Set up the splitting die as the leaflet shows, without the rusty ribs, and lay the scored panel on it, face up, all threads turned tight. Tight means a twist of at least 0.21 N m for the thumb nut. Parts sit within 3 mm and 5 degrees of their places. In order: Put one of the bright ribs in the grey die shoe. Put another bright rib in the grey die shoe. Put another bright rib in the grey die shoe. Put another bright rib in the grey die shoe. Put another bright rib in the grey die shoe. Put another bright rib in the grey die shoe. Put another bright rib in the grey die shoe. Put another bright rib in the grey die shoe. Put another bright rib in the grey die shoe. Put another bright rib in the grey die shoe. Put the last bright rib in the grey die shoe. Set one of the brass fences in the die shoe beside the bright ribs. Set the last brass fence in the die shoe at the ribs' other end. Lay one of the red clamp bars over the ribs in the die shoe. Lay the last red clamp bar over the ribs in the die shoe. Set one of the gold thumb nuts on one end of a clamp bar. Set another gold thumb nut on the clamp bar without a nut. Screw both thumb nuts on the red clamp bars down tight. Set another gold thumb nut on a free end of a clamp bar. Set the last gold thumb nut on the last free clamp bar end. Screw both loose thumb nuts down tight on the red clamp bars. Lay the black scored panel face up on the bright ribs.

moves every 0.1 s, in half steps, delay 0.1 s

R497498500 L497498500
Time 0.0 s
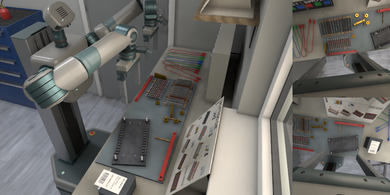C539 R477657452500600500465500406128e420603390 L500666554500600500465500406128e489615637

R493498493500504500500 L501502501500496500500
R488498484500510500500 L512510505500488500500
R475498462500520500500 L530526511500474500500
R461498435500534500500 L550544519500456500500
R444498406500550500500e415514445 L576564526500434500500
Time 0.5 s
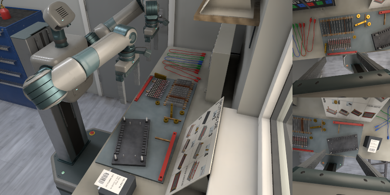C539 R476657450500600500461500408128e418603389 L502668555500600500470500404128e489616638

R429500379500566500500e391520433 L601584535500414500500e506544517
R417500362500576500500e372528430 L618600542501400499500e511546515
R411498351500582500500e363538430 L628610546501392499500e513548509
R407498346500586500500e364544436 L633614550501388499500e517550502
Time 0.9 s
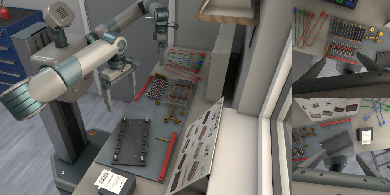C539 R466657433500600500435500424128e402606379 L516680560499600500511500401128e490622640

R406500345500586500500e367552444 L636616550501386499500e521548495
R406500345499586501500e373556452 L636616550501388496500e525546487
R406500345499586501500e379560461 L631616549501392496500e529546477
R409498344499586501500e388562469 L614610544501406496500e528544475
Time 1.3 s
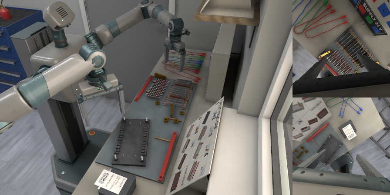C539 R452657409501600501408501461128e380614370 L537698567498600500566501425128e493630640

R409498344499586501500e398564475 L590604535500424497500e527542476
R414498357499580501500e413556483 L559590524500448497500
R423500374499572501500e427548488 L532572513
R439500401499556501500e446532494 L514550505
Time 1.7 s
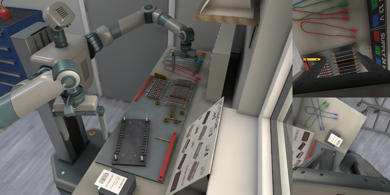C539 R439657385500600501400500507128e363624365 L552714573499600500592501461128e497636637

R454498429499540501500e463516499
R472496456497524500500e477504501
hold
R492498490497506500500 L499500501
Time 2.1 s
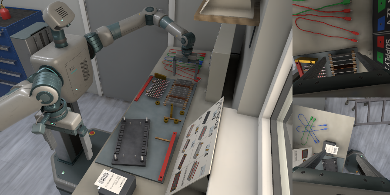C539 R431657372500600501405500532128e355628364 L554721573500600500594500466128e498639636

R497498497
hold
hold
hold
hold
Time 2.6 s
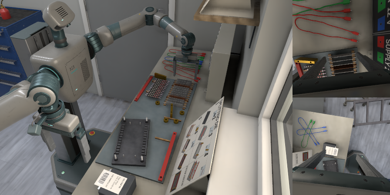C539 R430657370500600500406500535128e354628364 L554721573500600500594500466128e498639636

R497496503
L497496503
R497494503
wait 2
R499498501
hold
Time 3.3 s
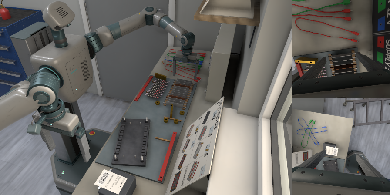C539 R430657371500600500406500535128e354628364 L554721574500600500594500466128e498639637

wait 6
L499514501500500500494
L500528500500500500488
L500540500
L500542500
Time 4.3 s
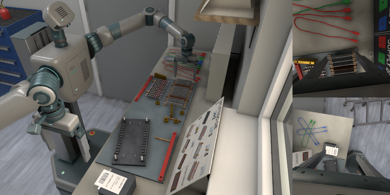C539 R430657371500600500406500535128e354628364 L554723574500600500594500466116e498639636

L499530499
L497518500
hold
L499500501500500500477
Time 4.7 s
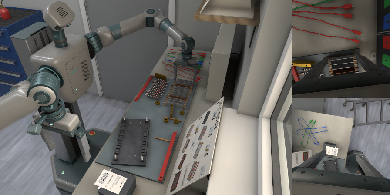C539 R430657371500600500406500535128e354628364 L554728573500600500594500466116e499642636

hold
L499498501
hold
hold
L499498501500500500493
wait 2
L499484501
L499464499
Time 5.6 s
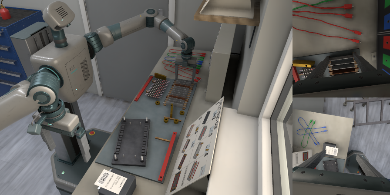C539 R430657371500600500406500535128e354628364 L554728574500600500594500466099e499642636

L495430493
L486406482500498500500
L468404449501496499500e502454480
L446420411501494499500e514452458
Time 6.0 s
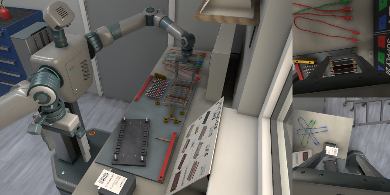C539 R430657371500600500406500535128e354628364 L554720573500600500594500466099e498639636

L427448375501494499500e525456436
L415472353500492500500e533462419
L409488342499492499500e538468405
L406496339499492499500e540474393
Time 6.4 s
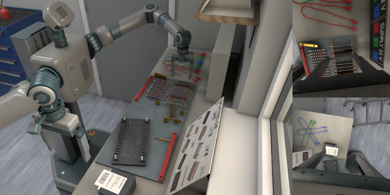C539 R430657371500600500406500535128e354628364 L545710556501600501595499469099e501632628

L404498338497492500500e539474379
L403500336497492500500e536474371
L403500336497492500500e531474358
L403498336499492499500
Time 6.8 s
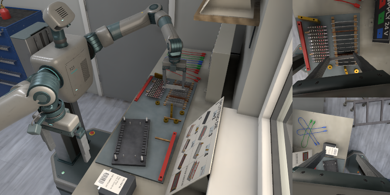C539 R430657370500600500406500535128e354628364 L530710530501600501596499473099e507627611

L404498338499492499500
L404498338499492499500
L404500338497492500500e502488334
L404498338497492500500e490488329
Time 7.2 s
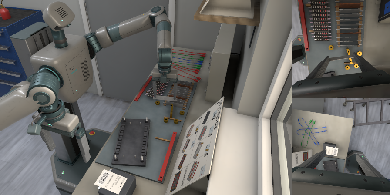C539 R430657370500600500406500535128e354628364 L516710504502600501597498478099e510623587

L404498338499492499500e480490328
L406498336499490499500e470496327
L403498336499490499500e459500328
L404498338499492499500
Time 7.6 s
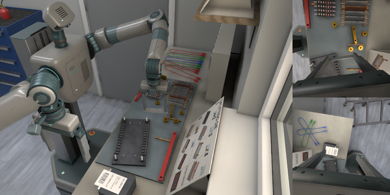C539 R430657370500600500406500535128e354628364 L501710479503600501598498482099e508621560

L404498338497492497500
L404498338497492497500
L406502339496492499500
L409508344496492499500
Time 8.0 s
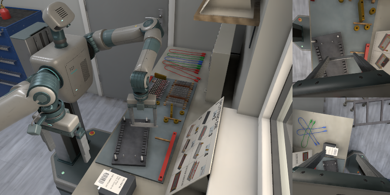C539 R430657370500600500406500535128e354628364 L487710453503600501599497487099e499622534

L423522371
L440538400499494499500
L465548441
L483550471499498499500
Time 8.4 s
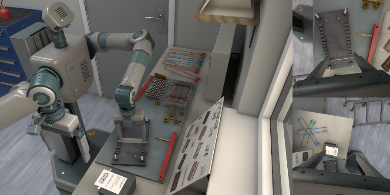C539 R430657370500600500406500535128e354628364 L474713431504600501600497491099e488628513

L494534492
hold
L499506501
hold
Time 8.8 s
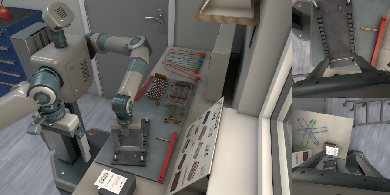C539 R430657370500600500406500535128e355628364 L472720427504600500600496492099e485632508

hold
hold
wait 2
L499496504
L500496506
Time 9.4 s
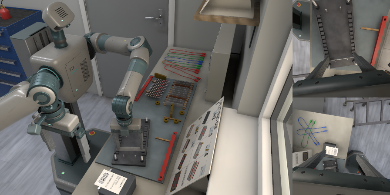C539 R430657370500600500406500535128e354628364 L472720427504600500600496492099e485632508

hold
hold
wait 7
L497500503
L497504503
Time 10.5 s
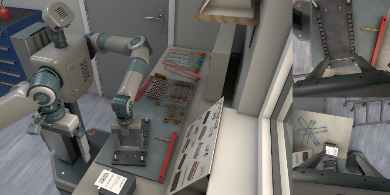C539 R430657370500600500406500535128e354628364 L472720427504600500600496492099e486632508

L497510503
L497514503
L494512503
L492508503
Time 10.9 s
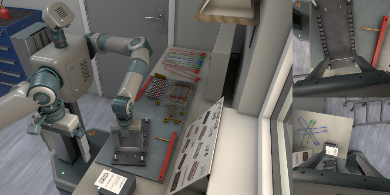C539 R430657370500600500406500535128e354628364 L472722427504600500600496492099e486633508

L492506503499500501500
L494506503499500504500
L499510501499500507500
L500512503500500508500
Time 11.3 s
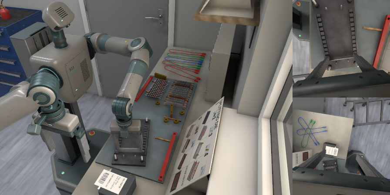C539 R430657370500600500406500535128e354628364 L471723427503600500600497492099e486634508

hold
hold
hold
hold
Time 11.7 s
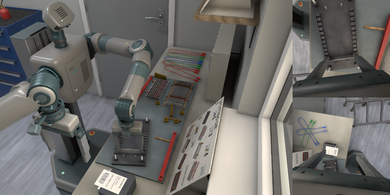C539 R430657370500600500406500535128e354628364 L471725427500600500600500492099e487636509

L499498501500500500517
hold
hold
hold
hold
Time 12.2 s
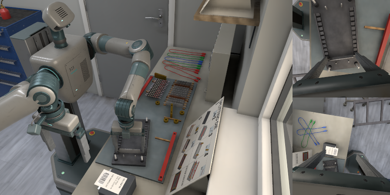C539 R430657370500600500406500535128e354628364 L471725427500600500600500492116e487636508

L500498503
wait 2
L500482503e494488497
L502464507
L513440525499502499500
L527426551
L550436594500506500500
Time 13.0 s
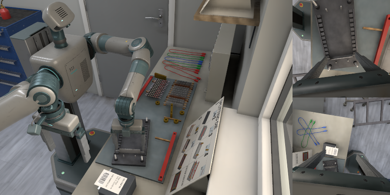C539 R430657370500600500406500535128e354628364 L472721428500600500600500492116e487633510

L571456630500508500500
L585476653501508501500
L592488664501508501500
L592496670501508501500e569484659
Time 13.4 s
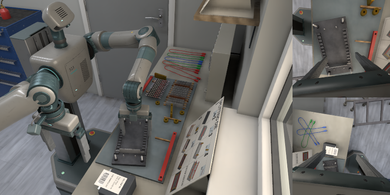C539 R430657370500600500406500535128e355628364 L482713444500600500599499488116e497626526

L593498671500510500500e560490663
L593498671500510500500
L593498671501510501500
L593498671503508500500
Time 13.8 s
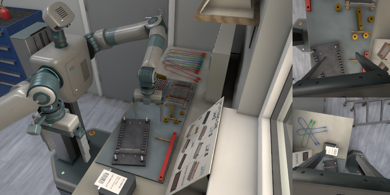C539 R430657370500600500406500535128e354628364 L496712470500600499599500483116e507623553

L593500671503508500500e518510665
L593500671503508500500e508512664
L593498671500510500500e498514663
L593498671500510500500
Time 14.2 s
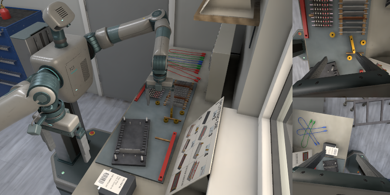C539 R430657370500600500406500535128e354628364 L511712496500600500598500479116e511625580

L593500671500508500500
L592500670503508500500
L595500670503508500500e470524632
L595500670503508500500e465524622
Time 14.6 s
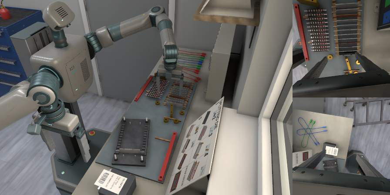C539 R430657371500600500406500535128e354628364 L526712523500600499597500474116e509628605

L593498671501510499500e462524614
L593500668501508499500e461524602
L589506664501508499500
L575524638500508500500
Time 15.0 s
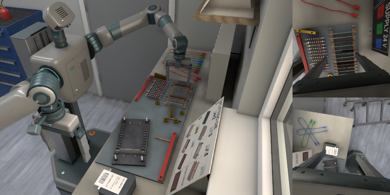C539 R430657370500600500406500535128e354628364 L541712549500600500595500469116e503632624

L558542606
L534552566
L517552535
L506536514
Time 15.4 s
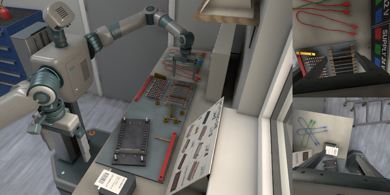C539 R430657371500600500406500535128e354628364 L552718567499600499594500466116e499637634

hold
L500506503501500499500
L499500501
hold
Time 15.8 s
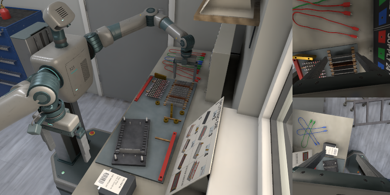C539 R430657371500600500406500535128e354628364 L553722569500600500594500466116e500640634

hold
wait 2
L497498497
hold
hold
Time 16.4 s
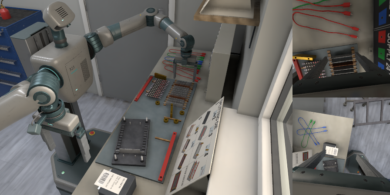C539 R430657371500600500406500535128e354628364 L553722569500600500594500466116e500640634

hold
hold
L499510501
L497522500
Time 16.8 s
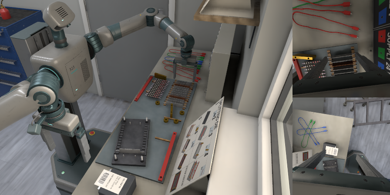C539 R430657371500600500406500535128e354628364 L552722568500600500594500466116e500640634

L497532500
L497534500
L499526501
L499514501
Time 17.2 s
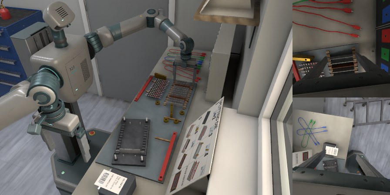C539 R430657371500600500406500535128e354628364 L552727568500600500594500466116e500641634

hold
L499500501500500500477
hold
hold
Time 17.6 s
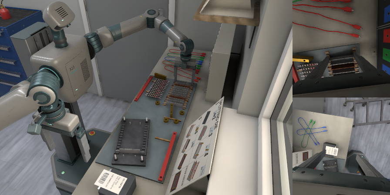C539 R430657371500600500406500535128e354628364 L552728568500600500594500466099e500642633

hold
hold
L499498501500500500493
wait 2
L499482501
L497462500e500478494
L494428492
L486402479500498500500
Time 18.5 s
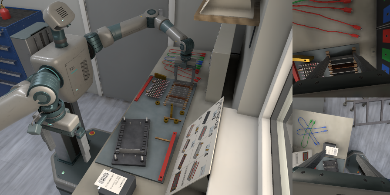C539 R430657371500600500406500535128e354628364 L552727568500600500594500466099e500641633

L463404442500496500500
L441422404500494500500
L420452368500492500500e526458429
L408474349499492499500e534460409
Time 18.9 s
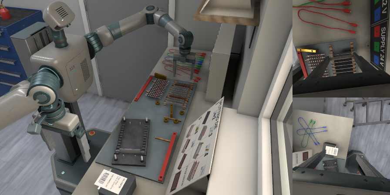C539 R430657371500600500406500535128e354628364 L548713561500600500594500467099e500634631

L403488339499492499500e537464393
L398496335499492499500e538470381
L398498335499490499500e536474368
L397498334499490499500e531474358
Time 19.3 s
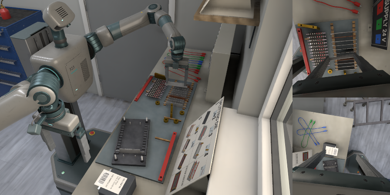C539 R430657370500600500406500535128e354628364 L534710537501600500596499472099e506628616

L397498334499490499500e527478349
L397498334499492499500e519480339
L398500335497492500500e509482335
L398498335497490500500
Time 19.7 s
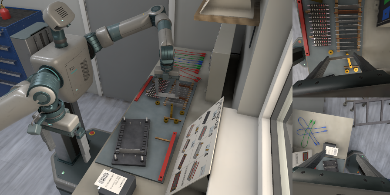C539 R430657370500600500406500535128e354628364 L519710510502600501597498477099e510624593

L398498335497490500500
L398498335499490499500
L397498334499492499500
L397498334499492499500e456498322
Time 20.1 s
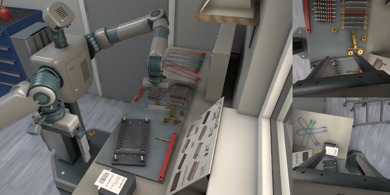C539 R430657370500600500406500535128e354628364 L503710484502600501598498482099e509622566

L398498335497490497500e445502326
L398498335497490497500e434508329
L400502336497490497500e422516332
L403508342497492500500e417528338
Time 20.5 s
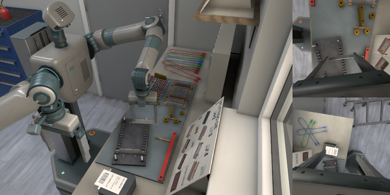C539 R430657370500600500406500535128e354628364 L488710458503600501599497487099e502621538

L418526367497494500500
L436544398497494500500
L460554440
L480552471
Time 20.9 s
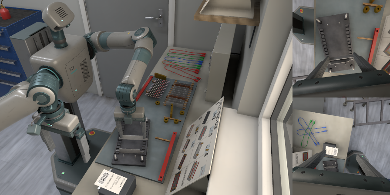C539 R430657370500600500406500535128e354628364 L474713435503600501600497491099e490626516

L494538492
L500520500499500499500
hold
hold
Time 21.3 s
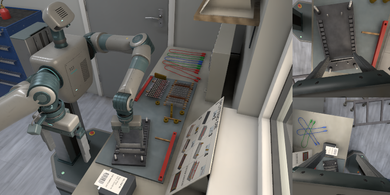C539 R430657370500600500406500535128e355628364 L472721431503600500600497492099e488631512

L499498501
hold
hold
L499504501
L500510500
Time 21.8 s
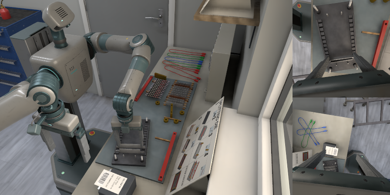C539 R430657370500600500406500535128e354628364 L472721431504600500600496492099e488631512

L497510500
L494506500
L493506502499500501500
L494506503499500504500
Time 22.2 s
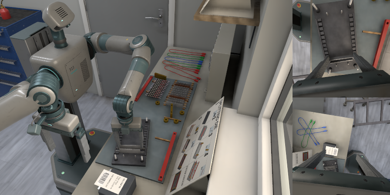C539 R430657370500600500406500535128e354628364 L472723431504600500600496492099e488632511

L497510503500500506500
L500512503500500506500
hold
L500504503
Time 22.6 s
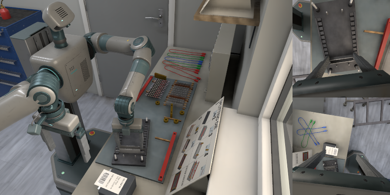C539 R430657370500600500406500535128e354628364 L472724431501600500600499492099e489634511

hold
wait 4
L502500504
hold
hold
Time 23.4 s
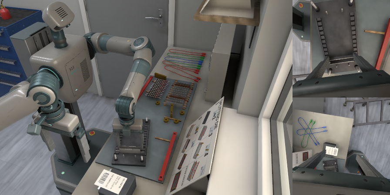C539 R430657370500600500406500535128e354628364 L472725431500600500600500492099e489635512

L500500503500500500517
hold
hold
hold
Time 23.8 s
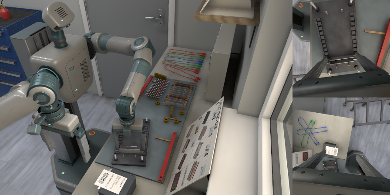C539 R430657370500600500406500535128e354628364 L472725431500600500600500492116e489635512

hold
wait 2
L499482501
L500466506
L510442522500502500500
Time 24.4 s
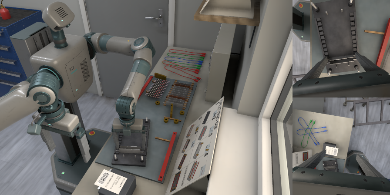C539 R430657370500600500406500535128e354628364 L472724431500600500600500492116e489635512

L523428546
L548436584500506500500
L568452616500506500500
L582474642500508500500
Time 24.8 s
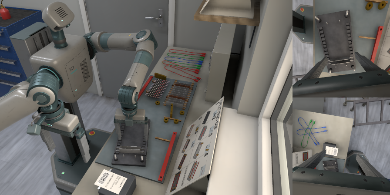C539 R430657370500600500406500535128e354628364 L476715439500600500600500490116e492628518

L590486654500508500500e570478647
L591494661500510500500e564486653
L591498661501510501500e554490657
L591498661501510501500
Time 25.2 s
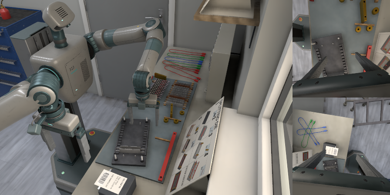C539 R430657370500600500406500535128e354628364 L491712462500600499599499486116e503624541

L591500661501510501500
L591498661503508500500
L593500663503508500500
L593498663501508499500e509512657
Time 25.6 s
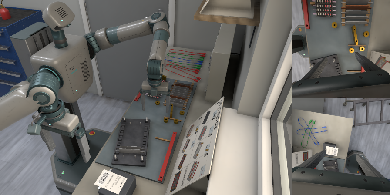C539 R430657370500600500406500535128e354628364 L505713487500600499598500480116e510624566

L591498661500510500500e500514654
L591498661500510500500e492516649
L591500661501510501500e484520642
L593500660503508500500
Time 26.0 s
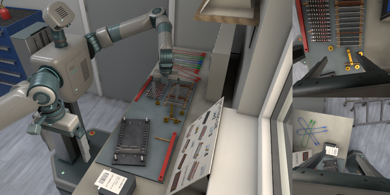C539 R430657370500600500406500535128e354628364 L520712511500600499597500475116e511626592

L593500660501508499500
L591498661501508499500
L593500663501510499500e467526611
L591502661500510500500e465526601
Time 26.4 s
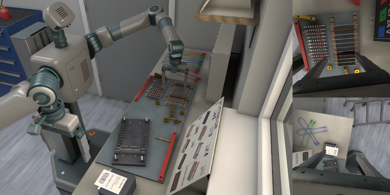C539 R430657370500600500406500535128e354628364 L535713536500600499596500471116e507630613

L588508653500508500500e469524582
L571526627501506499500
L553544597501504499500
L531552558
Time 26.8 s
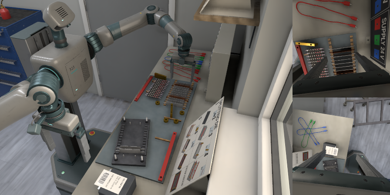C539 R430657371500600500406500535128e354628364 L548715558500600499594500467116e502634628

L516548530501502499500
L505534513
hold
L499506501
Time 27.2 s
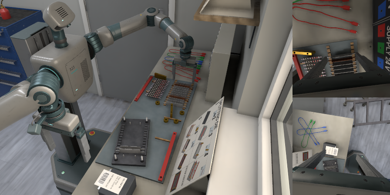C539 R430657371500600500406500535128e354628364 L551722564500600500594500465116e501638631

hold
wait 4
L499498499
hold
hold
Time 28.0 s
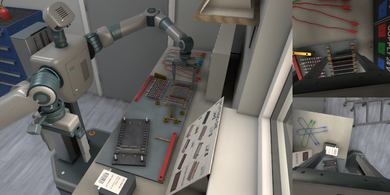C539 R430657371500600500406500535128e354628364 L551723564500600500594500465116e501639631

hold
hold
L499510501
L497520503
L497530503
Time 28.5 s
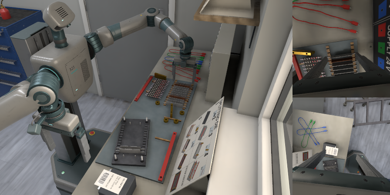C539 R430657371500600500406500535128e354628364 L551723563500600500594500466116e501639631

L497532503
L499524501
L499514501
hold
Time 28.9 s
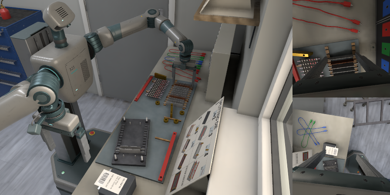C539 R430657371500600500406500535128e354628364 L551728563500600500594500466116e502641631

L499500501500500500477
hold
hold
hold
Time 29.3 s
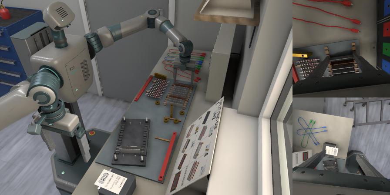C539 R430657371500600500406500535128e354628364 L551728563500600500594500466099e502641631

hold
L499498501500500500493
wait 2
L499484501
L497466500
L496432496
L488406484500498500500e495456493
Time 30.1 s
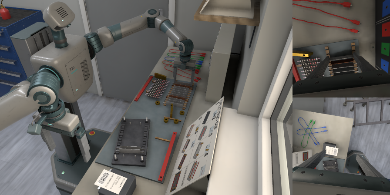C539 R430657371500600500406500535128e354628364 L551726563500600500594500466099e502641631

L468404452500496500500e503452476
L445418415500494500500e513450453
L425448381500494500500e524458432
L411472360500492500500e530462414
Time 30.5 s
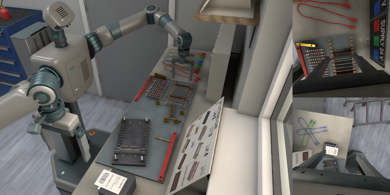C539 R430657371500600500406500535128e354628364 L546712555500600500595500468099e501634629

L405488349499492499500e533466398
L400496345499490499500
L399498344499490499500
L399498344499490499500
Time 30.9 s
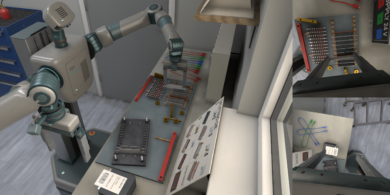C539 R430657370500600500406500535128e354628364 L532710532501600500596499472099e506628614

L399498344499490499500e524480354
L400498342499490499500e517478348
L400498342497490500500e508480342
L399498341497492500500e499484337
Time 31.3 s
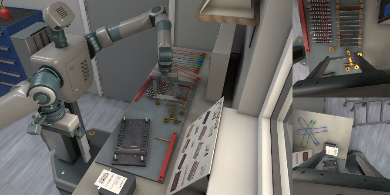C539 R430657370500600500406500535128e354628364 L516710507502600501597498478099e510624592

L399498344497492500500e489488333
L399498344499492499500e479490333
L399498344499490499500e469494332
L399498344499490499500
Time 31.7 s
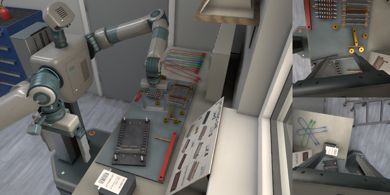C539 R430657370500600500406500535128e354628364 L501710482502600501598498482099e509621567

L399498344499490499500
L400498342497490497500
L400502345497490497500
L405510352497492497500
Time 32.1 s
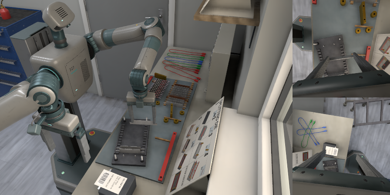C539 R430657370500600500406500535128e354628364 L486710457503600501599497488099e502621540

L420528379496494499500
L440546411497494500500
L466554448e469538436
L483552477
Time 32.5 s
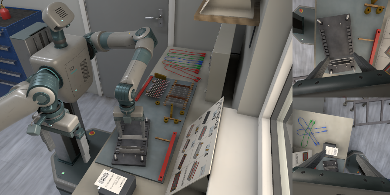C539 R430657370500600500406500535128e354628364 L474715438504600500600496492099e492626519

L494534492499500499500
L497518500
hold
hold
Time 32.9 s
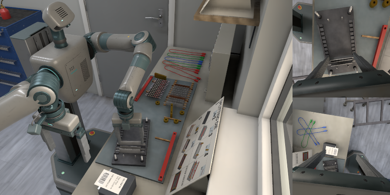C539 R430657370500600500406500535128e355628364 L472721436504600500600496492099e490629515

hold
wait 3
L500498506
hold
hold
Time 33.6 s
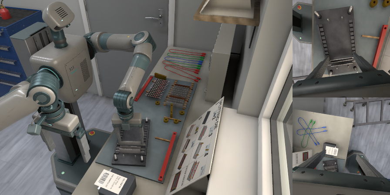C539 R430657370500600500406500535128e354628364 L473721436504600500600496492099e490629515

hold
hold
L499502501
L499508499
L496510499
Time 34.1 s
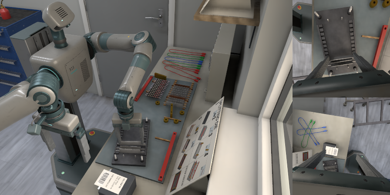C539 R430657370500600500406500535128e354628364 L473721436504600500600496492099e490629515

L492508500
L493506502500500503500
L494506503499500504500
L500510503499500507500
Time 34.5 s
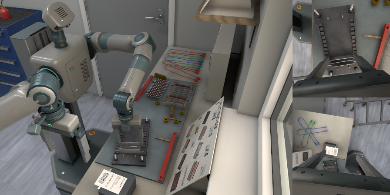C539 R430657370500600500406500535128e354628364 L472723435504600500600496492099e490630515

L500512503499500507500
hold
hold
hold
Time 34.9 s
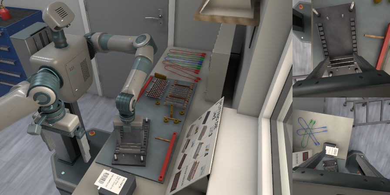C539 R430657370500600500406500535128e354628364 L472725435500600500600500492099e491633515

hold
L500498503500500500517
hold
hold
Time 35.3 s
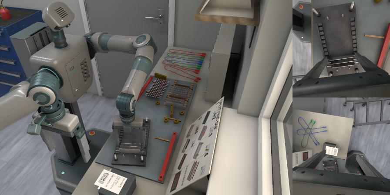C539 R430657370500600500406500535128e354628364 L472725435500600500600500492116e492633515

hold
hold
hold
hold
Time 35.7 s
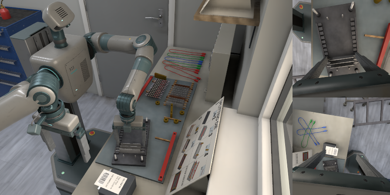C539 R430657370500600500406500535128e354628364 L472725435500600500600500492116e492633515

L499484501
L500468506
L511442521500502500500
L525428544
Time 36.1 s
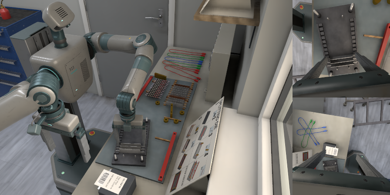C539 R430657370500600500406500535128e354628364 L472722436500600500600500492116e492632516

L549434583500506500500
L572454617500508500500
L588474642500510500500
L594488653500510500500
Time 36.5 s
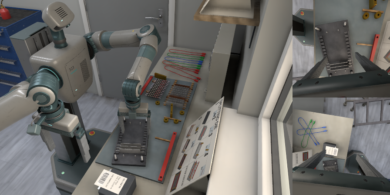C539 R430657370500600500406500535128e354628364 L480713448500600500599500489116e497626527

L595494657501510501500e557492652
L594498658501510501500
L597498658503510500500
L597498658503510500500
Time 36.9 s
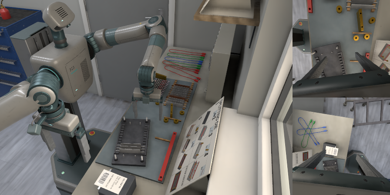C539 R430657370500600500406500535128e354628364 L495712472500600499599500483116e507624551

L597498658501510499500
L596498660500510500500e513512658
L596500660500510500500e505514653
L597498658501510501500e496516647
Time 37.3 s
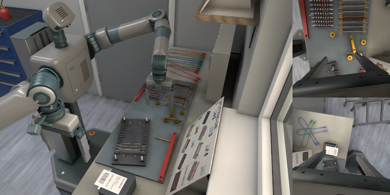C539 R430657370500600500406500535128e354628364 L511712496500600499597500478116e511625577

L596500660501510501500e489518641
L597500658503510500500
L597500658501510499500
L597500658501510499500
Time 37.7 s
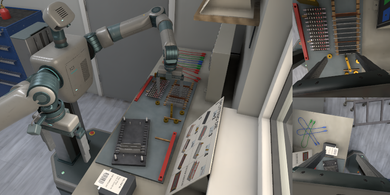C539 R430657370500600500406500535128e354628364 L526712520500600500596500472116e510627600

L597502658501508499500
L592508651501508499500e471530598
L574526627500508500500e478530572
L554544595
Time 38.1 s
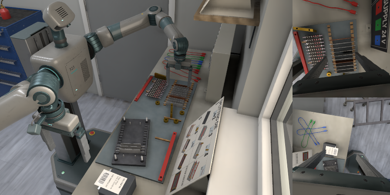C539 R430657371500600500406500535128e354628364 L541713544500600500595500468116e506632619

L534552558
L518548530
L505534513
L499518504501500499500
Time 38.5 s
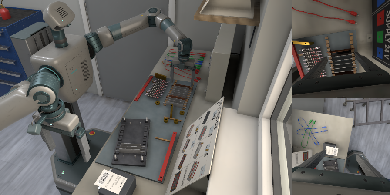C539 R430657371500600500406500535128e354628364 L547721554499600499594500466116e504637626

L499506501
hold
hold
hold
L499498501
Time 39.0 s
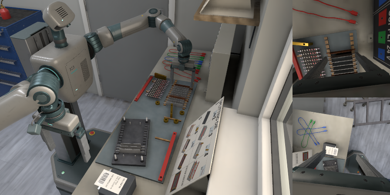C539 R430657371500600500406500535128e354628364 L547722554500600500594500466116e504638625

hold
L497498500
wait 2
L499510501
L499522501
L499532501
L497532503
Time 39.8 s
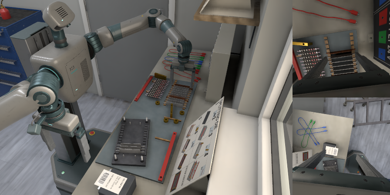C539 R430657370500600500406500535128e354628364 L547724554500600500594500466116e504639625

L499524501
hold
hold
L499500501500500500477
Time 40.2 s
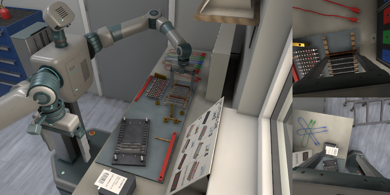C539 R430657371500600500406500535128e354628364 L547728554500600500594500466116e505641625

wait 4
L499498501500500500493
hold
hold
L499484501
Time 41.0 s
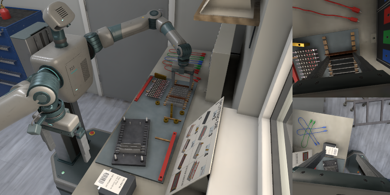C539 R430657370500600500406500535128e354628364 L547728554500600500594500466099e505641625

L499464501
L496432496
L487406485e494454492
L465404452500496500500e500446473
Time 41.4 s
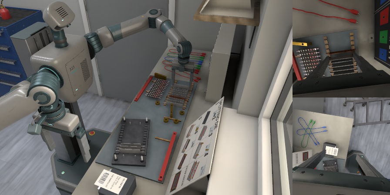C539 R430657371500600500406500535128e354628364 L547722553500600500594500466099e504639625

L442420415500494500500e509446451
L421448382500492500500e520456424
L407472362500490497500e528466404
L401488351499490499500e530470387
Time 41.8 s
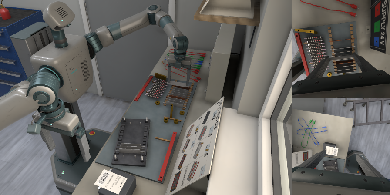C539 R430657371500600500406500535128e354628364 L538711540500600500595500469099e505631620

L396494347499490499500e528472374
L393498347499490499500e524474363
L393498347499490499500e518478358
L395498345499490499500e512480349
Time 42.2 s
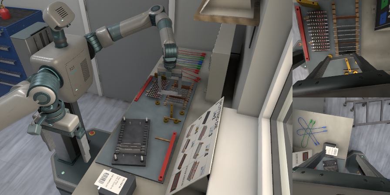C539 R430657370500600500406500535128e354628364 L523710516502600501597498474099e509626601

L395498345497490500500e504482344
L395498345497488500500
L395498345499488499500
L395498345499490499500
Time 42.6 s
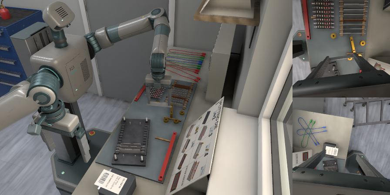C539 R430657370500600500406500535128e354628364 L507710491502600500598498480099e510622577

L395498345499490499500
L395498345499490499500e453498331
L395498345497490497500e442498334
L395502348497490497500
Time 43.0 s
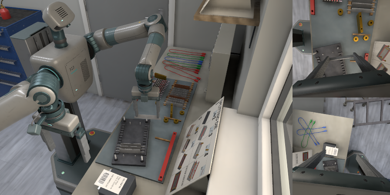C539 R430657370500600500406500535128e354628364 L491710467503600501599497486099e506621551

L399508355497490497500
L415528380497492500500
L438546411497494500500
L463556448
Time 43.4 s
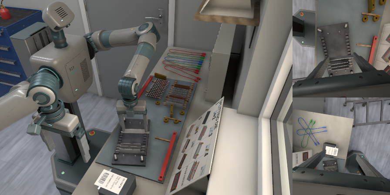C539 R430657370500600500406500535128e354628364 L476712445504600501600496491099e496622526

L482552475
L493536493
hold
hold
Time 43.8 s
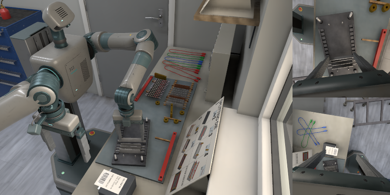C539 R430657370500600500406500535128e355628364 L473720440504600500600496492099e493628519

hold
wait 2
L499504501
L499510501
L496510502
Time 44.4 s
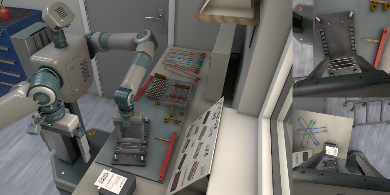C539 R430657370500600500406500535128e354628364 L473721440504600500600496492099e493629519

L493508502
L493506502499500501500
L496508502500500503500
L499510501500500506500
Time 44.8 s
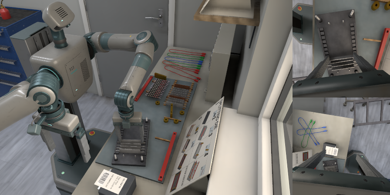C539 R430657370500600500406500535128e354628364 L472723440504600500600496492099e493630518

L500512503500500506500
hold
hold
L500500503499500501500
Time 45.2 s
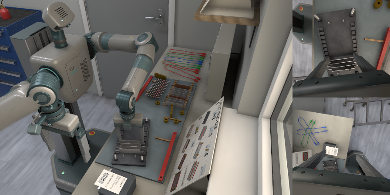C539 R430657370500600500406500535128e354628364 L472725440501600500600499492099e494632518

hold
hold
L499498501
hold
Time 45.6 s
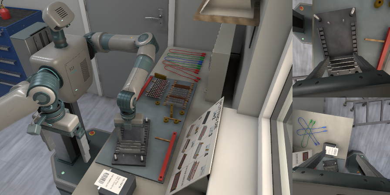C539 R430657370500600500406500535128e354628364 L472725440500600500600500492099e494633519

L499498501500500500517
hold
hold
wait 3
L500482503
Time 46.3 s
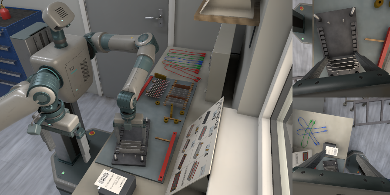C539 R430657370500600500406500535128e354628364 L472725440500600500600500492116e494633519

L502466507
L514442523
L529428548500504500500
L557436586500506500500e538454586
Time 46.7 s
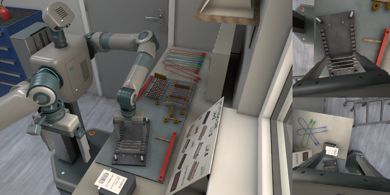C539 R430657370500600500406500535128e354628364 L473720441500600500600500492116e494631520

L577454621500508500500
L595476645500510500500
L601488656500510500500
L603496661501512501500
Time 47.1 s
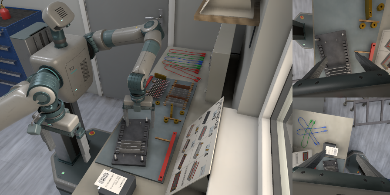C539 R430657370500600500406500535128e354628364 L485713459500600499599500487116e502624537

L603498661503512500500
L603498661503512500500e533506660
L604498662501510499500e522506660
L604498662500510500500e514510661
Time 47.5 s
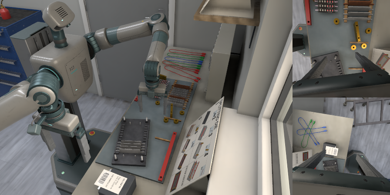C539 R430657370500600500406500535128e354628364 L502713483500600500598500481116e510624563

L603498663500510500500e505516658
L603498663501512501500e498520652
L603500661503512500500e490524645
L603500661501510499500e483526638
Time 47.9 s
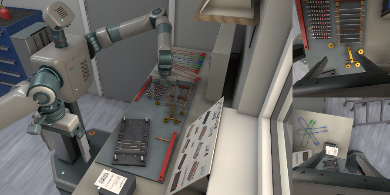C539 R430657370500600500406500535128e354628364 L518712508500600499597500475116e511626589

L603500661501510499500e477526630
L603502661501510499500e473526619
L600506655501510499500e473528605
L583524632501510499500e480534579
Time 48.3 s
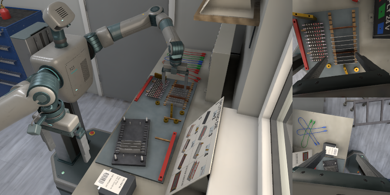C539 R430657370500600500406500535128e354628364 L535713533500600499595500469116e508630611

L563542600e487538556
L537552563e496532529
L519550533
L506536514
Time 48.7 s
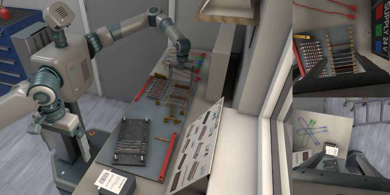C539 R430657371500600500406500535128e354628364 L545719548500600500594500466116e505635622

L502520504500500500500
hold
hold
hold
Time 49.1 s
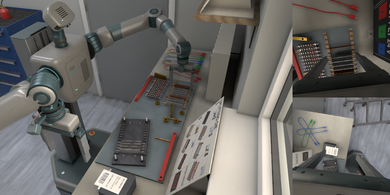C539 R430657370500600500406500535128e354628364 L545722549500600500594500466116e505637622

L499498501
L499500501
L499510501
L499520501
L499530501
L500532503
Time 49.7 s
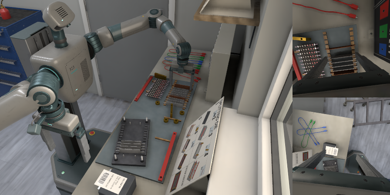C539 R430657370500600500406500535128e354628364 L545724549500600500594500466116e505638622

L499524501
hold
L499504501
L499500501500500500477
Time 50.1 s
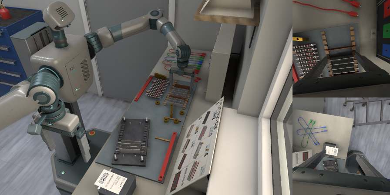C539 R430657370500600500406500535128e354628364 L545728549500600500594500466116e506640622

hold
hold
hold
hold
L499500501500500500493
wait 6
L499486501
L499466501
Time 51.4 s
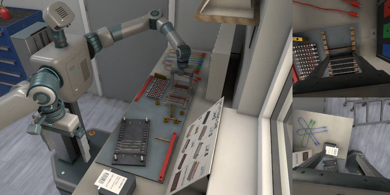C539 R430657370500600500406500535128e354628364 L545728549500600500594500466099e506640622

L494430495
L485402484
L461402448500496500500e501446469
L436422410501494499500e510444441
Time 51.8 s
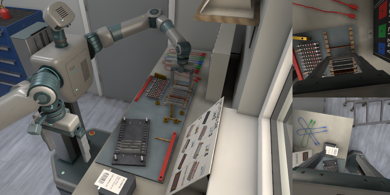C539 R430657371500600500406500535128e354628364 L545720548500600500594500466099e505637622

L412450374501490499500
L398474356500490497500
L391490347499488499500
L388496344499488499500e523474367
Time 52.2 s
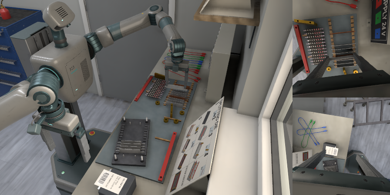C539 R430657370500600500406500535128e354628364 L534711531501600501595499470099e507629611

L388498344497488500500e518474355
L386498343497488500500e511474345
L388498344499488499500e502478340
L386498343499488499500e493482335
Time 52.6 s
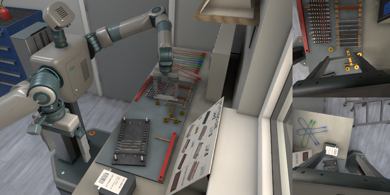C539 R430657370500600500406500535128e354628364 L517710507502600501597498476099e511624589

L386498343499488499500e483486331
L386498343499490499500e473490330
L386498343497490497500e462494328
L388498344497490497500e452500330
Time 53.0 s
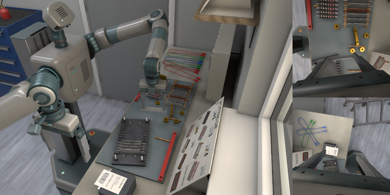C539 R430657370500600500406500535128e354628364 L499710482503600501598498483099e509621563

L388500344497488497500e441504330
L392508351497488500500e434512338
L409526374497490500500e441524363
L430546404
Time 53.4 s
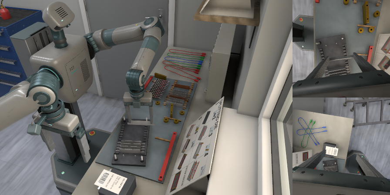C539 R430657370500600500406500535128e354628364 L482711457504600501599496489099e500621536

L458556443497496500500
L479554473
L491536492
L497520500499500499500
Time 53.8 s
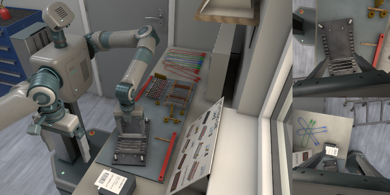C539 R430657370500600500406500535128e354628364 L473718444504600500600496492099e495626523

hold
hold
hold
hold
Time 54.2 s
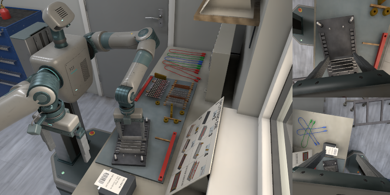C539 R430657370500600500406500535128e354628364 L473721444504600500600496492099e495628522

hold
hold
hold
L500494503
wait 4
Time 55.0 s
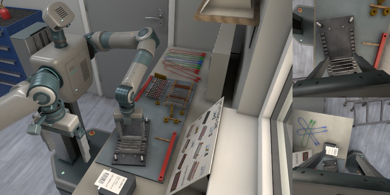C539 R430657370500600500406500535128e354628364 L473721444504600500600496492099e495627522

L497504503
L497510503
L494512503
L492508503
L493506502500500503500
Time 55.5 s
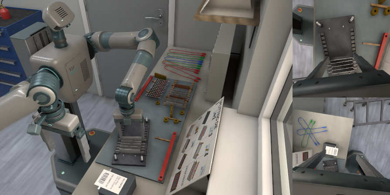C539 R430657370500600500406500535128e354628364 L473722444504600500600496492099e495628522

L494506503
L499510501500500506500
L500512503499500507500
L500510503500500506500
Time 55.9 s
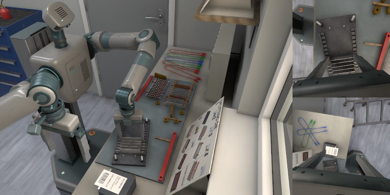C539 R430657370500600500406500535128e354628364 L473724444502600500600498492099e495629522

hold
hold
hold
hold
L499498501500500500517
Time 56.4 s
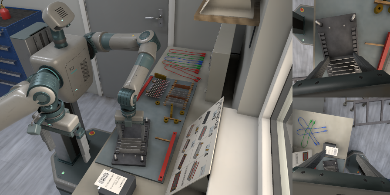C539 R430657370500600500406500535128e354628364 L473725444500600500600500492099e496631522

hold
hold
hold
L500496503
L500484503
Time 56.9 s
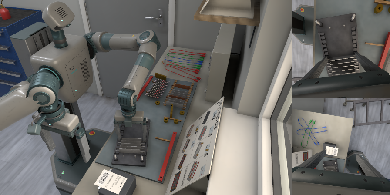C539 R430657370500600500406500535128e354628364 L473725444500600500600500492116e496631522

L502466507
L512442522
L529428545500504500500
L552436577500506500500
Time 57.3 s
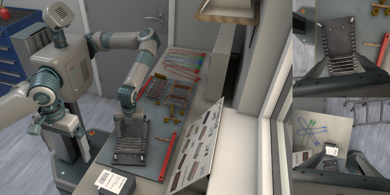C539 R430657370500600500406500535128e354628364 L474719445500600500600500492116e496629523

L569456603500508500500
L581476619500508500500
L587488627500510500500e549492628
L588494629500510500500e543498631
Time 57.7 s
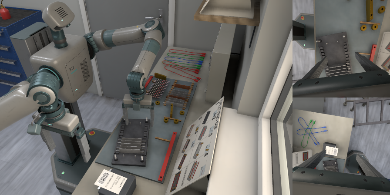C539 R430657371500600500406500535128e354628364 L484713460500600500599500488116e503624539

L588498629500510500500e538502631
L589498632501510501500e531504633
L589498632503510500500e525510630
L589498632501510499500e518510632
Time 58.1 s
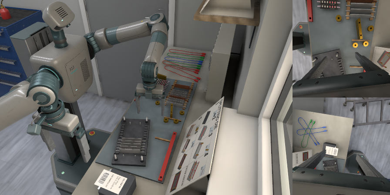C539 R430657370500600500406500535128e354628364 L499712480500600499598500482116e509623560

L587500630501510499500
L590500630500510500500
L590500630501510501500
L590498630501510501500
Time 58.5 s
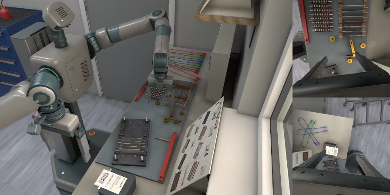C539 R430657370500600500406500535128e354628364 L513712500500600499597500477116e511625581

L589498632501510499500e489516614
L587498630501510499500e484516610
L589498632501510499500e481514601
L590502630500510500500
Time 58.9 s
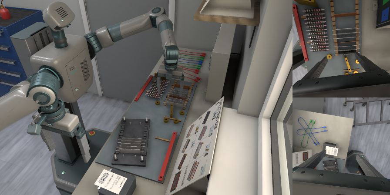C539 R430657370500600500406500535128e354628364 L527712520500600500596500471116e510628600

L587508627500508500500
L575526611500508500500
L560542589501506499500
L537552558
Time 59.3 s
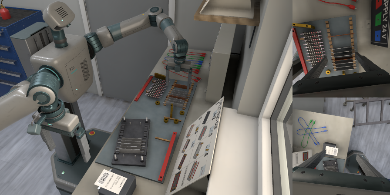C539 R430657371500600500406500535128e354628364 L540714539499600499594500467116e507632615

L518550530
L506536514
L502518504
hold
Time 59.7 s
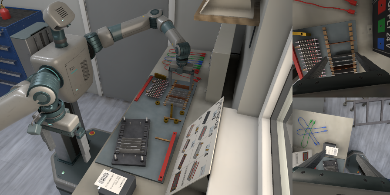C539 R430657370500600500406500535128e354628364 L544722544500600500594500466116e507637619

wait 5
L497500500
hold
hold
L499498501
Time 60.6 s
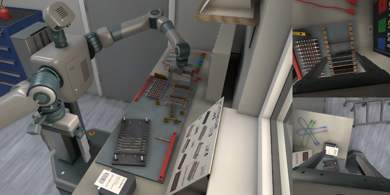C539 R430657370500600500406500535128e354628364 L543723544500600500594500466116e507638619

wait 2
L499508501
L499520501
L499532501e505510491
L499534501
L499524501
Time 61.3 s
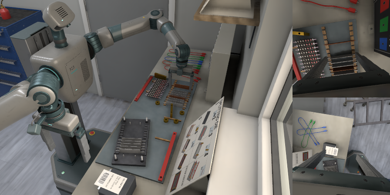C539 R430657370500600500406500535128e354628364 L543725544500600500594500466116e507639619

hold
hold
L499500501500500500477
L499500501
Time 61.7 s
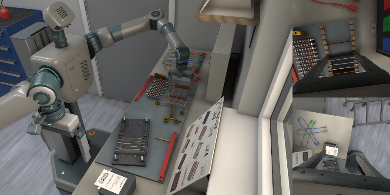C539 R430657370500600500406500535128e354628364 L543728544500600500594500466116e507640618

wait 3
L499500501500500500493
hold
hold
L499484501
L499466501
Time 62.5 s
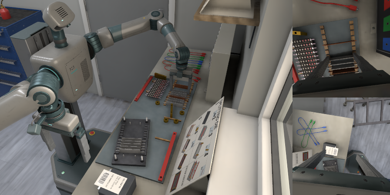C539 R430657370500600500406500535128e354628364 L543728544500600500594500466099e507640618

L497432497
L487408488
L465404458500496500500
L440418424500494500500e507450447
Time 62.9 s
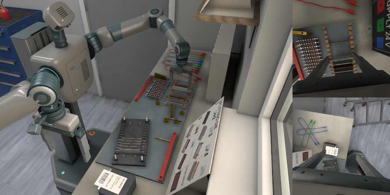C539 R430657371500600500406500535128e354628364 L543718543500600500594500466099e507636619

L417446389500490500500e515452421
L403472369499490499500
L393488359499488499500
L390494357499488499500
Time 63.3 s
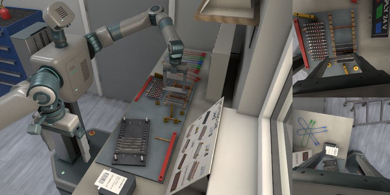C539 R430657370500600500406500535128e354628364 L531710526501600500596499471099e508629609

L388496355499488499500e514474362
L387498354499488499500e508476354
L388498353499488499500e501476347
L388498353499488499500e494482343
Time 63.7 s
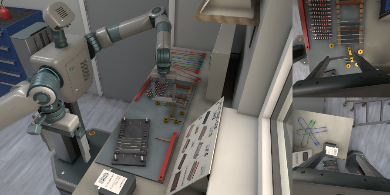C539 R430657370500600500406500535128e354628364 L514710503502600501597498477099e511624589

L388498353499488499500e484484339
L388498355499488499500e475490340
L389498354499488499500e465492339
L388498355497488497500e455496338
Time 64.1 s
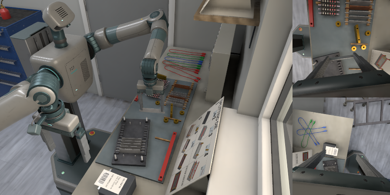C539 R430657370500600500406500535128e354628364 L497710479503600501599497484099e509621564

L390502357497490497500e447502341
L394510364497490497500e442512347
L414530387497492500500e448522372
L435548417497494500500e461532403
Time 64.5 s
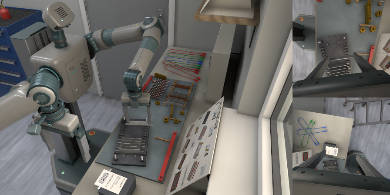C539 R430657370500600500406500535128e354628364 L480711457504600501599496490099e501621538

L462556452497496500500e479538437
L482552478
L493534493
hold
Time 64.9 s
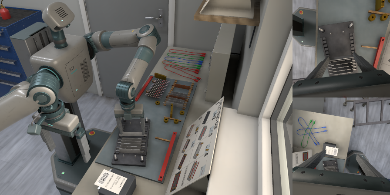C539 R430657370500600500406500535128e355628364 L474719448504600500600496492099e496625526

hold
hold
hold
hold
L500504503
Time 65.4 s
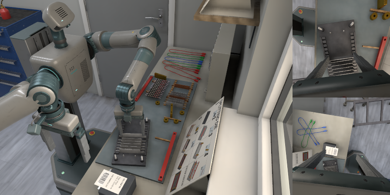C539 R430657370500600500406500535128e354628364 L474721448504600500600496492099e497627525

L497510503
L494510503
L492508503
L494506503500500503500
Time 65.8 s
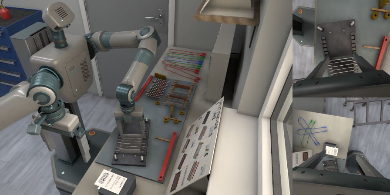C539 R430657370500600500406500535128e354628364 L473722448504600500600496492099e497627525

L497508503
L500510503500500506500
L500512503500500506500
L500508503500500506500
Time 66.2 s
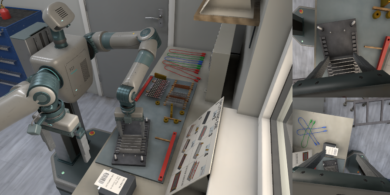C539 R430657370500600500406500535128e354628364 L473724448502600500600498492099e497629525

hold
hold
hold
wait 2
L500500503500500500517
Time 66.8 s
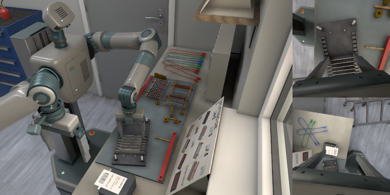C539 R430657370500600500406500535128e354628364 L473725448500600500600500492099e498630526

hold
hold
L499498501
hold
hold
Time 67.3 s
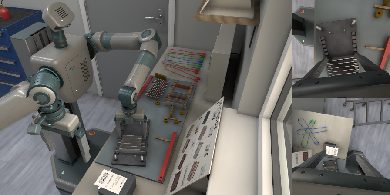C539 R430657370500600500406500535128e354628364 L473725448500600500600500492116e498631526

L499482501
L500466506
L512442522
L529428545500504500500
L559436581500506500500
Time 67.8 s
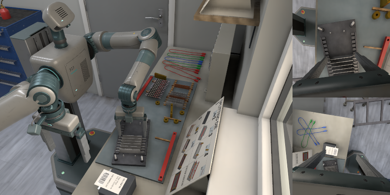C539 R430657370500600500406500535128e354628364 L474721449500600500600500492116e498628527

L583454613500510500500
L599476635500512500500
L608488646500512500500e550496653
L609496650500512500500e542500657
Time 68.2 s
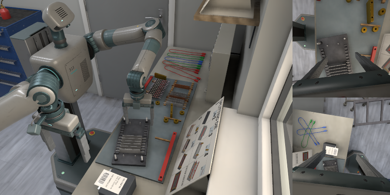C539 R430657370500600500406500535128e355628364 L485713463500600500599500487116e504624544

L611498652501512501500
L609498653501512501500
L611498652501514501500
L612500653501514499500
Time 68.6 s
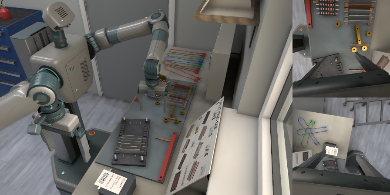C539 R430657370500600500406500535128e354628364 L502712486500600499598500481116e511624569

L612500653501512499500e499520644
L611500655501512499500e491518638
L611498652501512499500e485520630
L609500650501512499500e482526621
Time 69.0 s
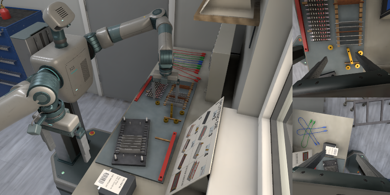C539 R430657370500600500406500535128e354628364 L520713510500600499597500474116e511628593

L605508646501512499500e480526606
L588526623500510500500
L567542593500508500500
L540552558
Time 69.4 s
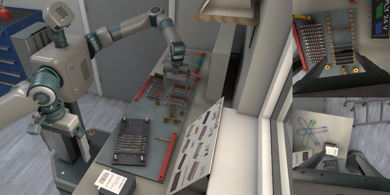C539 R430657371500600500406500535128e354628364 L537714532500600499595500468116e508631611

L520550529
L506534511
L500518506501500499500
hold
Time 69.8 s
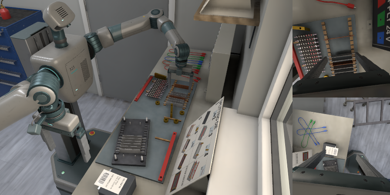C539 R430657370500600500406500535128e354628364 L542721539500600500594500465116e508636616

hold
hold
hold
L499510501
L499520501
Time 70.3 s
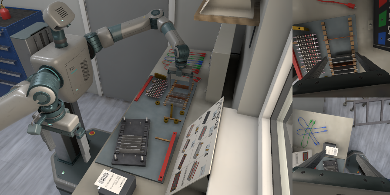C539 R430657370500600500406500535128e354628364 L542722539500600500594500466116e508637616

L499530501
L499532501
L499524501
hold
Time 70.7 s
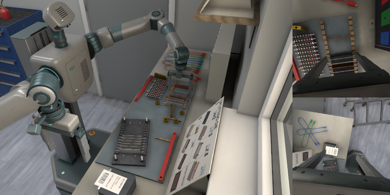C539 R430657370500600500406500535128e354628364 L542726539500600500594500466116e508639615

hold
L499500501500500500477
hold
hold
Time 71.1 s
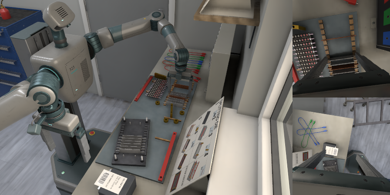C539 R430657370500600500406500535128e354628364 L542728539500600500594500466112e509640615

hold
hold
L500500503500500500493
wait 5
L499502504
hold
hold
L500486503
L499466501
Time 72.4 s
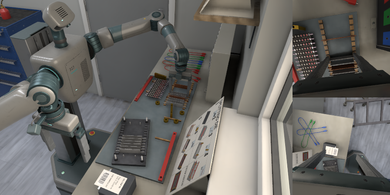C539 R430657370500600500406500535128e354628364 L542728539500600500594500466099e509640615

L494430497
L485402487500498500500e493450493
L458402451499496499500e497442470
L431420416499492499500e506444440
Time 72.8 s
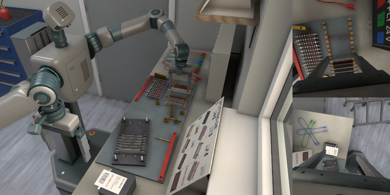C539 R430657371500600500406500535128e354628364 L541718538500600500594500466099e508636615

L406452383501490499500
L393474365501488499500
L384490357500488500500
L380496353499486499500e515474365
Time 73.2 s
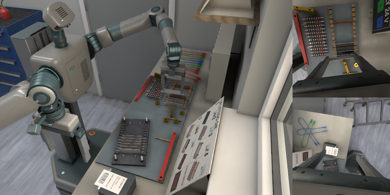C539 R430657370500600500406500535128e354628364 L527710520501600501596499471099e509628604

L380498353499486499500e507472355
L378498352497486497500e500474349
L378498352499488499500e492480342
L378498352497488500500e482484338
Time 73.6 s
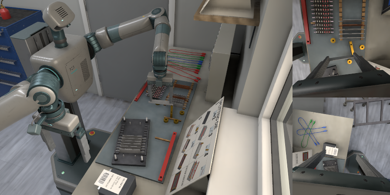C539 R430657370500600500406500535128e354628364 L509710497503600501598498479099e511623582

L378498352497486500500
L380498353497486497500
L380500353497486497500
L384506360497488497500
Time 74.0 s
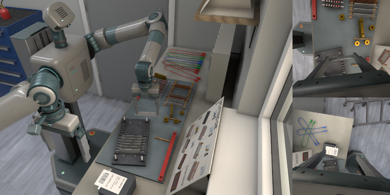C539 R430657370500600500406500535128e354628364 L490710473503600501599497486099e507621556

L402528384499490499500
L426546412497492500500
L455556448e477532430
L477552474e489530458
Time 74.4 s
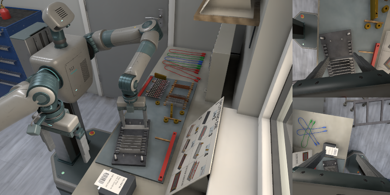C539 R430657370500600500406500535128e354628364 L476715455504600501600496492099e500622534

L491536492
hold
hold
hold
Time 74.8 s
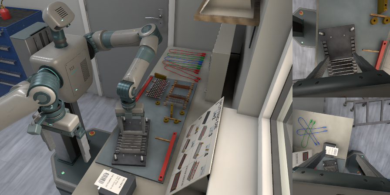C539 R430657370500600500406500535128e354628364 L474721453504600500600496492099e499626529

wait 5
L499496501
hold
hold
L497502503
L497508503
L494510503
L493508505
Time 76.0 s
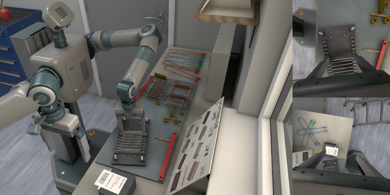C539 R430657370500600500406500535128e354628364 L474721453504600500600496492099e499626529

L494506503
L497506503500500503500
L499510501500500506500
L500512503502500507500
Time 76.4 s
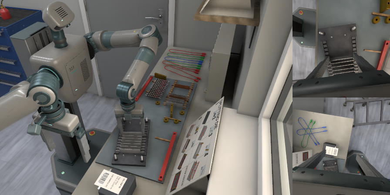C539 R430657370500600500406500535128e354628364 L473723453503600500600497492099e499627529

L500508503500500506500
L500504503
hold
hold
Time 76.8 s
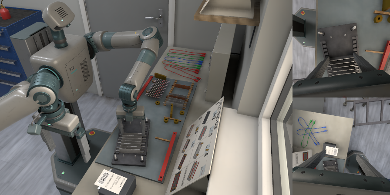C539 R430657370500600500406500535128e354628364 L473725453500600500600500492099e500630529

L499498501500500500517
hold
hold
hold
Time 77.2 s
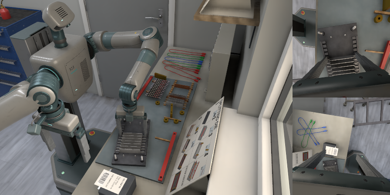C539 R430657370500600500406500535128e354628364 L473725453500600500600500492116e500630529

hold
hold
hold
L499482504
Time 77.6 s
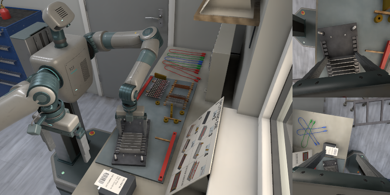C539 R430657370500600500406500535128e354628364 L473725453500600500600500492116e500630529

L502464507
L518440525500502500500
L536426549500506500500
L568436586500508500500
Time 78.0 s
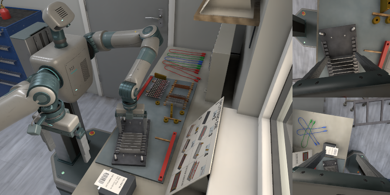C539 R430657370500600500406500535128e354628364 L474721454500600500600500492116e500627531

L594456617500510500500
L610478640500512500500
L618490650500514500500e545504662
L619496654500514500500e535508664
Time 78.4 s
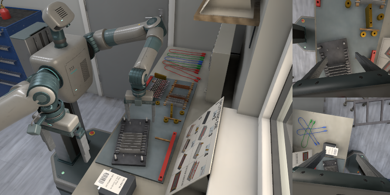C539 R430657370500600500406500535128e354628364 L487713469500600500599500487116e506623549

L619498654500514500500e525510663
L621498655500514500500
L621498655501516499500
L622500654503514500500
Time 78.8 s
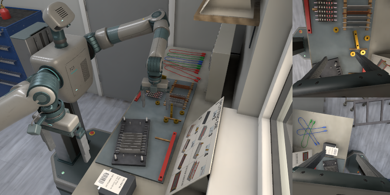C539 R430657370500600500406500535128e354628364 L506712492500600499598500479116e511625576

L622500654503514500500
L621502653501514499500e486526628
L616506649501514499500e483526617
L600522628501512499500e485528591
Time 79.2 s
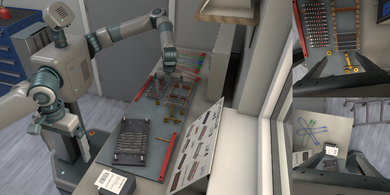C539 R430657370500600500406500535128e354628364 L525712516500600500596500471116e511629599

L576540601
L547552564500506500500
L524552533
L509538514
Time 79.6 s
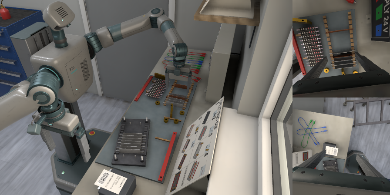C539 R430657371500600500406500535128e354628364 L539717533500600500594500466116e509634611

L500520506501500499500
hold
L499500501
hold
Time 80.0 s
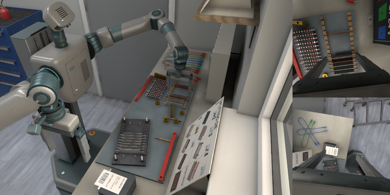C539 R430657370500600500406500535128e354628364 L540722535500600500594500466116e509637612

hold
hold
L499510501
L500522500
L500532500
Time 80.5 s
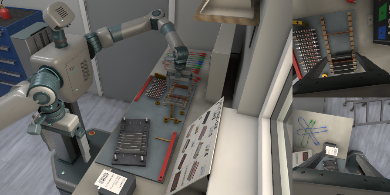C539 R430657370500600500406500535128e354628364 L540723534500600500594500466116e509637612

L499534499
L497526500
L499514501
hold
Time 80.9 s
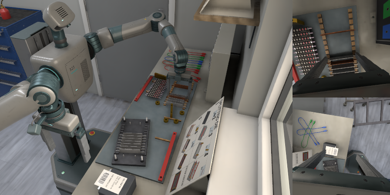C539 R430657370500600500406500535128e354628364 L540728534500600500594500466116e510639611

L499500501500500500477
hold
L499498501
hold
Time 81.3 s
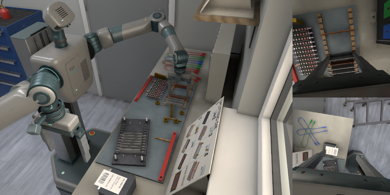C539 R430657370500600500406500535128e354628364 L540728534500600500594500466099e510640611

hold
L499498501500500500493
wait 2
L500484503
L499466501
L496434499e493466502
L488410489499498499500e491450495
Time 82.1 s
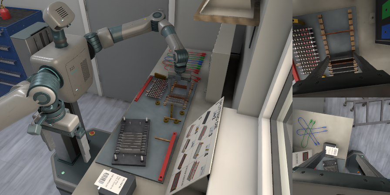C539 R430657370500600500406500535128e354628364 L540726534500600500594500466099e510639611

L464406462499496499500
L439418431500492500500
L412446401500490500500
L395470381500488500500
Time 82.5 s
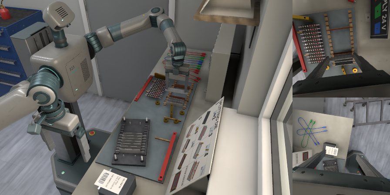C539 R430657371500600500406500535128e354628364 L534712527501600500595499468099e509631609

L385486371499488499500e513468385
L380494367499486499500
L379496366499486499500
L379498366499486499500
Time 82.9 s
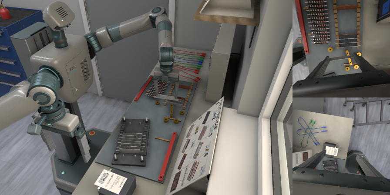C539 R430657370500600500406500535128e354628364 L517710507502600500597498475099e511625593

L380498364499486499500e491480352
L380500364499486499500e483480347
L380498364499486499500e472482343
L380498364499488499500e464486343
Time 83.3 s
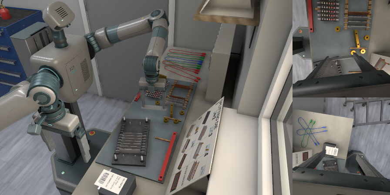C539 R430657370500600500406500535128e354628364 L499710485503600501598497483099e510622570

L382502366497488497500
L388510374497488497500
L406530398499490499500
L431548427497492500500
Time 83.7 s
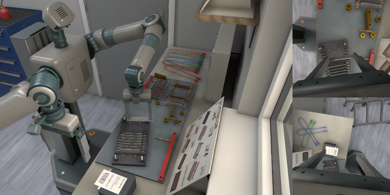C539 R430657370500600500406500535128e354628364 L481711464504600500599496489099e504620545

L460554458
L479550481
L491534495
hold
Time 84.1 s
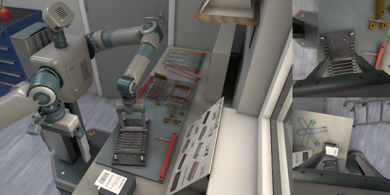C539 R430657370500600500406500535128e354628364 L474719457504600500600496492099e500624533

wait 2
L500498503
hold
L500498503
L500504503
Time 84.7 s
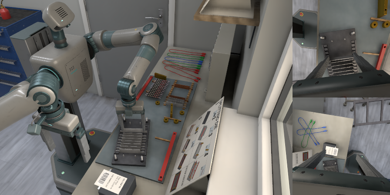C539 R430657370500600500406500535128e354628364 L474721457504600499600496492099e500626533

L499510501
L496512502
L493508502
L494506503501500501500
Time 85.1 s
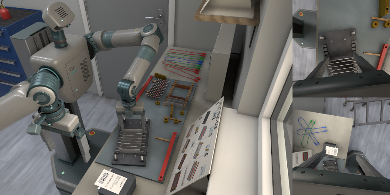C539 R430657370500600500406500535128e354628364 L474722457504600499600496492099e500627532

L496508504500500503500
L500510503500500506500
L500512503499500507500
L500508503500500506500
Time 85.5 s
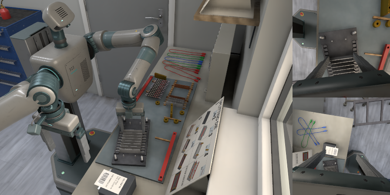C539 R430657370500600500406500535128e354628364 L474724457502600500600498492099e501628532

L500504503
hold
hold
L499500501500500500517
hold
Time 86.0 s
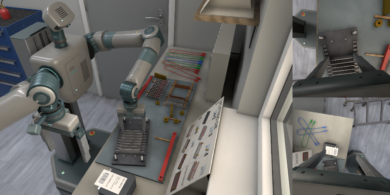C539 R430657370500600500406500535128e354628364 L474725457500600500600500492099e502630533

hold
hold
L500494503
L500484503
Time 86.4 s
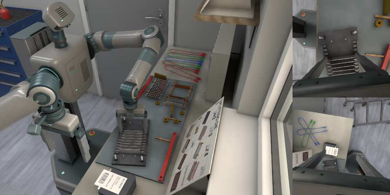C539 R430657370500600500406500535128e354628364 L474725457500600500600500492116e502630533

L502468504
L512444516500502500500
L527428535500504500500e508458545
L553436561500506500500e521462575
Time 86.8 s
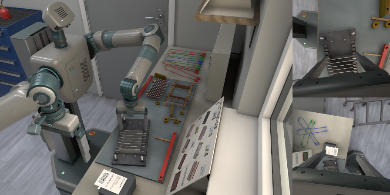C539 R430657370500600500406500535128e354628364 L475720458500600500600500491116e502628534

L576452585500510500500e532478599
L591474602500512500500e537492614
L597488610500512500500
L599494611500512500500
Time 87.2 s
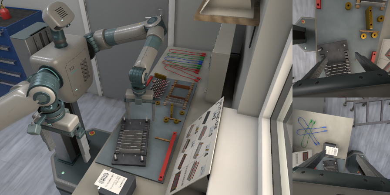C539 R430657370500600500406500535128e354628364 L487713470500600500599500486116e506623548

L599498611500512500500
L600498613500512500500
L600498613501512499500
L600498613501512499500e510514611
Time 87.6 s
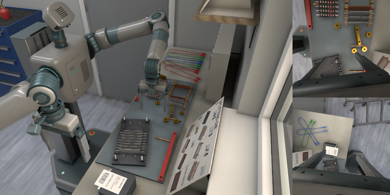C539 R430657370500600500406500535128e354628364 L502712487500600499598500480116e511625568

L600498613501512499500e504514606
L600500613500512500500e501516603
L600500613500514500500
L600502613500514500500
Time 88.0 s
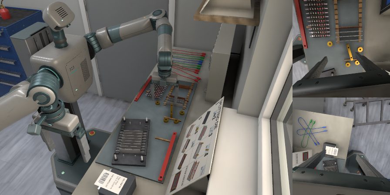C539 R430657370500600500406500535128e354628364 L518712504500600499596500473116e512627586

L597510610501512499500
L582526594501510499500
L563544573
L538550545501504499500
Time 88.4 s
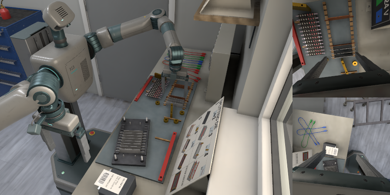C539 R430657371500600500406500535128e354628364 L533715520500600499594500467116e511631601

L520548523
L506534511
L502518504500500500500
hold
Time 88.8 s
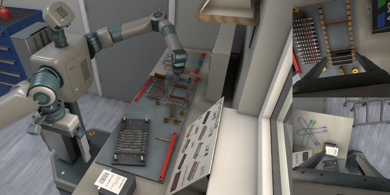C539 R430657370500600500406500535128e354628364 L536722524500600500594500466116e511636604

hold
hold
hold
L499510501
L497520503e503508494
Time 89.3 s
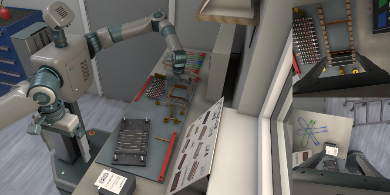C539 R430657370500600500406500535128e354628364 L536722524500600500594500466116e511637604

L497530503e504512493
L497532503e504512493
L499524504
hold
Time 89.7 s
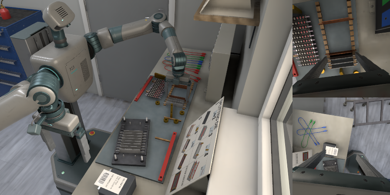C539 R430657370500600500406500535128e354628364 L536727524500600500594500466116e512638603

L499504501
L499500501500500500477
hold
hold
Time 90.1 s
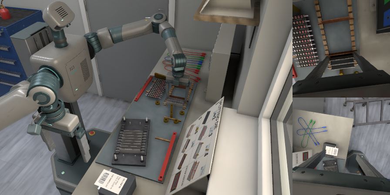C539 R430657370500600500406500535128e354628364 L536728524500600500594500466099e512639603

hold
hold
L499498501500500500493
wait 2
L499484501
L499466501
L496434499
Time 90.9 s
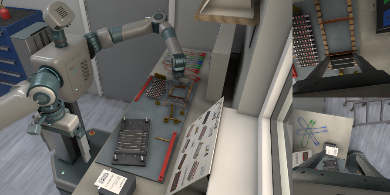C539 R430657370500600500406500535128e354628364 L536727524500600500594500466099e512638603

L487410491499498499500
L461406465499496499500
L432418435499492499500e496446451
L403446404501488499500
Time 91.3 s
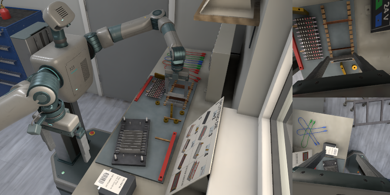C539 R430657371500600500406500535128e354628364 L533715521500600499594499467099e511633603

L385470385501486499500
L375488376500486500500
L372494373499484499500e499474373
L369496373499484499500e493474364
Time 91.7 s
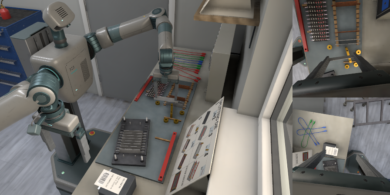C539 R430657370500600500406500535128e354628364 L516710503502600501597499474099e511626589

L368498375499484499500e486476355
L369498373499484499500e479478351
L369500373497484497500e468482347
L372502373497484497500e461488346
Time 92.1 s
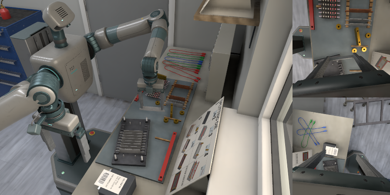C539 R430657370500600500406500535128e354628364 L496710483503600501598497483099e509621567

L377510380497486497500e456496352
L399528403499488499500e461510373
L424548429
L456556460497494500500
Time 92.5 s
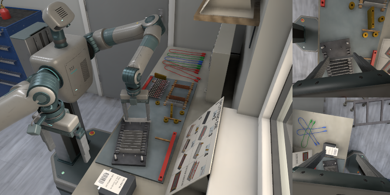C539 R430657370500600500406500535128e354628364 L478713465504600501599496490099e503620544

L479552481
L491534495
hold
hold
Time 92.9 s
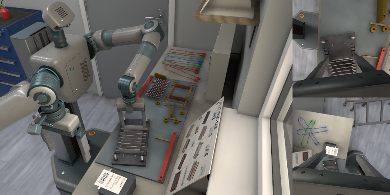C539 R430657370500600500406500535128e354628364 L475720461504600500600496492099e502624536

L497500503
hold
hold
L500506503
L499510504
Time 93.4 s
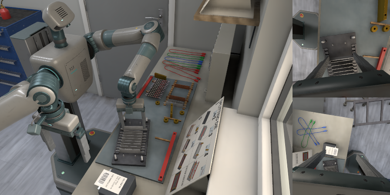C539 R430657370500600500406500535128e354628364 L475721461504600500600496492099e502625536

L496512504
L493508505
L494506503500500503500
L496506502
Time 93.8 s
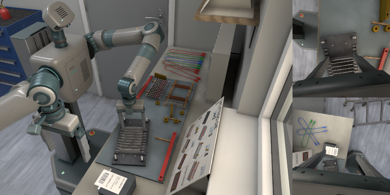C539 R430657370500600500406500535128e354628364 L474723461504600500600496492099e502626536

L499510501500500506500
L501512501500500506500
L500508503500500506500
L500504503
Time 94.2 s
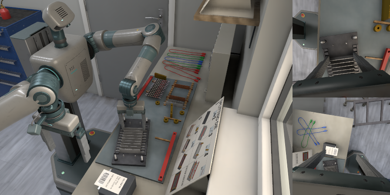C539 R430657370500600500406500535128e354628364 L474724461501600500600499492099e503628536

hold
hold
L499500501500500500517
hold
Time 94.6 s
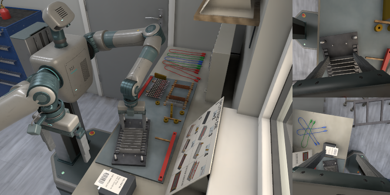C539 R430657370500600500406500535128e354628364 L474725461500600500600500492104e503629536

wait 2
L500496503
L500482503
L503466506
L515442519500502500500
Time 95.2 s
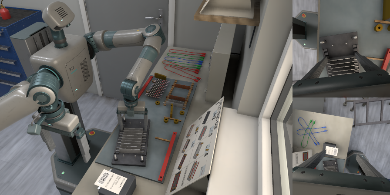C539 R430657370500600500406500535128e354628364 L474725461500600500600500492116e503629536

L534428537500506500500
L561436564500508500500
L585456585500512500500e528480601
L600476601500514500500
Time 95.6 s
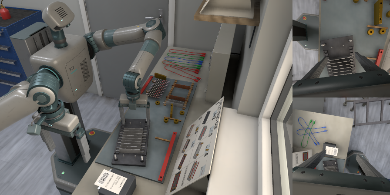C539 R430657370500600500406500535128e354628364 L479715465500600500600500490116e504624543

L607488605500514500500
L607494608500514500500
L609498609500514500500
L610498611501514499500
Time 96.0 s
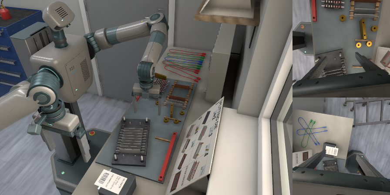C539 R430657370500600500406500535128e354628364 L495713481500600500598500483116e509624562

L610498611501514499500e511518613
L609498609501514499500e505516607
L609500609501514499500e502520602
L609502609500514500500e499522596
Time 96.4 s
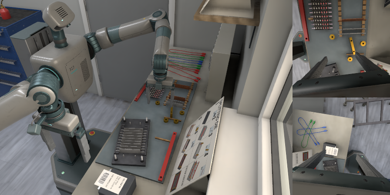C539 R430657370500600500406500535128e354628364 L512712498500600500597500475116e512627581

L607508608500514500500
L592526595500512500500
L573542574501508499500
L545552546501506499500
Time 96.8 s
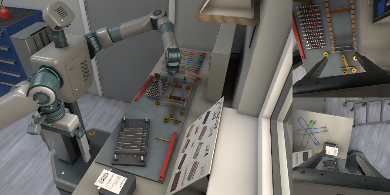C539 R430657370500600500406500535128e354628364 L529714514499600499595500468116e512630596

L523550526
L508536512
hold
L499506501
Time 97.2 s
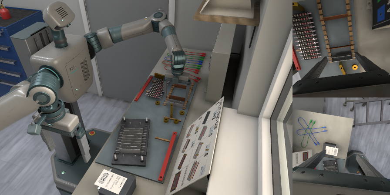C539 R430657370500600500406500535128e354628364 L535722519500600500594500465116e512636600

hold
hold
hold
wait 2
L499510501
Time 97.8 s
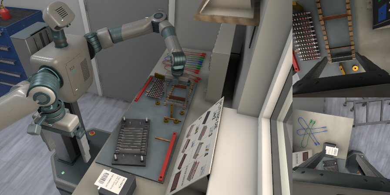C539 R430657370500600500406500535128e354628364 L535723519500600500594500465116e512636600

L499520501
L499530501
L499532501
L499524501
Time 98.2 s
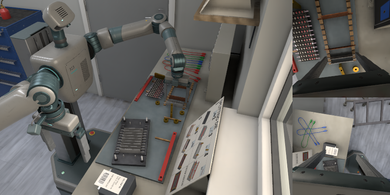C539 R430657370500600500406500535128e354628364 L535726519500600500594500465116e513638599

hold
hold
L499500501500498500477
hold
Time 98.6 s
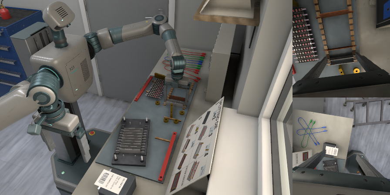C539 R430657370500600500406500535128e354628364 L535728519500600500594500465116e513639599

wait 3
L500498503500500500493
hold
hold
L497482503
L496464502e496476499
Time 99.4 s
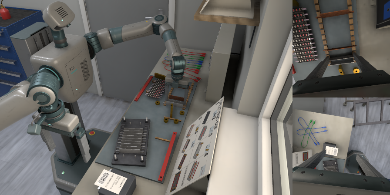C539 R430657370500600500406500535128e354628364 L535728519500600500594500466099e513639599

L493430496
L481404488499498499500
L453402460499494499500
L419420429499490499500
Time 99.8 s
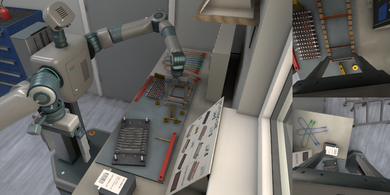C539 R430657370500600500406500535128e354628364 L534720518500600500594500466099e512634599

L388450404501486499500e499452412
L370474385500484497500e499458391
L359490378500482497500e497466373
L357496375499482499500e492472363
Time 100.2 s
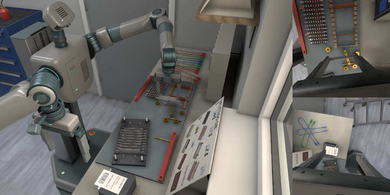C539 R430657370500600500406500535128e354628364 L520710505502600500596499473099e511626588

L355498377499482499500e484474356
L355498377499482499500e476476348
L355502377499482499500e465480345
L361508379497482497500
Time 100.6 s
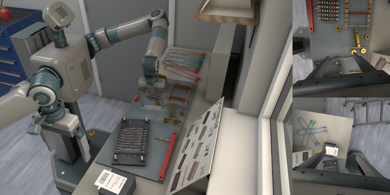C539 R430657370500600500406500535128e354628364 L498710485503600501598497482099e509621566

L383526400497486497500
L410546427497490500500
L444556457497494500500
L472554480
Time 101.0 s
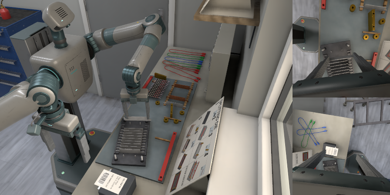C539 R430657370500600500406500535128e354628364 L478713468505600500599496490099e503620544

L490536493
hold
R497498503
hold
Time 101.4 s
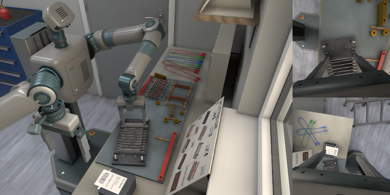C539 R430657370500600500406500535128e355628364 L475720465504600500600496492099e503624540

hold
hold
L499506501
L499512501
L496512502
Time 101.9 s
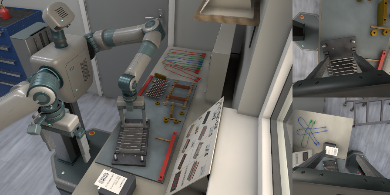C539 R430657370500600500406500535128e354628364 L475721465504600500600496492099e503624540

L493508502
L493506502500500503500
L494508503500500506500
L500510503
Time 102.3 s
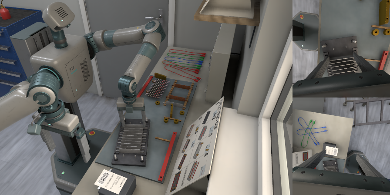C539 R430657370500600500406500535128e354628364 L474723465504600500600496492099e503626539

L500512503499500507500
L500508503500500506500
hold
hold
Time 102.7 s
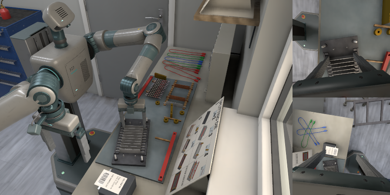C539 R430657370500600500406500535128e354628364 L474725465501600500600499492099e504628540

hold
hold
L499500501500500500517
hold
hold
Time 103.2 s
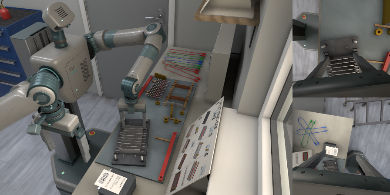C539 R430657370500600500406500535128e354628364 L475725465500600500600500492100e504629540

hold
L500492503
L500478503
L506458508
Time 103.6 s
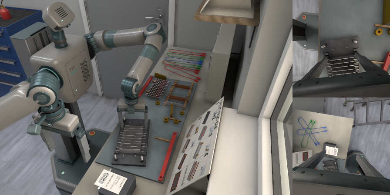C539 R430657370500600500406500535128e354628364 L475725465500600500600500492116e504629540

L518436519500502500500
L540430539500506500500e508464553
L568442562499510499500e518470581
L590462579500512500500
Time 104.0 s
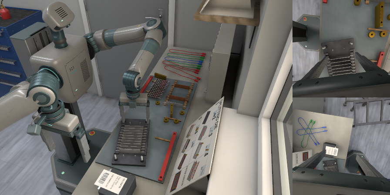C539 R430657370500600500406500535128e354628364 L478716468500600500600500490116e505624544

L603480588500514500500
L607490594500514500500
L608496595500514500500
L610498597501514499500
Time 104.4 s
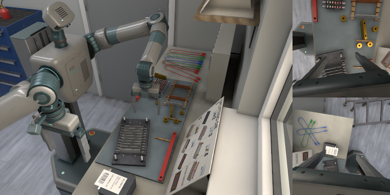C539 R430657371500600500406500535128e354628364 L494713481500600500599500483116e509623561

L610498597501514499500e513518601
L610498597501514499500e509518597
L610498597500514500500e505518593
L608502595500516500500e503520586
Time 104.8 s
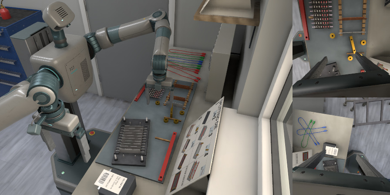C539 R430657370500600500406500535128e354628364 L511712496500600500597500475116e512626578

L608506595500514500500
L596518584501514499500
L577536570501510499500
L552548547
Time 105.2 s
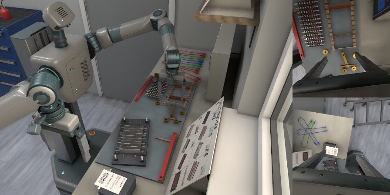C539 R430657371500600500406500535128e354628364 L528714510499600500595500468116e512630591

L530550527
L512540514
L503524506
hold
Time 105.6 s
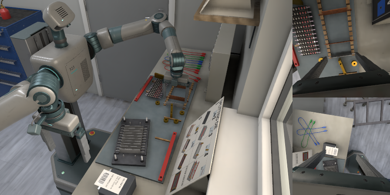C539 R430657370500600500406500535128e354628364 L533721514500600500594500466116e513635595

hold
hold
hold
L499510501
L497522503
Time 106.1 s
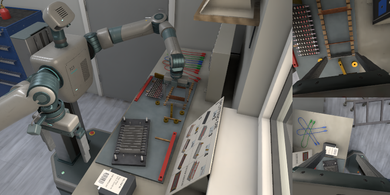C539 R430657370500600500406500535128e354628364 L533722514500600500594500466116e513636595

L499532504
L499532504
L499524504
hold
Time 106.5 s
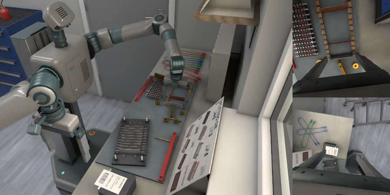C539 R430657370500600500406500535128e354628364 L533726514500600500594500466116e513638595

hold
L499500501499500499477
hold
hold
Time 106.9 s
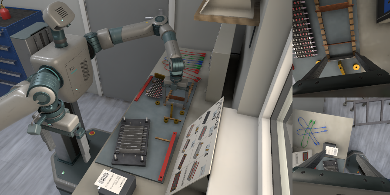C539 R430657370500600500406500535128e354628364 L533728514500600500594500466116e514639595

hold
hold
L499498501500500500493
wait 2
L499484501
L499466501
L496434499e493464499
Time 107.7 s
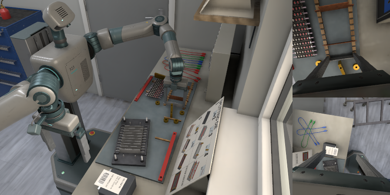C539 R430657370500600500406500535128e354628364 L533728514500600500594500466099e514639595

L485410492e490450496
L459404471500496500500e490444478
L425418446500490500500e491442457
L394446420501486499500
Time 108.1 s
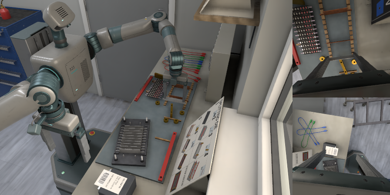C539 R430657371500600500406500535128e354628364 L531717513500600500594499466099e512632595

L374470404500482497500
L362486396500482497500
L356494394499482499500
L355498392499482499500e485474373
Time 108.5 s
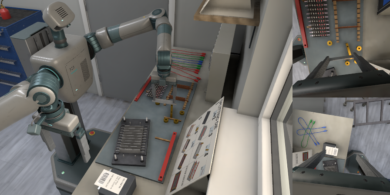C539 R430657370500600500406500535128e354628364 L513710499502600500597498475099e511625582

L355500392499480499500e478474367
L358502395497480497500e469476361
L363510401497482497500e465484363
L387530419499486499500e470502381
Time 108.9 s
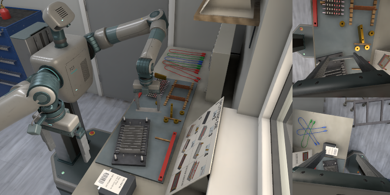C539 R430657370500600500406500535128e354628364 L491710482503600500599497485099e508620561

L418548442497490500500e480520409
L452556467
L478550486
L490534496
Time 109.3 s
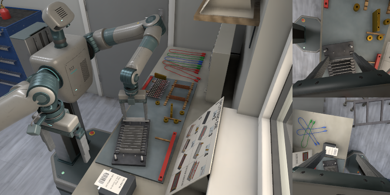C539 R430657370500600500406500535128e354628364 L476716470504600500600496491099e504621545

hold
hold
hold
hold
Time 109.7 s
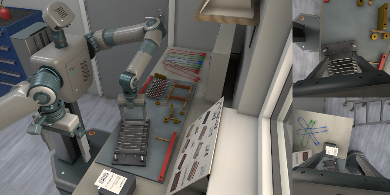C539 R430657370500600500406500535128e354628364 L475721470504600499600496492099e504624543

hold
L500504503
L499510501500498500500
L496512502
L493508502
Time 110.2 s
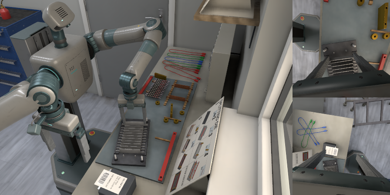C539 R430657370500600500406500535128e354628364 L475722470504600499600496492099e505624543

L493506502501500501500
L494506503500500503500
L500510503500500506500
L500512503499500507500
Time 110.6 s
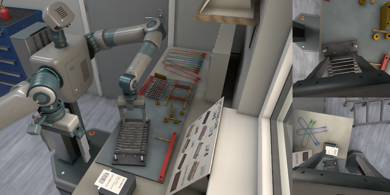C539 R430657370500600500406500535128e354628364 L475723470503600500600497492099e505625542

L500510503
L500504503500500503500
hold
hold
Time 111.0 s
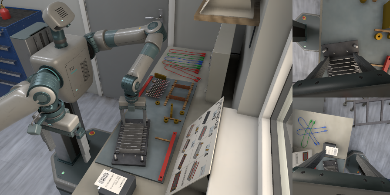C539 R430657370500600500406500535128e354628364 L475725470500600500600500492099e506628544

hold
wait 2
L499500501500500500517
hold
hold
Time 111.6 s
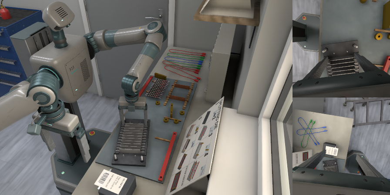C539 R430657370500600500406500535128e354628364 L475725470500600500600500492116e506628543

hold
L499490501
L500474503
L504454514500502500500
L512432538500504500500
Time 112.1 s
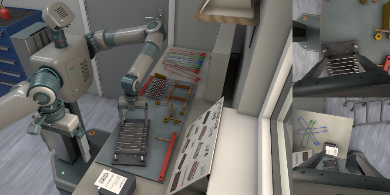C539 R430657370500600500406500535128e354628364 L475723470500600500600500492116e506627543

L522430571500508500500
L532444605500512500500e518464611
L542466630500516500497e522478633
L545484644500518500500e521490649
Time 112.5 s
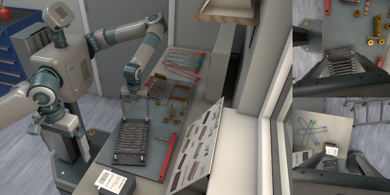C539 R430657370500600500406500535128e354628364 L479714480500600500599500488116e507622554

L546492649501518501500e518502656
L547496651501518501500e509510660
L547498651501518501500e501514660
L547500651501518499500
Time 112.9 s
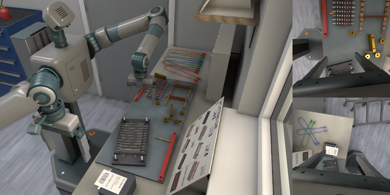C539 R430657370500600500406500535128e354628364 L486712503500600499598500478113e510620578

L547500651501518499500
L547498651501518499500
L547498651501518501497e461528665
L547498653501518501500e449528664
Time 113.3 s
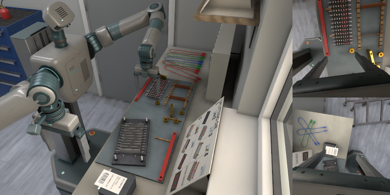C539 R430657370500600500406500535128e354628364 L494712526500600499595499468113e508624605

L547500651501518501500
L547500651501518499500
L547500651501518499500
L549500652501518499500e419546634
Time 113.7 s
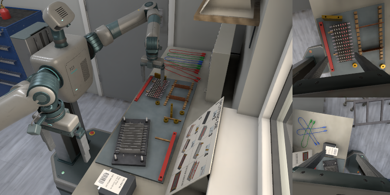C539 R430657371500600500406500535128e354628364 L502712549500600499591500459110e499629631

L549500652503518500497e415544623
L547502651503518500497e412548615
L544510639503516500500e420548595
L537524623501514499500e430548574
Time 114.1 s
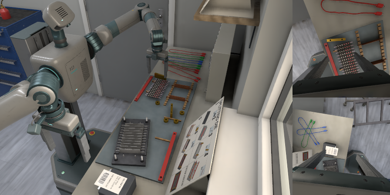C539 R430657371500600500406500535128e354628364 L509713573500600499587500450107e485637652

L527536592501510499500
L515542554
L508538526
hold
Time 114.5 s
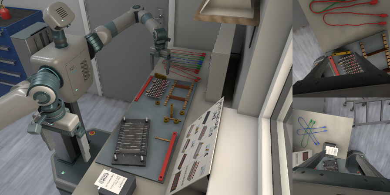C539 R430657371500600500406500535128e354628364 L514718586500600499584499446107e476644662

hold
L499502501500500500500
hold
hold
hold
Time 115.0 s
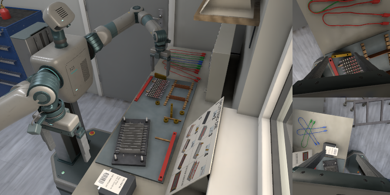C539 R430657371500600500406500535128e354628364 L514721587500600500584500446107e475645663

hold
hold
L499500499
hold
hold
L499498499
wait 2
L497512500500500500495
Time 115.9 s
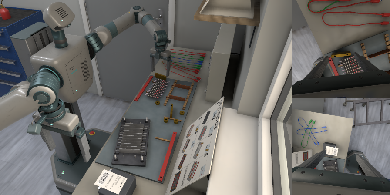C539 R430657371500600500406500535128e354628364 L514721587500600500584500446107e476645662

L497524500500500500490
L497536500
L497538500
L497528500
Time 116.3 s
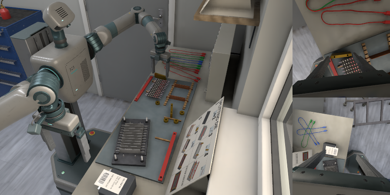C539 R430657371500600500406500535128e354628364 L514724587500600500584500446097e476646662

L497516500
hold
L500502500500502500486
hold
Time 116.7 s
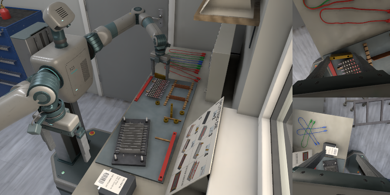C539 R430657371500600500406500535128e354628364 L514727586500600500584500446097e477647662

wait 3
L499498501500500500492
hold
hold
L499484501
L499468499
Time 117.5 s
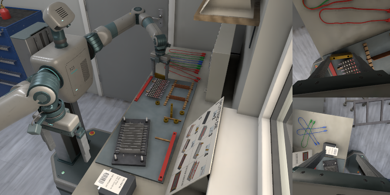C539 R430657371500600500406500535128e354628364 L514727586500600500583500445090e477647662

L497436492500498500500
L490414478500496500500e509464487
L477410442501492499500e532450464
L464424403501488499500e556438438
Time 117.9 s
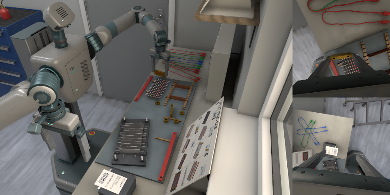C539 R430657371500600500406500535128e354628364 L513718585500600500584500446090e477645662

L452452365500484500500e582434404
L444474344500480500500e595436378
L441488333500478500500e599438358
L436496329497478500500e594444342
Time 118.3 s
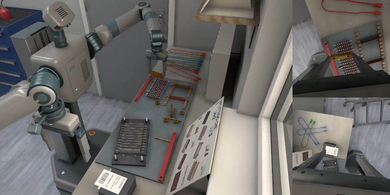C539 R430657371500600500406500535128e354628364 L507711564500600501589500454090e487635649

L436498329497478500500e586446327
L436498329497478500500e577456319
L436498329499478501500e566458311
L436498326499478501500e554466306
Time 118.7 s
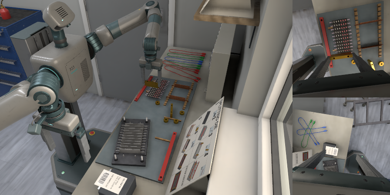C539 R430657371500600500406500535128e354628364 L498711538501600501594500465090e501626624

L436500326497478500500e540472301
L438498327497478500500e524478301
L438498327497478500500e510482304
L436498329497478500500e498486309
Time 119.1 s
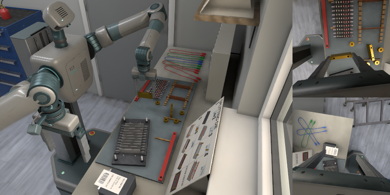C539 R430657370500600500406500535128e354628364 L488711511500600501597500476090e509620593

L438500330497478500500e487494312
L441504336497480500500e479502324
L451516361497482500500
L461528391497486500500
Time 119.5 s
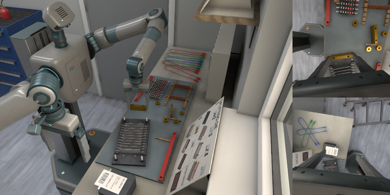C539 R430657370500600500406500535128e354628364 L479711485500600501599500487090e508618564

L477536433
L488538465
L497528489499498499500
hold
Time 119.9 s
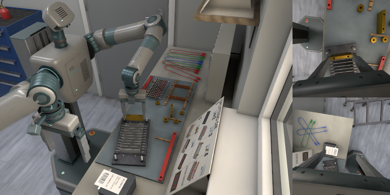C539 R430657370500600500406500535128e354628364 L475717473500600500600500492090e506622549

hold
hold
hold
hold
hold
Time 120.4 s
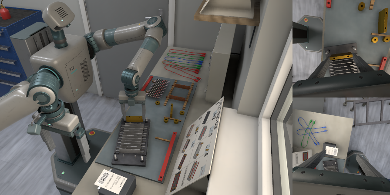C539 R430657370500600500406500535128e354628364 L475719473500600500600500492090e506623548

hold
hold
L500496503
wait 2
L500500503
L499506501
L499510501
L499512501
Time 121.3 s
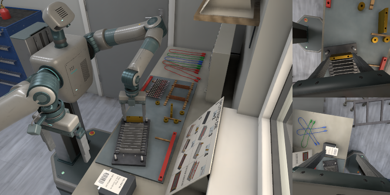C539 R430657370500600500406500535128e354628364 L475719473500600500600500492090e506623548

L499516501
L497518503
L497518503
L497514503
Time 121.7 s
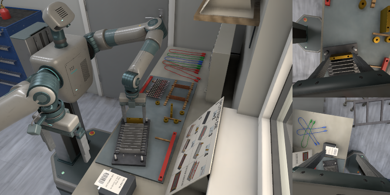C539 R430657370500600500406500535128e354628364 L475722473500600500600500492090e506625547

hold
hold
hold
L499500501500500500512
hold
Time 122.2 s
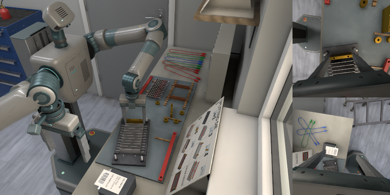C539 R430657370500600500406500535128e354628364 L475724473500600500600500492090e506626547

hold
hold
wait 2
R506502514500504500500 L500482503
R517508529500508500500 L500462506
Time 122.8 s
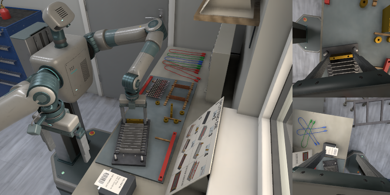C539 R430657370500600500406500535128e354628364 L475724473500600500600500492102e506627546

R538520556500516500500 L505434521
R559532583500522500497e546466506 L514416545500504500500e499448558
R580544611500530500500e567452509 L530422589500508500500e508452602
R594550628500536500495e586444516 L546442631500512500500e517466642
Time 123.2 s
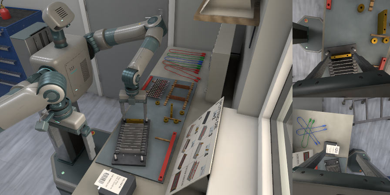C539 R435660377500600500409500541128e358626365 L476716475500600500600500492102e506622551

R602556641500540500500e604440522 L558468663500514500500e520488675
R605560646501542499500e617440528 L564486680500514500500e515504692
R606560648501542499500e629442536 L566494684500516500500e504516701
R606560648501542499496e640446546 L564498685501516501500e492524703
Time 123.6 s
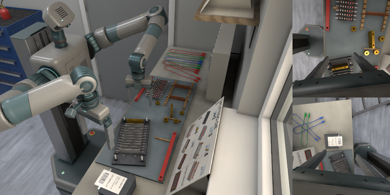C539 R450668397499600499419500558123e372616368 L484709497500600499599500485102e509618575

R606562648501544499500e648450554 L563500687501516501500e476530705
R606562648501544499500e655456565 L564500685503516500500
R609562648501544499500e658464576 L566498687501516499500
R609560648503542497497e659472587 L564500685501514499500
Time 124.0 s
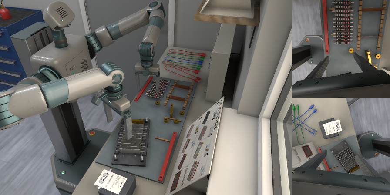C539 R467678419499600499435500576119e395607376 L495709526500600499597500476102e506622608

R609560648503542497500e659482596 L560500675501514501500
R609560648501542496500e655490606 L555500660503512500500
R608562646500542497500e653498614 L543498625503510500500
R609562645500542497496e646508622 L531498590503508500500
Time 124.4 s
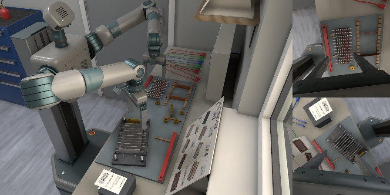C539 R484687442499600500454500589116e419603390 L505709553500600499595500469102e495629637

R609562645501542499500e639518629 L517498553
R609562645503542497500e631526635
R609562645503542497500
R608562643501542496497
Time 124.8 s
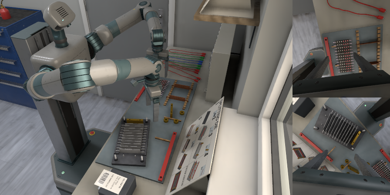C539 R501697464498600499475500597112e441604410 L509709565499600500594500466102e489633647

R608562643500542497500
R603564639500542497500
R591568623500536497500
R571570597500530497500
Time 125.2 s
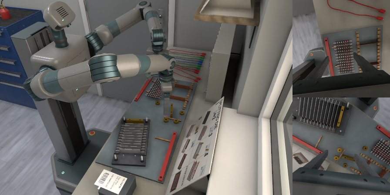C539 R518707486499600500497500600109e458612432 L509709565500600500594500466102e489633647

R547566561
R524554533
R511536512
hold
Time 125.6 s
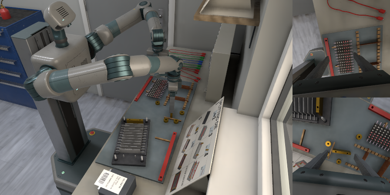C539 R527718499499600499510501600109e466622446 L509709565500600500594500466102e489633647

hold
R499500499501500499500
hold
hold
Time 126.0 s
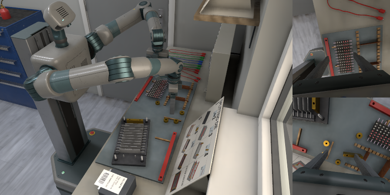C539 R527721499499600500510500599109e467623447 L509709565500600500594500466102e489633647

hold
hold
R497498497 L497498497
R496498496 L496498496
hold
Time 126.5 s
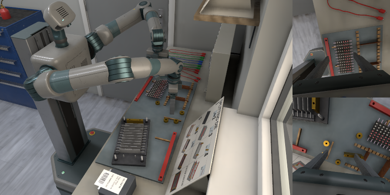C539 R527721499500600500510500599109e467623446 L509709565500600500594500466102e489633647

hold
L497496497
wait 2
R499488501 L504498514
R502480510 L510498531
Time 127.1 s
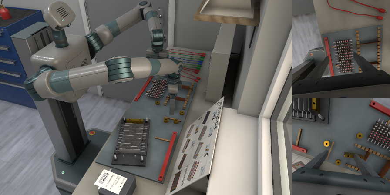C539 R527721499500600500510500599109e467623446 L509709565500600500594500466102e489632647

R507474536 L520498561
R514476562 L528498582
R518488578 L527498584
R518502578500498500500 L522498568
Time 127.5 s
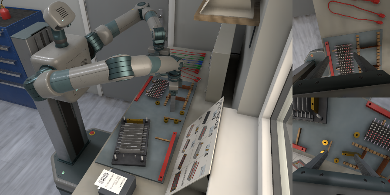C539 R528718503500600500510500599109e468623450 L511709572500600500594500466102e485636652

R511514556 L513498542
R506520529
R501516511
L499496501
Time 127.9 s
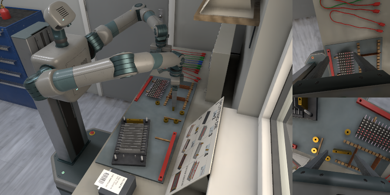C539 R531719513499600500510500600109e470626459 L515709581500600500594500466102e480639658

hold
R497500500
hold
hold
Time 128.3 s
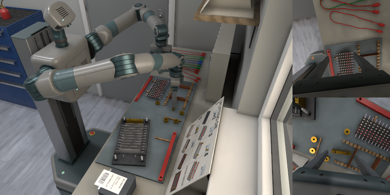C539 R531720514499600500510500600109e470627459 L515709581500600500594500466102e479639658

R492506500500500500485e500502506
R485512502
R485512502
hold
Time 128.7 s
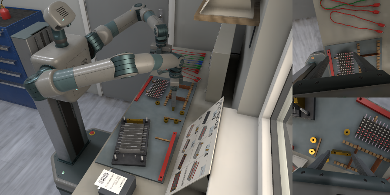C539 R530722514499600500510500600094e470627460 L515709581500600500594500466102e479639658

hold
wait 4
R497506500
R497512500
R497518500
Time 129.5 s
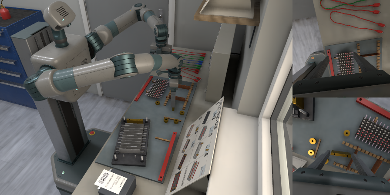C539 R529723514499600500510500600094e470627460 L515709581500600500594500466102e479639658

R497520497
hold
R497508497
hold
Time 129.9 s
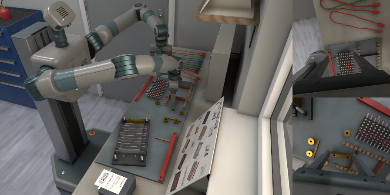C539 R529726514499600500510500600094e471629460 L515709581500600500594500466102e479639658

R497500500500500497488
hold
hold
R499498499500500500500
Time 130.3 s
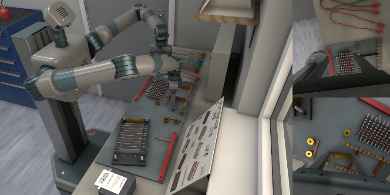C539 R529726514500600500510500600090e471628460 L515709581500600500594500466102e479639658

hold
hold
R497498497500500500490
hold
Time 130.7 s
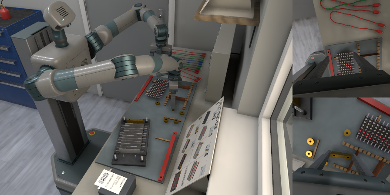C539 R529726514500600500510500600090e471629460 L515709581500600500594500466102e479639658

hold
R496482499
R496464499
R492432490500504500500
R483410477501512499500
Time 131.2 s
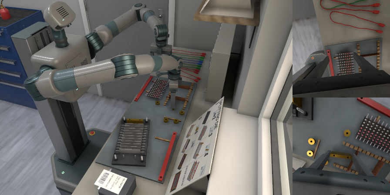C539 R529724514500600500510500600090e470628459 L515709581500600500594500466102e479639658

R462408441501528499500
R437426405500546500500
R417452371500560500500e441412390 L497498497
R405474352500570500500e430418380
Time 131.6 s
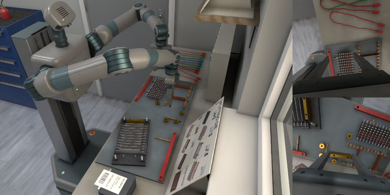C539 R524712505501600500525500597090e466617451 L515709581500600500594500466102e479639658

R397488342501574501500e422422381
R394494340500576503500e418436379
R392496340500578503500e415468358
R393496338500578503500e410498343
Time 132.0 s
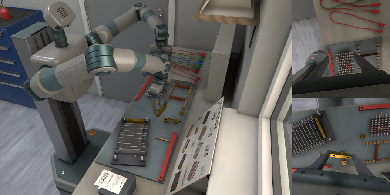C539 R509710481501600500561499580090e454603432 L515709581500600500594500466102e479639658

R393498338499578501500e402522331
R396498338499578501500e393538330
R396498338499578501500e383554332
R396498341500578500500e372558343
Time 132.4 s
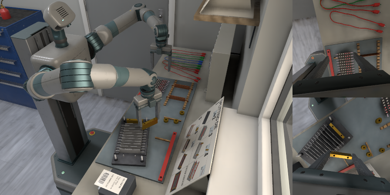C539 R493710456500600500588500548090e438604407 L515709581500600500594500466102e479639658

R397500342500576500500e363566357
R402504349500572500500e364572374
R417516371499562501500e385576398
R436528398499548501500e414566428
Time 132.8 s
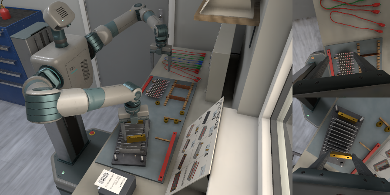C539 R477710432501600501600499509090e417613383 L515709581500600500594500466102e479639658

R459540435499530501500e451546459
R479540467e485534481
R489530488e503522494
Re503510497
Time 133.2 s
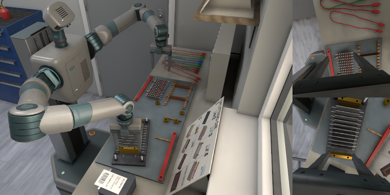C539 R471716421500600500600500493090e406621373 L515709581500600500594500466102e479639658

hold
hold
hold
hold
hold
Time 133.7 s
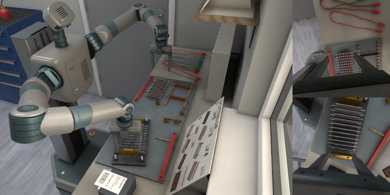C539 R471717421500600500600500492090e406622373 L515709581500600500594500466102e479639658

R500496500
hold
R500498503
R499498501
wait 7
R497500500
R497506500
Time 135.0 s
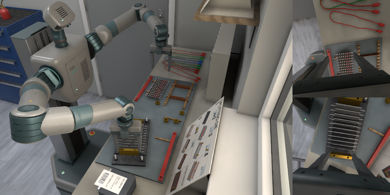C539 R471718421500600500600500492090e406622373 L515709581500600500594500466102e479639658

R497510500
R497514500
R499516501
R499518501
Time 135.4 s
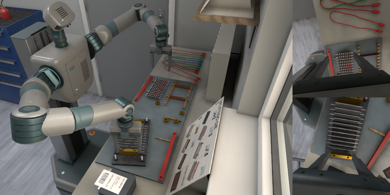C539 R471719421500600500600500492090e407623373 L515709581500600500594500466102e479639658

R499516501
R499514499
hold
hold
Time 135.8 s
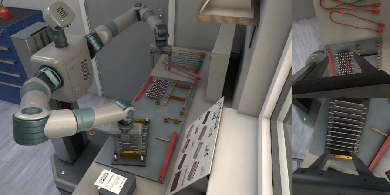C539 R471722421500600500600500492090e408625373 L515709581500600500594500466102e479639658

hold
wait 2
R497500500500500500512
hold
hold
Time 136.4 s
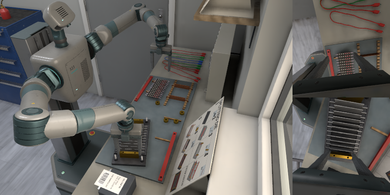C539 R471723421500600500600500492100e408625373 L515709581500600500594500466102e479639658

hold
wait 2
R497484500 L485500508499500499485
R499468504500498500497 L467506519499502499460
R498448523500484500500 L439516534500502500461
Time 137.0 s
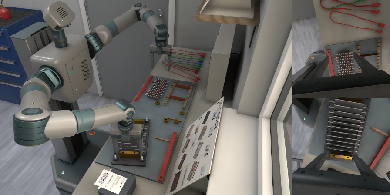C539 R471723421500600500600500492102e408625373 L514709581500600500594500466091e479639659

R500438548500466500490 L417528544500504500474
R501446585500436500500e544464535 L416554545e443542548
R503464616500412500493e572468549 L427578539e451542542
R503480643500394500500e595474562 L453582525500502500500
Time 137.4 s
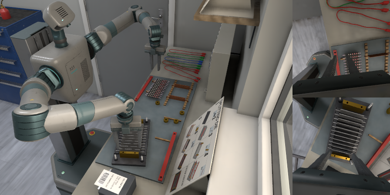C539 R471715427500600500600500507091e409621375 L504713587500600500593500464036e471645666

R503492657500384500492e608484571 L474570514
R504496663500378500500e614490582 L489544503
R502500664501376501492e616496589
R502498664503376500500e614500598
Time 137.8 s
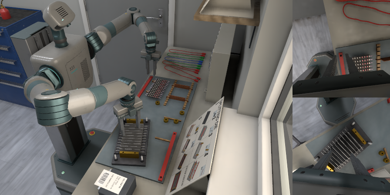C539 R472712450500600499578501562076e425617386 L499725590500600500593500463036e468649669

R500498664503376500492 L497500500
R500498664503376500500
R502500664503376500492
R502500664503376500500
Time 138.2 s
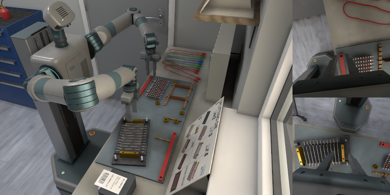C539 R473712476500600499522501597060e443617402 L498726590500600500593500463036e468650669

R502500664503376500492e590520636
R501498666501376499500e583522640
R502500664501376499494e575526644
R501508657501382499500
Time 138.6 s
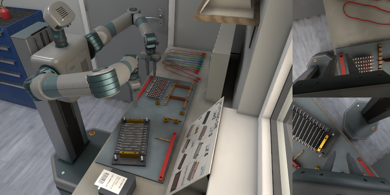C539 R474712501500600499457501590044e458620423 L498726590500600500593500463036e468650669

R501520644503390500500
R500544610503414500500
R501562576503440500500
R498568541
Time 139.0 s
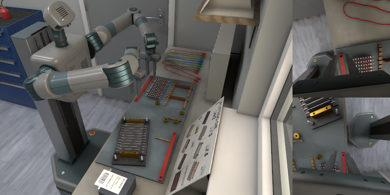C539 R474715525500600499413500550038e467626443 L498726590500600500593500463036e468649669

R498560520501484499497
R497540506501494499497
hold
hold
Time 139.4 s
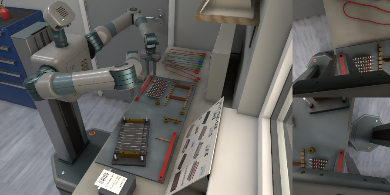C539 R475725530500600500407500537035e470633449 L498726590500600500593500463036e468649669

hold
hold
hold
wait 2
R497508500 L497508497500500500497
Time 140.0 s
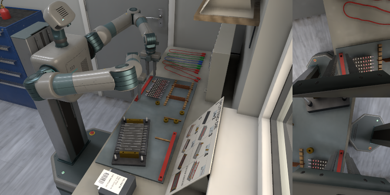C539 R475726530500600500407500537035e471634448 L498726590500600500593500463036e468649669

R499520499500500500497 L496520499500500500496
R497530497 L496528499
R497532497 L497530500
R497522497 L497522500
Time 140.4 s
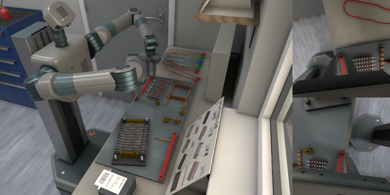C539 R474729530500600500407500537032e471636449 L498729590500600500593500463032e468650669

R497512500
hold
R497500500500500500477 L497500497500500500477
hold
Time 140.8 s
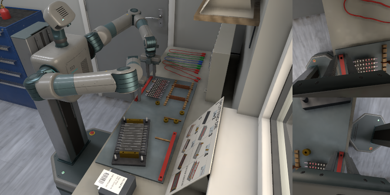C539 R474732530500600500407500536032e471638449 L498732590500600500593500463032e468651669

hold
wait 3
R499484499 L499484499
R497466497 L497466497
R497436492 L497434492
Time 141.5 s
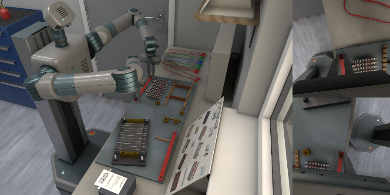C539 R474731530500600500407500537018e471638449 L498731590500600500593500463018e468651668

R493412478e480438474 L490410478500498500500
R487410440500496500500e472440439 L477408444500496500500
R480424400500492500500e460448399 L466422407500492500500
R475450364500490500500 L454450372500490500500e601422400
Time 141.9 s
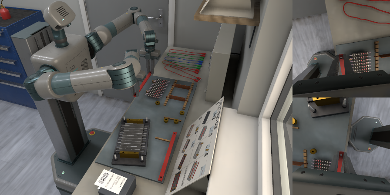C539 R474719525500600500407500536018e469630445 L497719586500600500594500465018e470647667

R471474344500488500500 L447472352500490500500e616418373
R469488334500488500500 L443488343500488500500e621422348
R466494332499488501500 L440496340500488500500e619430330
R466496332499488501500 L438498339500488500500e611438315
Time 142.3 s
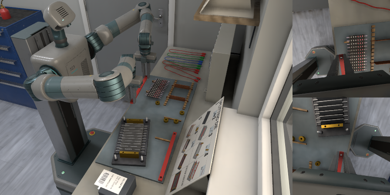C539 R470715501501600501404500530018e460626423 L489715563500600500596500471018e487635650

R466498332496488502500 L438498339499488501500e597448304
R468498330496488502500 L440500337499488501500e582456296
R466498329496488502500 L440500337497488500500e563464290
R466498329496488502500 L438500336497488500500e548470290
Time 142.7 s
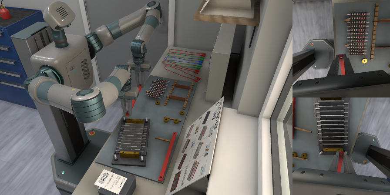C539 R466715475500600500403500523018e445628399 L481714538500600501597500477018e503625620

R465498330497490500500 L438498336500488500500e534476290
R466498332497490500500 L438498336500488500500e518482295
R466498332497490500500 L440498337500488500500e503490300
R468498333497488500500 L440500337499488499500e491492311
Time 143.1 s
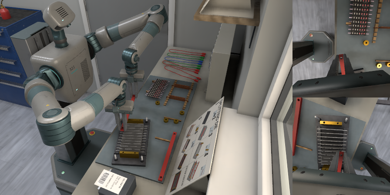C539 R461715449500600500401500516018e422631379 L471714513500600501599500484018e509620587

R469498337497490500500 L441500341497488500500e478500321
R472502356497490500500 L448504358497490500500e474506344
R477506379 L457506383497492500500e474512374
R485510419497496500500 L472512421e480518412
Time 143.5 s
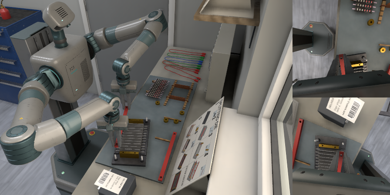C539 R456715424500600500400500510018e398636366 L463715489500600501600500490018e507619558

R491514454 L484516455e489520447
R496512480 L493514481e496514475
L497508494
L499502499500500500500
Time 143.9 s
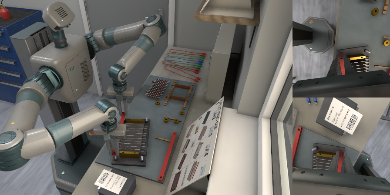C539 R455717416500600500400500508018e389640363 L460717481500600500600500492018e505621547

hold
L499498501500500500500
hold
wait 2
L499498504
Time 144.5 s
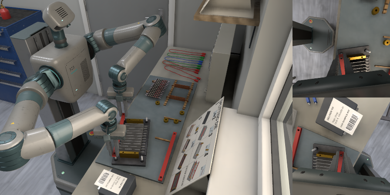C539 R455718416500600500400500508018e389640363 L460718480500600500600500492018e504621546

R499496504 L500498506
hold
hold
R500496503
L499498504
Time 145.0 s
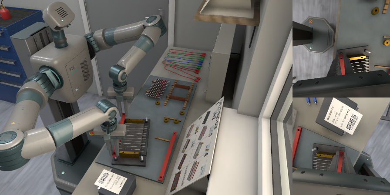C539 R455718416500600499400500508018e390640363 L460718481500600500600500492018e505621547

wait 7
R499502501 L499504504
R499506501 L499508504
R499512501 L499512504
R499514501 L497516503
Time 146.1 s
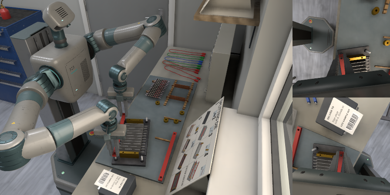C539 R455718416500600499400500508018e390640364 L460718481500600500600500492018e505622547

R499520501 L497522503
R499526501 L497528503
R499528501 L499528504
R499524501 L499526504
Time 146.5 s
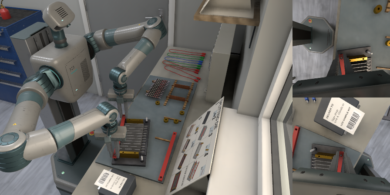C539 R455722416500600499400500508018e390642363 L460722481500600500600500492018e505624546

R499516501
L499508504
hold
hold
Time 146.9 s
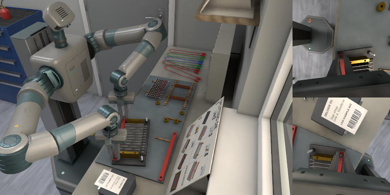C539 R455725416500600499400500508018e391643363 L460725481500600500600500492018e506626545

hold
R499498501501500499510 L499500504500500500510
R499498501501500499508 L499500504500500500508
hold
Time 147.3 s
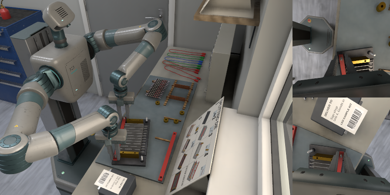C539 R455725416500600500400500508028e391644363 L460726481500600500600500492028e506626545

L499498501
R499490501 L499490501
R499478501 L499476501
R508456497 L511452497500502500500
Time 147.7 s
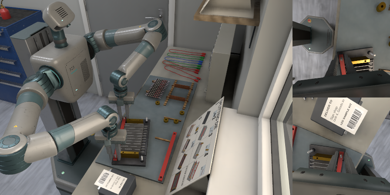C539 R455725416500600500400500508026e390644363 L460725481500600500600500492026e506626545

R525432490500504500500 L532430489500504500500
R556426477500508500503e530464514 L563426476500506500503
R587440463499512501500e549466517 L596442463500510500500
R614460452500514500505e566476522 L622464454500512500503
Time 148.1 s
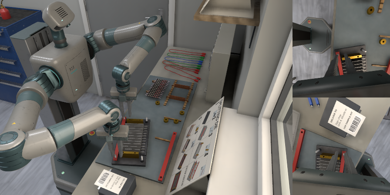C539 R460716414500600500401500511029e391640364 L466716479500600500599500490029e506622548

R629480444500516500500e579488526 L636484448500514500500
R634490441500518500500e586494530 L640492446500514500500
R636496440499518499500 L643496446499516499500
R636498440499520499504 L643498446499516499504
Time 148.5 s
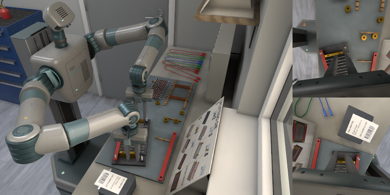C539 R480712405499600501402499519031e402637367 L487713470499600501598501483030e507625551

R636504440499520499500 L646498446499516499500
R622518446499518499500 L646500446500514497500
R598538457499514499500 L645504445500514497500
R568552470 L631516451498514496500
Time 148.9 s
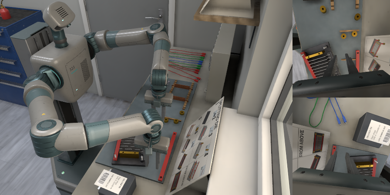C539 R500714396499600501404499529035e417638374 L510713461499600501597501474034e508631546

R537554483 L607536459498512496500
R515544495497502497500 L575550471497508497503
L543554485
L519544493e496528478
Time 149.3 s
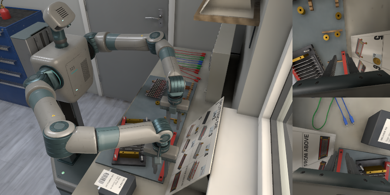C539 R507722393499600501405499532035e423643377 L526718455499600500595501469037e506639538

R499502501 L506528500500502497500e496516486
L501512501
hold
hold
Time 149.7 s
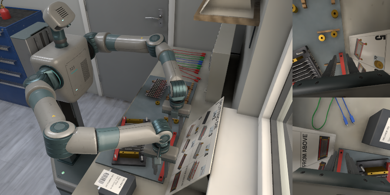C539 R507723393500600500405500532035e423644377 L528723454500600500595500468037e506642536

hold
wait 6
R499514504501500499500e506506503 L497508503501500499497
R499532504504500498497 L496520502504498498495
R497546503507500498500 L496532502
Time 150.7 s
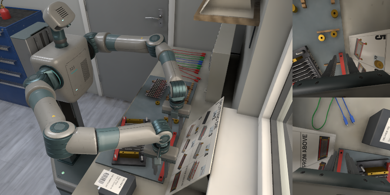C539 R507723393500600500405500532035e423644377 L528723454500600500595500468036e506642536

R499550501 L496536502506498500500
R499536501504500498500 L497526503504500498500
hold
L499504504
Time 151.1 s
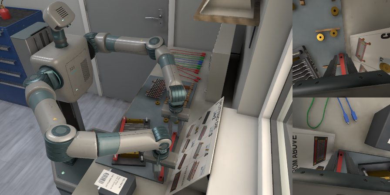C539 R507731393501600503405500532032e423647376 L527728454501600503595500469032e505645534

R499500504500500500477 L497500503500500500477
hold
L499498501500500500500
hold
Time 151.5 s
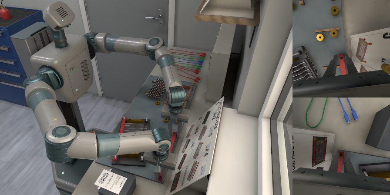C539 R507731393501600504405500532018e423648376 L527729454501600504595500468032e505646533

hold
hold
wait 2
R499484501 L500484503
R497468503 L497466503
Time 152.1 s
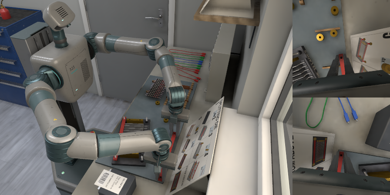C539 R507731393501600504405500532018e423648376 L527729454501600504595500468018e505646533

R493436507499498499500 L488436511499498499500
R482414516499494499500 L470416521499494499500
R461412537497488500500 L437418546497488500500
R442428558497482500500 L401434570496482502500
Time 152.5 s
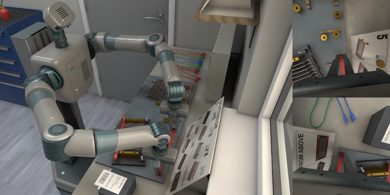C539 R506723394501600503405500530018e422645375 L525720456502600504595499470018e505641535

R423452576496476502500e464468486 L370460590496476502500
R414470586496472502500e464474486 L351480602494472503500e519448598
R415486585497472503500e473482489 L355496598496474504500e512460582
R426496576497476503500 L370506587496476504500e507468563
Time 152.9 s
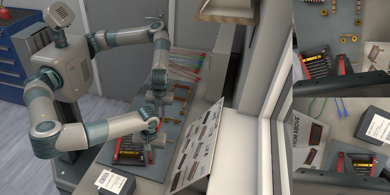C539 R495715405501600501402501518018e416639373 L506714468502600501598498482018e508631549

R446508556499482501500 L405514563499484504500e506488538
R468514536 L441520538500490503500
R484514518 L471516520
hold
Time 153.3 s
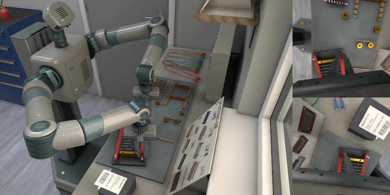C539 R486717413500600500400500509018e413638372 L492716478501600500600499491018e509626558

hold
R497496503500500500500 L496500504
hold
hold
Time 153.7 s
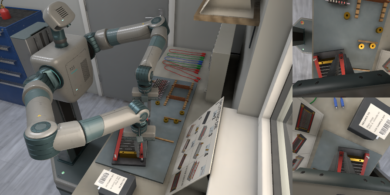C539 R486718414500600500400500508018e413638372 L491717478500600500600500492018e510627558

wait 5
R500500503 L499502504
R500504500 L499506504
R500510500 L499510504
R500512500 L499514504
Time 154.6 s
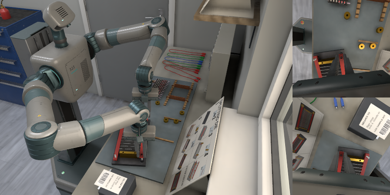C539 R486718414500600500400500508018e413638372 L491718478500600500600500492018e510627558

R499520501 L499520504
R497526500 L499528504
R497530500 L499530504
R497528500 L497528503
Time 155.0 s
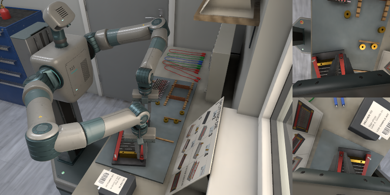C539 R486721414500600500400500508018e413640371 L491721478500600500600500492018e510629558

L499518504
L499510504
R499502501
hold
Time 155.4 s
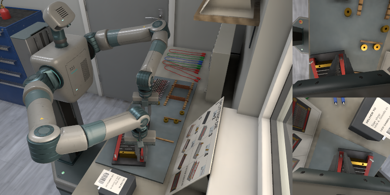C539 R486725413500600500400500508018e413642371 L491725478500600500600500492018e511632557

hold
R499500501500500500510 L499500504500500500510
R499500501500500500508 L499500504500500500508
hold
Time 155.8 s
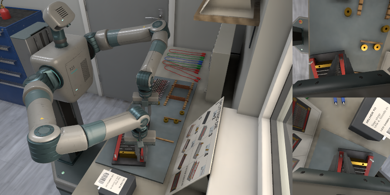C539 R486725413500600500400500508028e414642371 L491725478500600500600500492018e511632557

hold
hold
hold
R499496501 L499496501
R499484501 L499484501
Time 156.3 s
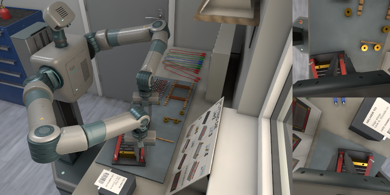C539 R486725413500600500400500508026e414642371 L491725478500600500600500492026e511632557

R500466503 L499466504500502500500
R509442519500502500500 L502438513500504500500
R523426540500504500503 L508416526500508500503
R545430570500508500500e564460542 L520416558500516500500e498456568
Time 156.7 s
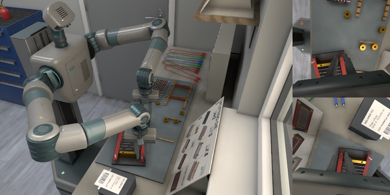C539 R487720414500600500400500509026e413641372 L491720479500600500600500491026e511630558

R564448596500510500503e591464561 L533434592500528500500e504468600
R578472614500512500500 L544458618500536500500
R584486622500512500500 L549478634500540500504
R585494626500512500500 L551490641501542501500
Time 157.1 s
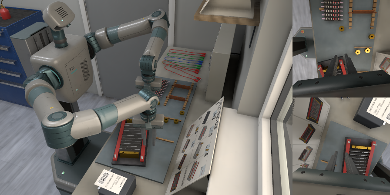C539 R497713428500600500401500514031e425635379 L497710492500600500597499477033e511624572

R585496626500512500504 L551496641501542501500
R584498628499514499500e607496605 L551498643501544501500e487522645
R584498628499514499500e600498610 L551498643500544500505e479524643
R583498626500514497500e595502616 L551498643501544499500e472522642
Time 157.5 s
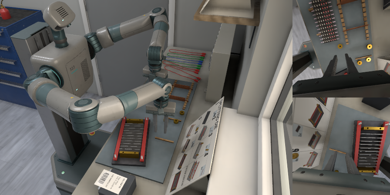C539 R510712448499600500402499521035e442634394 L505709514500600500589500455038e511627595

R584498625501514499504e589508619 L551498641501542499500e466528636
R584504625501512499500 L548500635501540499500e461526627
R581514619501512499500 L544500624503538500500
R566536597500510497500 L535500599503530500500
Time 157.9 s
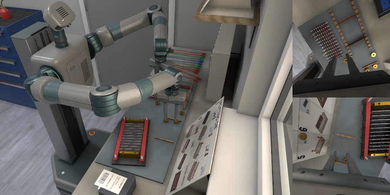C539 R524713467499600500404499528039e456634412 L513709536500600499577499436038e505630618

R547558570500508497500 L523498570501522501503
R526564540 L513496539500514500500
R511556518
R503536506
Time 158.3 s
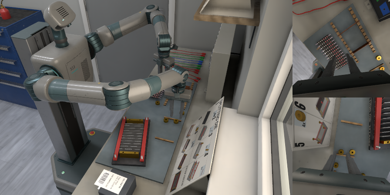C539 R531721479499600500405499532039e465640426 L517709547500600499568500427041e501633630

R500518500 L499498501501500499500
hold
hold
hold
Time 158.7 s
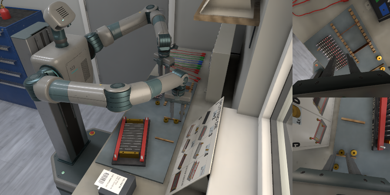C539 R532724479500600500405500532039e466642427 L518709548500600500568500427041e500633631

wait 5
R496498496 L497498494
hold
R496498496
hold
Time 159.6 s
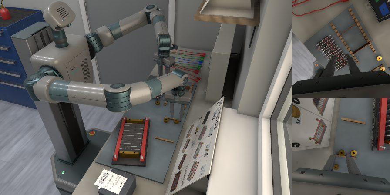C539 R532725479500600500405500532039e466642426 L518709547500600500568500427041e500633630

hold
hold
R496510499
R496522499
R494534497
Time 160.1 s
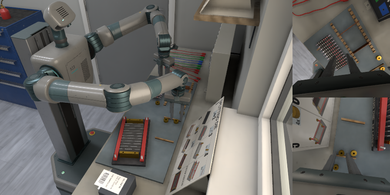C539 R532725479500600500405500532039e465643426 L518709547500600500568500427041e500633630

R497534497
R497526497
hold
hold
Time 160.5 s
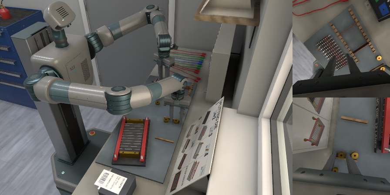C539 R531730478500600500405500532039e466646426 L518710547500600500568500427041e500633630

R497500500500500500479
hold
hold
hold
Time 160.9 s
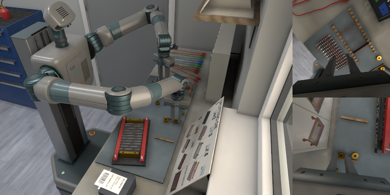C539 R531731478500600500405500532025e466646426 L518710547500600500568500427041e500633630

hold
R497498500500500500492
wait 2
R497482500
R496464499 L497498497
R493430493501502499500 L492498488500504500500
R485406484501508499500 L486500471500510500500
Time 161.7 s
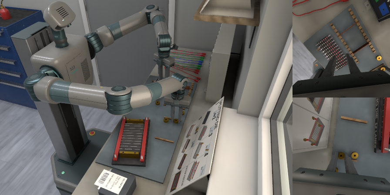C539 R531729478500600500405500532025e466645426 L518710547500600500568500427041e500633630

R462404452500524500500 L476504440500522500500
R438418420500542500500e446440419 L464508411500532500500e537492415
R412448385501560501500e425450386 L454518380500542500500e547494383
R394472364501572501500e407460370 L448528367500546500500e549500366
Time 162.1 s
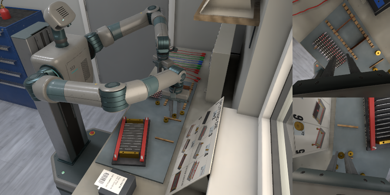C539 R527716473501600500409501541025e461636419 L515710540500600500561500421041e504633624

R385488353501578501500 L453548382500540500500
R381494352500582503500 L465564414500530500500
R379498350500582503500 L479568451
R379498350500582503500 L488558478499510499500
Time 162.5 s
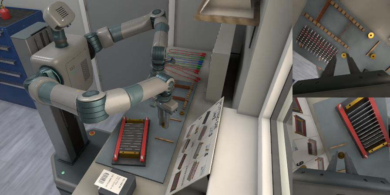C539 R511712451501600500432500573025e445630398 L508717522500600501543501409041e511634605

R381500352499582501500e364496393 L494538492
R387500357499578501500e364498406
R399502376499568501500e379502425 L497506500
R419504399500556503500e401508443
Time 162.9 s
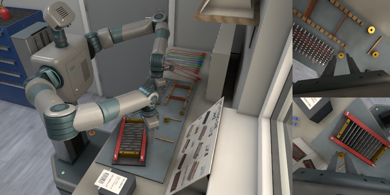C539 R493712428501600500470500595025e424629380 L507724519500600500539500408041e512638602

R443508432500538503500
R467510459499524501500
R482508481
hold
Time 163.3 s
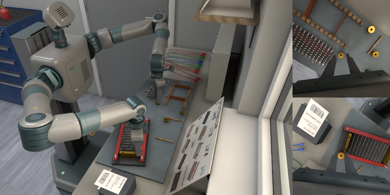C539 R483714415500600501495499600025e410630372 L507725519500600500539500408041e512639602

hold
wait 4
R500498503 L500500503
hold
hold
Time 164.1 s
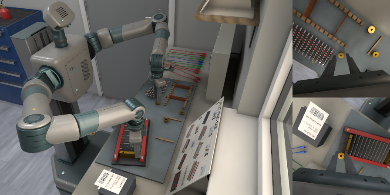C539 R482714414500600500497500600025e409631372 L507725519500600500539500408041e512639602

L499510504500500500497
L499522504
L499532504
L499534501
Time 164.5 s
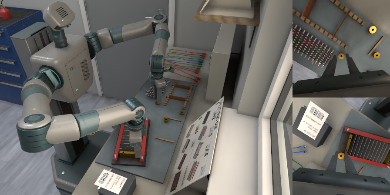C539 R482714414500600500497500600025e410631372 L507727519500600500539500408038e512640602

L499526501
hold
hold
L499500501500500500480
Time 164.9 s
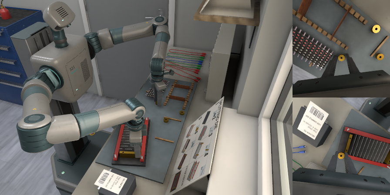C539 R482714414500600500497500600025e410631372 L507731519500600500539500408038e513642602

hold
hold
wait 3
R499498504 L499484501
L497466500e497478500
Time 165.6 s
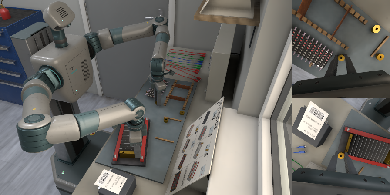C539 R482714414500600500497500600025e410631372 L507731519500600500539500408027e513643601

L491436495e494460497
L479414484500504500500e494448486
L450412457500512500500e498446458
L419428429500520500500e503452419
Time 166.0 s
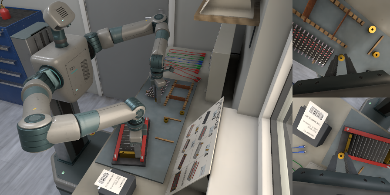C539 R482715414500600500497500600025e410631372 L507724519500600500538500408027e512638601

L390456403500526500500e507464382
L374476389500530500500e506476357
L365490383499532501500e498484339
L363496384499532501500e490490335
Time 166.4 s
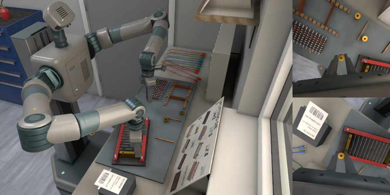C539 R482714414500600500497500600025e410631372 L493715506501600500527500404027e513630586

L370498390499530501500e482494341
L383498402499528501500e477496358
L409498425499522501500e479502389
L437498448499516501500e482504422
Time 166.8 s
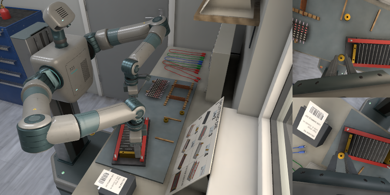C539 R482715414500600500497500600025e410631372 L472714488501600501510500401027e511628561

L462498471
hold
hold
hold
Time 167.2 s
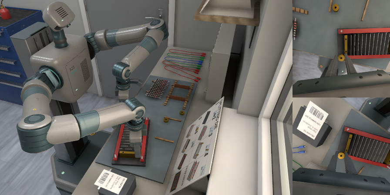C539 R482715414500600500497500600025e410631372 L464714481500600500504500400027e508628551

hold
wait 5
R506502503 L492504503
R513506501 L485510502
R520512502 L477514501
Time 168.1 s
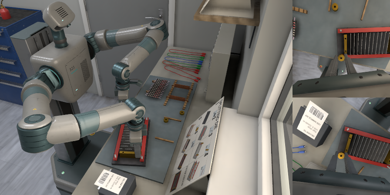C539 R482715414500600500497500600025e410631372 L464715481500600500503500400027e508628550

R520514502 L477514501
R516512503 L483512501
R509508502 L489510501
R503508503 L494510503
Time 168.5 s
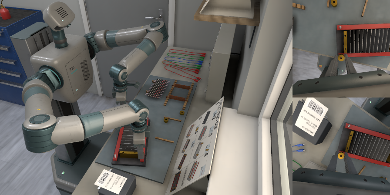C539 R485717414500600500497500600025e413632373 L461717480500600500503500400027e508630548

R500510503 L497512503
R497512503 L497514503
R497514503 L499514501
R499514501 L499514501
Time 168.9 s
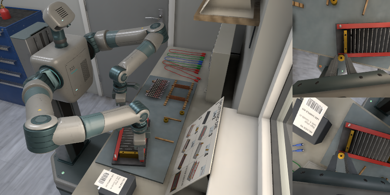C539 R486719414500600500497500600025e413633373 L460719480500600500503500400027e508631547

R499514501 L500512503
hold
hold
hold
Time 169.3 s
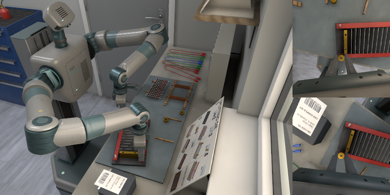C539 R485721414500600500497500600025e414634373 L460721480500600500503500400027e508632547

R500500503499546499500 L499500501500546500500
R500498503499590499500e504492504 L499500501500590500500e504514501
R500498503499628499500 L499500501500628500500
R500498503499642499500e505484507 L499500501500642500500
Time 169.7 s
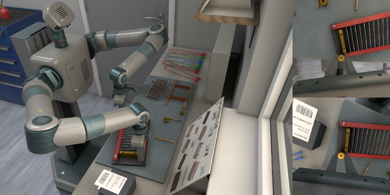C539 R485721414500600500523500597025e414634373 L460721480500600500477500403027e508633547

R500498503499648499500 L499500501500648500500
R501498501500650500500e506482508 L497500503500650500500e504520501
R501498501500650500500 L497500503500650500500
R501498501500636500508 L497500503500636500506
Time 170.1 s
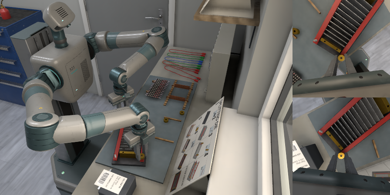C539 R486721414500600501585500552025e414631374 L460721480500600500415500447027e509636547

R500500500499564499500 L499500504500564500500
R500500497499480499510 L497502506500480500510e500500500
R500500497499412499505 L497502506500412500504
R501500499500378500500e504514498 L496500504500378500500
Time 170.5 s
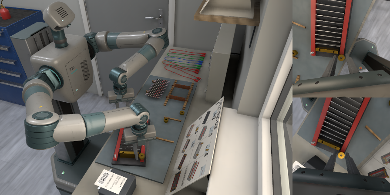C539 R486721414500600500597500525035e414630374 L460721480500600500403500474036e510638547

R501500501500366500500 L494500503500366500500
R503500500500362500500 L494500503500362500500e496486496
R504500501500360500500 L494502503500360500500
R504500504499360499500 L494500500500360500500
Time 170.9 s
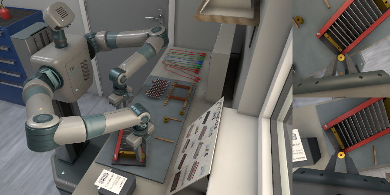C539 R486722414500600500557500582031e414632374 L460722481500600500443500418031e509636547

R503502506499360499500e510516501 L494502497500360500500e494484495
R503500506499374499495 L494500497499374499494
R502500504500448500500 L496500502499450499500
R500498500500536500491 L496500504500536500490
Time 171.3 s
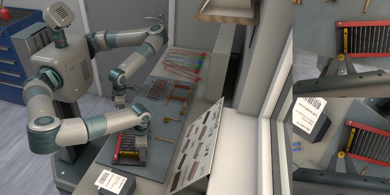C539 R487722414500600500489500599027e415634373 L459722480500600500511500401027e508633546

R500498497500606500500e504490504 L496500507499606501500e506518508
R498498496500642500491 L499500510500642500500e509522511
R497498494500652500500 L502500510500654500500e509522511
R496498496500654500500 L502500510500654500500e509524511
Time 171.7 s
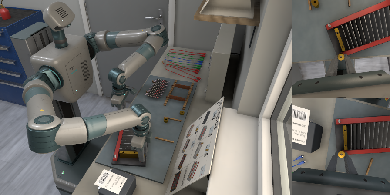C539 R487722413500600500538500592025e415634374 L459722481500600500462500408025e508634546

R494498495500654500500 L503500508500654500500e508524510
R493498496500654500500 L505498507501652501500e508522510
R491498498500654500500 L506498505501654501500e508522510
R492498500500650500508 L506498505500650500508e505520507
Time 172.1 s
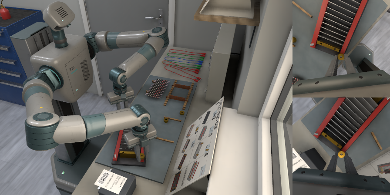C539 R486722413500600500594500534025e414631374 L460722482500600500406500465025e509637548

R494498500500588500500 L504498504500588500500
R500498500500498500510 L499498504500498500510
R503498500500420500506 L494498503500420500505
R504498501500374500500 L493498502500374500500e494488492
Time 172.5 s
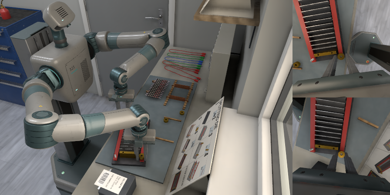C539 R486722413500600500600500496025e414629374 L460722482500600500400500503035e510639549

R506498503500356500500 L493498499500356500500
R506498505500348500500e510514501 L494498497500350500500
R505498507499346499500e511514502 L493500496500346500500
R503496511499344499500e507510501 L494500497500344500500
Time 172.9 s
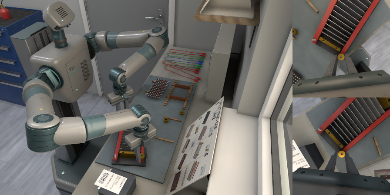C539 R487722413500600500575500566031e414632374 L459722481500600500425500434030e509637548

R501498511500342500500e507516501 L496498496500342500500e492480490
R501498511500340500500e504516498 L497498494500340500500
R500498508500382500494 L498498496500382500495
R500498503500472500500 L499498501500472500500
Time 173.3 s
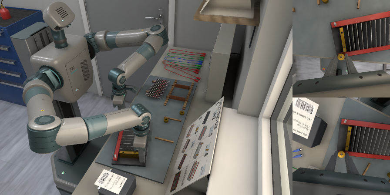C539 R487722414500600500501500600031e415634374 L459722480500600500499500400029e508634546

R499498499500562500491 L497498506499562501490
R498498496500622500500e500492503 L500498508499622501490e508520510
R497498494500648500491 L500498508500646500500
R494498495500654500500 L502498510500654500500
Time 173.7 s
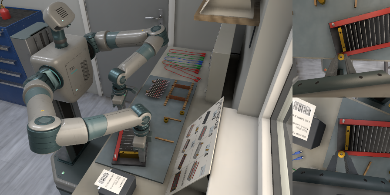C539 R487722414500600500527500596026e415634374 L459722481500600500474500404025e508634546

R494498495500654500500e500486503 L503498508500654500500e509520514
R493498496500654500500e499484504 L505498507500654500500e509518511
R491498498500654500500e500482506 L505498507500654500500e508516510
R492496500500652500500 L506498505500654500500e506520508
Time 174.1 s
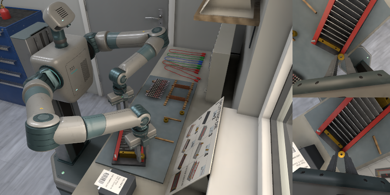C539 R487722413500600500589500545025e414632374 L460722482500600500411500454025e509637547

R492496500500632500508 L504498504500632500508e506516508
R496496502500552500500 L502498504500552500500
R501496501500466500510 L497498503500464500510
R504496501499398501505 L494498503500398500505
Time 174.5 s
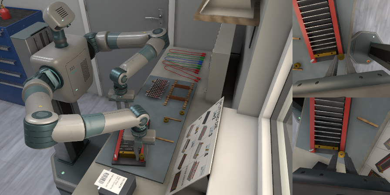C539 R486722412500600501600500490036e414629374 L460722482500600500400500509035e510639548

R506498503499364499500e510518501 L492498500500366500500e495486493
R506500505499352499500 L493498499500354500500
R505498507500348500500 L493498496500348500500
R503498508500346500500 L493498496500346500500e494482492
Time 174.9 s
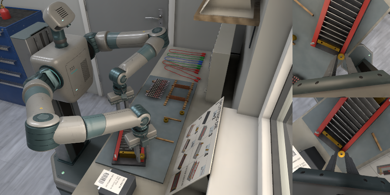C539 R487722413500600500583500556031e414631374 L460722482500600500417500444030e509637548

R503496508500344500500 L496500496500342500500e492480490
R501498511500342500500 L497498494500340500500
R499498510500346500495e506512500 L497498494499346499495
R499498507500416500500e503506500 L499498499500418500500
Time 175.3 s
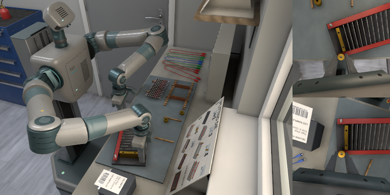C539 R487722414500600500513500599031e415634374 L459722480500600500487500401030e508634546

R499498501500510500492 L499498504500512500492
R500498497500592500500 L499498507499592501500
R498498496500636500491e500488503 L500498508499634501491e508522510
R497498494500650500500 L502498510500650500500
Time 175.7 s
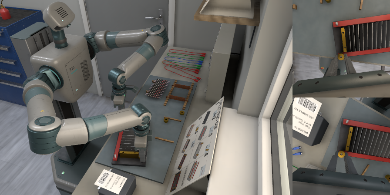C539 R487722414500600500515500599026e415635374 L459722481500600500485500401025e508634546

R494498495500654500500 L502498510500654500500
R494498495500654500500e499486504 L503498508500654500500e509518511
R493498496500654500500e499484504 L505498507500654500500e506518508
R491498498500654500500e500482506 L506498505500652500500e506516511
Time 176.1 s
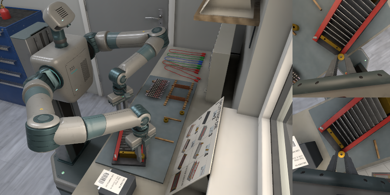C539 R487722413500600501583500556025e414632374 L459722481500600500417500444025e509637547

R492498500499652501500 L506498505500652500500e505518507
R494498500499604501508 L504498504500604500508
R499498501499516501500 L500498503500516500500
R501498501499434499510 L496498504500434500510
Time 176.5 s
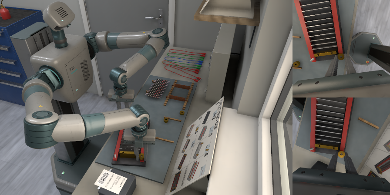C539 R486722413500600501599500489026e414629374 L460722482500600500401500511025e510639548

R504498501499380499505 L493498502500382500505e497486497
R504498504499358499500 L492498500500358500500
R506496505500350500500 L491498498500350500500
R505496507500348500500e510516501 L493498496500348500500
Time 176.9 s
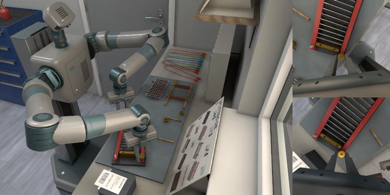C539 R487722413500600500589500546031e414631374 L460722482500600500411500454030e510638548

R503496508500346500500e511514502 L496498496500344500500
R502498510500342500500e511514502 L496498496500342500500
R501498511500340500500e508518500 L497498494500340500500
R499498510500354500500e506514500 L497498494499354501500
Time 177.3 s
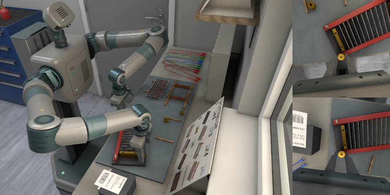C539 R487722414500600500526500597031e415633374 L459722481500600500474501403030e509635546

R499498507500396500500 L498498496500396500500
hold
L499498501
hold
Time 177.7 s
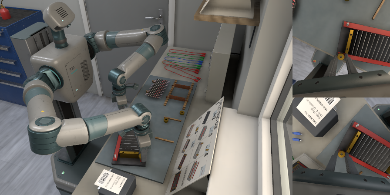C539 R487722414500600500472500596031e415635374 L459722480500600501528501404030e508633545

hold
hold
R500498500500548500495 L499498504497548500495
R500498497500596500487 L499498507497596500488e505512507
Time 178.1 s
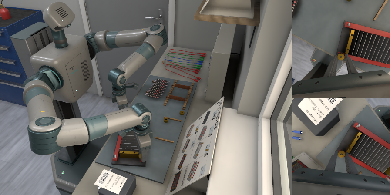C539 R487722414500600500471500596031e415635374 L459722480500600501529501404030e508633545

R498498496500636500500 L499500510500636500500
R497498494499652499500e500486503 L502500510500652500500
R494498495499656499500 L502500510500656500500
R494498495500654500500 L503500508500654500500
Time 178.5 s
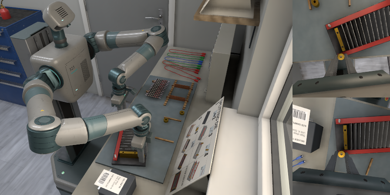C539 R487722413500600500538500592029e415634374 L459722481500600500462500408027e508635546

R493496496500654500500e499486504 L505500507500654500500e508518510
R491496498500654500500e500482506 L506500505500654500500e506516511
R492496500500654500500e500480506 L506498505500654500500e505516510
R492496500500650500506 L507498504500650500506e506518508
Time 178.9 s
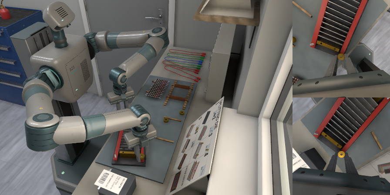C539 R486722413500600500594500534027e414632374 L460722482500600500406500466027e510637548

R494496500500588500500 L503498503500588500500
R499496501500498500510 L500498503500498500510
R503496503499420501504 L496498502500420500504
R504498504499374501500 L493500502500374500500e497488497
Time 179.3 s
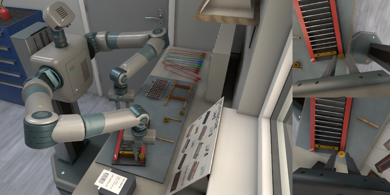C539 R486722412500600500600500496037e414629374 L460722482500600500400500503037e510639548

R506498505500356500500 L492500500500356500500
R506498505500350500500e508518500 L491498498499350499500
R505498507500346500500e506512500 L491498498500346500500
R503498508500344500500 L493498496500344500500
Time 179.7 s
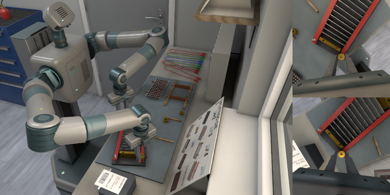C539 R487722413500600500575500566031e414632374 L459722481500600500425500434031e509637548

R502498510500342500500 L496498496500342500500
R501498511500340500500 L498498493500340500500e492480490
R499498507501382499494 L498498496500382500494
R497498503500472500500 L499498501500472500500
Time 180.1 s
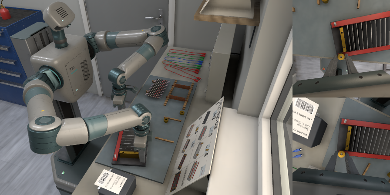C539 R487722414500600500501500600030e415634374 L459722480500600500499500400030e508634546

R499498499500562500490e503496503 L497498506499562499490
R498498496500622500500 L500498508500622500500
R497498494500646500500 L500498508500646500500e509522511
R494498495499654499500e497482503 L502498510500654500500
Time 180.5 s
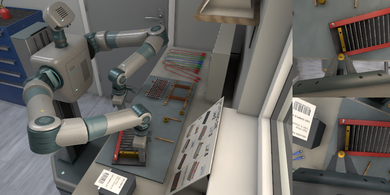C539 R487722414500600500527500596026e415634374 L459722481500600500474500404027e508634546

R494498495500654500500 L503498508500654500500
R493498496500654500500 L505498507500654500500
R491498498499654501500 L505498507500654500500e508518512
R492498500499654501500 L506498505500654500500e506514511
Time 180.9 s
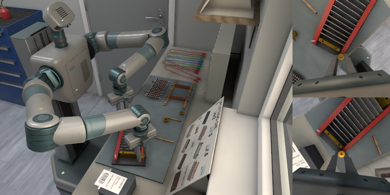C539 R487722413500600501589499546026e414632374 L460722481500600500411500454027e509637547

R493496502499632501508 L506498505500632500506
R496496502499552501500e506492505 L502498504500552500500
R500496503500464500510 L497498503500464500510
R503496503500398500505 L494498503500398500504
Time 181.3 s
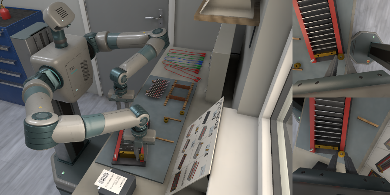C539 R486722412500600500600500491036e414630374 L460722482500600500400500509037e510639549

R504498504500366500500e508516500 L492498500500366500500e495488493
R506498505500354500500 L491498498500354500500
R506498505500348500500 L491498498500348500500
R505498507499346499500e510516501 L494498497500344500500e494484492
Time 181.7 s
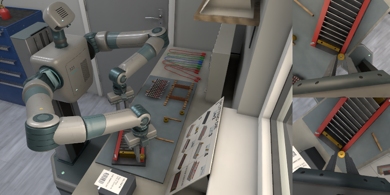C539 R487722413500600500583500556031e414632374 L459722481500600500417500444031e509637548

R503498508499342499500e510516501 L496498496500342500500
R501498511500340500500e506512500 L497498494500340500500
R501498511500346500495e504514498 L497498494499346501494
R499498507500418500500e503506500 L499500499499418501500
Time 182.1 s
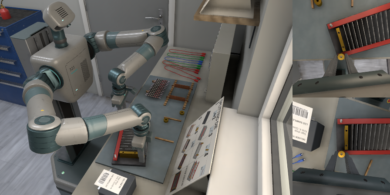C539 R487722414500600500513500599031e415634374 L459722480500600501487501401031e508634546

R499498501500512500492 L499500504500512500490
R498498496500592500500 L499500507500592500500
R497498494500634500491 L500500508500634500500e509518511
R497498494500650500500 L502500510500650500500
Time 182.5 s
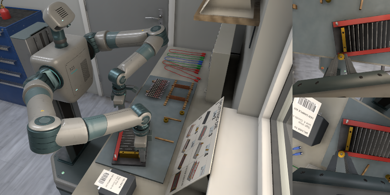C539 R487722414500600500515500599026e415634374 L459722481500600500485500401026e508634546

R494498495500654500500e500488503 L503500508500654500500
R493498496500654500500e497482503 L503498508500654500500
R493498496500654500500e499482504 L505498507500654500500
R493498499500654500500e499484504 L506498505500654500500
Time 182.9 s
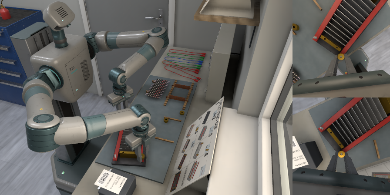C539 R487722413500600500583500556025e414632374 L459722481500600500417500444026e509637547

R492498500500654500500 L507498504500654500500
R494498500500604500508 L504498504500604500506
R499498501500516500500 L500498503500516500500e503500506
R501498501500432500510 L496498502500432500510
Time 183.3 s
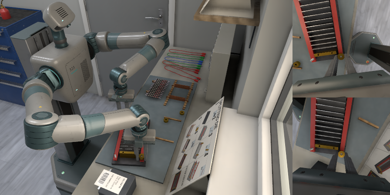C539 R486722413500600500599500489026e414630374 L460722482500600500401500511027e510640548

R504496501499380499505 L493498502500380500504
R506498505499358499500e510514501 L492498500500358500500e495486493
R506498505500352500500e511512502 L493498499500352500500
R505496507500348500500 L491498498500348500500
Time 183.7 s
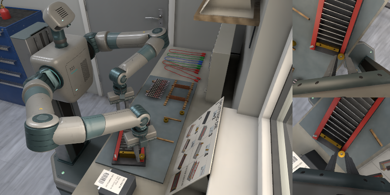C539 R487722413500600500589500546031e414632374 L460722482500600500411500454031e510638548

R503496508500344500500 L493500496500344500500
R502498510500342500500 L496500496500342500500e492482490
R501498511499340499500 L497498494500340500500
R500498508499368499495e507510501 L498498496499368499495
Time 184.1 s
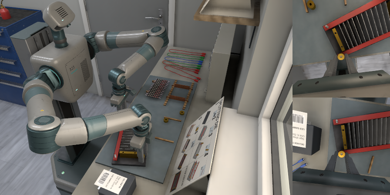C539 R487722413500600500526500597031e415634374 L459722481500600501474501403031e509635546

R499498504500454500500 L497498500499454499500
R500498500500546500487 L499498504500546500492
R498498496500612500500e502490504 L500498508499612501500e508518510
R497498494500644500500 L502498510499644501491
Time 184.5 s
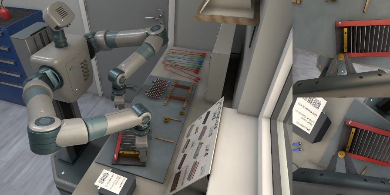C539 R487722414500600500504500600026e415635374 L459722480500600500496500400025e508634545

R496498496500652500500 L502498510500652500500
R494498495500654500491e497484503 L503498508500654500500
R493498496500654500500 L505498507500654500500
R491498498500654500500 L506498505500654500500e508516512
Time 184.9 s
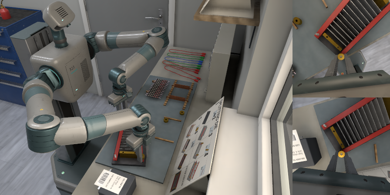C539 R487722413500600500575500566025e415633374 L459722481500600500425500434025e509637547

R492496500500654500500 L506498505500654500500e506514511
R492496500500644500508 L507498504500644500508
R496496502500570500500 L503498503500570500500
R499496501500482500510 L497498503500480500510
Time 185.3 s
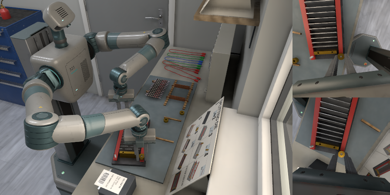C539 R486722413500600500600500493026e414630374 L460722482500600500400500507025e510639548

R503496503500408500505e507510501 L494498503500406500505e498490496
R506498503500370500500 L492498500500370500500
R506498505500354500500 L493498499500356500500
R506500505499348499500 L491498498500350500500
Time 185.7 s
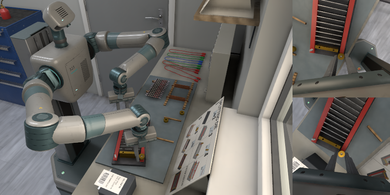C539 R486722413500600501594500534031e414631374 L460722482500600500406500465030e510638548

R505498507499346499500e510516501 L493498496500346500500e494484492
R503498508499344499500e509514502 L493498496500342500500e492480490
R502496510500342500500e509512502 L496498496500340500500e492480490
R501496511500340500500e506514500 L498498496500340500500
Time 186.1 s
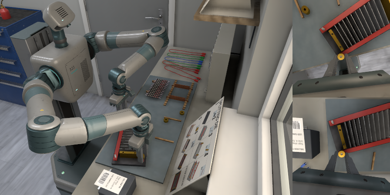C539 R487722413500600500538500592031e415634374 L459722481500600500462500407030e509636547

R499498510500368500500e506512500 L498498496500370500500
R499498507500416500500 L500500497500416500500
R499498504500458500500
hold
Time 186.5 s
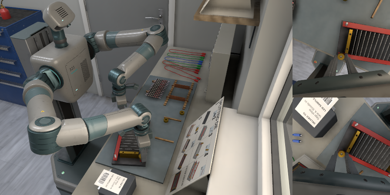C539 R487722414500600500474500597031e415635374 L459722480500600501526501404030e508633545

hold
hold
hold
R499498501500508500495 L497498503499508499495
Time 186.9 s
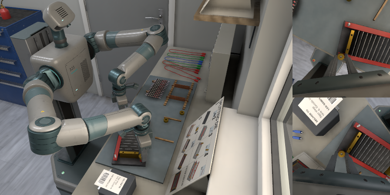C539 R487722414500600500470500595031e415635374 L459722480500600500530500405030e508633545

R499498499500548500500 L497498506500548500500
R498498496500596500491 L499498507500594500490
R498498496500632500500e500490503 L499498510500632500500e508518510
R497498494500650500500 L501498511500650500500e509516514
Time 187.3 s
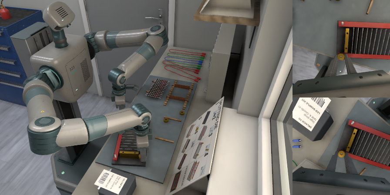C539 R487722414500600500498500600027e415635373 L459722480500600500502500400027e508634545

R494498495500654500500 L502498510500656500500
R494498495500656500500 L503498508500656500500
R493498496499654501500 L505498507500654500500
R491498498499654501500e502484504 L505498507500652500500e506520511
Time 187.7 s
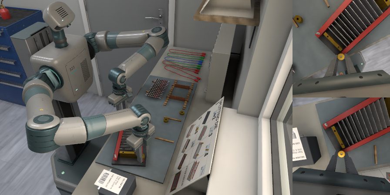C539 R487722413500600500572499569027e414633374 L459722481500600500428500431027e509636547

R492498500500654500500e500482506 L506498505500652500500e506516511
R492498500500650500506 L507498504500650500506e506514511
R493498502500588500500 L503498503500588500500
R499498501499498501510 L500498503500500500510
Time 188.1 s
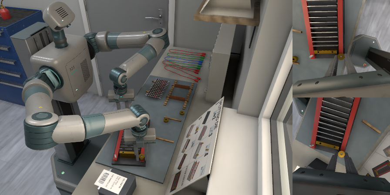C539 R486722412500600500600500495027e414630374 L460722482500600500400500504027e510639548

R503498503499420501504 L496498502500420500504
R506496503500374500500 L493498502500374500500e495490493
R506496505500356500500 L492498500500356500500
R506498505500350500500e508516500 L491498498500350500500
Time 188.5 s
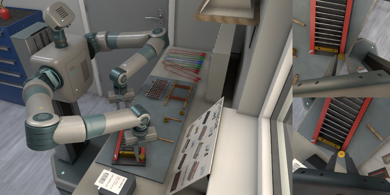C539 R486722413500600500595500531031e414631374 L460722482500600500405500469031e510639548

R505498507500348500500e510514501 L491498498500348500500
R503498508500344500500e507510501 L493498496500344500500
R502498510500342500500 L496498496500342500500e492480490
R501496511501340499500 L497498494500340500500
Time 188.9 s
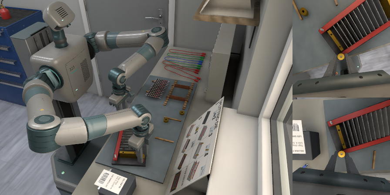C539 R487722413500600500542500591031e415633374 L459722481500600500458500409031e509636547

R500496508501382499494 L498498496500382500494
R499498504500472500500 L499498501499472501500
R499498499500562500490 L500500506499562501491e503510506
R498498496500622500500 L500500508499622501500
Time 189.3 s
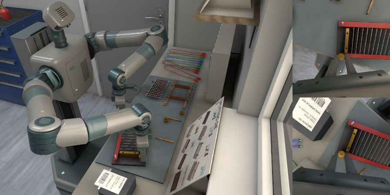C539 R487722414500600500493500600027e415635374 L459722480500600501508501400027e508634545

R497498494500646500500e502488504 L502500510499646499500
R494498495500654500500 L503500508499654499500
R494498495500654500500 L503498508500654500500
R493498496499654501500e499484504 L505498507500654500500e508520510
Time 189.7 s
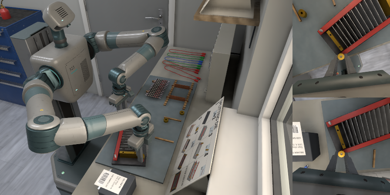C539 R487722413500600501563499578027e415633374 L459722481500600500437500422026e509636547

R491498498499654501500e500482506 L506498505500652500500e508518510
R492498500499654501500e502482507 L507498504500652500500e506516505
R492498500499632501506 L506498503500632500507e505512507
R496498502499552501500 L503498503500554500500
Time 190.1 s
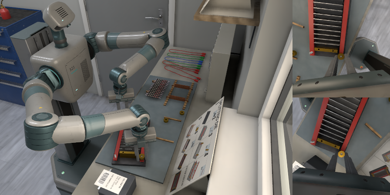C539 R486722413500600501600500506027e414631374 L460722482500600500400500493026e510639548

R501498501499464501510 L497498503500466500510
R503498503500398500504e510514501 L494498503500398500504
R506498505500366500500 L492498500500366500500
R506498505500354500500 L492498500500352500500
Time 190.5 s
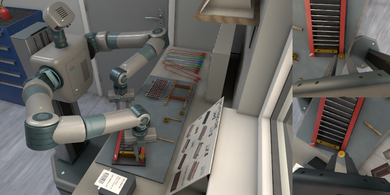C539 R486722412500600500598500520031e414631374 L460722482500600500402500480031e510639548

R505498507499348499500e508516500 L491498498500348500500e494484492
R505496507500346500500e507514501 L493500496500346500500e495480493
R503498508500342500500e506512500 L494500495500344500500
R502498510500340500500e504514498 L497498494500340500500
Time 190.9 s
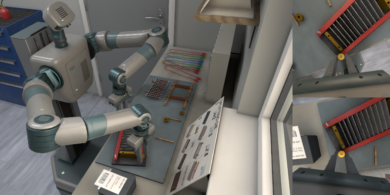C539 R487722413500600500553500585031e415633374 L459722481500600500447500415031e509636547

R499498510500346500495e504516498 L497498494499346499495
R499498507500418500500e501508499 L499498499499416499500
R499498501500510500487 L497498503500510500490
R500498497500592500500 L499498507500592500492
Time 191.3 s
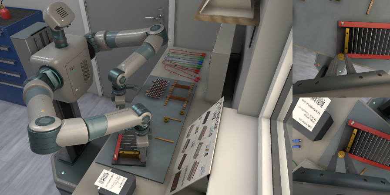C539 R487722414500600500489500599026e415635374 L459722480500600500512500401026e508633546

R498498496500634500500 L500498508500636500491
R497496494500650500491e499488501 L502498510500650500500e508526510
R494496495500654500500 L503498508500654500500e509518514
R493496496500654500500 L503498508500654500500e508516512
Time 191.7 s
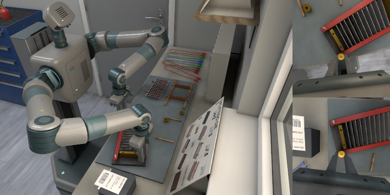C539 R487722413500600500553500585025e415634374 L459722481500600500447500415025e509636547

R493496496500654500500 L505498507500654500500e508516512
R493496499500654500500 L506498505500652500500
R492496500500654500500 L507498504500652500500
R494496500500604500508 L504498504500604500508
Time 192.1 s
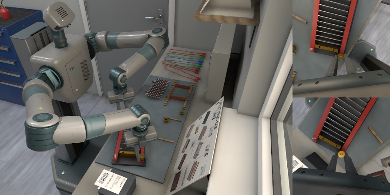C539 R486722413500600500598500518025e414631374 L460722482500600500402500481025e510638548

R499496501500516500500e503496503 L500498503500518500500
R501496501500434500510 L496498502500434500510
R504496501499382499505 L493498502500382500505e495488493
R506498505499358499500 L492498500500358500500
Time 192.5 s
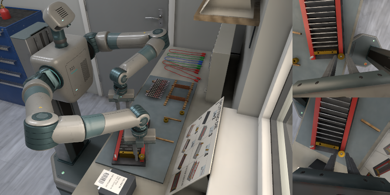C539 R486722412500600501600500508033e414630374 L460722482500600500400500491035e510640549

R506498505499350499500 L493498499500350500500
R505498507500348500500e510516501 L494498497500348500500e494482492
R503498508500344500500e511516502 L493498496500344500500
R502498510500342500500e511516502 L494498495500342500500
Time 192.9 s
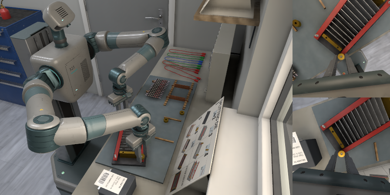C539 R487722413500600500564500577031e414633374 L459722481500600500437500423030e509637547

R501498511499340499500e506514500 L496498496500340500500
R500498508499368499495 L498498496499368501495
R499498504500454500500 L499498501499454501500
R499498499500546500490 L499500504500546500488
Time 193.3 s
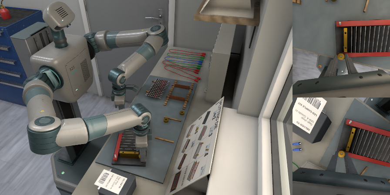C539 R487722414500600500490500600026e415635374 L459722480500600500510500401030e508634546

R498498496500612500490e501492501 L500500508500612500500e505516507
R497498494500644500500 L500498508500644500500
R496498496500652500500 L502498510500652500500
R494498495500654500500e499486501 L503498508500654500500e508520512
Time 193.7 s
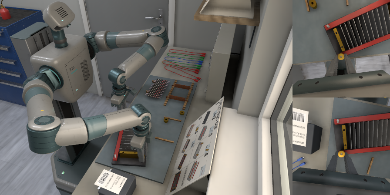C539 R487722413500600500542500591025e415634374 L459722481500600500458500409025e509635546

R493498496500654500500e499484504 L505498507500654500492e508516510
R491498498500654500500e499484504 L505498507500654500500e508518510
R492498500500654500500e499484504 L506498505500654500500e508520510
R492498500500642500508 L507498504500644500508e505518507
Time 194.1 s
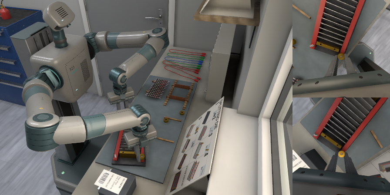C539 R486722413500600500595500530025e414632374 L460722482500600500405500469025e510638548

R496496502500570500500 L503498503500570500500e505510507
R499496501500482500510 L499498504500482500510
R503496503499408501505 L494498503500408500505
R506498503500370500500 L492498500500370500500e495486493
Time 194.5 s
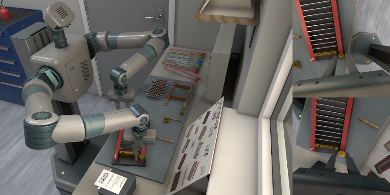C539 R486722412500600500600500499036e414630374 L460722482500600500400500501035e510640549

R506498505500354500500 L491498498500354500500
R506498505500350500500e508516500 L491498498500348500500
R503498508499346499500e510516501 L493498496500346500500
R503498508499342499500e506512500 L494498497500344500500
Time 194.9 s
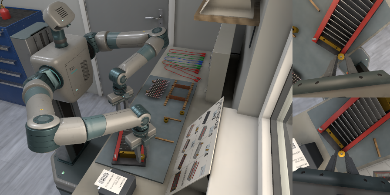C539 R487722413500600500573500569031e414633374 L459722481500600500428500431030e509637547

R502498510500340500500e506514500 L497498497500342500500
R502496510500340500500e506514500 L498498496500340500500
R499498510500370500500e506514500 L498498496499368499500
R499498507500416500500 L498498496499416499500
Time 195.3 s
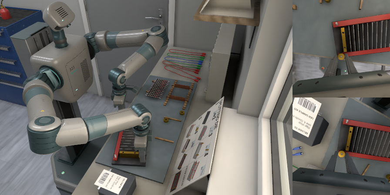C539 R487722414500600500496500600031e415635374 L459722480500600500504500400030e508634546

hold
L499500501500484500500
hold
hold
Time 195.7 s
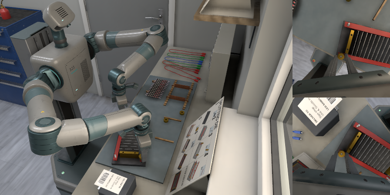C539 R487722414500600500470500596031e415636374 L459722480500600500530500404030e508633545

hold
R499498501500508500495 L499498501500508500495
R499498499500548500500 L499498504500548500500
R500498497500594500490 L499498507500596500490
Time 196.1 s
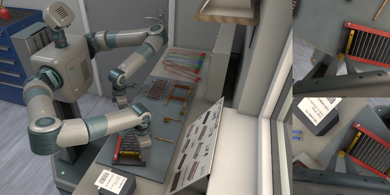C539 R487722414500600500472500596028e415636373 L459722480500600501528500404028e508633545

R498498496500632500500e500490503 L499498510499632501500e508518510
R497498494500650500500 L501498511499650501500e508518512
R497498494500654500500 L502498510500654500500e509516514
R494496495500654500500 L503498508500656500500e509518514
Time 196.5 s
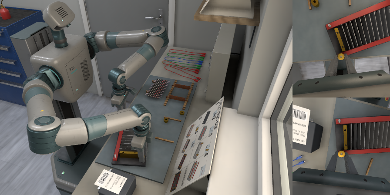C539 R487722413500600500538500592027e415634374 L459722481500600500462500407027e509635546

R493496496500654500500 L505498507500654500500e506520508
R491496498500654500500 L505498507500654500500e506520508
R492496500500654500500 L506498505500652500500e506520508
R492496500499650501506 L507496504500650500506e506520508
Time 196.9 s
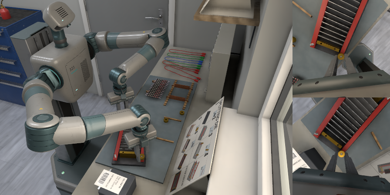C539 R486722413500600500594500534027e414632374 L460722482500600500406500466027e510638548

R494496500499588501500 L504496504500588500500e503510506
R499496501500498500510 L500496503500500500510
R503496503500420500504 L494496503500420500504
R504498504500374500500e508516500 L492498500500374500500
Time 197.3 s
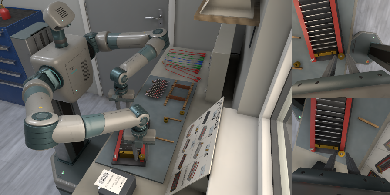C539 R486722412500600500600500497037e414630374 L461722482500600500400500504037e510640549

R506500505500356500500 L490500499500356500500
R506498505499350499500 L493500499500350500500e494484492
R505498507499348499500 L494498497500346500500
R503498508499344499500e507512501 L496498496500344500500
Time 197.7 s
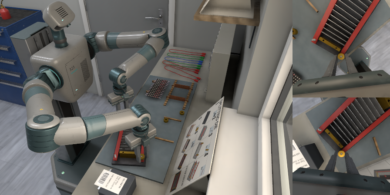C539 R487722413500600500575500566031e414633374 L459722481500600500425500434031e510638547

R502498510500342500500 L496498496500342500500
R502496510500340500500 L497498494500340500500e492484490
R499498507500382500494 L498498496499382499494
R499498504500472500500 L497498500499472499500
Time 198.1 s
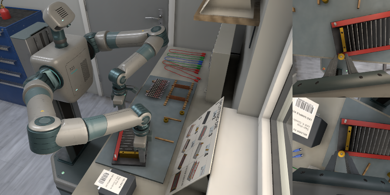C539 R487722414500600500501500600030e415635374 L459722480500600500499500400029e508635546

R499498499500562500490 L497498506500562500490
R497498494500622500500e500490503 L499498510500622500500e506518508
R497498494500648500500 L499498510500646500500e508518510
R494498495500654500500 L502498510500654500500e508516512
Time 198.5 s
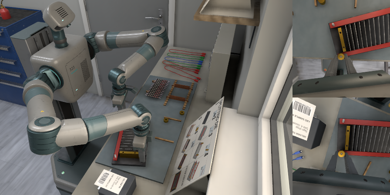C539 R487722414500600500527500596027e415635373 L459722481500600500474500404027e509635546

R493498496500654500500 L503498508500654500500e509518514
R491498498500654500500 L503498508500654500500e508520512
R490498499500652500500 L505498507500654500500e506522508
R492498500500652500500 L506498505500654500500e506522508
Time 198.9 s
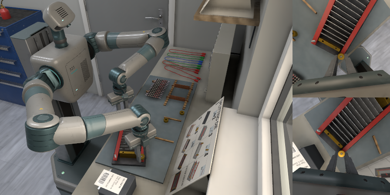C539 R487722413500600500589500545027e414632374 L460722481500600500411500454027e509637548

R493498502500632500506 L504498504500634500506e506520508
R496498502500554500500 L503498503500558500500
R500498503500466500510 L499498501500476500510
R504498504500396500504 L497498500500412500504e495490493
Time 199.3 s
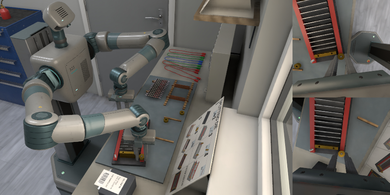C539 R486722412500600500600500490037e413630374 L460722482500600500401500511037e510640549

R507498504500360500500 L494498497500380500500
R506498505500346500500e510516501 L496498496500366500500
R505496507500342500500e510516501 L497498497500362500500
R503496508499340499500e511516502 L499498499500360500500
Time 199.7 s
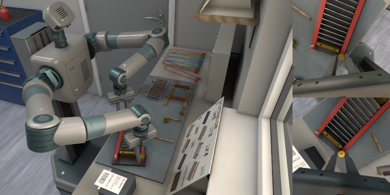C539 R487722413500600500582500558031e414632374 L460722481500600500412500452031e510638548

R502498510499340499500e510518501 L499498499500360500500
R502498510499338499500e506514500 L500498500500360500500
R500498508500354500494 L503498500500374500494
R499498504500434500500 L501498501499446501500
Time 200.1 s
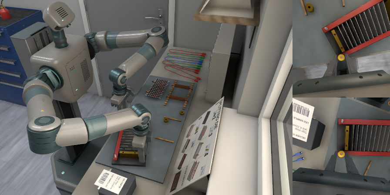C539 R487722414500600500509500600031e415634374 L460722481500600501469501405031e509636547

R499498501500528500487 L501498501500530500490e501504501
R498498496500604500500 L501498501500598500500
R497498494500640500500e500488503 L501498501499632499500
R497498494500654500491 L501498501499646499500
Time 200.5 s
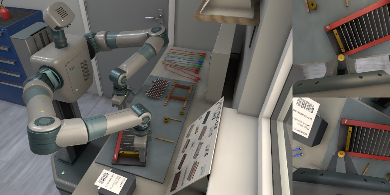C539 R487722414500600500519500598026e415635373 L460722480500600500459500409027e509636547

R494498495500658500500 L501498501500650500500e506516505
R493496496500660500500 L501498501500650500500
R491496498500660500500e497482503 L501498501500636500506
R492496500500660500500e499482504 L500498500500564500500
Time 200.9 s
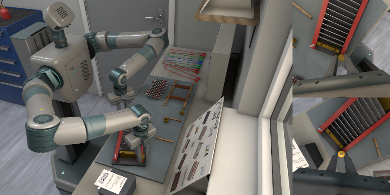C539 R487722413500600500586500551025e414633374 L460722481500600501406500465027e509638547

R492496500500648500508 L500498500499480499510
R494496503500576500500 L499498501499410499504
R499496504500490500510 L497498503499372499500e499486501
R502496507500418500504 L497498503500358500500
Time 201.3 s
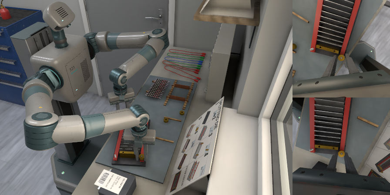C539 R486722412500600500599500489036e414630374 L460722480500600500409500459031e510639547

R503498506500380500500e510514501 L500498503499352501500
R502500507500366500500 L499500501499350501500
R502498507500362500500 L500500503500360500494e496484499
R499498507500360500500 L499498501500430500500
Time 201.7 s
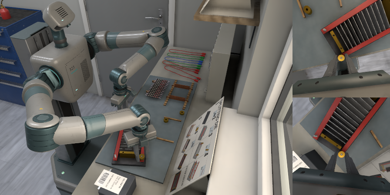C539 R486722413500600500588500547031e414632374 L460722480500600500465500406027e509636547

R497498506500360500500e506514500 L499498501500518500490
R496498504500360500500 L499498501500590500500
R496496504499370499495 L499498501500630500500
R497498503499438499500 L499498501500644500500e504518501
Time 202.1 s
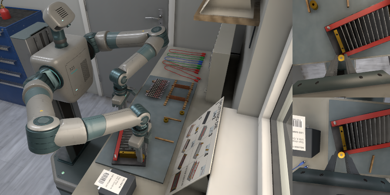C539 R486722414500600500532500595029e414634373 L460722480500600500461500408025e509636547

R497498503500522500490e501498501 L500498503500650500500
R497498503500594500500 L499498504500652500500
R497498503500630500500 L499498504500648500500
R499498501500646500500e507488507 L499498504500612500500
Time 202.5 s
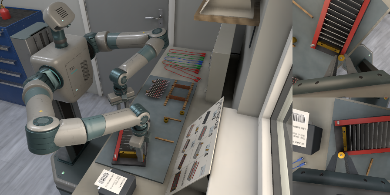C539 R486722414500600500539500592028e414634373 L460722480500600500407500463027e510638547

R499498501500650500500
R499498501500650500500
R499498501500644500500e505484507
R499498501500610500500
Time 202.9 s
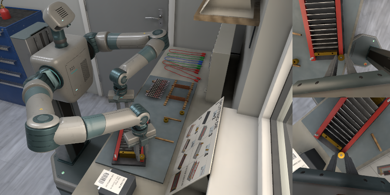C539 R486722414500600500593500536028e414632374 L460722480500600500400500500027e510640547

R499496501500568500500
hold
hold
hold
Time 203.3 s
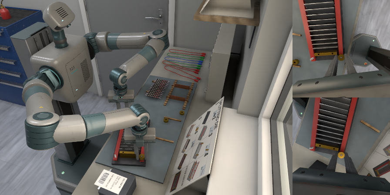C539 R486722414500600500600500499027e414630374 L460722480500600500400500500027e510640547

hold
R500496503500462500507 L499498501500466500506e499494499
R500496503500424500510 L499498501500428500510
R500496503500394500504 L499498501500396500504
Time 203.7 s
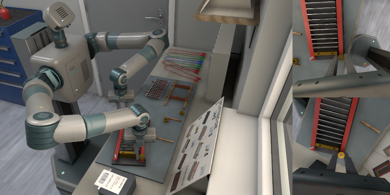C539 R486722414500600500600500506036e414630374 L460722480500600500400500493037e510640547

R497500503499382499500 L499498501499382499500
R497500503499378499500e503514497 L499498501499378499500e497486500
R497498503500388500495 L499498501500388500495
R499498501500450500500 L499498501500450500500
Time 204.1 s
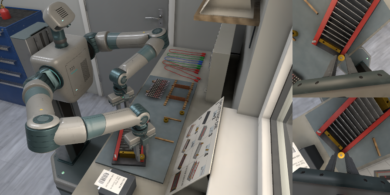C539 R486722414500600500577500563027e414633374 L460722480500600500423500437028e509638547

R499498501500522500490 L500498503500522500490
R499498501500580500500e504492504 L500498503500580500500
R499498501500608500500 L500498503500610500500
R499498501500620500500 L499498504500620500500e503512503
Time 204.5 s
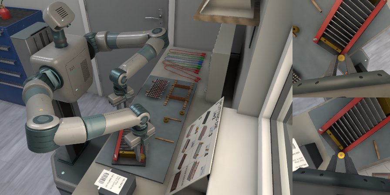C539 R486722414500600500582500557026e414633374 L460722480500600500418500442028e509638547

R499498501500618500500 L500498503500618500500
R499496501500590500500 L500498503500588500500
hold
hold
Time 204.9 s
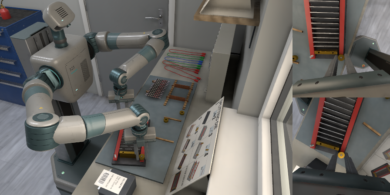C539 R486722414500600500600500504027e414631374 L460722480500600500400500495027e510640547

hold
hold
hold
R499498504500500500510 L499500501499502499510
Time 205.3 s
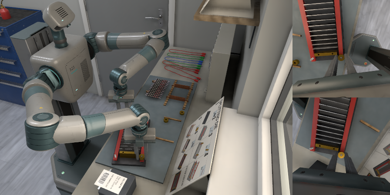C539 R486722414500600500600500498026e414631374 L460722480500600500400500501027e510640547

R499498504500500500506 L499500501499502499505
hold
L497498503500500500500
R499498501
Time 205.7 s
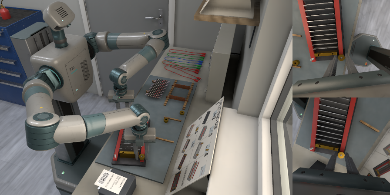C539 R486722414500600501600500498032e414631374 L460722480500600500400500502032e510640547

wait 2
L500484503
R499494501 L503466503500498500500
R499482501 L520442513500490500500
R499468504499498499500 L544426526500480500500
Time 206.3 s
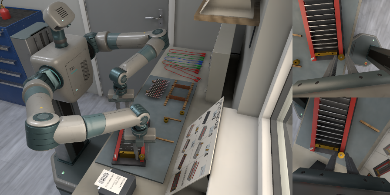C539 R486722414500600501600500498032e414631374 L460720480500600500400500501032e510639548

R505454518499484499500 L583432548500462500500e515458594
R513448536499466501500 L618452569500446500503e520474626
R529454564499438501500 L644474585500434500500e520488645
R541466586500414500503 L659488593500428500500
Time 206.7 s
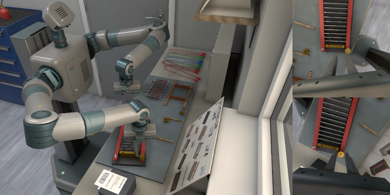C539 R487717416500600500600500505032e415628375 L471711486500600500401500485035e512633560

R548480602500396500500e579490553 L663494597500424500500
R551488611500386500500 L665498595501424499500
R551494616500382500500 L665498595501424499500
R551496616500380500500 L665498595500424497503e492512607
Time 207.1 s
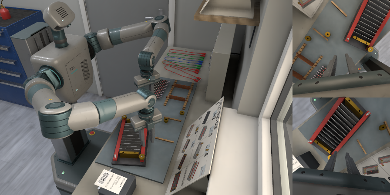C539 R494713430500600500585500553035e425626382 L496709500499600500415499448035e514634583

R551498616501380499500 L666498597500424497500e490510591
R552498615501380499503 L666498597500424497500e490510577
R552498615501380499500 L665498595501424499500e490510561
R552498615501380499500 L662498593501424499500
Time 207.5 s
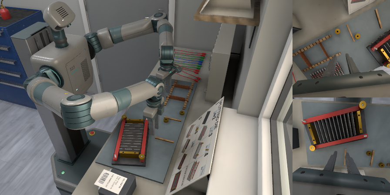C539 R502712448500600500536500593038e439628393 L522709514499600500443499418038e512635599

R553500618501378499500 L649498586501430499500
R551500616501380499500 L631498576500440497503
R549508612500384500500 L599498557500454497500
R546518604501392499500 L570498539500468497500
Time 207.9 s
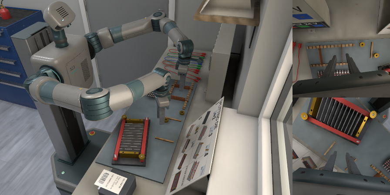C539 R511712466500600500472500596038e452631406 L546709528499600500478499402041e511637606

R537538582501414499500 L539498522501480499500
R525554555501438499500
R513560531501464499500
R504552514e515534516
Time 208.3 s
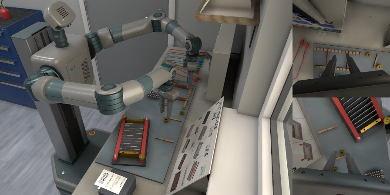C539 R517717480499600500429500570038e460637417 L555709534499600500492500400041e511638606

R499536504e509518511
Re503510503
hold
hold
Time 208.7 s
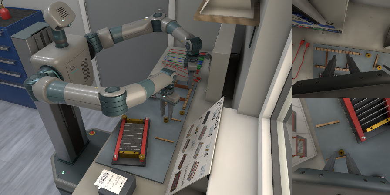C539 R518724482500600500424500565038e462641419 L556709534500600500493500400041e511638606

hold
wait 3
R497498497 L496498496
hold
hold
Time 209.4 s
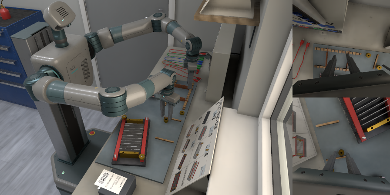C539 R518725482500600500424500565038e462641419 L555709534500600500493500400041e511638606

hold
hold
R496510499 L497496500
R496522499
R494534497
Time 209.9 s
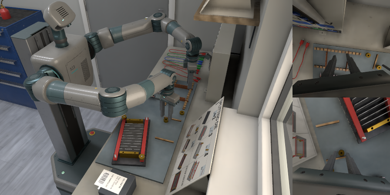C539 R518725481500600500424500565038e462641419 L555709533500600500493500400041e511638606

R497534497
R497526497
hold
hold
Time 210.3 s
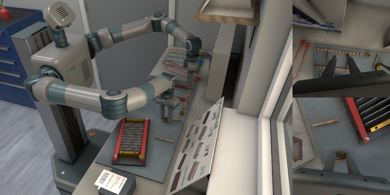C539 R518730481500600500424500565038e462644419 L555709533500600500493500400041e511638606

R496500499500500500480
hold
hold
hold
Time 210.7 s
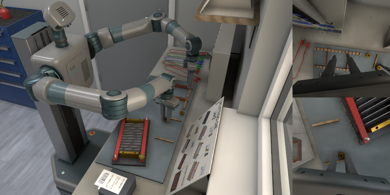C539 R518731481500600500424500565026e462645419 L555709533500600500493500400041e511638606

hold
R499498499500500500492
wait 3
R497484500
R497466500 L497498497
R494434495 L492498488500494500500
R485408487500496500500 L487500475500486500500
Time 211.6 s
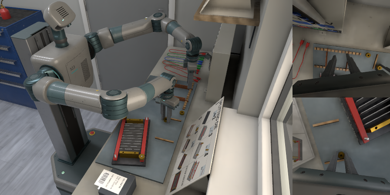C539 R518729481500600500424500565026e462644419 L555709533500600500493500400041e511638606

R463402461500490500500 L478502447500472500500
R434416430500484500500 L468504419501456499500
R407446400500478500500e421464393 L456506387501438499500e514492410
R388470379500472500500 L447510362501422499500e513490390
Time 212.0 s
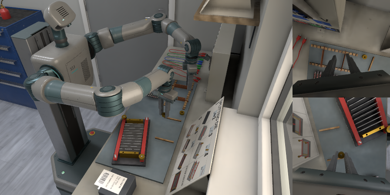C539 R513716477500600500421500562026e458636413 L553710527500600500505500400041e512638602

R376488369499470501500 L442516353500416500500e511494378
R373494366500468503500 L445526358499418499500e508504381
R370498366500468503500 L456546387499436499500e506518401
R370498366500468503500 L468564422499454499500
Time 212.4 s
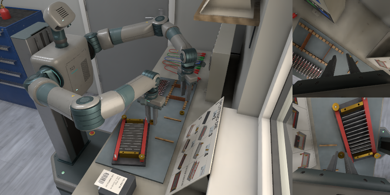C539 R496712457501600500413501549026e441633393 L545712506500600501545501411041e514636584

R370500366499468501500 L481566458
R372500365499468501500 L491556481
R372500368499468501500e336526413 L497536494
R376500372499470501500e332524426
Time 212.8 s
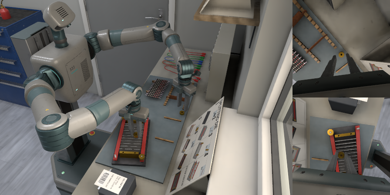C539 R477712436501600500406501533026e418636375 L541722496500600501562500422041e515640576

R390502386499474501500
R408504405499478501500
R435508435499484501500
R461510462
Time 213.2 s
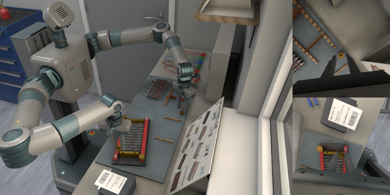C539 R459713417501600500402501519026e392640364 L541724495500600500562500422041e515642575

R481508483
R493504493499498501500
R496500499
hold
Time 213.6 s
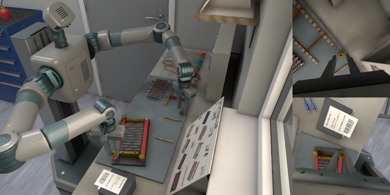C539 R454714412500600500401500515026e386642362 L541725495500600500562500422041e515642575

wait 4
R500498503 L499498504
R500498506 L500498506
hold
hold
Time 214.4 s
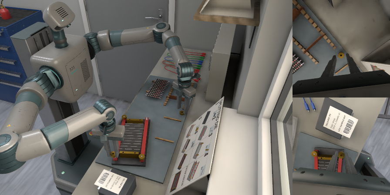C539 R454714412500600500401500514026e386642362 L541725496500600500562500422041e515642575

hold
hold
L499510504
L499522504500500500497
L500534506
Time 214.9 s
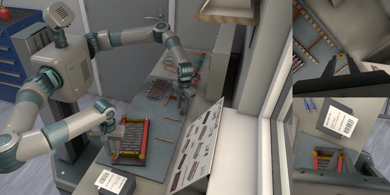C539 R454714413500600500401500514026e386642362 L542725496500600500562500422040e515642576

L500536506
L500526503
hold
hold
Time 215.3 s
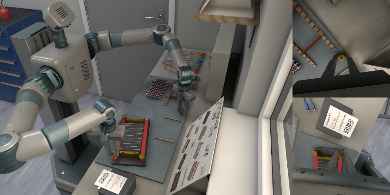C539 R454714413500600500401500514026e386642362 L542730496500600500562500422038e515645576

L497500503500500500480
hold
hold
hold
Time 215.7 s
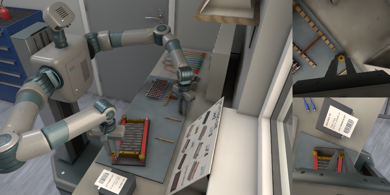C539 R454714413500600500401500514026e386642362 L542731496500600500562500422025e515646575

L499498501500500500492
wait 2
L499486501
L499468501
L492438500500496500500
L480416498500492500500
L447414487500476500500e491446498
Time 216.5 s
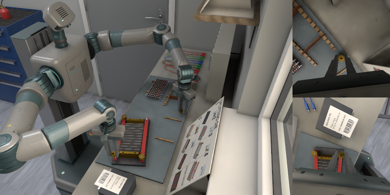C539 R454714413500600500401500514026e386642362 L542727496500600500563500422025e515644576

L410426478500462500500e490444493
L372450465499446501500e489446482
L349472461499436501500
L336488457499430501500
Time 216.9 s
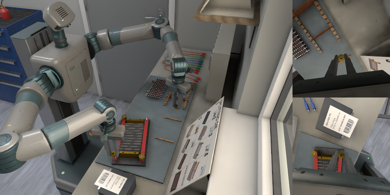C539 R454714413500600500401500514026e386642362 L531715493501600500575500434025e514635575

L334496457499430501500
L347498461499434501500
L367500468500444503500
L400500477500456503500
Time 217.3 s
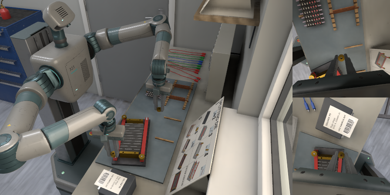C539 R454714413500600500401500514026e386642362 L506714486501600500594499465025e512628569

L430498485501470501500e490484464
L460498491500482500500e492488476
hold
hold
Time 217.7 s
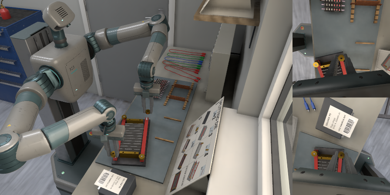C539 R454715413500600500401500514026e386642362 L493714482500600500599500484025e510625562

hold
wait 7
R500502508 L498502496
R502508515 L497508489
R503512524 L496514483
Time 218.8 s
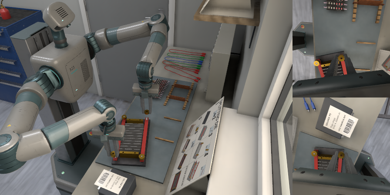C539 R454715413500600500401500514026e386642363 L492714482500600500599500486025e510625562

R503514524 L495516482
R502512518 L495514487
R501510511 L497510494
R499510507 L499508499
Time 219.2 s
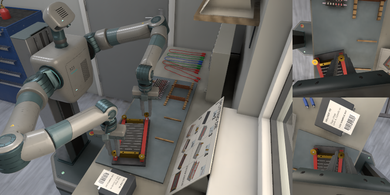C539 R455717416500600500401500514026e389642363 L491717479500600501599500486025e510627558

R499510504 L499510501
R499512504 L499512501
R500514503 L499514501
R499512501 L499514501
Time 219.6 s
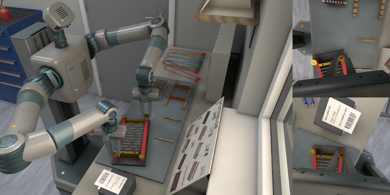C539 R455719416500600500401500514026e390643363 L491719478500600500599500486025e510628558

R499510501 L499512501
hold
hold
hold
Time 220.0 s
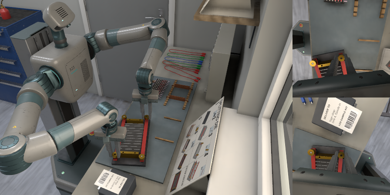C539 R455721416500600500401500514026e390644363 L491721478500600500599500486025e510629557

R500500503500544500500e504496501 L499500501499544501500
R500500503500590500500 L500500503499590501500
R500500503500626500500 L501500501500626500500e507526504
R500500503500642500500e504496501 L501500501500642500500
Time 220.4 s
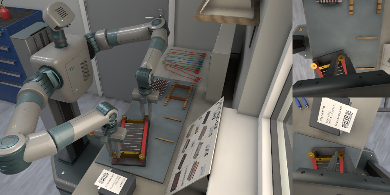C539 R455721416500600500405500531026e390644363 L491721478500600500595500469025e510630558

R500500503500648500500 L500500500500648500500
R500500503500652500500 L500500500500650500500
R500500503500652500500e500494500 L500500500500652500500
R500500503500638500508 L500500500500636500508
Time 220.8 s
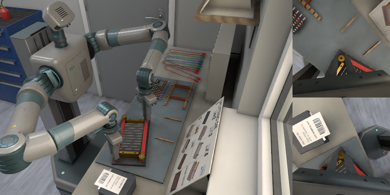C539 R455721416500600500453500588026e390643363 L492721478500600500546500411025e512634558

R499500501500566500500 L499500501500564500500e501510499
R499500501499482499510 L500502503500480500510
R497502500499414499505 L500502506500412500505
R496500499499378499500e499504499 L500500506500378500500e496484499
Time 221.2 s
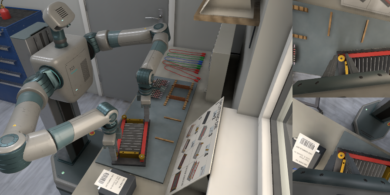C539 R455721416500600500498500600036e390643363 L492721478500600500502500400035e512636559

R496500499500366500500 L499500507500366500500
R497500497500362500500 L496500507500362500500
R500500497500360500500e500504500 L496502507500360500500e496480499
R503500497500360500500 L496500507500360500500e494476497
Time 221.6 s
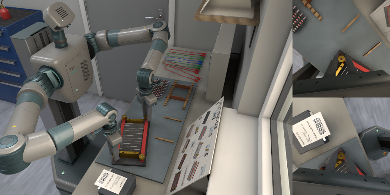C539 R454722416500600500436500577031e389644363 L492722479500600500564500423030e511633559

R503500497500360500500 L495500506499360499500e493476493
R504500498500374500495 L495500506500374500495e494478497
R500500500500446500500 L496500504500446500500
R497498500500532500491 L502500504500532500489
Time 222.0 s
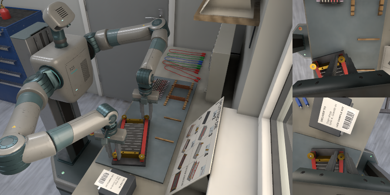C539 R455722415500600500401500513027e389644363 L491722479500600500599500487029e510629558

R494498503500600500500 L504500501500600500500
R493498505500634500491e501500501 L506500500500634500500
R493498505500648500500e503496503 L506500500500648500491
R495498506500652500500e501492501 L504500498500652500500
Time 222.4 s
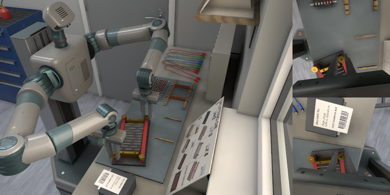C539 R454722415500600500409500542025e388645363 L492722479500600500591500459025e511631559

R496498507500654500500e506496503 L503500497500654500500
R496498507500654500500e507496504 L501500496500654500500
R498498509500654500500e510498504 L501500496500654500500
R499498510500654500500e509496502 L500500494500652500500
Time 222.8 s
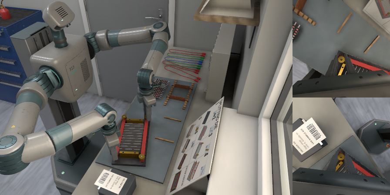C539 R454722416500600500469500595025e388644363 L492722478500600500532500405025e512635559

R499498507500604500508 L499500499500604500508
R500498503500516500500 L499500501500516500500
R499498499500432500510 L500498506500434500510e499492501
R498498496500380500505 L500498508500382500505
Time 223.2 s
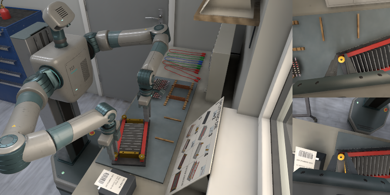C539 R454722417500600500527500596026e389643363 L493722477500600500473500404025e512638559

R500498494500358500500e500504500 L498498509500358500500
R500498494500352500500 L496498510500350500500
R503498494500350500500 L495498509500348500500e494474500
R504498496500348500500e504502501 L493498507500348500500
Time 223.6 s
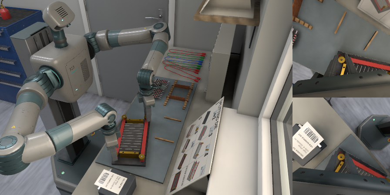C539 R454722416500600500461500592031e388644363 L493722478500600500539500408030e512635559

R504498498500346500500 L493498507500348500500
R506498500499346499500 L493496505499346499500
R504498501499362499495e509502502 L493498505499362499495
R501498501500438500500 L494498503500438500500
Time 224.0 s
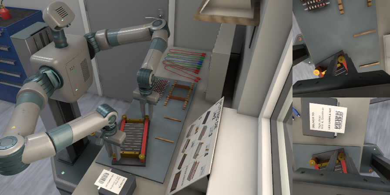C539 R455722415500600500406500534031e389645363 L492722479500600500594500466030e511631558

R499496501500526500488 L500498503500526500490
R494496503500598500500e500496500 L504498501500598500490e506520505
R493496505500634500500 L506498500500634500500
R493496507500648500491 L504498498500646500500
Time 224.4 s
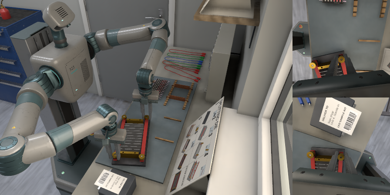C539 R455722415500600500403500524026e389645363 L492722479500600500597500476025e511631559

R495496509500652500500e504496501 L504498496500650500500e506528500
R496496510500652500500e504494501 L503498497500652500500
R498496509500652500500e506492503 L501498496500654500500
R499496510500652500500e510494504 L500498494500654500500
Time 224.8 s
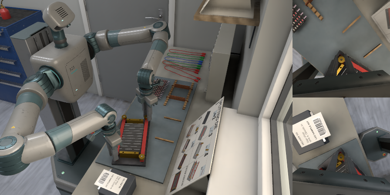C539 R454722416500600500450500587025e388644363 L492722479500600500551500414025e512635559

R502496510500654500500e509494502 L497498494500654500500
R502496507500604500508 L497498497500604500508
R501496501500518500500 L499498501500516500500
R501496499499434499510 L499498507500434500510
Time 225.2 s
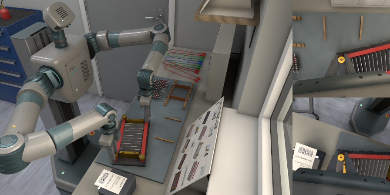C539 R453722417500600500525500597025e389643363 L493722477500600500475500403025e512638559

R501496496499382499505e499504499 L498498509500382500505e497484497
R500498494500358500500 L498498509500358500500e497480503
R501498496500350500500 L496498510500350500500e496478499
R503498494500348500500 L495498509500348500500e496478502
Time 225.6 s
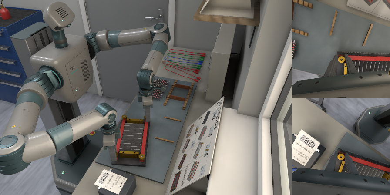C539 R454722416500600500480500598031e389644363 L493722478500600500520500402030e512636559

R504498496500348500500 L493498507499348501500e494478497
R506498497500346500500 L493498507500346500500e494476497
R506498500500346500500 L493496505500346500500e493476493
R504498501500362500495 L493498505500362500495e493478493
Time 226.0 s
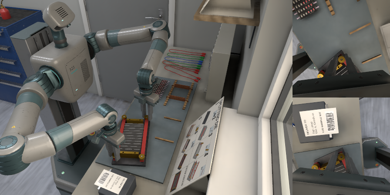C539 R454722415500600500415500553031e389644363 L492722479500600500585500448030e511632559

R501498501500438500500 L494498503500438500500
R499498501500526500491 L500498503499528499491
R494498503500598500500e500500500 L504498501500598500500
R493498505499634499500 L506498500500634500500
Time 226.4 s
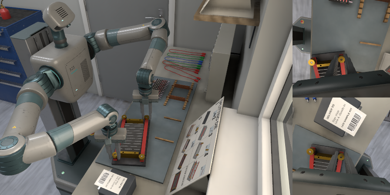C539 R455722415499600500400499510026e389645363 L491722479500600500600500490026e510630558

R493498507499648499500e500494500 L504498498500646500500
R493498507500652500500e503494503 L504498498500650500500
R495498509500652500500e501494501 L503498497500652500500
R498498509500652500500e506496503 L501498496500654500500e504522498
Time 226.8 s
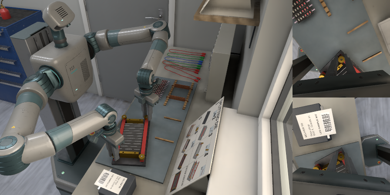C539 R454722415500600500433500574025e388644363 L492722479500600500567500426025e512634559

R499498510500652500500e510498504 L500498494500654500500
R500498508500654500500e510496504 L498498496500654500500
R502498507500604500508 L497498497500604500508
R500498503500518500500 L499498501500516500500
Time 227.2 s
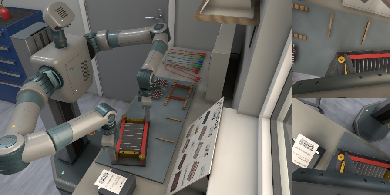C539 R453722417500600500509500600025e389643363 L493722478500600500491500400025e512637559

R500498497499434499510 L499498507500434500510
R501498496499382499505 L499498510500382500505
R500498494499358499500e500504500 L499498510500358500500e497482503
R501496496500350500500 L498498509500350500500e496478499
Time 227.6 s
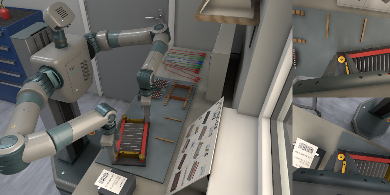C539 R454722416500600500500500600032e389644363 L493722478500600500500500400031e512637559

R503496494500348500500 L496498507500348500500e494474497
R504496496500348500500 L493498507499348501500e494476497
R506498497500348500500 L492498506500346500500
R506498500500346500500 L492496506499346499500
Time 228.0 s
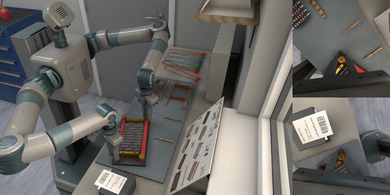C539 R454722415500600500428500569031e388644363 L492722479500600500573500431031e511633559

R504498501500354500500e507504501 L490498505500354500500
R503498503500392500500 L493498505500392500500
R503498503499436499500
hold
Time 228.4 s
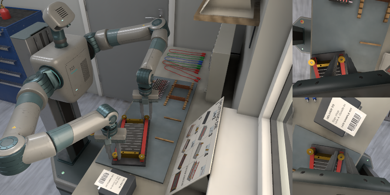C539 R455722415500600500400500499031e389645363 L491722479500600500600500501031e510630558

hold
R499498501
R499498501500500500500
hold
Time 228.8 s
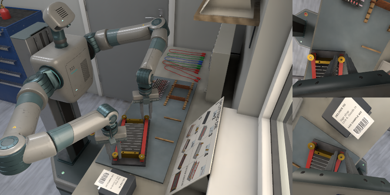C539 R455722415500600500401500487031e389645363 L491722479500600500599500513031e510629558

R497498503500508500495 L499498501499508499495
R496498502500546500500 L501498501499546499500
R494498503500590500488e500498500 L504498501500590500490e506516503
R493498505500626500500 L506498500500624500500
R493498505500644500500 L506498500500642500500
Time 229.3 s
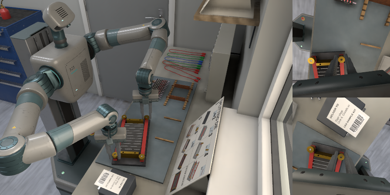C539 R455722415500600500400500506027e389645363 L491722479500600500600500494027e511630559

R493496507500650500500e500496500 L506498497499650501500
R493496507500652500500e501494501 L504498496499652501500
R495496509500652500500e506496503 L503498494500652500500
R498496509500654500500e504492501 L500498494500652500500
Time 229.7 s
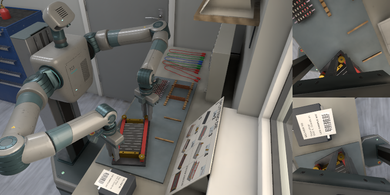C539 R454722415500600500433500574027e388644363 L492722479500600500567500426027e512634559

R499496510500654500500 L500498494500654500500
R502496510500654500500 L497498494500654500500e503520494
R502496507500604500506 L497498497500604500506
R500496503500516500500 L497498503500516500500
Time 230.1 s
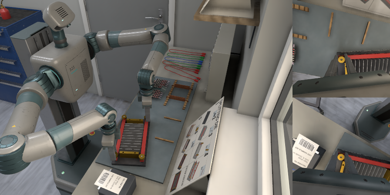C539 R453722417500600500509500600027e389643363 L493722478500600500491500400027e512638559

R500496497499434499510 L497498506500434500510
R501496496500382497504e496504499 L498498509500382500504e497486500
R500498494500358500500 L498498509500358500500e496480499
R501498496500350500500 L496498510500350500500e496478502
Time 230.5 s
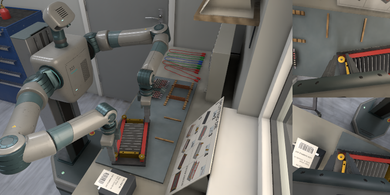C539 R454722416500600500500500600031e389644363 L493722478500600500501500400032e512637559

R503498494500348500500 L496498510500348500500e496478502
R504498496500348500500 L495498509499348501500e494478497
R506498497500346500500 L493498507500348500500
R506498500500346500500 L493498505500348500500
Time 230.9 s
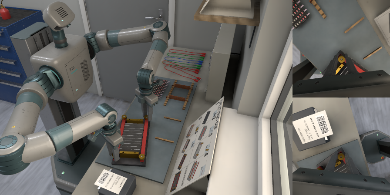C539 R454722415500600500428500569031e389644363 L492722479500600500573500431031e512633559

R504498501500362500494e507502501 L492498503500362500494
R501498501500438500500 L494498503500438500500
R499498501500528500490 L500498503499526499490
R494498503500598500500 L504498501499598499500
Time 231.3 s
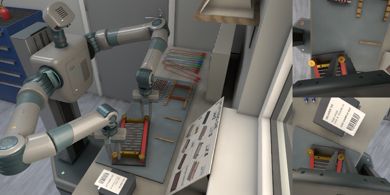C539 R455722415500600500400500505028e389644363 L491722479500600500600500495027e511630558

R493498505500634500500e497496500 L506498500500632500500e507524504
R495498506500648500500e501496501 L504498498500646500500
R493498507500652500500e501494501 L504498498500650500500
R495498509500652500500e506498503 L503498497500652500500
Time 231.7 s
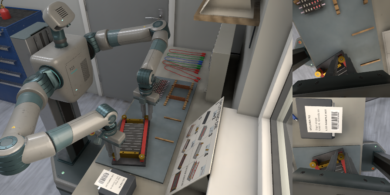C539 R454722415500600500419500559027e388644363 L492722479500600500581500441027e511633559

R498498509500654500500e506496503 L501498496500654500500
R499498510500654500500e510498504 L500498494500654500500
R500498508500654500500e510498504 L498498496500654500500
R500498506500606500506 L497498497500604500506
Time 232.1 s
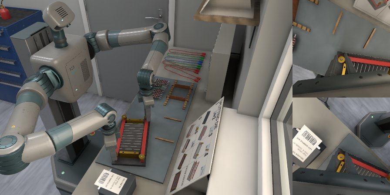C539 R453722416500600500488500599027e389644363 L493722478500600500512500401027e512637559

R500498503500518500500 L499498501500516500500
R500496497499434499510 L499498507500434500510
R500496494499382499504e500502500 L498496509500382500504e497484503
R500498494499358499500 L498498509500358500500e497482503
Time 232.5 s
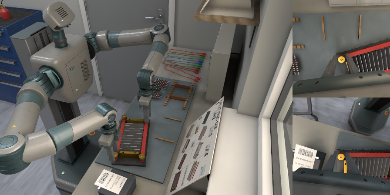C539 R454722417500600500517500599037e389644363 L493722478500600500484500401037e512638559

R501498496500350500500 L498498509500350500500e496480499
R503498497500348500500 L495498509500348500500e496478502
R504498496500348500500 L493498507500348500500e494476497
R504498498500348500500 L493498507500348500500e494476497
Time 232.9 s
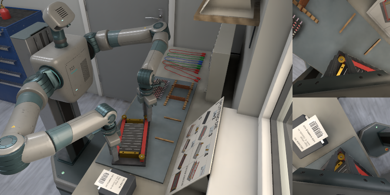C539 R454722416500600500443500582031e388644363 L492722479500600500557500418031e512634559

R504498498500348500500 L493498505500346500500e494476497
R504498501500362500494 L493498505499362499494
R501498501500438500500 L494498503500438500500
R497498503500526500490 L500498503499526499491
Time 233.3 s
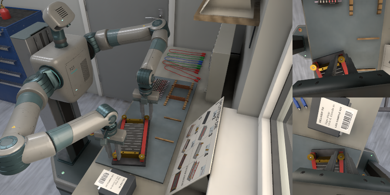C539 R455722415500600500401500516028e389644363 L491722479500600500599500485027e511630558

R494498503499598499500e501500501 L504498501500598500500
R493498505499632499500 L506498500500634500500
R495498506500646500500e501492501 L504498498500648500500e506526500
R493498507500650500500e501494501 L504498498500650500492
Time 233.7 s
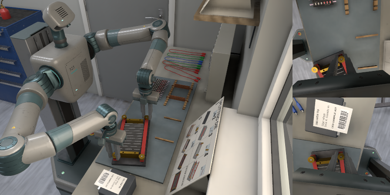C539 R454722415500600500409500542027e388645363 L492722479500600500591500458025e511632559

R495498509500652500500e506496503 L503498497500652500500
R498498509500654500500e504494501 L501498496500652500500
R499498510500654500500 L500498494500654500500
R500498508500654500500 L500498494500654500500
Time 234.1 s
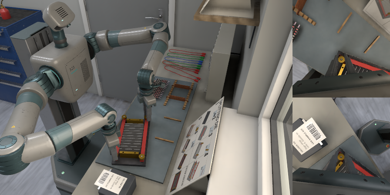C539 R454722416500600500468500595027e388644363 L493722478500600500532500405025e512636559

R502498507500604500506 L497498497500604500508
R500498503500516500500 L499498501500516500500
R500498497500434500510e501500501 L499496507500434500510e499490499
R500498494500382500504 L498496509500382500505
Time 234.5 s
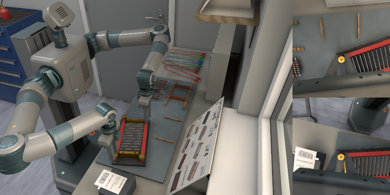C539 R454722417500600500527500596027e389644363 L493722477500600500473500404025e513639559

R500498494499358499500 L498498509500358500500
R500498494499350499500e500502500 L498500509500350500500e496478502
R501498496500348500500 L495498509500348500500e496478502
R504498496500348500500 L493496507500348500500e494474500
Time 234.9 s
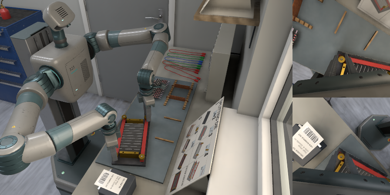C539 R454722416500600500461500592031e388644363 L492722478500600500539500408030e512636559

R506496497500348500500 L493498507500348500500e494476497
R506496500500346500500 L493498505500348500500e494476497
R504498501500362500495 L493498505499362499495e494478497
R501498501500438500500 L494500503500438500500e497492497
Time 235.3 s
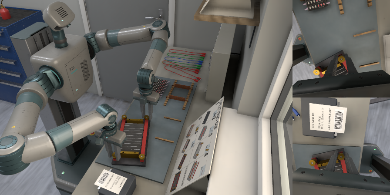C539 R455722415500600500406500534031e389644363 L492722479500600500594500466030e511631559

R497498503500526500489 L500498503499526499492
R494498503500598500500 L504498501500598500500
R493498505500634500500e501500501 L506498500500632500491
R493498507500646500500e500496500 L504498498500646500500
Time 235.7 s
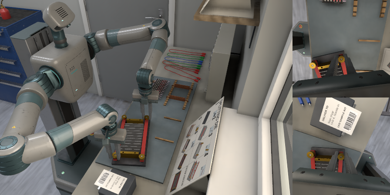C539 R455722415500600500403500524027e389644363 L492722479500600500597500475025e511631559

R495498509500650500500e506496503 L504498498500650500500
R495498509500652500500e506498503 L503498497500652500500
R498498509500654500500e504496501 L501498496500654500500
R499498510500654500500e510496504 L500498494500654500500
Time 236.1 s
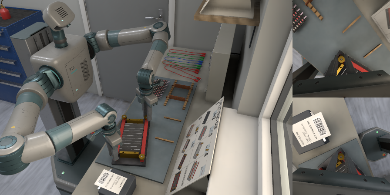C539 R454722416500600500449500586027e388644363 L492722479500600500551500414025e512635559

R500498508500654500500e510496504 L500498494500654500500
R502498507500604500506 L497498497500604500508
R500498503499516499500 L499498501500516500500
R500498497499434499510 L499498507500434500510
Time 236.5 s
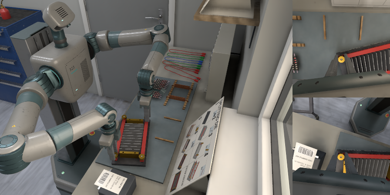C539 R453722417500600500525500597027e389643363 L493722477500600500475500403025e513638559

R501498496499382499504e499504499 L498498509500382500505e497484500
R500498494500358500500 L498498509500358500500e497482503
R501496496500350500500 L498498509500350500500e496476502
R503496494500348500500 L496498510500348500500e496478502
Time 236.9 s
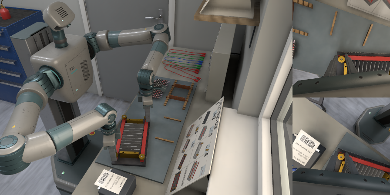C539 R454722416500600500480500598031e389644363 L492722478500600500520500402030e512637559

R504496496500348500500 L493498507500348500500e494476497
R506498497500348500500 L492498506500348500500e494478497
R506498500500346500500 L493498505500346500500e493476493
R504498501500354500500 L493498505499354499500
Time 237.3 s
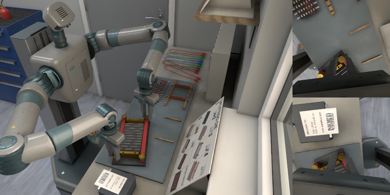C539 R454722415500600500415500553031e388644363 L492722479500600500585500447030e511633559

R503498503500392500500 L493498505500392500500
hold
R501498501500472500500 L497498503500472500500
hold
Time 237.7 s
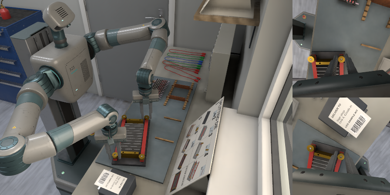C539 R455722415500600500400500491031e389645363 L491722479500600500600500509030e510629558

R500498503
hold
hold
R497498503499546499495 L501498501500546500495
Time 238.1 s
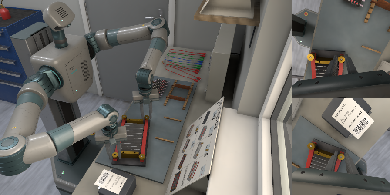C539 R455722415500600500401500487031e389645363 L491722479500600500599500513030e510629558

R494498503499592499487e501494501 L504498501500592500487
R493498505500630500500 L504498501500630500500
R493498505500644500500 L506498500499644501500
R493498505500650500500e499496501 L504498498499650501500e507526504
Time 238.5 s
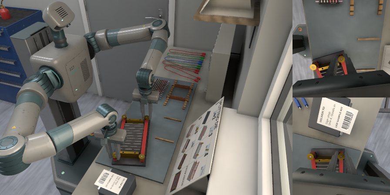C539 R455722415500600500405500532026e389644363 L492722479500600500595500468027e511631559

R493498507500652500500e501496501 L504498496500652500500
R495498509500654500492e500492500 L504498496500654500500
R498496509500654500500 L501498496500654500500
R498496509500654500500 L500498494500654500500
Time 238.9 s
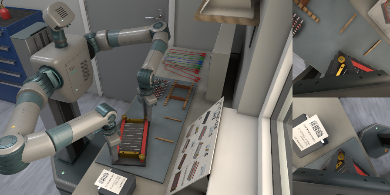C539 R454722416500600500459500591025e388644363 L493722478500600500541500409027e512635559

R499496510500654500500 L498498496500654500500
R500496506500604500508 L497498497500604500506
R500496503500516500500e504498501 L499498501500516500500e500500497
R500496497500434500510 L499498507500432500510
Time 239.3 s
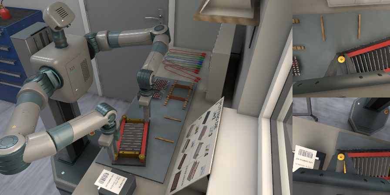C539 R454722417500600500528500596026e389644363 L493722477500600500472500404027e513639559

R500496494499382499505 L498498509500380500504
R500498494499358499500e500504500 L498498509499358501500
R501500496500350500500 L498498509500352500500
R503500497500348500500e500500500 L496498510500350500500e496478502
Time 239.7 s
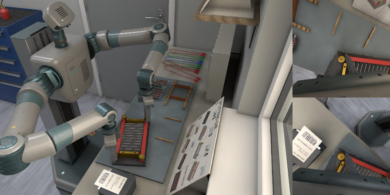C539 R454722416500600500470500596031e389644363 L492722478500600500530500405031e512637559

R503498497500348500500 L495498509500348500500e494476497
R504498498500348500500 L492498506499346499500e493474496
R504496498500346500500 L492498506500346500500e493476493
R506498500500362500495 L492498503499362499494
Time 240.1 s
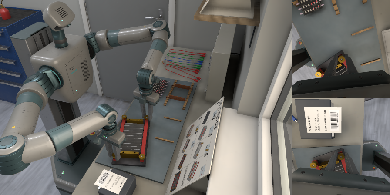C539 R455722415500600500410500544031e389644363 L492722479500600500590500457031e511633559

R501498501500438500500 L496498504500438500500
R497498503500526500492 L500498503500526500490
R494498503500598500500e501500501 L504498501500598500500
R493498505500634500500 L506498500500634500500
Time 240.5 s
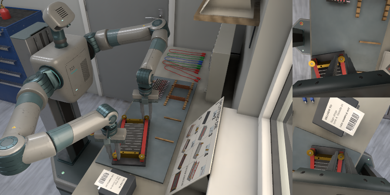C539 R455722415500600500401500517026e389645363 L491722479500600500599500484027e511631559

R495498506500646500500 L504498498500648500500e506524500
R493498507500650500500 L504498498500650500500
R495498509500652500500e506496503 L503498497500652500500
R498498509500654500500e506492503 L501498496500652500500
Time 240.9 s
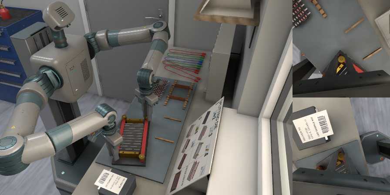C539 R454722416500600500441500581026e388644363 L492722479500600500559500419027e512634559

R499498510500654500500e510492504 L500498494500654500500
R500498508500654500500e510494504 L498498496500654500500
R500498506500604500508 L497498497500604500506
R500498503500516500500 L499498501500516500500
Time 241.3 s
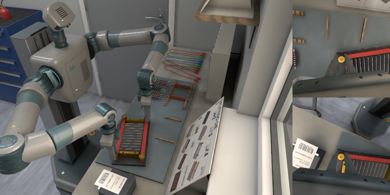C539 R454722417500600500518500598026e389643363 L493722478500600500482500402027e512638559

R500498497500434500510 L499498507500434500510
R500498494500382500505e500504500 L498498509500382500504e499486504
R500498494500358500500 L498498509500358500500e497480503
R501496496499350499500 L498498509500350500500e496478499
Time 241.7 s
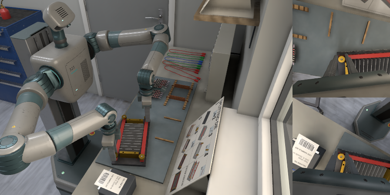C539 R454722416500600500490500600031e389644363 L493722478500600500510500401031e512638559

R503496497499348499500 L496498510500348500500e496480499
R503498497500348500500 L493498507500348500500e496478502
R506498497500348500500 L492498506500348500500e494478497
R506498500500346500500 L492498506500346500500e493476493
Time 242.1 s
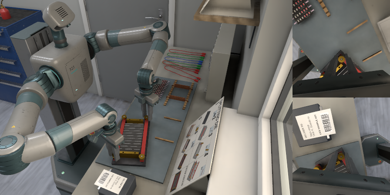C539 R454722415500600500421500561031e388644363 L492722479500600500579500439031e512634559

R506498500500362500495 L492498503499362499494
R501498501500438500500 L496498504500438500500
R499498501500526500490 L500498503500528500490
R494498503500598500490e501500501 L504498501500598500500
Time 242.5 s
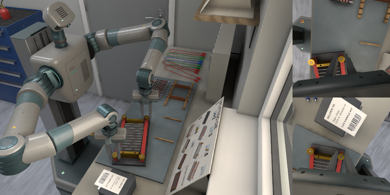C539 R455722415500600500400500506026e389645363 L491722479500600500600500494027e511630558

R493498505500634500500 L506498500500634500500
R492498506500648500500e501492501 L504498498500646500500e506526503
R493498507500650500500e501494501 L504498498500650500500
R495498509500652500500e507494504 L503498497500652500500
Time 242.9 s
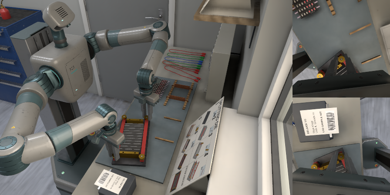C539 R454722415500600500426500567025e388644363 L492722479500600500574500433027e512634559

R498498509500652500500e504496501 L501498496500652500500
R499498510500654500500e509496502 L500498494500654500500
R500498508500654500500e509496502 L500498494500654500500
R500498506500604500508 L497498497500604500506
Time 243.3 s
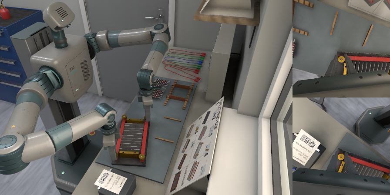C539 R453722416500600500499500600025e388643363 L493722478500600500501500400027e512637559

R500498503500516500500 L499498501500516500500
R500498497500434500510 L499498507500434500510
R500498494500382500505 L498498509500382500504e497484500
R500498494500358500500 L498498509500358500500e497480503
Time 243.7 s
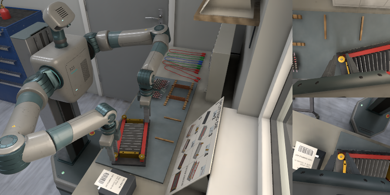C539 R454722417500600500509500600035e389643363 L493722478500600500491500400037e513638559

R501496496499350499500 L498498509500350500500e496476502
R501498496499348499500 L496498510500348500500
R503498497499348499500e506502503 L495498509500348500500
R504498498500348500500 L492498506500348500500
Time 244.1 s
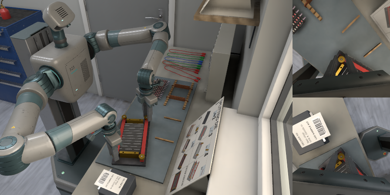C539 R454722415500600500435500576031e388644363 L492722479500600500565500424031e512635559

R506498500500348500500 L492498506500346500500
R506498500500362500495e509500502 L492498503499362499494
R501498501500438500500 L496498502499438499500
R497496503500526500490 L500498503500526500490e501504501
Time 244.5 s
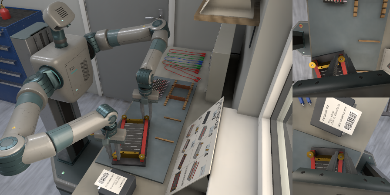C539 R455722415500600500400500508026e389645363 L491722479500600500600500492027e511632559

R494496503500598500490 L504498501500598500500
R493496505500632500500 L506498500500634500500
R493496507500646500500e500496500 L504498498500648500500
R493496507500650500500e501492501 L504498498500650500500
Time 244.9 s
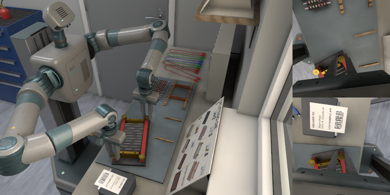C539 R454722415500600500414500551025e388645363 L492722479500600500586500449027e511633559

R495496509500652500500e507492504 L503498497500652500500
R498496509500654500500e510496504 L501498496500652500500
R499496510500654500500e509496502 L500498494500654500500
R500496508500654500500e509496502 L500498494500654500500
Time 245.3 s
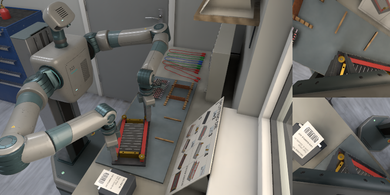C539 R453722416500600500478500598025e388644363 L493722478500600500522500402027e512637559

R502496507500604500508 L497498497500604500506
R500496503500516500500 L499498501500516500500
R500496497500434500510 L499498507500434500510e499490499
R500496494500382500505 L499498510500382500504
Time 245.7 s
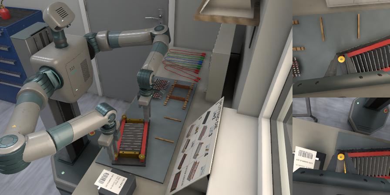C539 R454722417500600500523500597035e389643363 L493722477500600500477500403037e513639559

R500498494500358500500 L498498509500358500500
R501498496500350500500e500502500 L498498509500350500500e497480503
R503498497500348500500 L495498509500348500500e496478502
R503498497500348500500 L495498509500348500500e494476497
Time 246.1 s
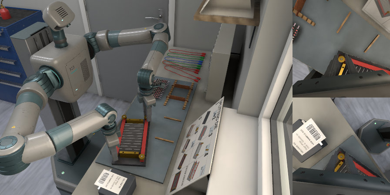C539 R454722416500600500452500588031e389644363 L492722479500600500548500412031e512636559

R504498498500348500500 L492498506499346501500e494476497
R506498500500346500500 L492498506500346500500
R506498500500354500500 L492498503500354500500
R504498501500392500500 L494498503500392500500
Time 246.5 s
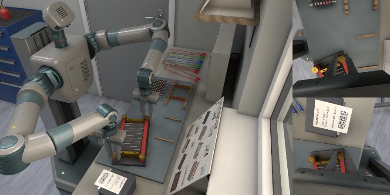C539 R455722415500600500403500524031e389644363 L492722479500600500597500476031e511632559

hold
hold
R500498503499490499500 L497498503
hold
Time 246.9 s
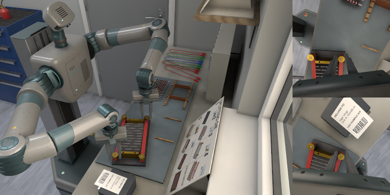C539 R455722415500600500401500488031e389645363 L491722479500600500599500512031e511630558

hold
hold
R496496502500546500495e501496501 L501498501500546500494
R494496503500592500487 L504498501500592500487
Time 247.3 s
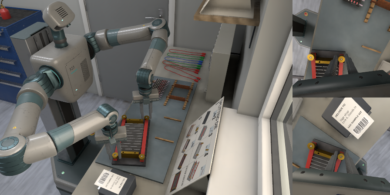C539 R455722415500600500401500488029e389645363 L491722479500600500599500512031e511630558

R493496505500630500500e496492499 L506498500500628500500
R493496505500644500500e497496500 L506498500500644500500e507526504
R492496506500650500500e501496501 L504498498500650500491
R493496507500652500500e500496500 L504498496499652501500
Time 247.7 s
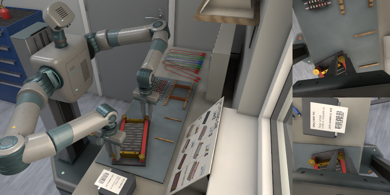C539 R454722415500600500414500551027e389644363 L492722479500600501586500449025e511633559

R495496509500654500500e504496501 L503498494499652501500
R498496509500654500500e504496501 L501498496499652501500
R499496510500654500500e509496502 L500498494499654501500
R499496510500654500500e509498502 L497498494500654500500
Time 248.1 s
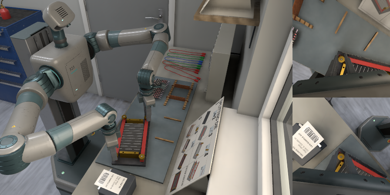C539 R454722416500600500478500598027e389644363 L493722478500600500522500402025e512636559

R502496507500604500506e509498502 L497498497500604500508
R500496503500516500500 L499498501500516500500
R500496497499434499510 L497498506500434500510
R500496494500380497504e496504499 L498498509500382500505e497484503
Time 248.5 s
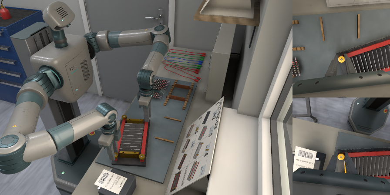C539 R454722417500600500523500597037e389643363 L493722477500600500477500403035e513639559

R500498494500358500500 L499498510500358500500e497480506
R501498496500350500500 L498498509500350500500e496478502
R501498496500348500500 L496498510500348500500e496480502
R503498497500348500500 L495498509500348500500e494476497
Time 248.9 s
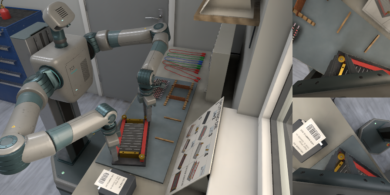C539 R454722416500600500452500588031e389644363 L492722479500600500549500413030e512636559

R504498498500348500500 L492498506499348499500e494476497
R506498500500348500500 L492498506500346500500
R506498500500362500494 L492498503499362499495
R501498501500438500500e504500501 L496498504500438500500
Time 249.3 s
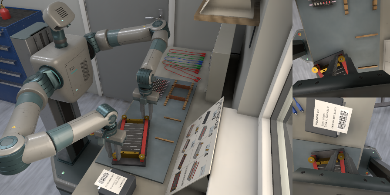C539 R455722415500600500403500525029e389644363 L492722479500600500597500476030e511632559

R499498501500526500490 L500498503500528500492
R494498503500598500500 L504498501500598500500
R493498505500632500500e499498499 L506498500500632500500e506524503
R493498505500646500500e501498501 L504498498500646500500
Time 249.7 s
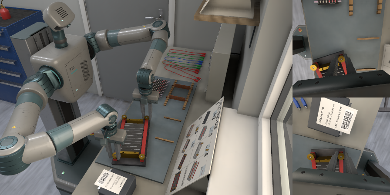C539 R455722415500600500406500533027e389644363 L492722479500600500594500467025e511632559

R493498507500652500500e501494501 L504498496500650500500
R495498509500654500500e506498503 L503498494500652500500
R498498509500654500500e504494501 L501498496500654500500
R498498509500652500500 L500498494500654500500
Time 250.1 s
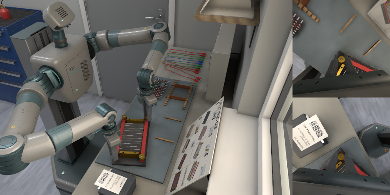C539 R454722416500600500459500591027e388644363 L493722478500600500542500409025e512636559

R499498510500652500500 L497498494500654500500
R499498507500604500506 L497498497500608500508
R500498503500518500500 L496498502500526500500
R499498499500434500510e503500500 L496498504500448500510e497492497
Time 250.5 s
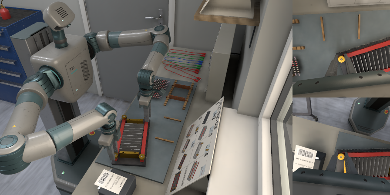C539 R454722417500600500528500596027e389644363 L493722477500600500471500404025e513639559

R498498496500382500504 L496498507500398500505
R500498494500358500500 L496498507500376500500
R501496496500350500500e499500499 L495498506500368500500
R504498496500348500500 L493498505499366501500e496482496
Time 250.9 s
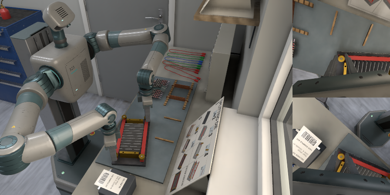C539 R454722416500600500470500596031e389644363 L492722478500600500520500402031e512638559

R504498496499348499500 L494498503500366500500e496480496
R504498498499348499500 L496498502500366500500
R506498500500346500500 L494498500500366500500
R506498500500362500494 L497498500500380500495
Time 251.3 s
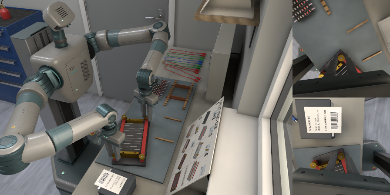C539 R454722415500600500410500544031e389644363 L491722478500600500580500440031e512634558

R501498501500438500500 L497498500499450499500e497490497
R499498501500526500490e500496500 L499498501499530499491
R494498503500598500500 L499498501500594500500
R493498505500634500500 L499498501500626500491
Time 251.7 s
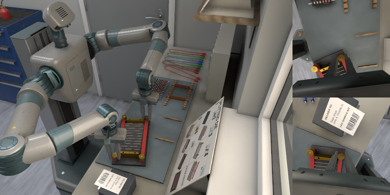C539 R455722415500600500401500516027e389645363 L491722478500600500591500460025e511633558

R493498505500648500500 L499498501500638500500
R493498507500652500500e500496500 L499498501500640500500
R495498509500652500500e507492504 L499498501500642500500
R498498509500654500500e506492503 L497498503500642500508
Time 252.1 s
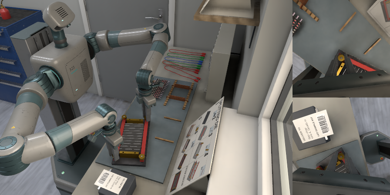C539 R454722416500600500441500581027e388645363 L491722478500600500542500409025e512636558

R498498509500652500500e510496504 L497498503500590500500
R499498510500654500500e509496502 L497498503500508500500
R502498507500606500506 L497498503500430500510e497488494
R501498501500522500500 L497498503500382500505
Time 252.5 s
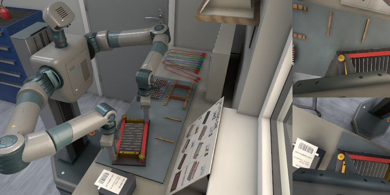C539 R454722417500600500519500598027e389643363 L491722478500600500503500400035e512638559

R501496499500442500510 L499496501499360501500
R503496497500392500504 L500498503499354501500e496480499
R501498499500370500500 L500498503500352500500
R503498500499364499500e503502500 L499498501500350500500
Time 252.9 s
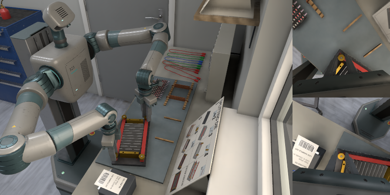C539 R454722416500600500494500600031e389644363 L491722478500600500569500427031e512635558

R503498500499362499500 L499498501500398500495
R504498501500360500500 L499498501500484500500
R503498503500360500500e509502502 L499498501500566500490
R502498504500358500500 L499498501500616500500
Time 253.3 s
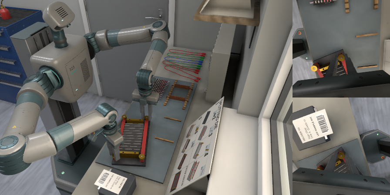C539 R455722416500600500428500570031e389644363 L491722478500600500593500464027e511633557

R500498506500406500494 L499498501500638500500
R500498506500488500500 L499498501499646501500e506522505
R500498503500568500491 L500498503500650500500
R500498503500618500500e506496503 L500498503500650500500
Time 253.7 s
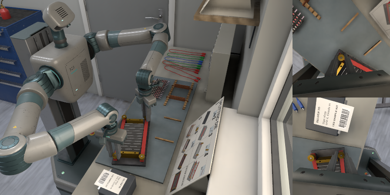C539 R455722416500600500407500536028e390644363 L491722478500600500546500411026e512636558

R500498503500640500500 L500498503500628500500
R500498503500648500500 L499498501500584500500
R500498503500650500500e506496503 L497498503500544500500
R499498501500650500500
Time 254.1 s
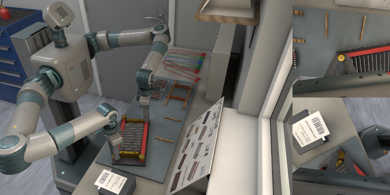C539 R455722416500600500454500589026e390644363 L491722478500600500486500401027e513638559

R499498501500628500500
R499498501500586500500
hold
hold
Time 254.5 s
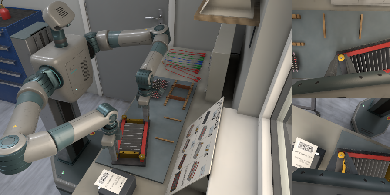C539 R455722416500600501515499599027e390644363 L491722478500600500481500402026e513638559

hold
hold
hold
R499498501499462501506e503494500 L500498503500462500507
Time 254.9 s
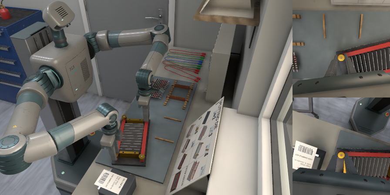C539 R455722416500600501519499598027e390644363 L491722478500600500481500402026e513638559

R499498501497424500510 L500498503500426500510
R499498501499394499504 L500498503500394500504
R500496503500382500500 L499498501500382500500e497488497
R499496501500378500500 L499498501500378500500
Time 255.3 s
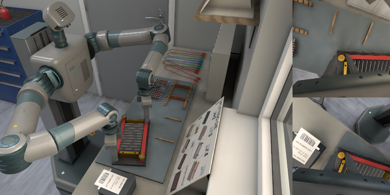C539 R455722416500600500482500598031e390643363 L491722478500600500518500402031e512638559

R499498501500388500494e506500503 L499498501500388500494
R497498503500450500500 L499498501500450500500
R499498501500522500491 L499498501500522500491
R499498501500580500500 L499498501500580500500e503510503
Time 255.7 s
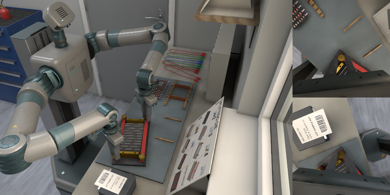C539 R455722417500600500438500579027e390644363 L491722478500600500562500421027e512636558

R499498501500608500500 L499498501500608500500
R499498501500620500500e501496501 L500498503500620500500
R500498503500618500500 L500498503500618500500
R499498501500588500500 L499500501500588500500
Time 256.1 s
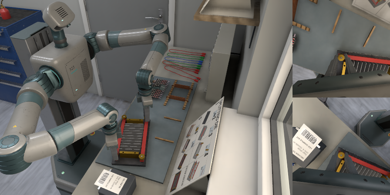C539 R455722416500600500488500599028e390644363 L491722478500600500512500401028e512637558

R500498503500552500500 L497500503500552500500
R499498501
hold
hold
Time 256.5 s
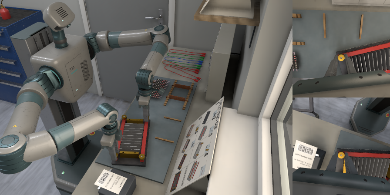C539 R455722416500600501518499598027e390643363 L491722478500600500482500402027e513639558

hold
R499498501499500501510 L499500501500500500510
R499498501497500500505 L499500501500500500505
L499498501
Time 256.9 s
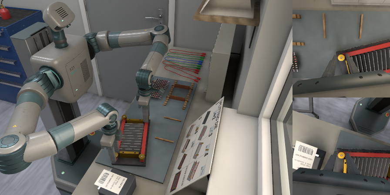C539 R455722416500600500519500598036e390643363 L491722478500600500481500402036e513639558

hold
R500496503500500500500
hold
hold
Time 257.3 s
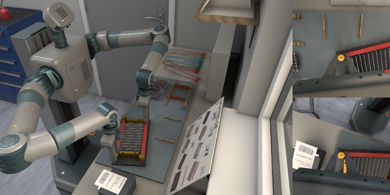C539 R455722416500600500519500598032e390643363 L491722478500600500481500402031e513639558

R499498501
hold
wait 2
R499484501 L500484503
R500466503 L500470506500498500507
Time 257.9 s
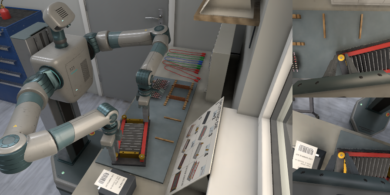C539 R455722416500600500519500598032e390643363 L491722478500600500481500402031e513639558

R500432503 L504452525499490501500e498466526
R499404501500498500500 L509446549499476501515e501460552
R491392492500486500500 L519452590497456500500
R482394478500468500500 L526466626500438500517
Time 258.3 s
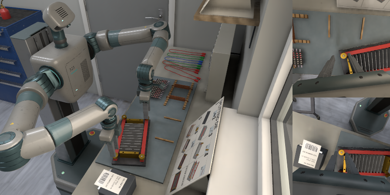C539 R455712416500600500518500598032e389640363 L492715482500600500488500401054e512635562

R468416458500440500500 L533482654500422500500
R457440437500414500500e426500489 L537492668500414500516
R448464423500396500500 L537496677499410501500
R444480416500386500500 L537498679500408503517e471502687
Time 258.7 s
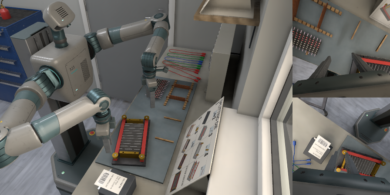C539 R451699409500600500486500599032e381637363 L498713505500600499529499404087e513631584

R442490415499382501500 L539498681500408503500e457502685
R444496416497382500500 L539500681501408501514
R447498422497390500500 L537502674501412501500
R453498430499402501500 L533506663501418501506
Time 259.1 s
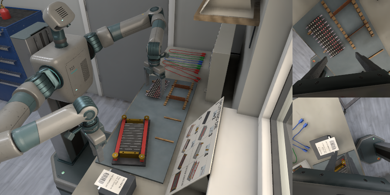C539 R442698396500600501431500572032e367642361 L504712532500600498571499430118e507632614

R463498445499424501500 L528516636501432501500
R473500462499446501500 L522528604501448501500
R485500478500468500500 L512536565501468501500e474526549
L506538532e490514520
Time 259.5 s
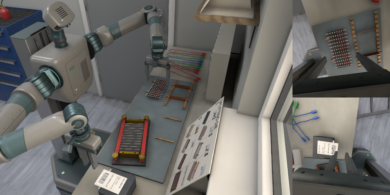C539 R436698387500600500408500539032e358646361 L508715553499600498591500460124e498637636

L502528513e499508504
hold
hold
hold
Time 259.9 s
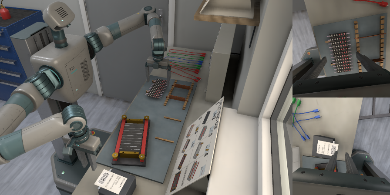C539 R436698386500600501406500535032e356647361 L509720555499600499593500464124e496639639

hold
hold
hold
hold
L497500500
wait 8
L499508501501500499492
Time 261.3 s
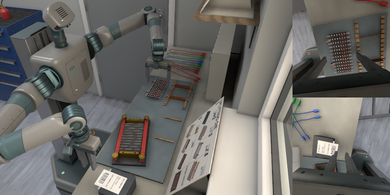C539 R436698386500600501406500535032e356647361 L509720555499600499593500464124e496639639

L497518500503498497491
L497534500
L497542500
L499542501
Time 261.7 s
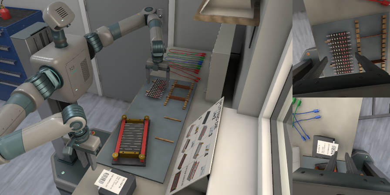C539 R436698386500600501406500535032e356647361 L509723555500600500593500464115e497640638

L499536501
L499524501
hold
hold
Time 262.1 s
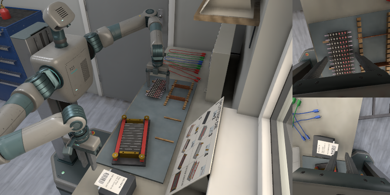C539 R436698386500600501406500535032e356647361 L509729555500600500593500464115e498643637

hold
L499500501
hold
L499500501500500500483
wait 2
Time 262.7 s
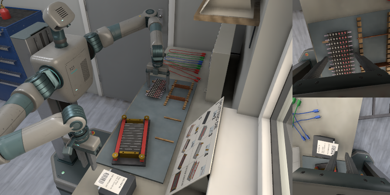C539 R436698386500600501406500535032e356647361 L509729555500600500593500464104e498643637

hold
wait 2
L499484501
L497468500
L495440493
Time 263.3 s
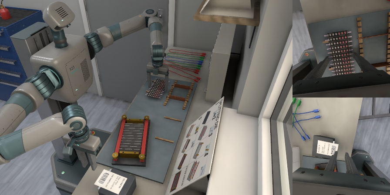C539 R436698386500600501406500535032e356647361 L509728555500600500593500464102e498643637

L492422479e503456481
L482426443e523450445
L471442404e543450402
L458466368500498500500e558458364
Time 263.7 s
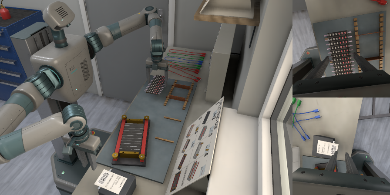C539 R436698386500600500406500535032e356646361 L507718550501600500593499464102e498638636

L451482345500494500500e563466338
L447492336500492500500e558472323
L445498331499488501500e548478316
L444498330497488500500e535484313
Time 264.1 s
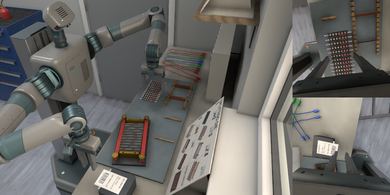C539 R436698386500600501406500535032e356646361 L501715527501600501595500467102e508631612

L445500329497486500500e522488312
L444500330497486500500e509494314
L445500329497486500500e498498317
L445498329497488500500e485500317
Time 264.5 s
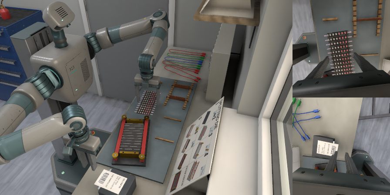C539 R436698386500600501406500535032e356646361 L492715500500600501597500475102e512628583

L445496329497488500500
L445498331499486499500
L445498331497486500500
L445498329497486500500
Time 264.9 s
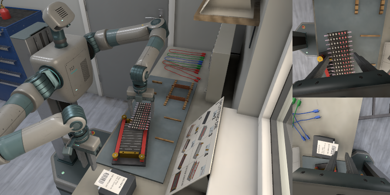C539 R436698386500600501406500535032e356646361 L484715473500600501598500482102e509628555

L448498331497488500500
L450498344499488499500
L455498362499490499500
L465498393497492497500
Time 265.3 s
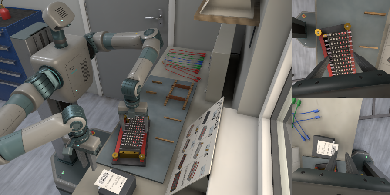C539 R436698386500600501406500535032e357646361 L476715447499600501599501489102e500631529

L476498425496494499500
L489496458
hold
hold
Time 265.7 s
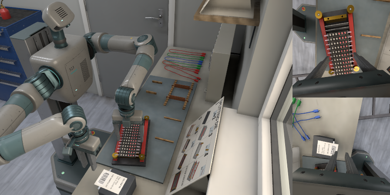C539 R436698386500600501406500535032e357646361 L472715434500600500600500492102e493634517

hold
L499498501
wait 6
L499498518
L500498538
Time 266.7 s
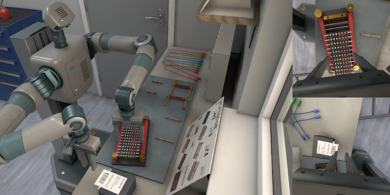C539 R436698386500600501406500535032e357646361 L472715434500600500600500492102e492634516

L503502565e528486544
L507508582
L505516572
L501524550
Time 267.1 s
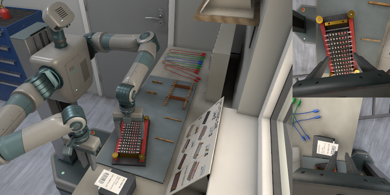C539 R436698386500600501406500535032e357646361 L473716441500600499600500492102e496632522

L498524526503500500500
L498520511
L499514504
L500512503
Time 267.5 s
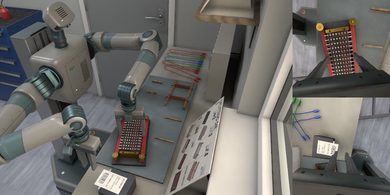C539 R436698386500600501406500535032e357646361 L473720447500600500600500492102e499633526

L500510503
L500510503
hold
hold
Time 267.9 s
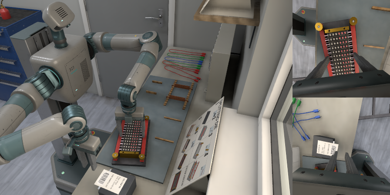C539 R436698386500600501406500535032e357646361 L473722447500600501600500492102e499634526

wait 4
L499498504
hold
hold
hold
L499498501500500500510
hold
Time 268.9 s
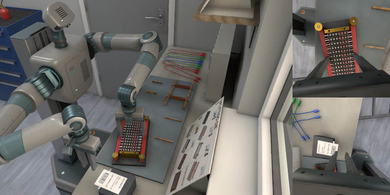C539 R436698386500600501406500535032e357646361 L473722447500600501600500492102e499634526

hold
hold
L499496504
L499486504
L500468503
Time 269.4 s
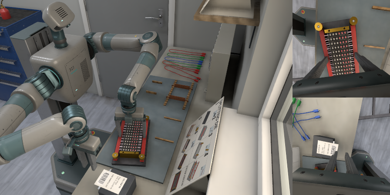C539 R436698386500600501406500535032e357646361 L473722447500600501600500492112e499634526

L499436501
L499408501
L497388503
L497386503
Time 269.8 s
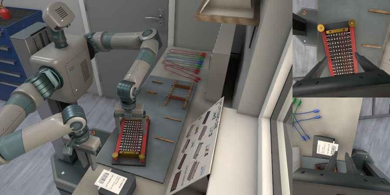C539 R436698386500600501406500535032e357646361 L473715447500600501600500492112e498630527

L497406503
L499434501499500501500
L500462503
hold
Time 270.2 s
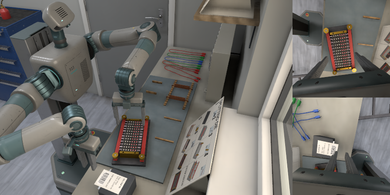C539 R436698386500600501406500535032e357646361 L473699447500600500600500492112e497622529

hold
hold
hold
hold
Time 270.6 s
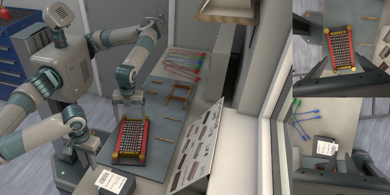C539 R436698386500600501406500535032e357646361 L473697447500600500600500492112e497621529

hold
hold
hold
hold
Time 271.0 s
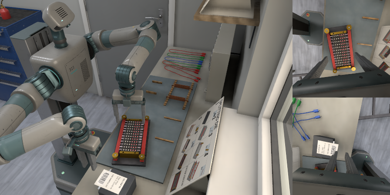C539 R436698386500600501406500535032e357646361 L473697447500600500600500492112e497621529

hold
hold
hold
hold
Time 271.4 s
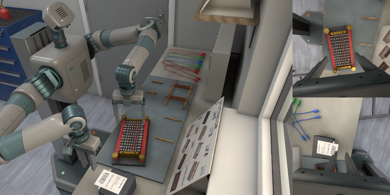C539 R436698386500600501406500535032e357646361 L473697447500600500600500492112e497621529

done
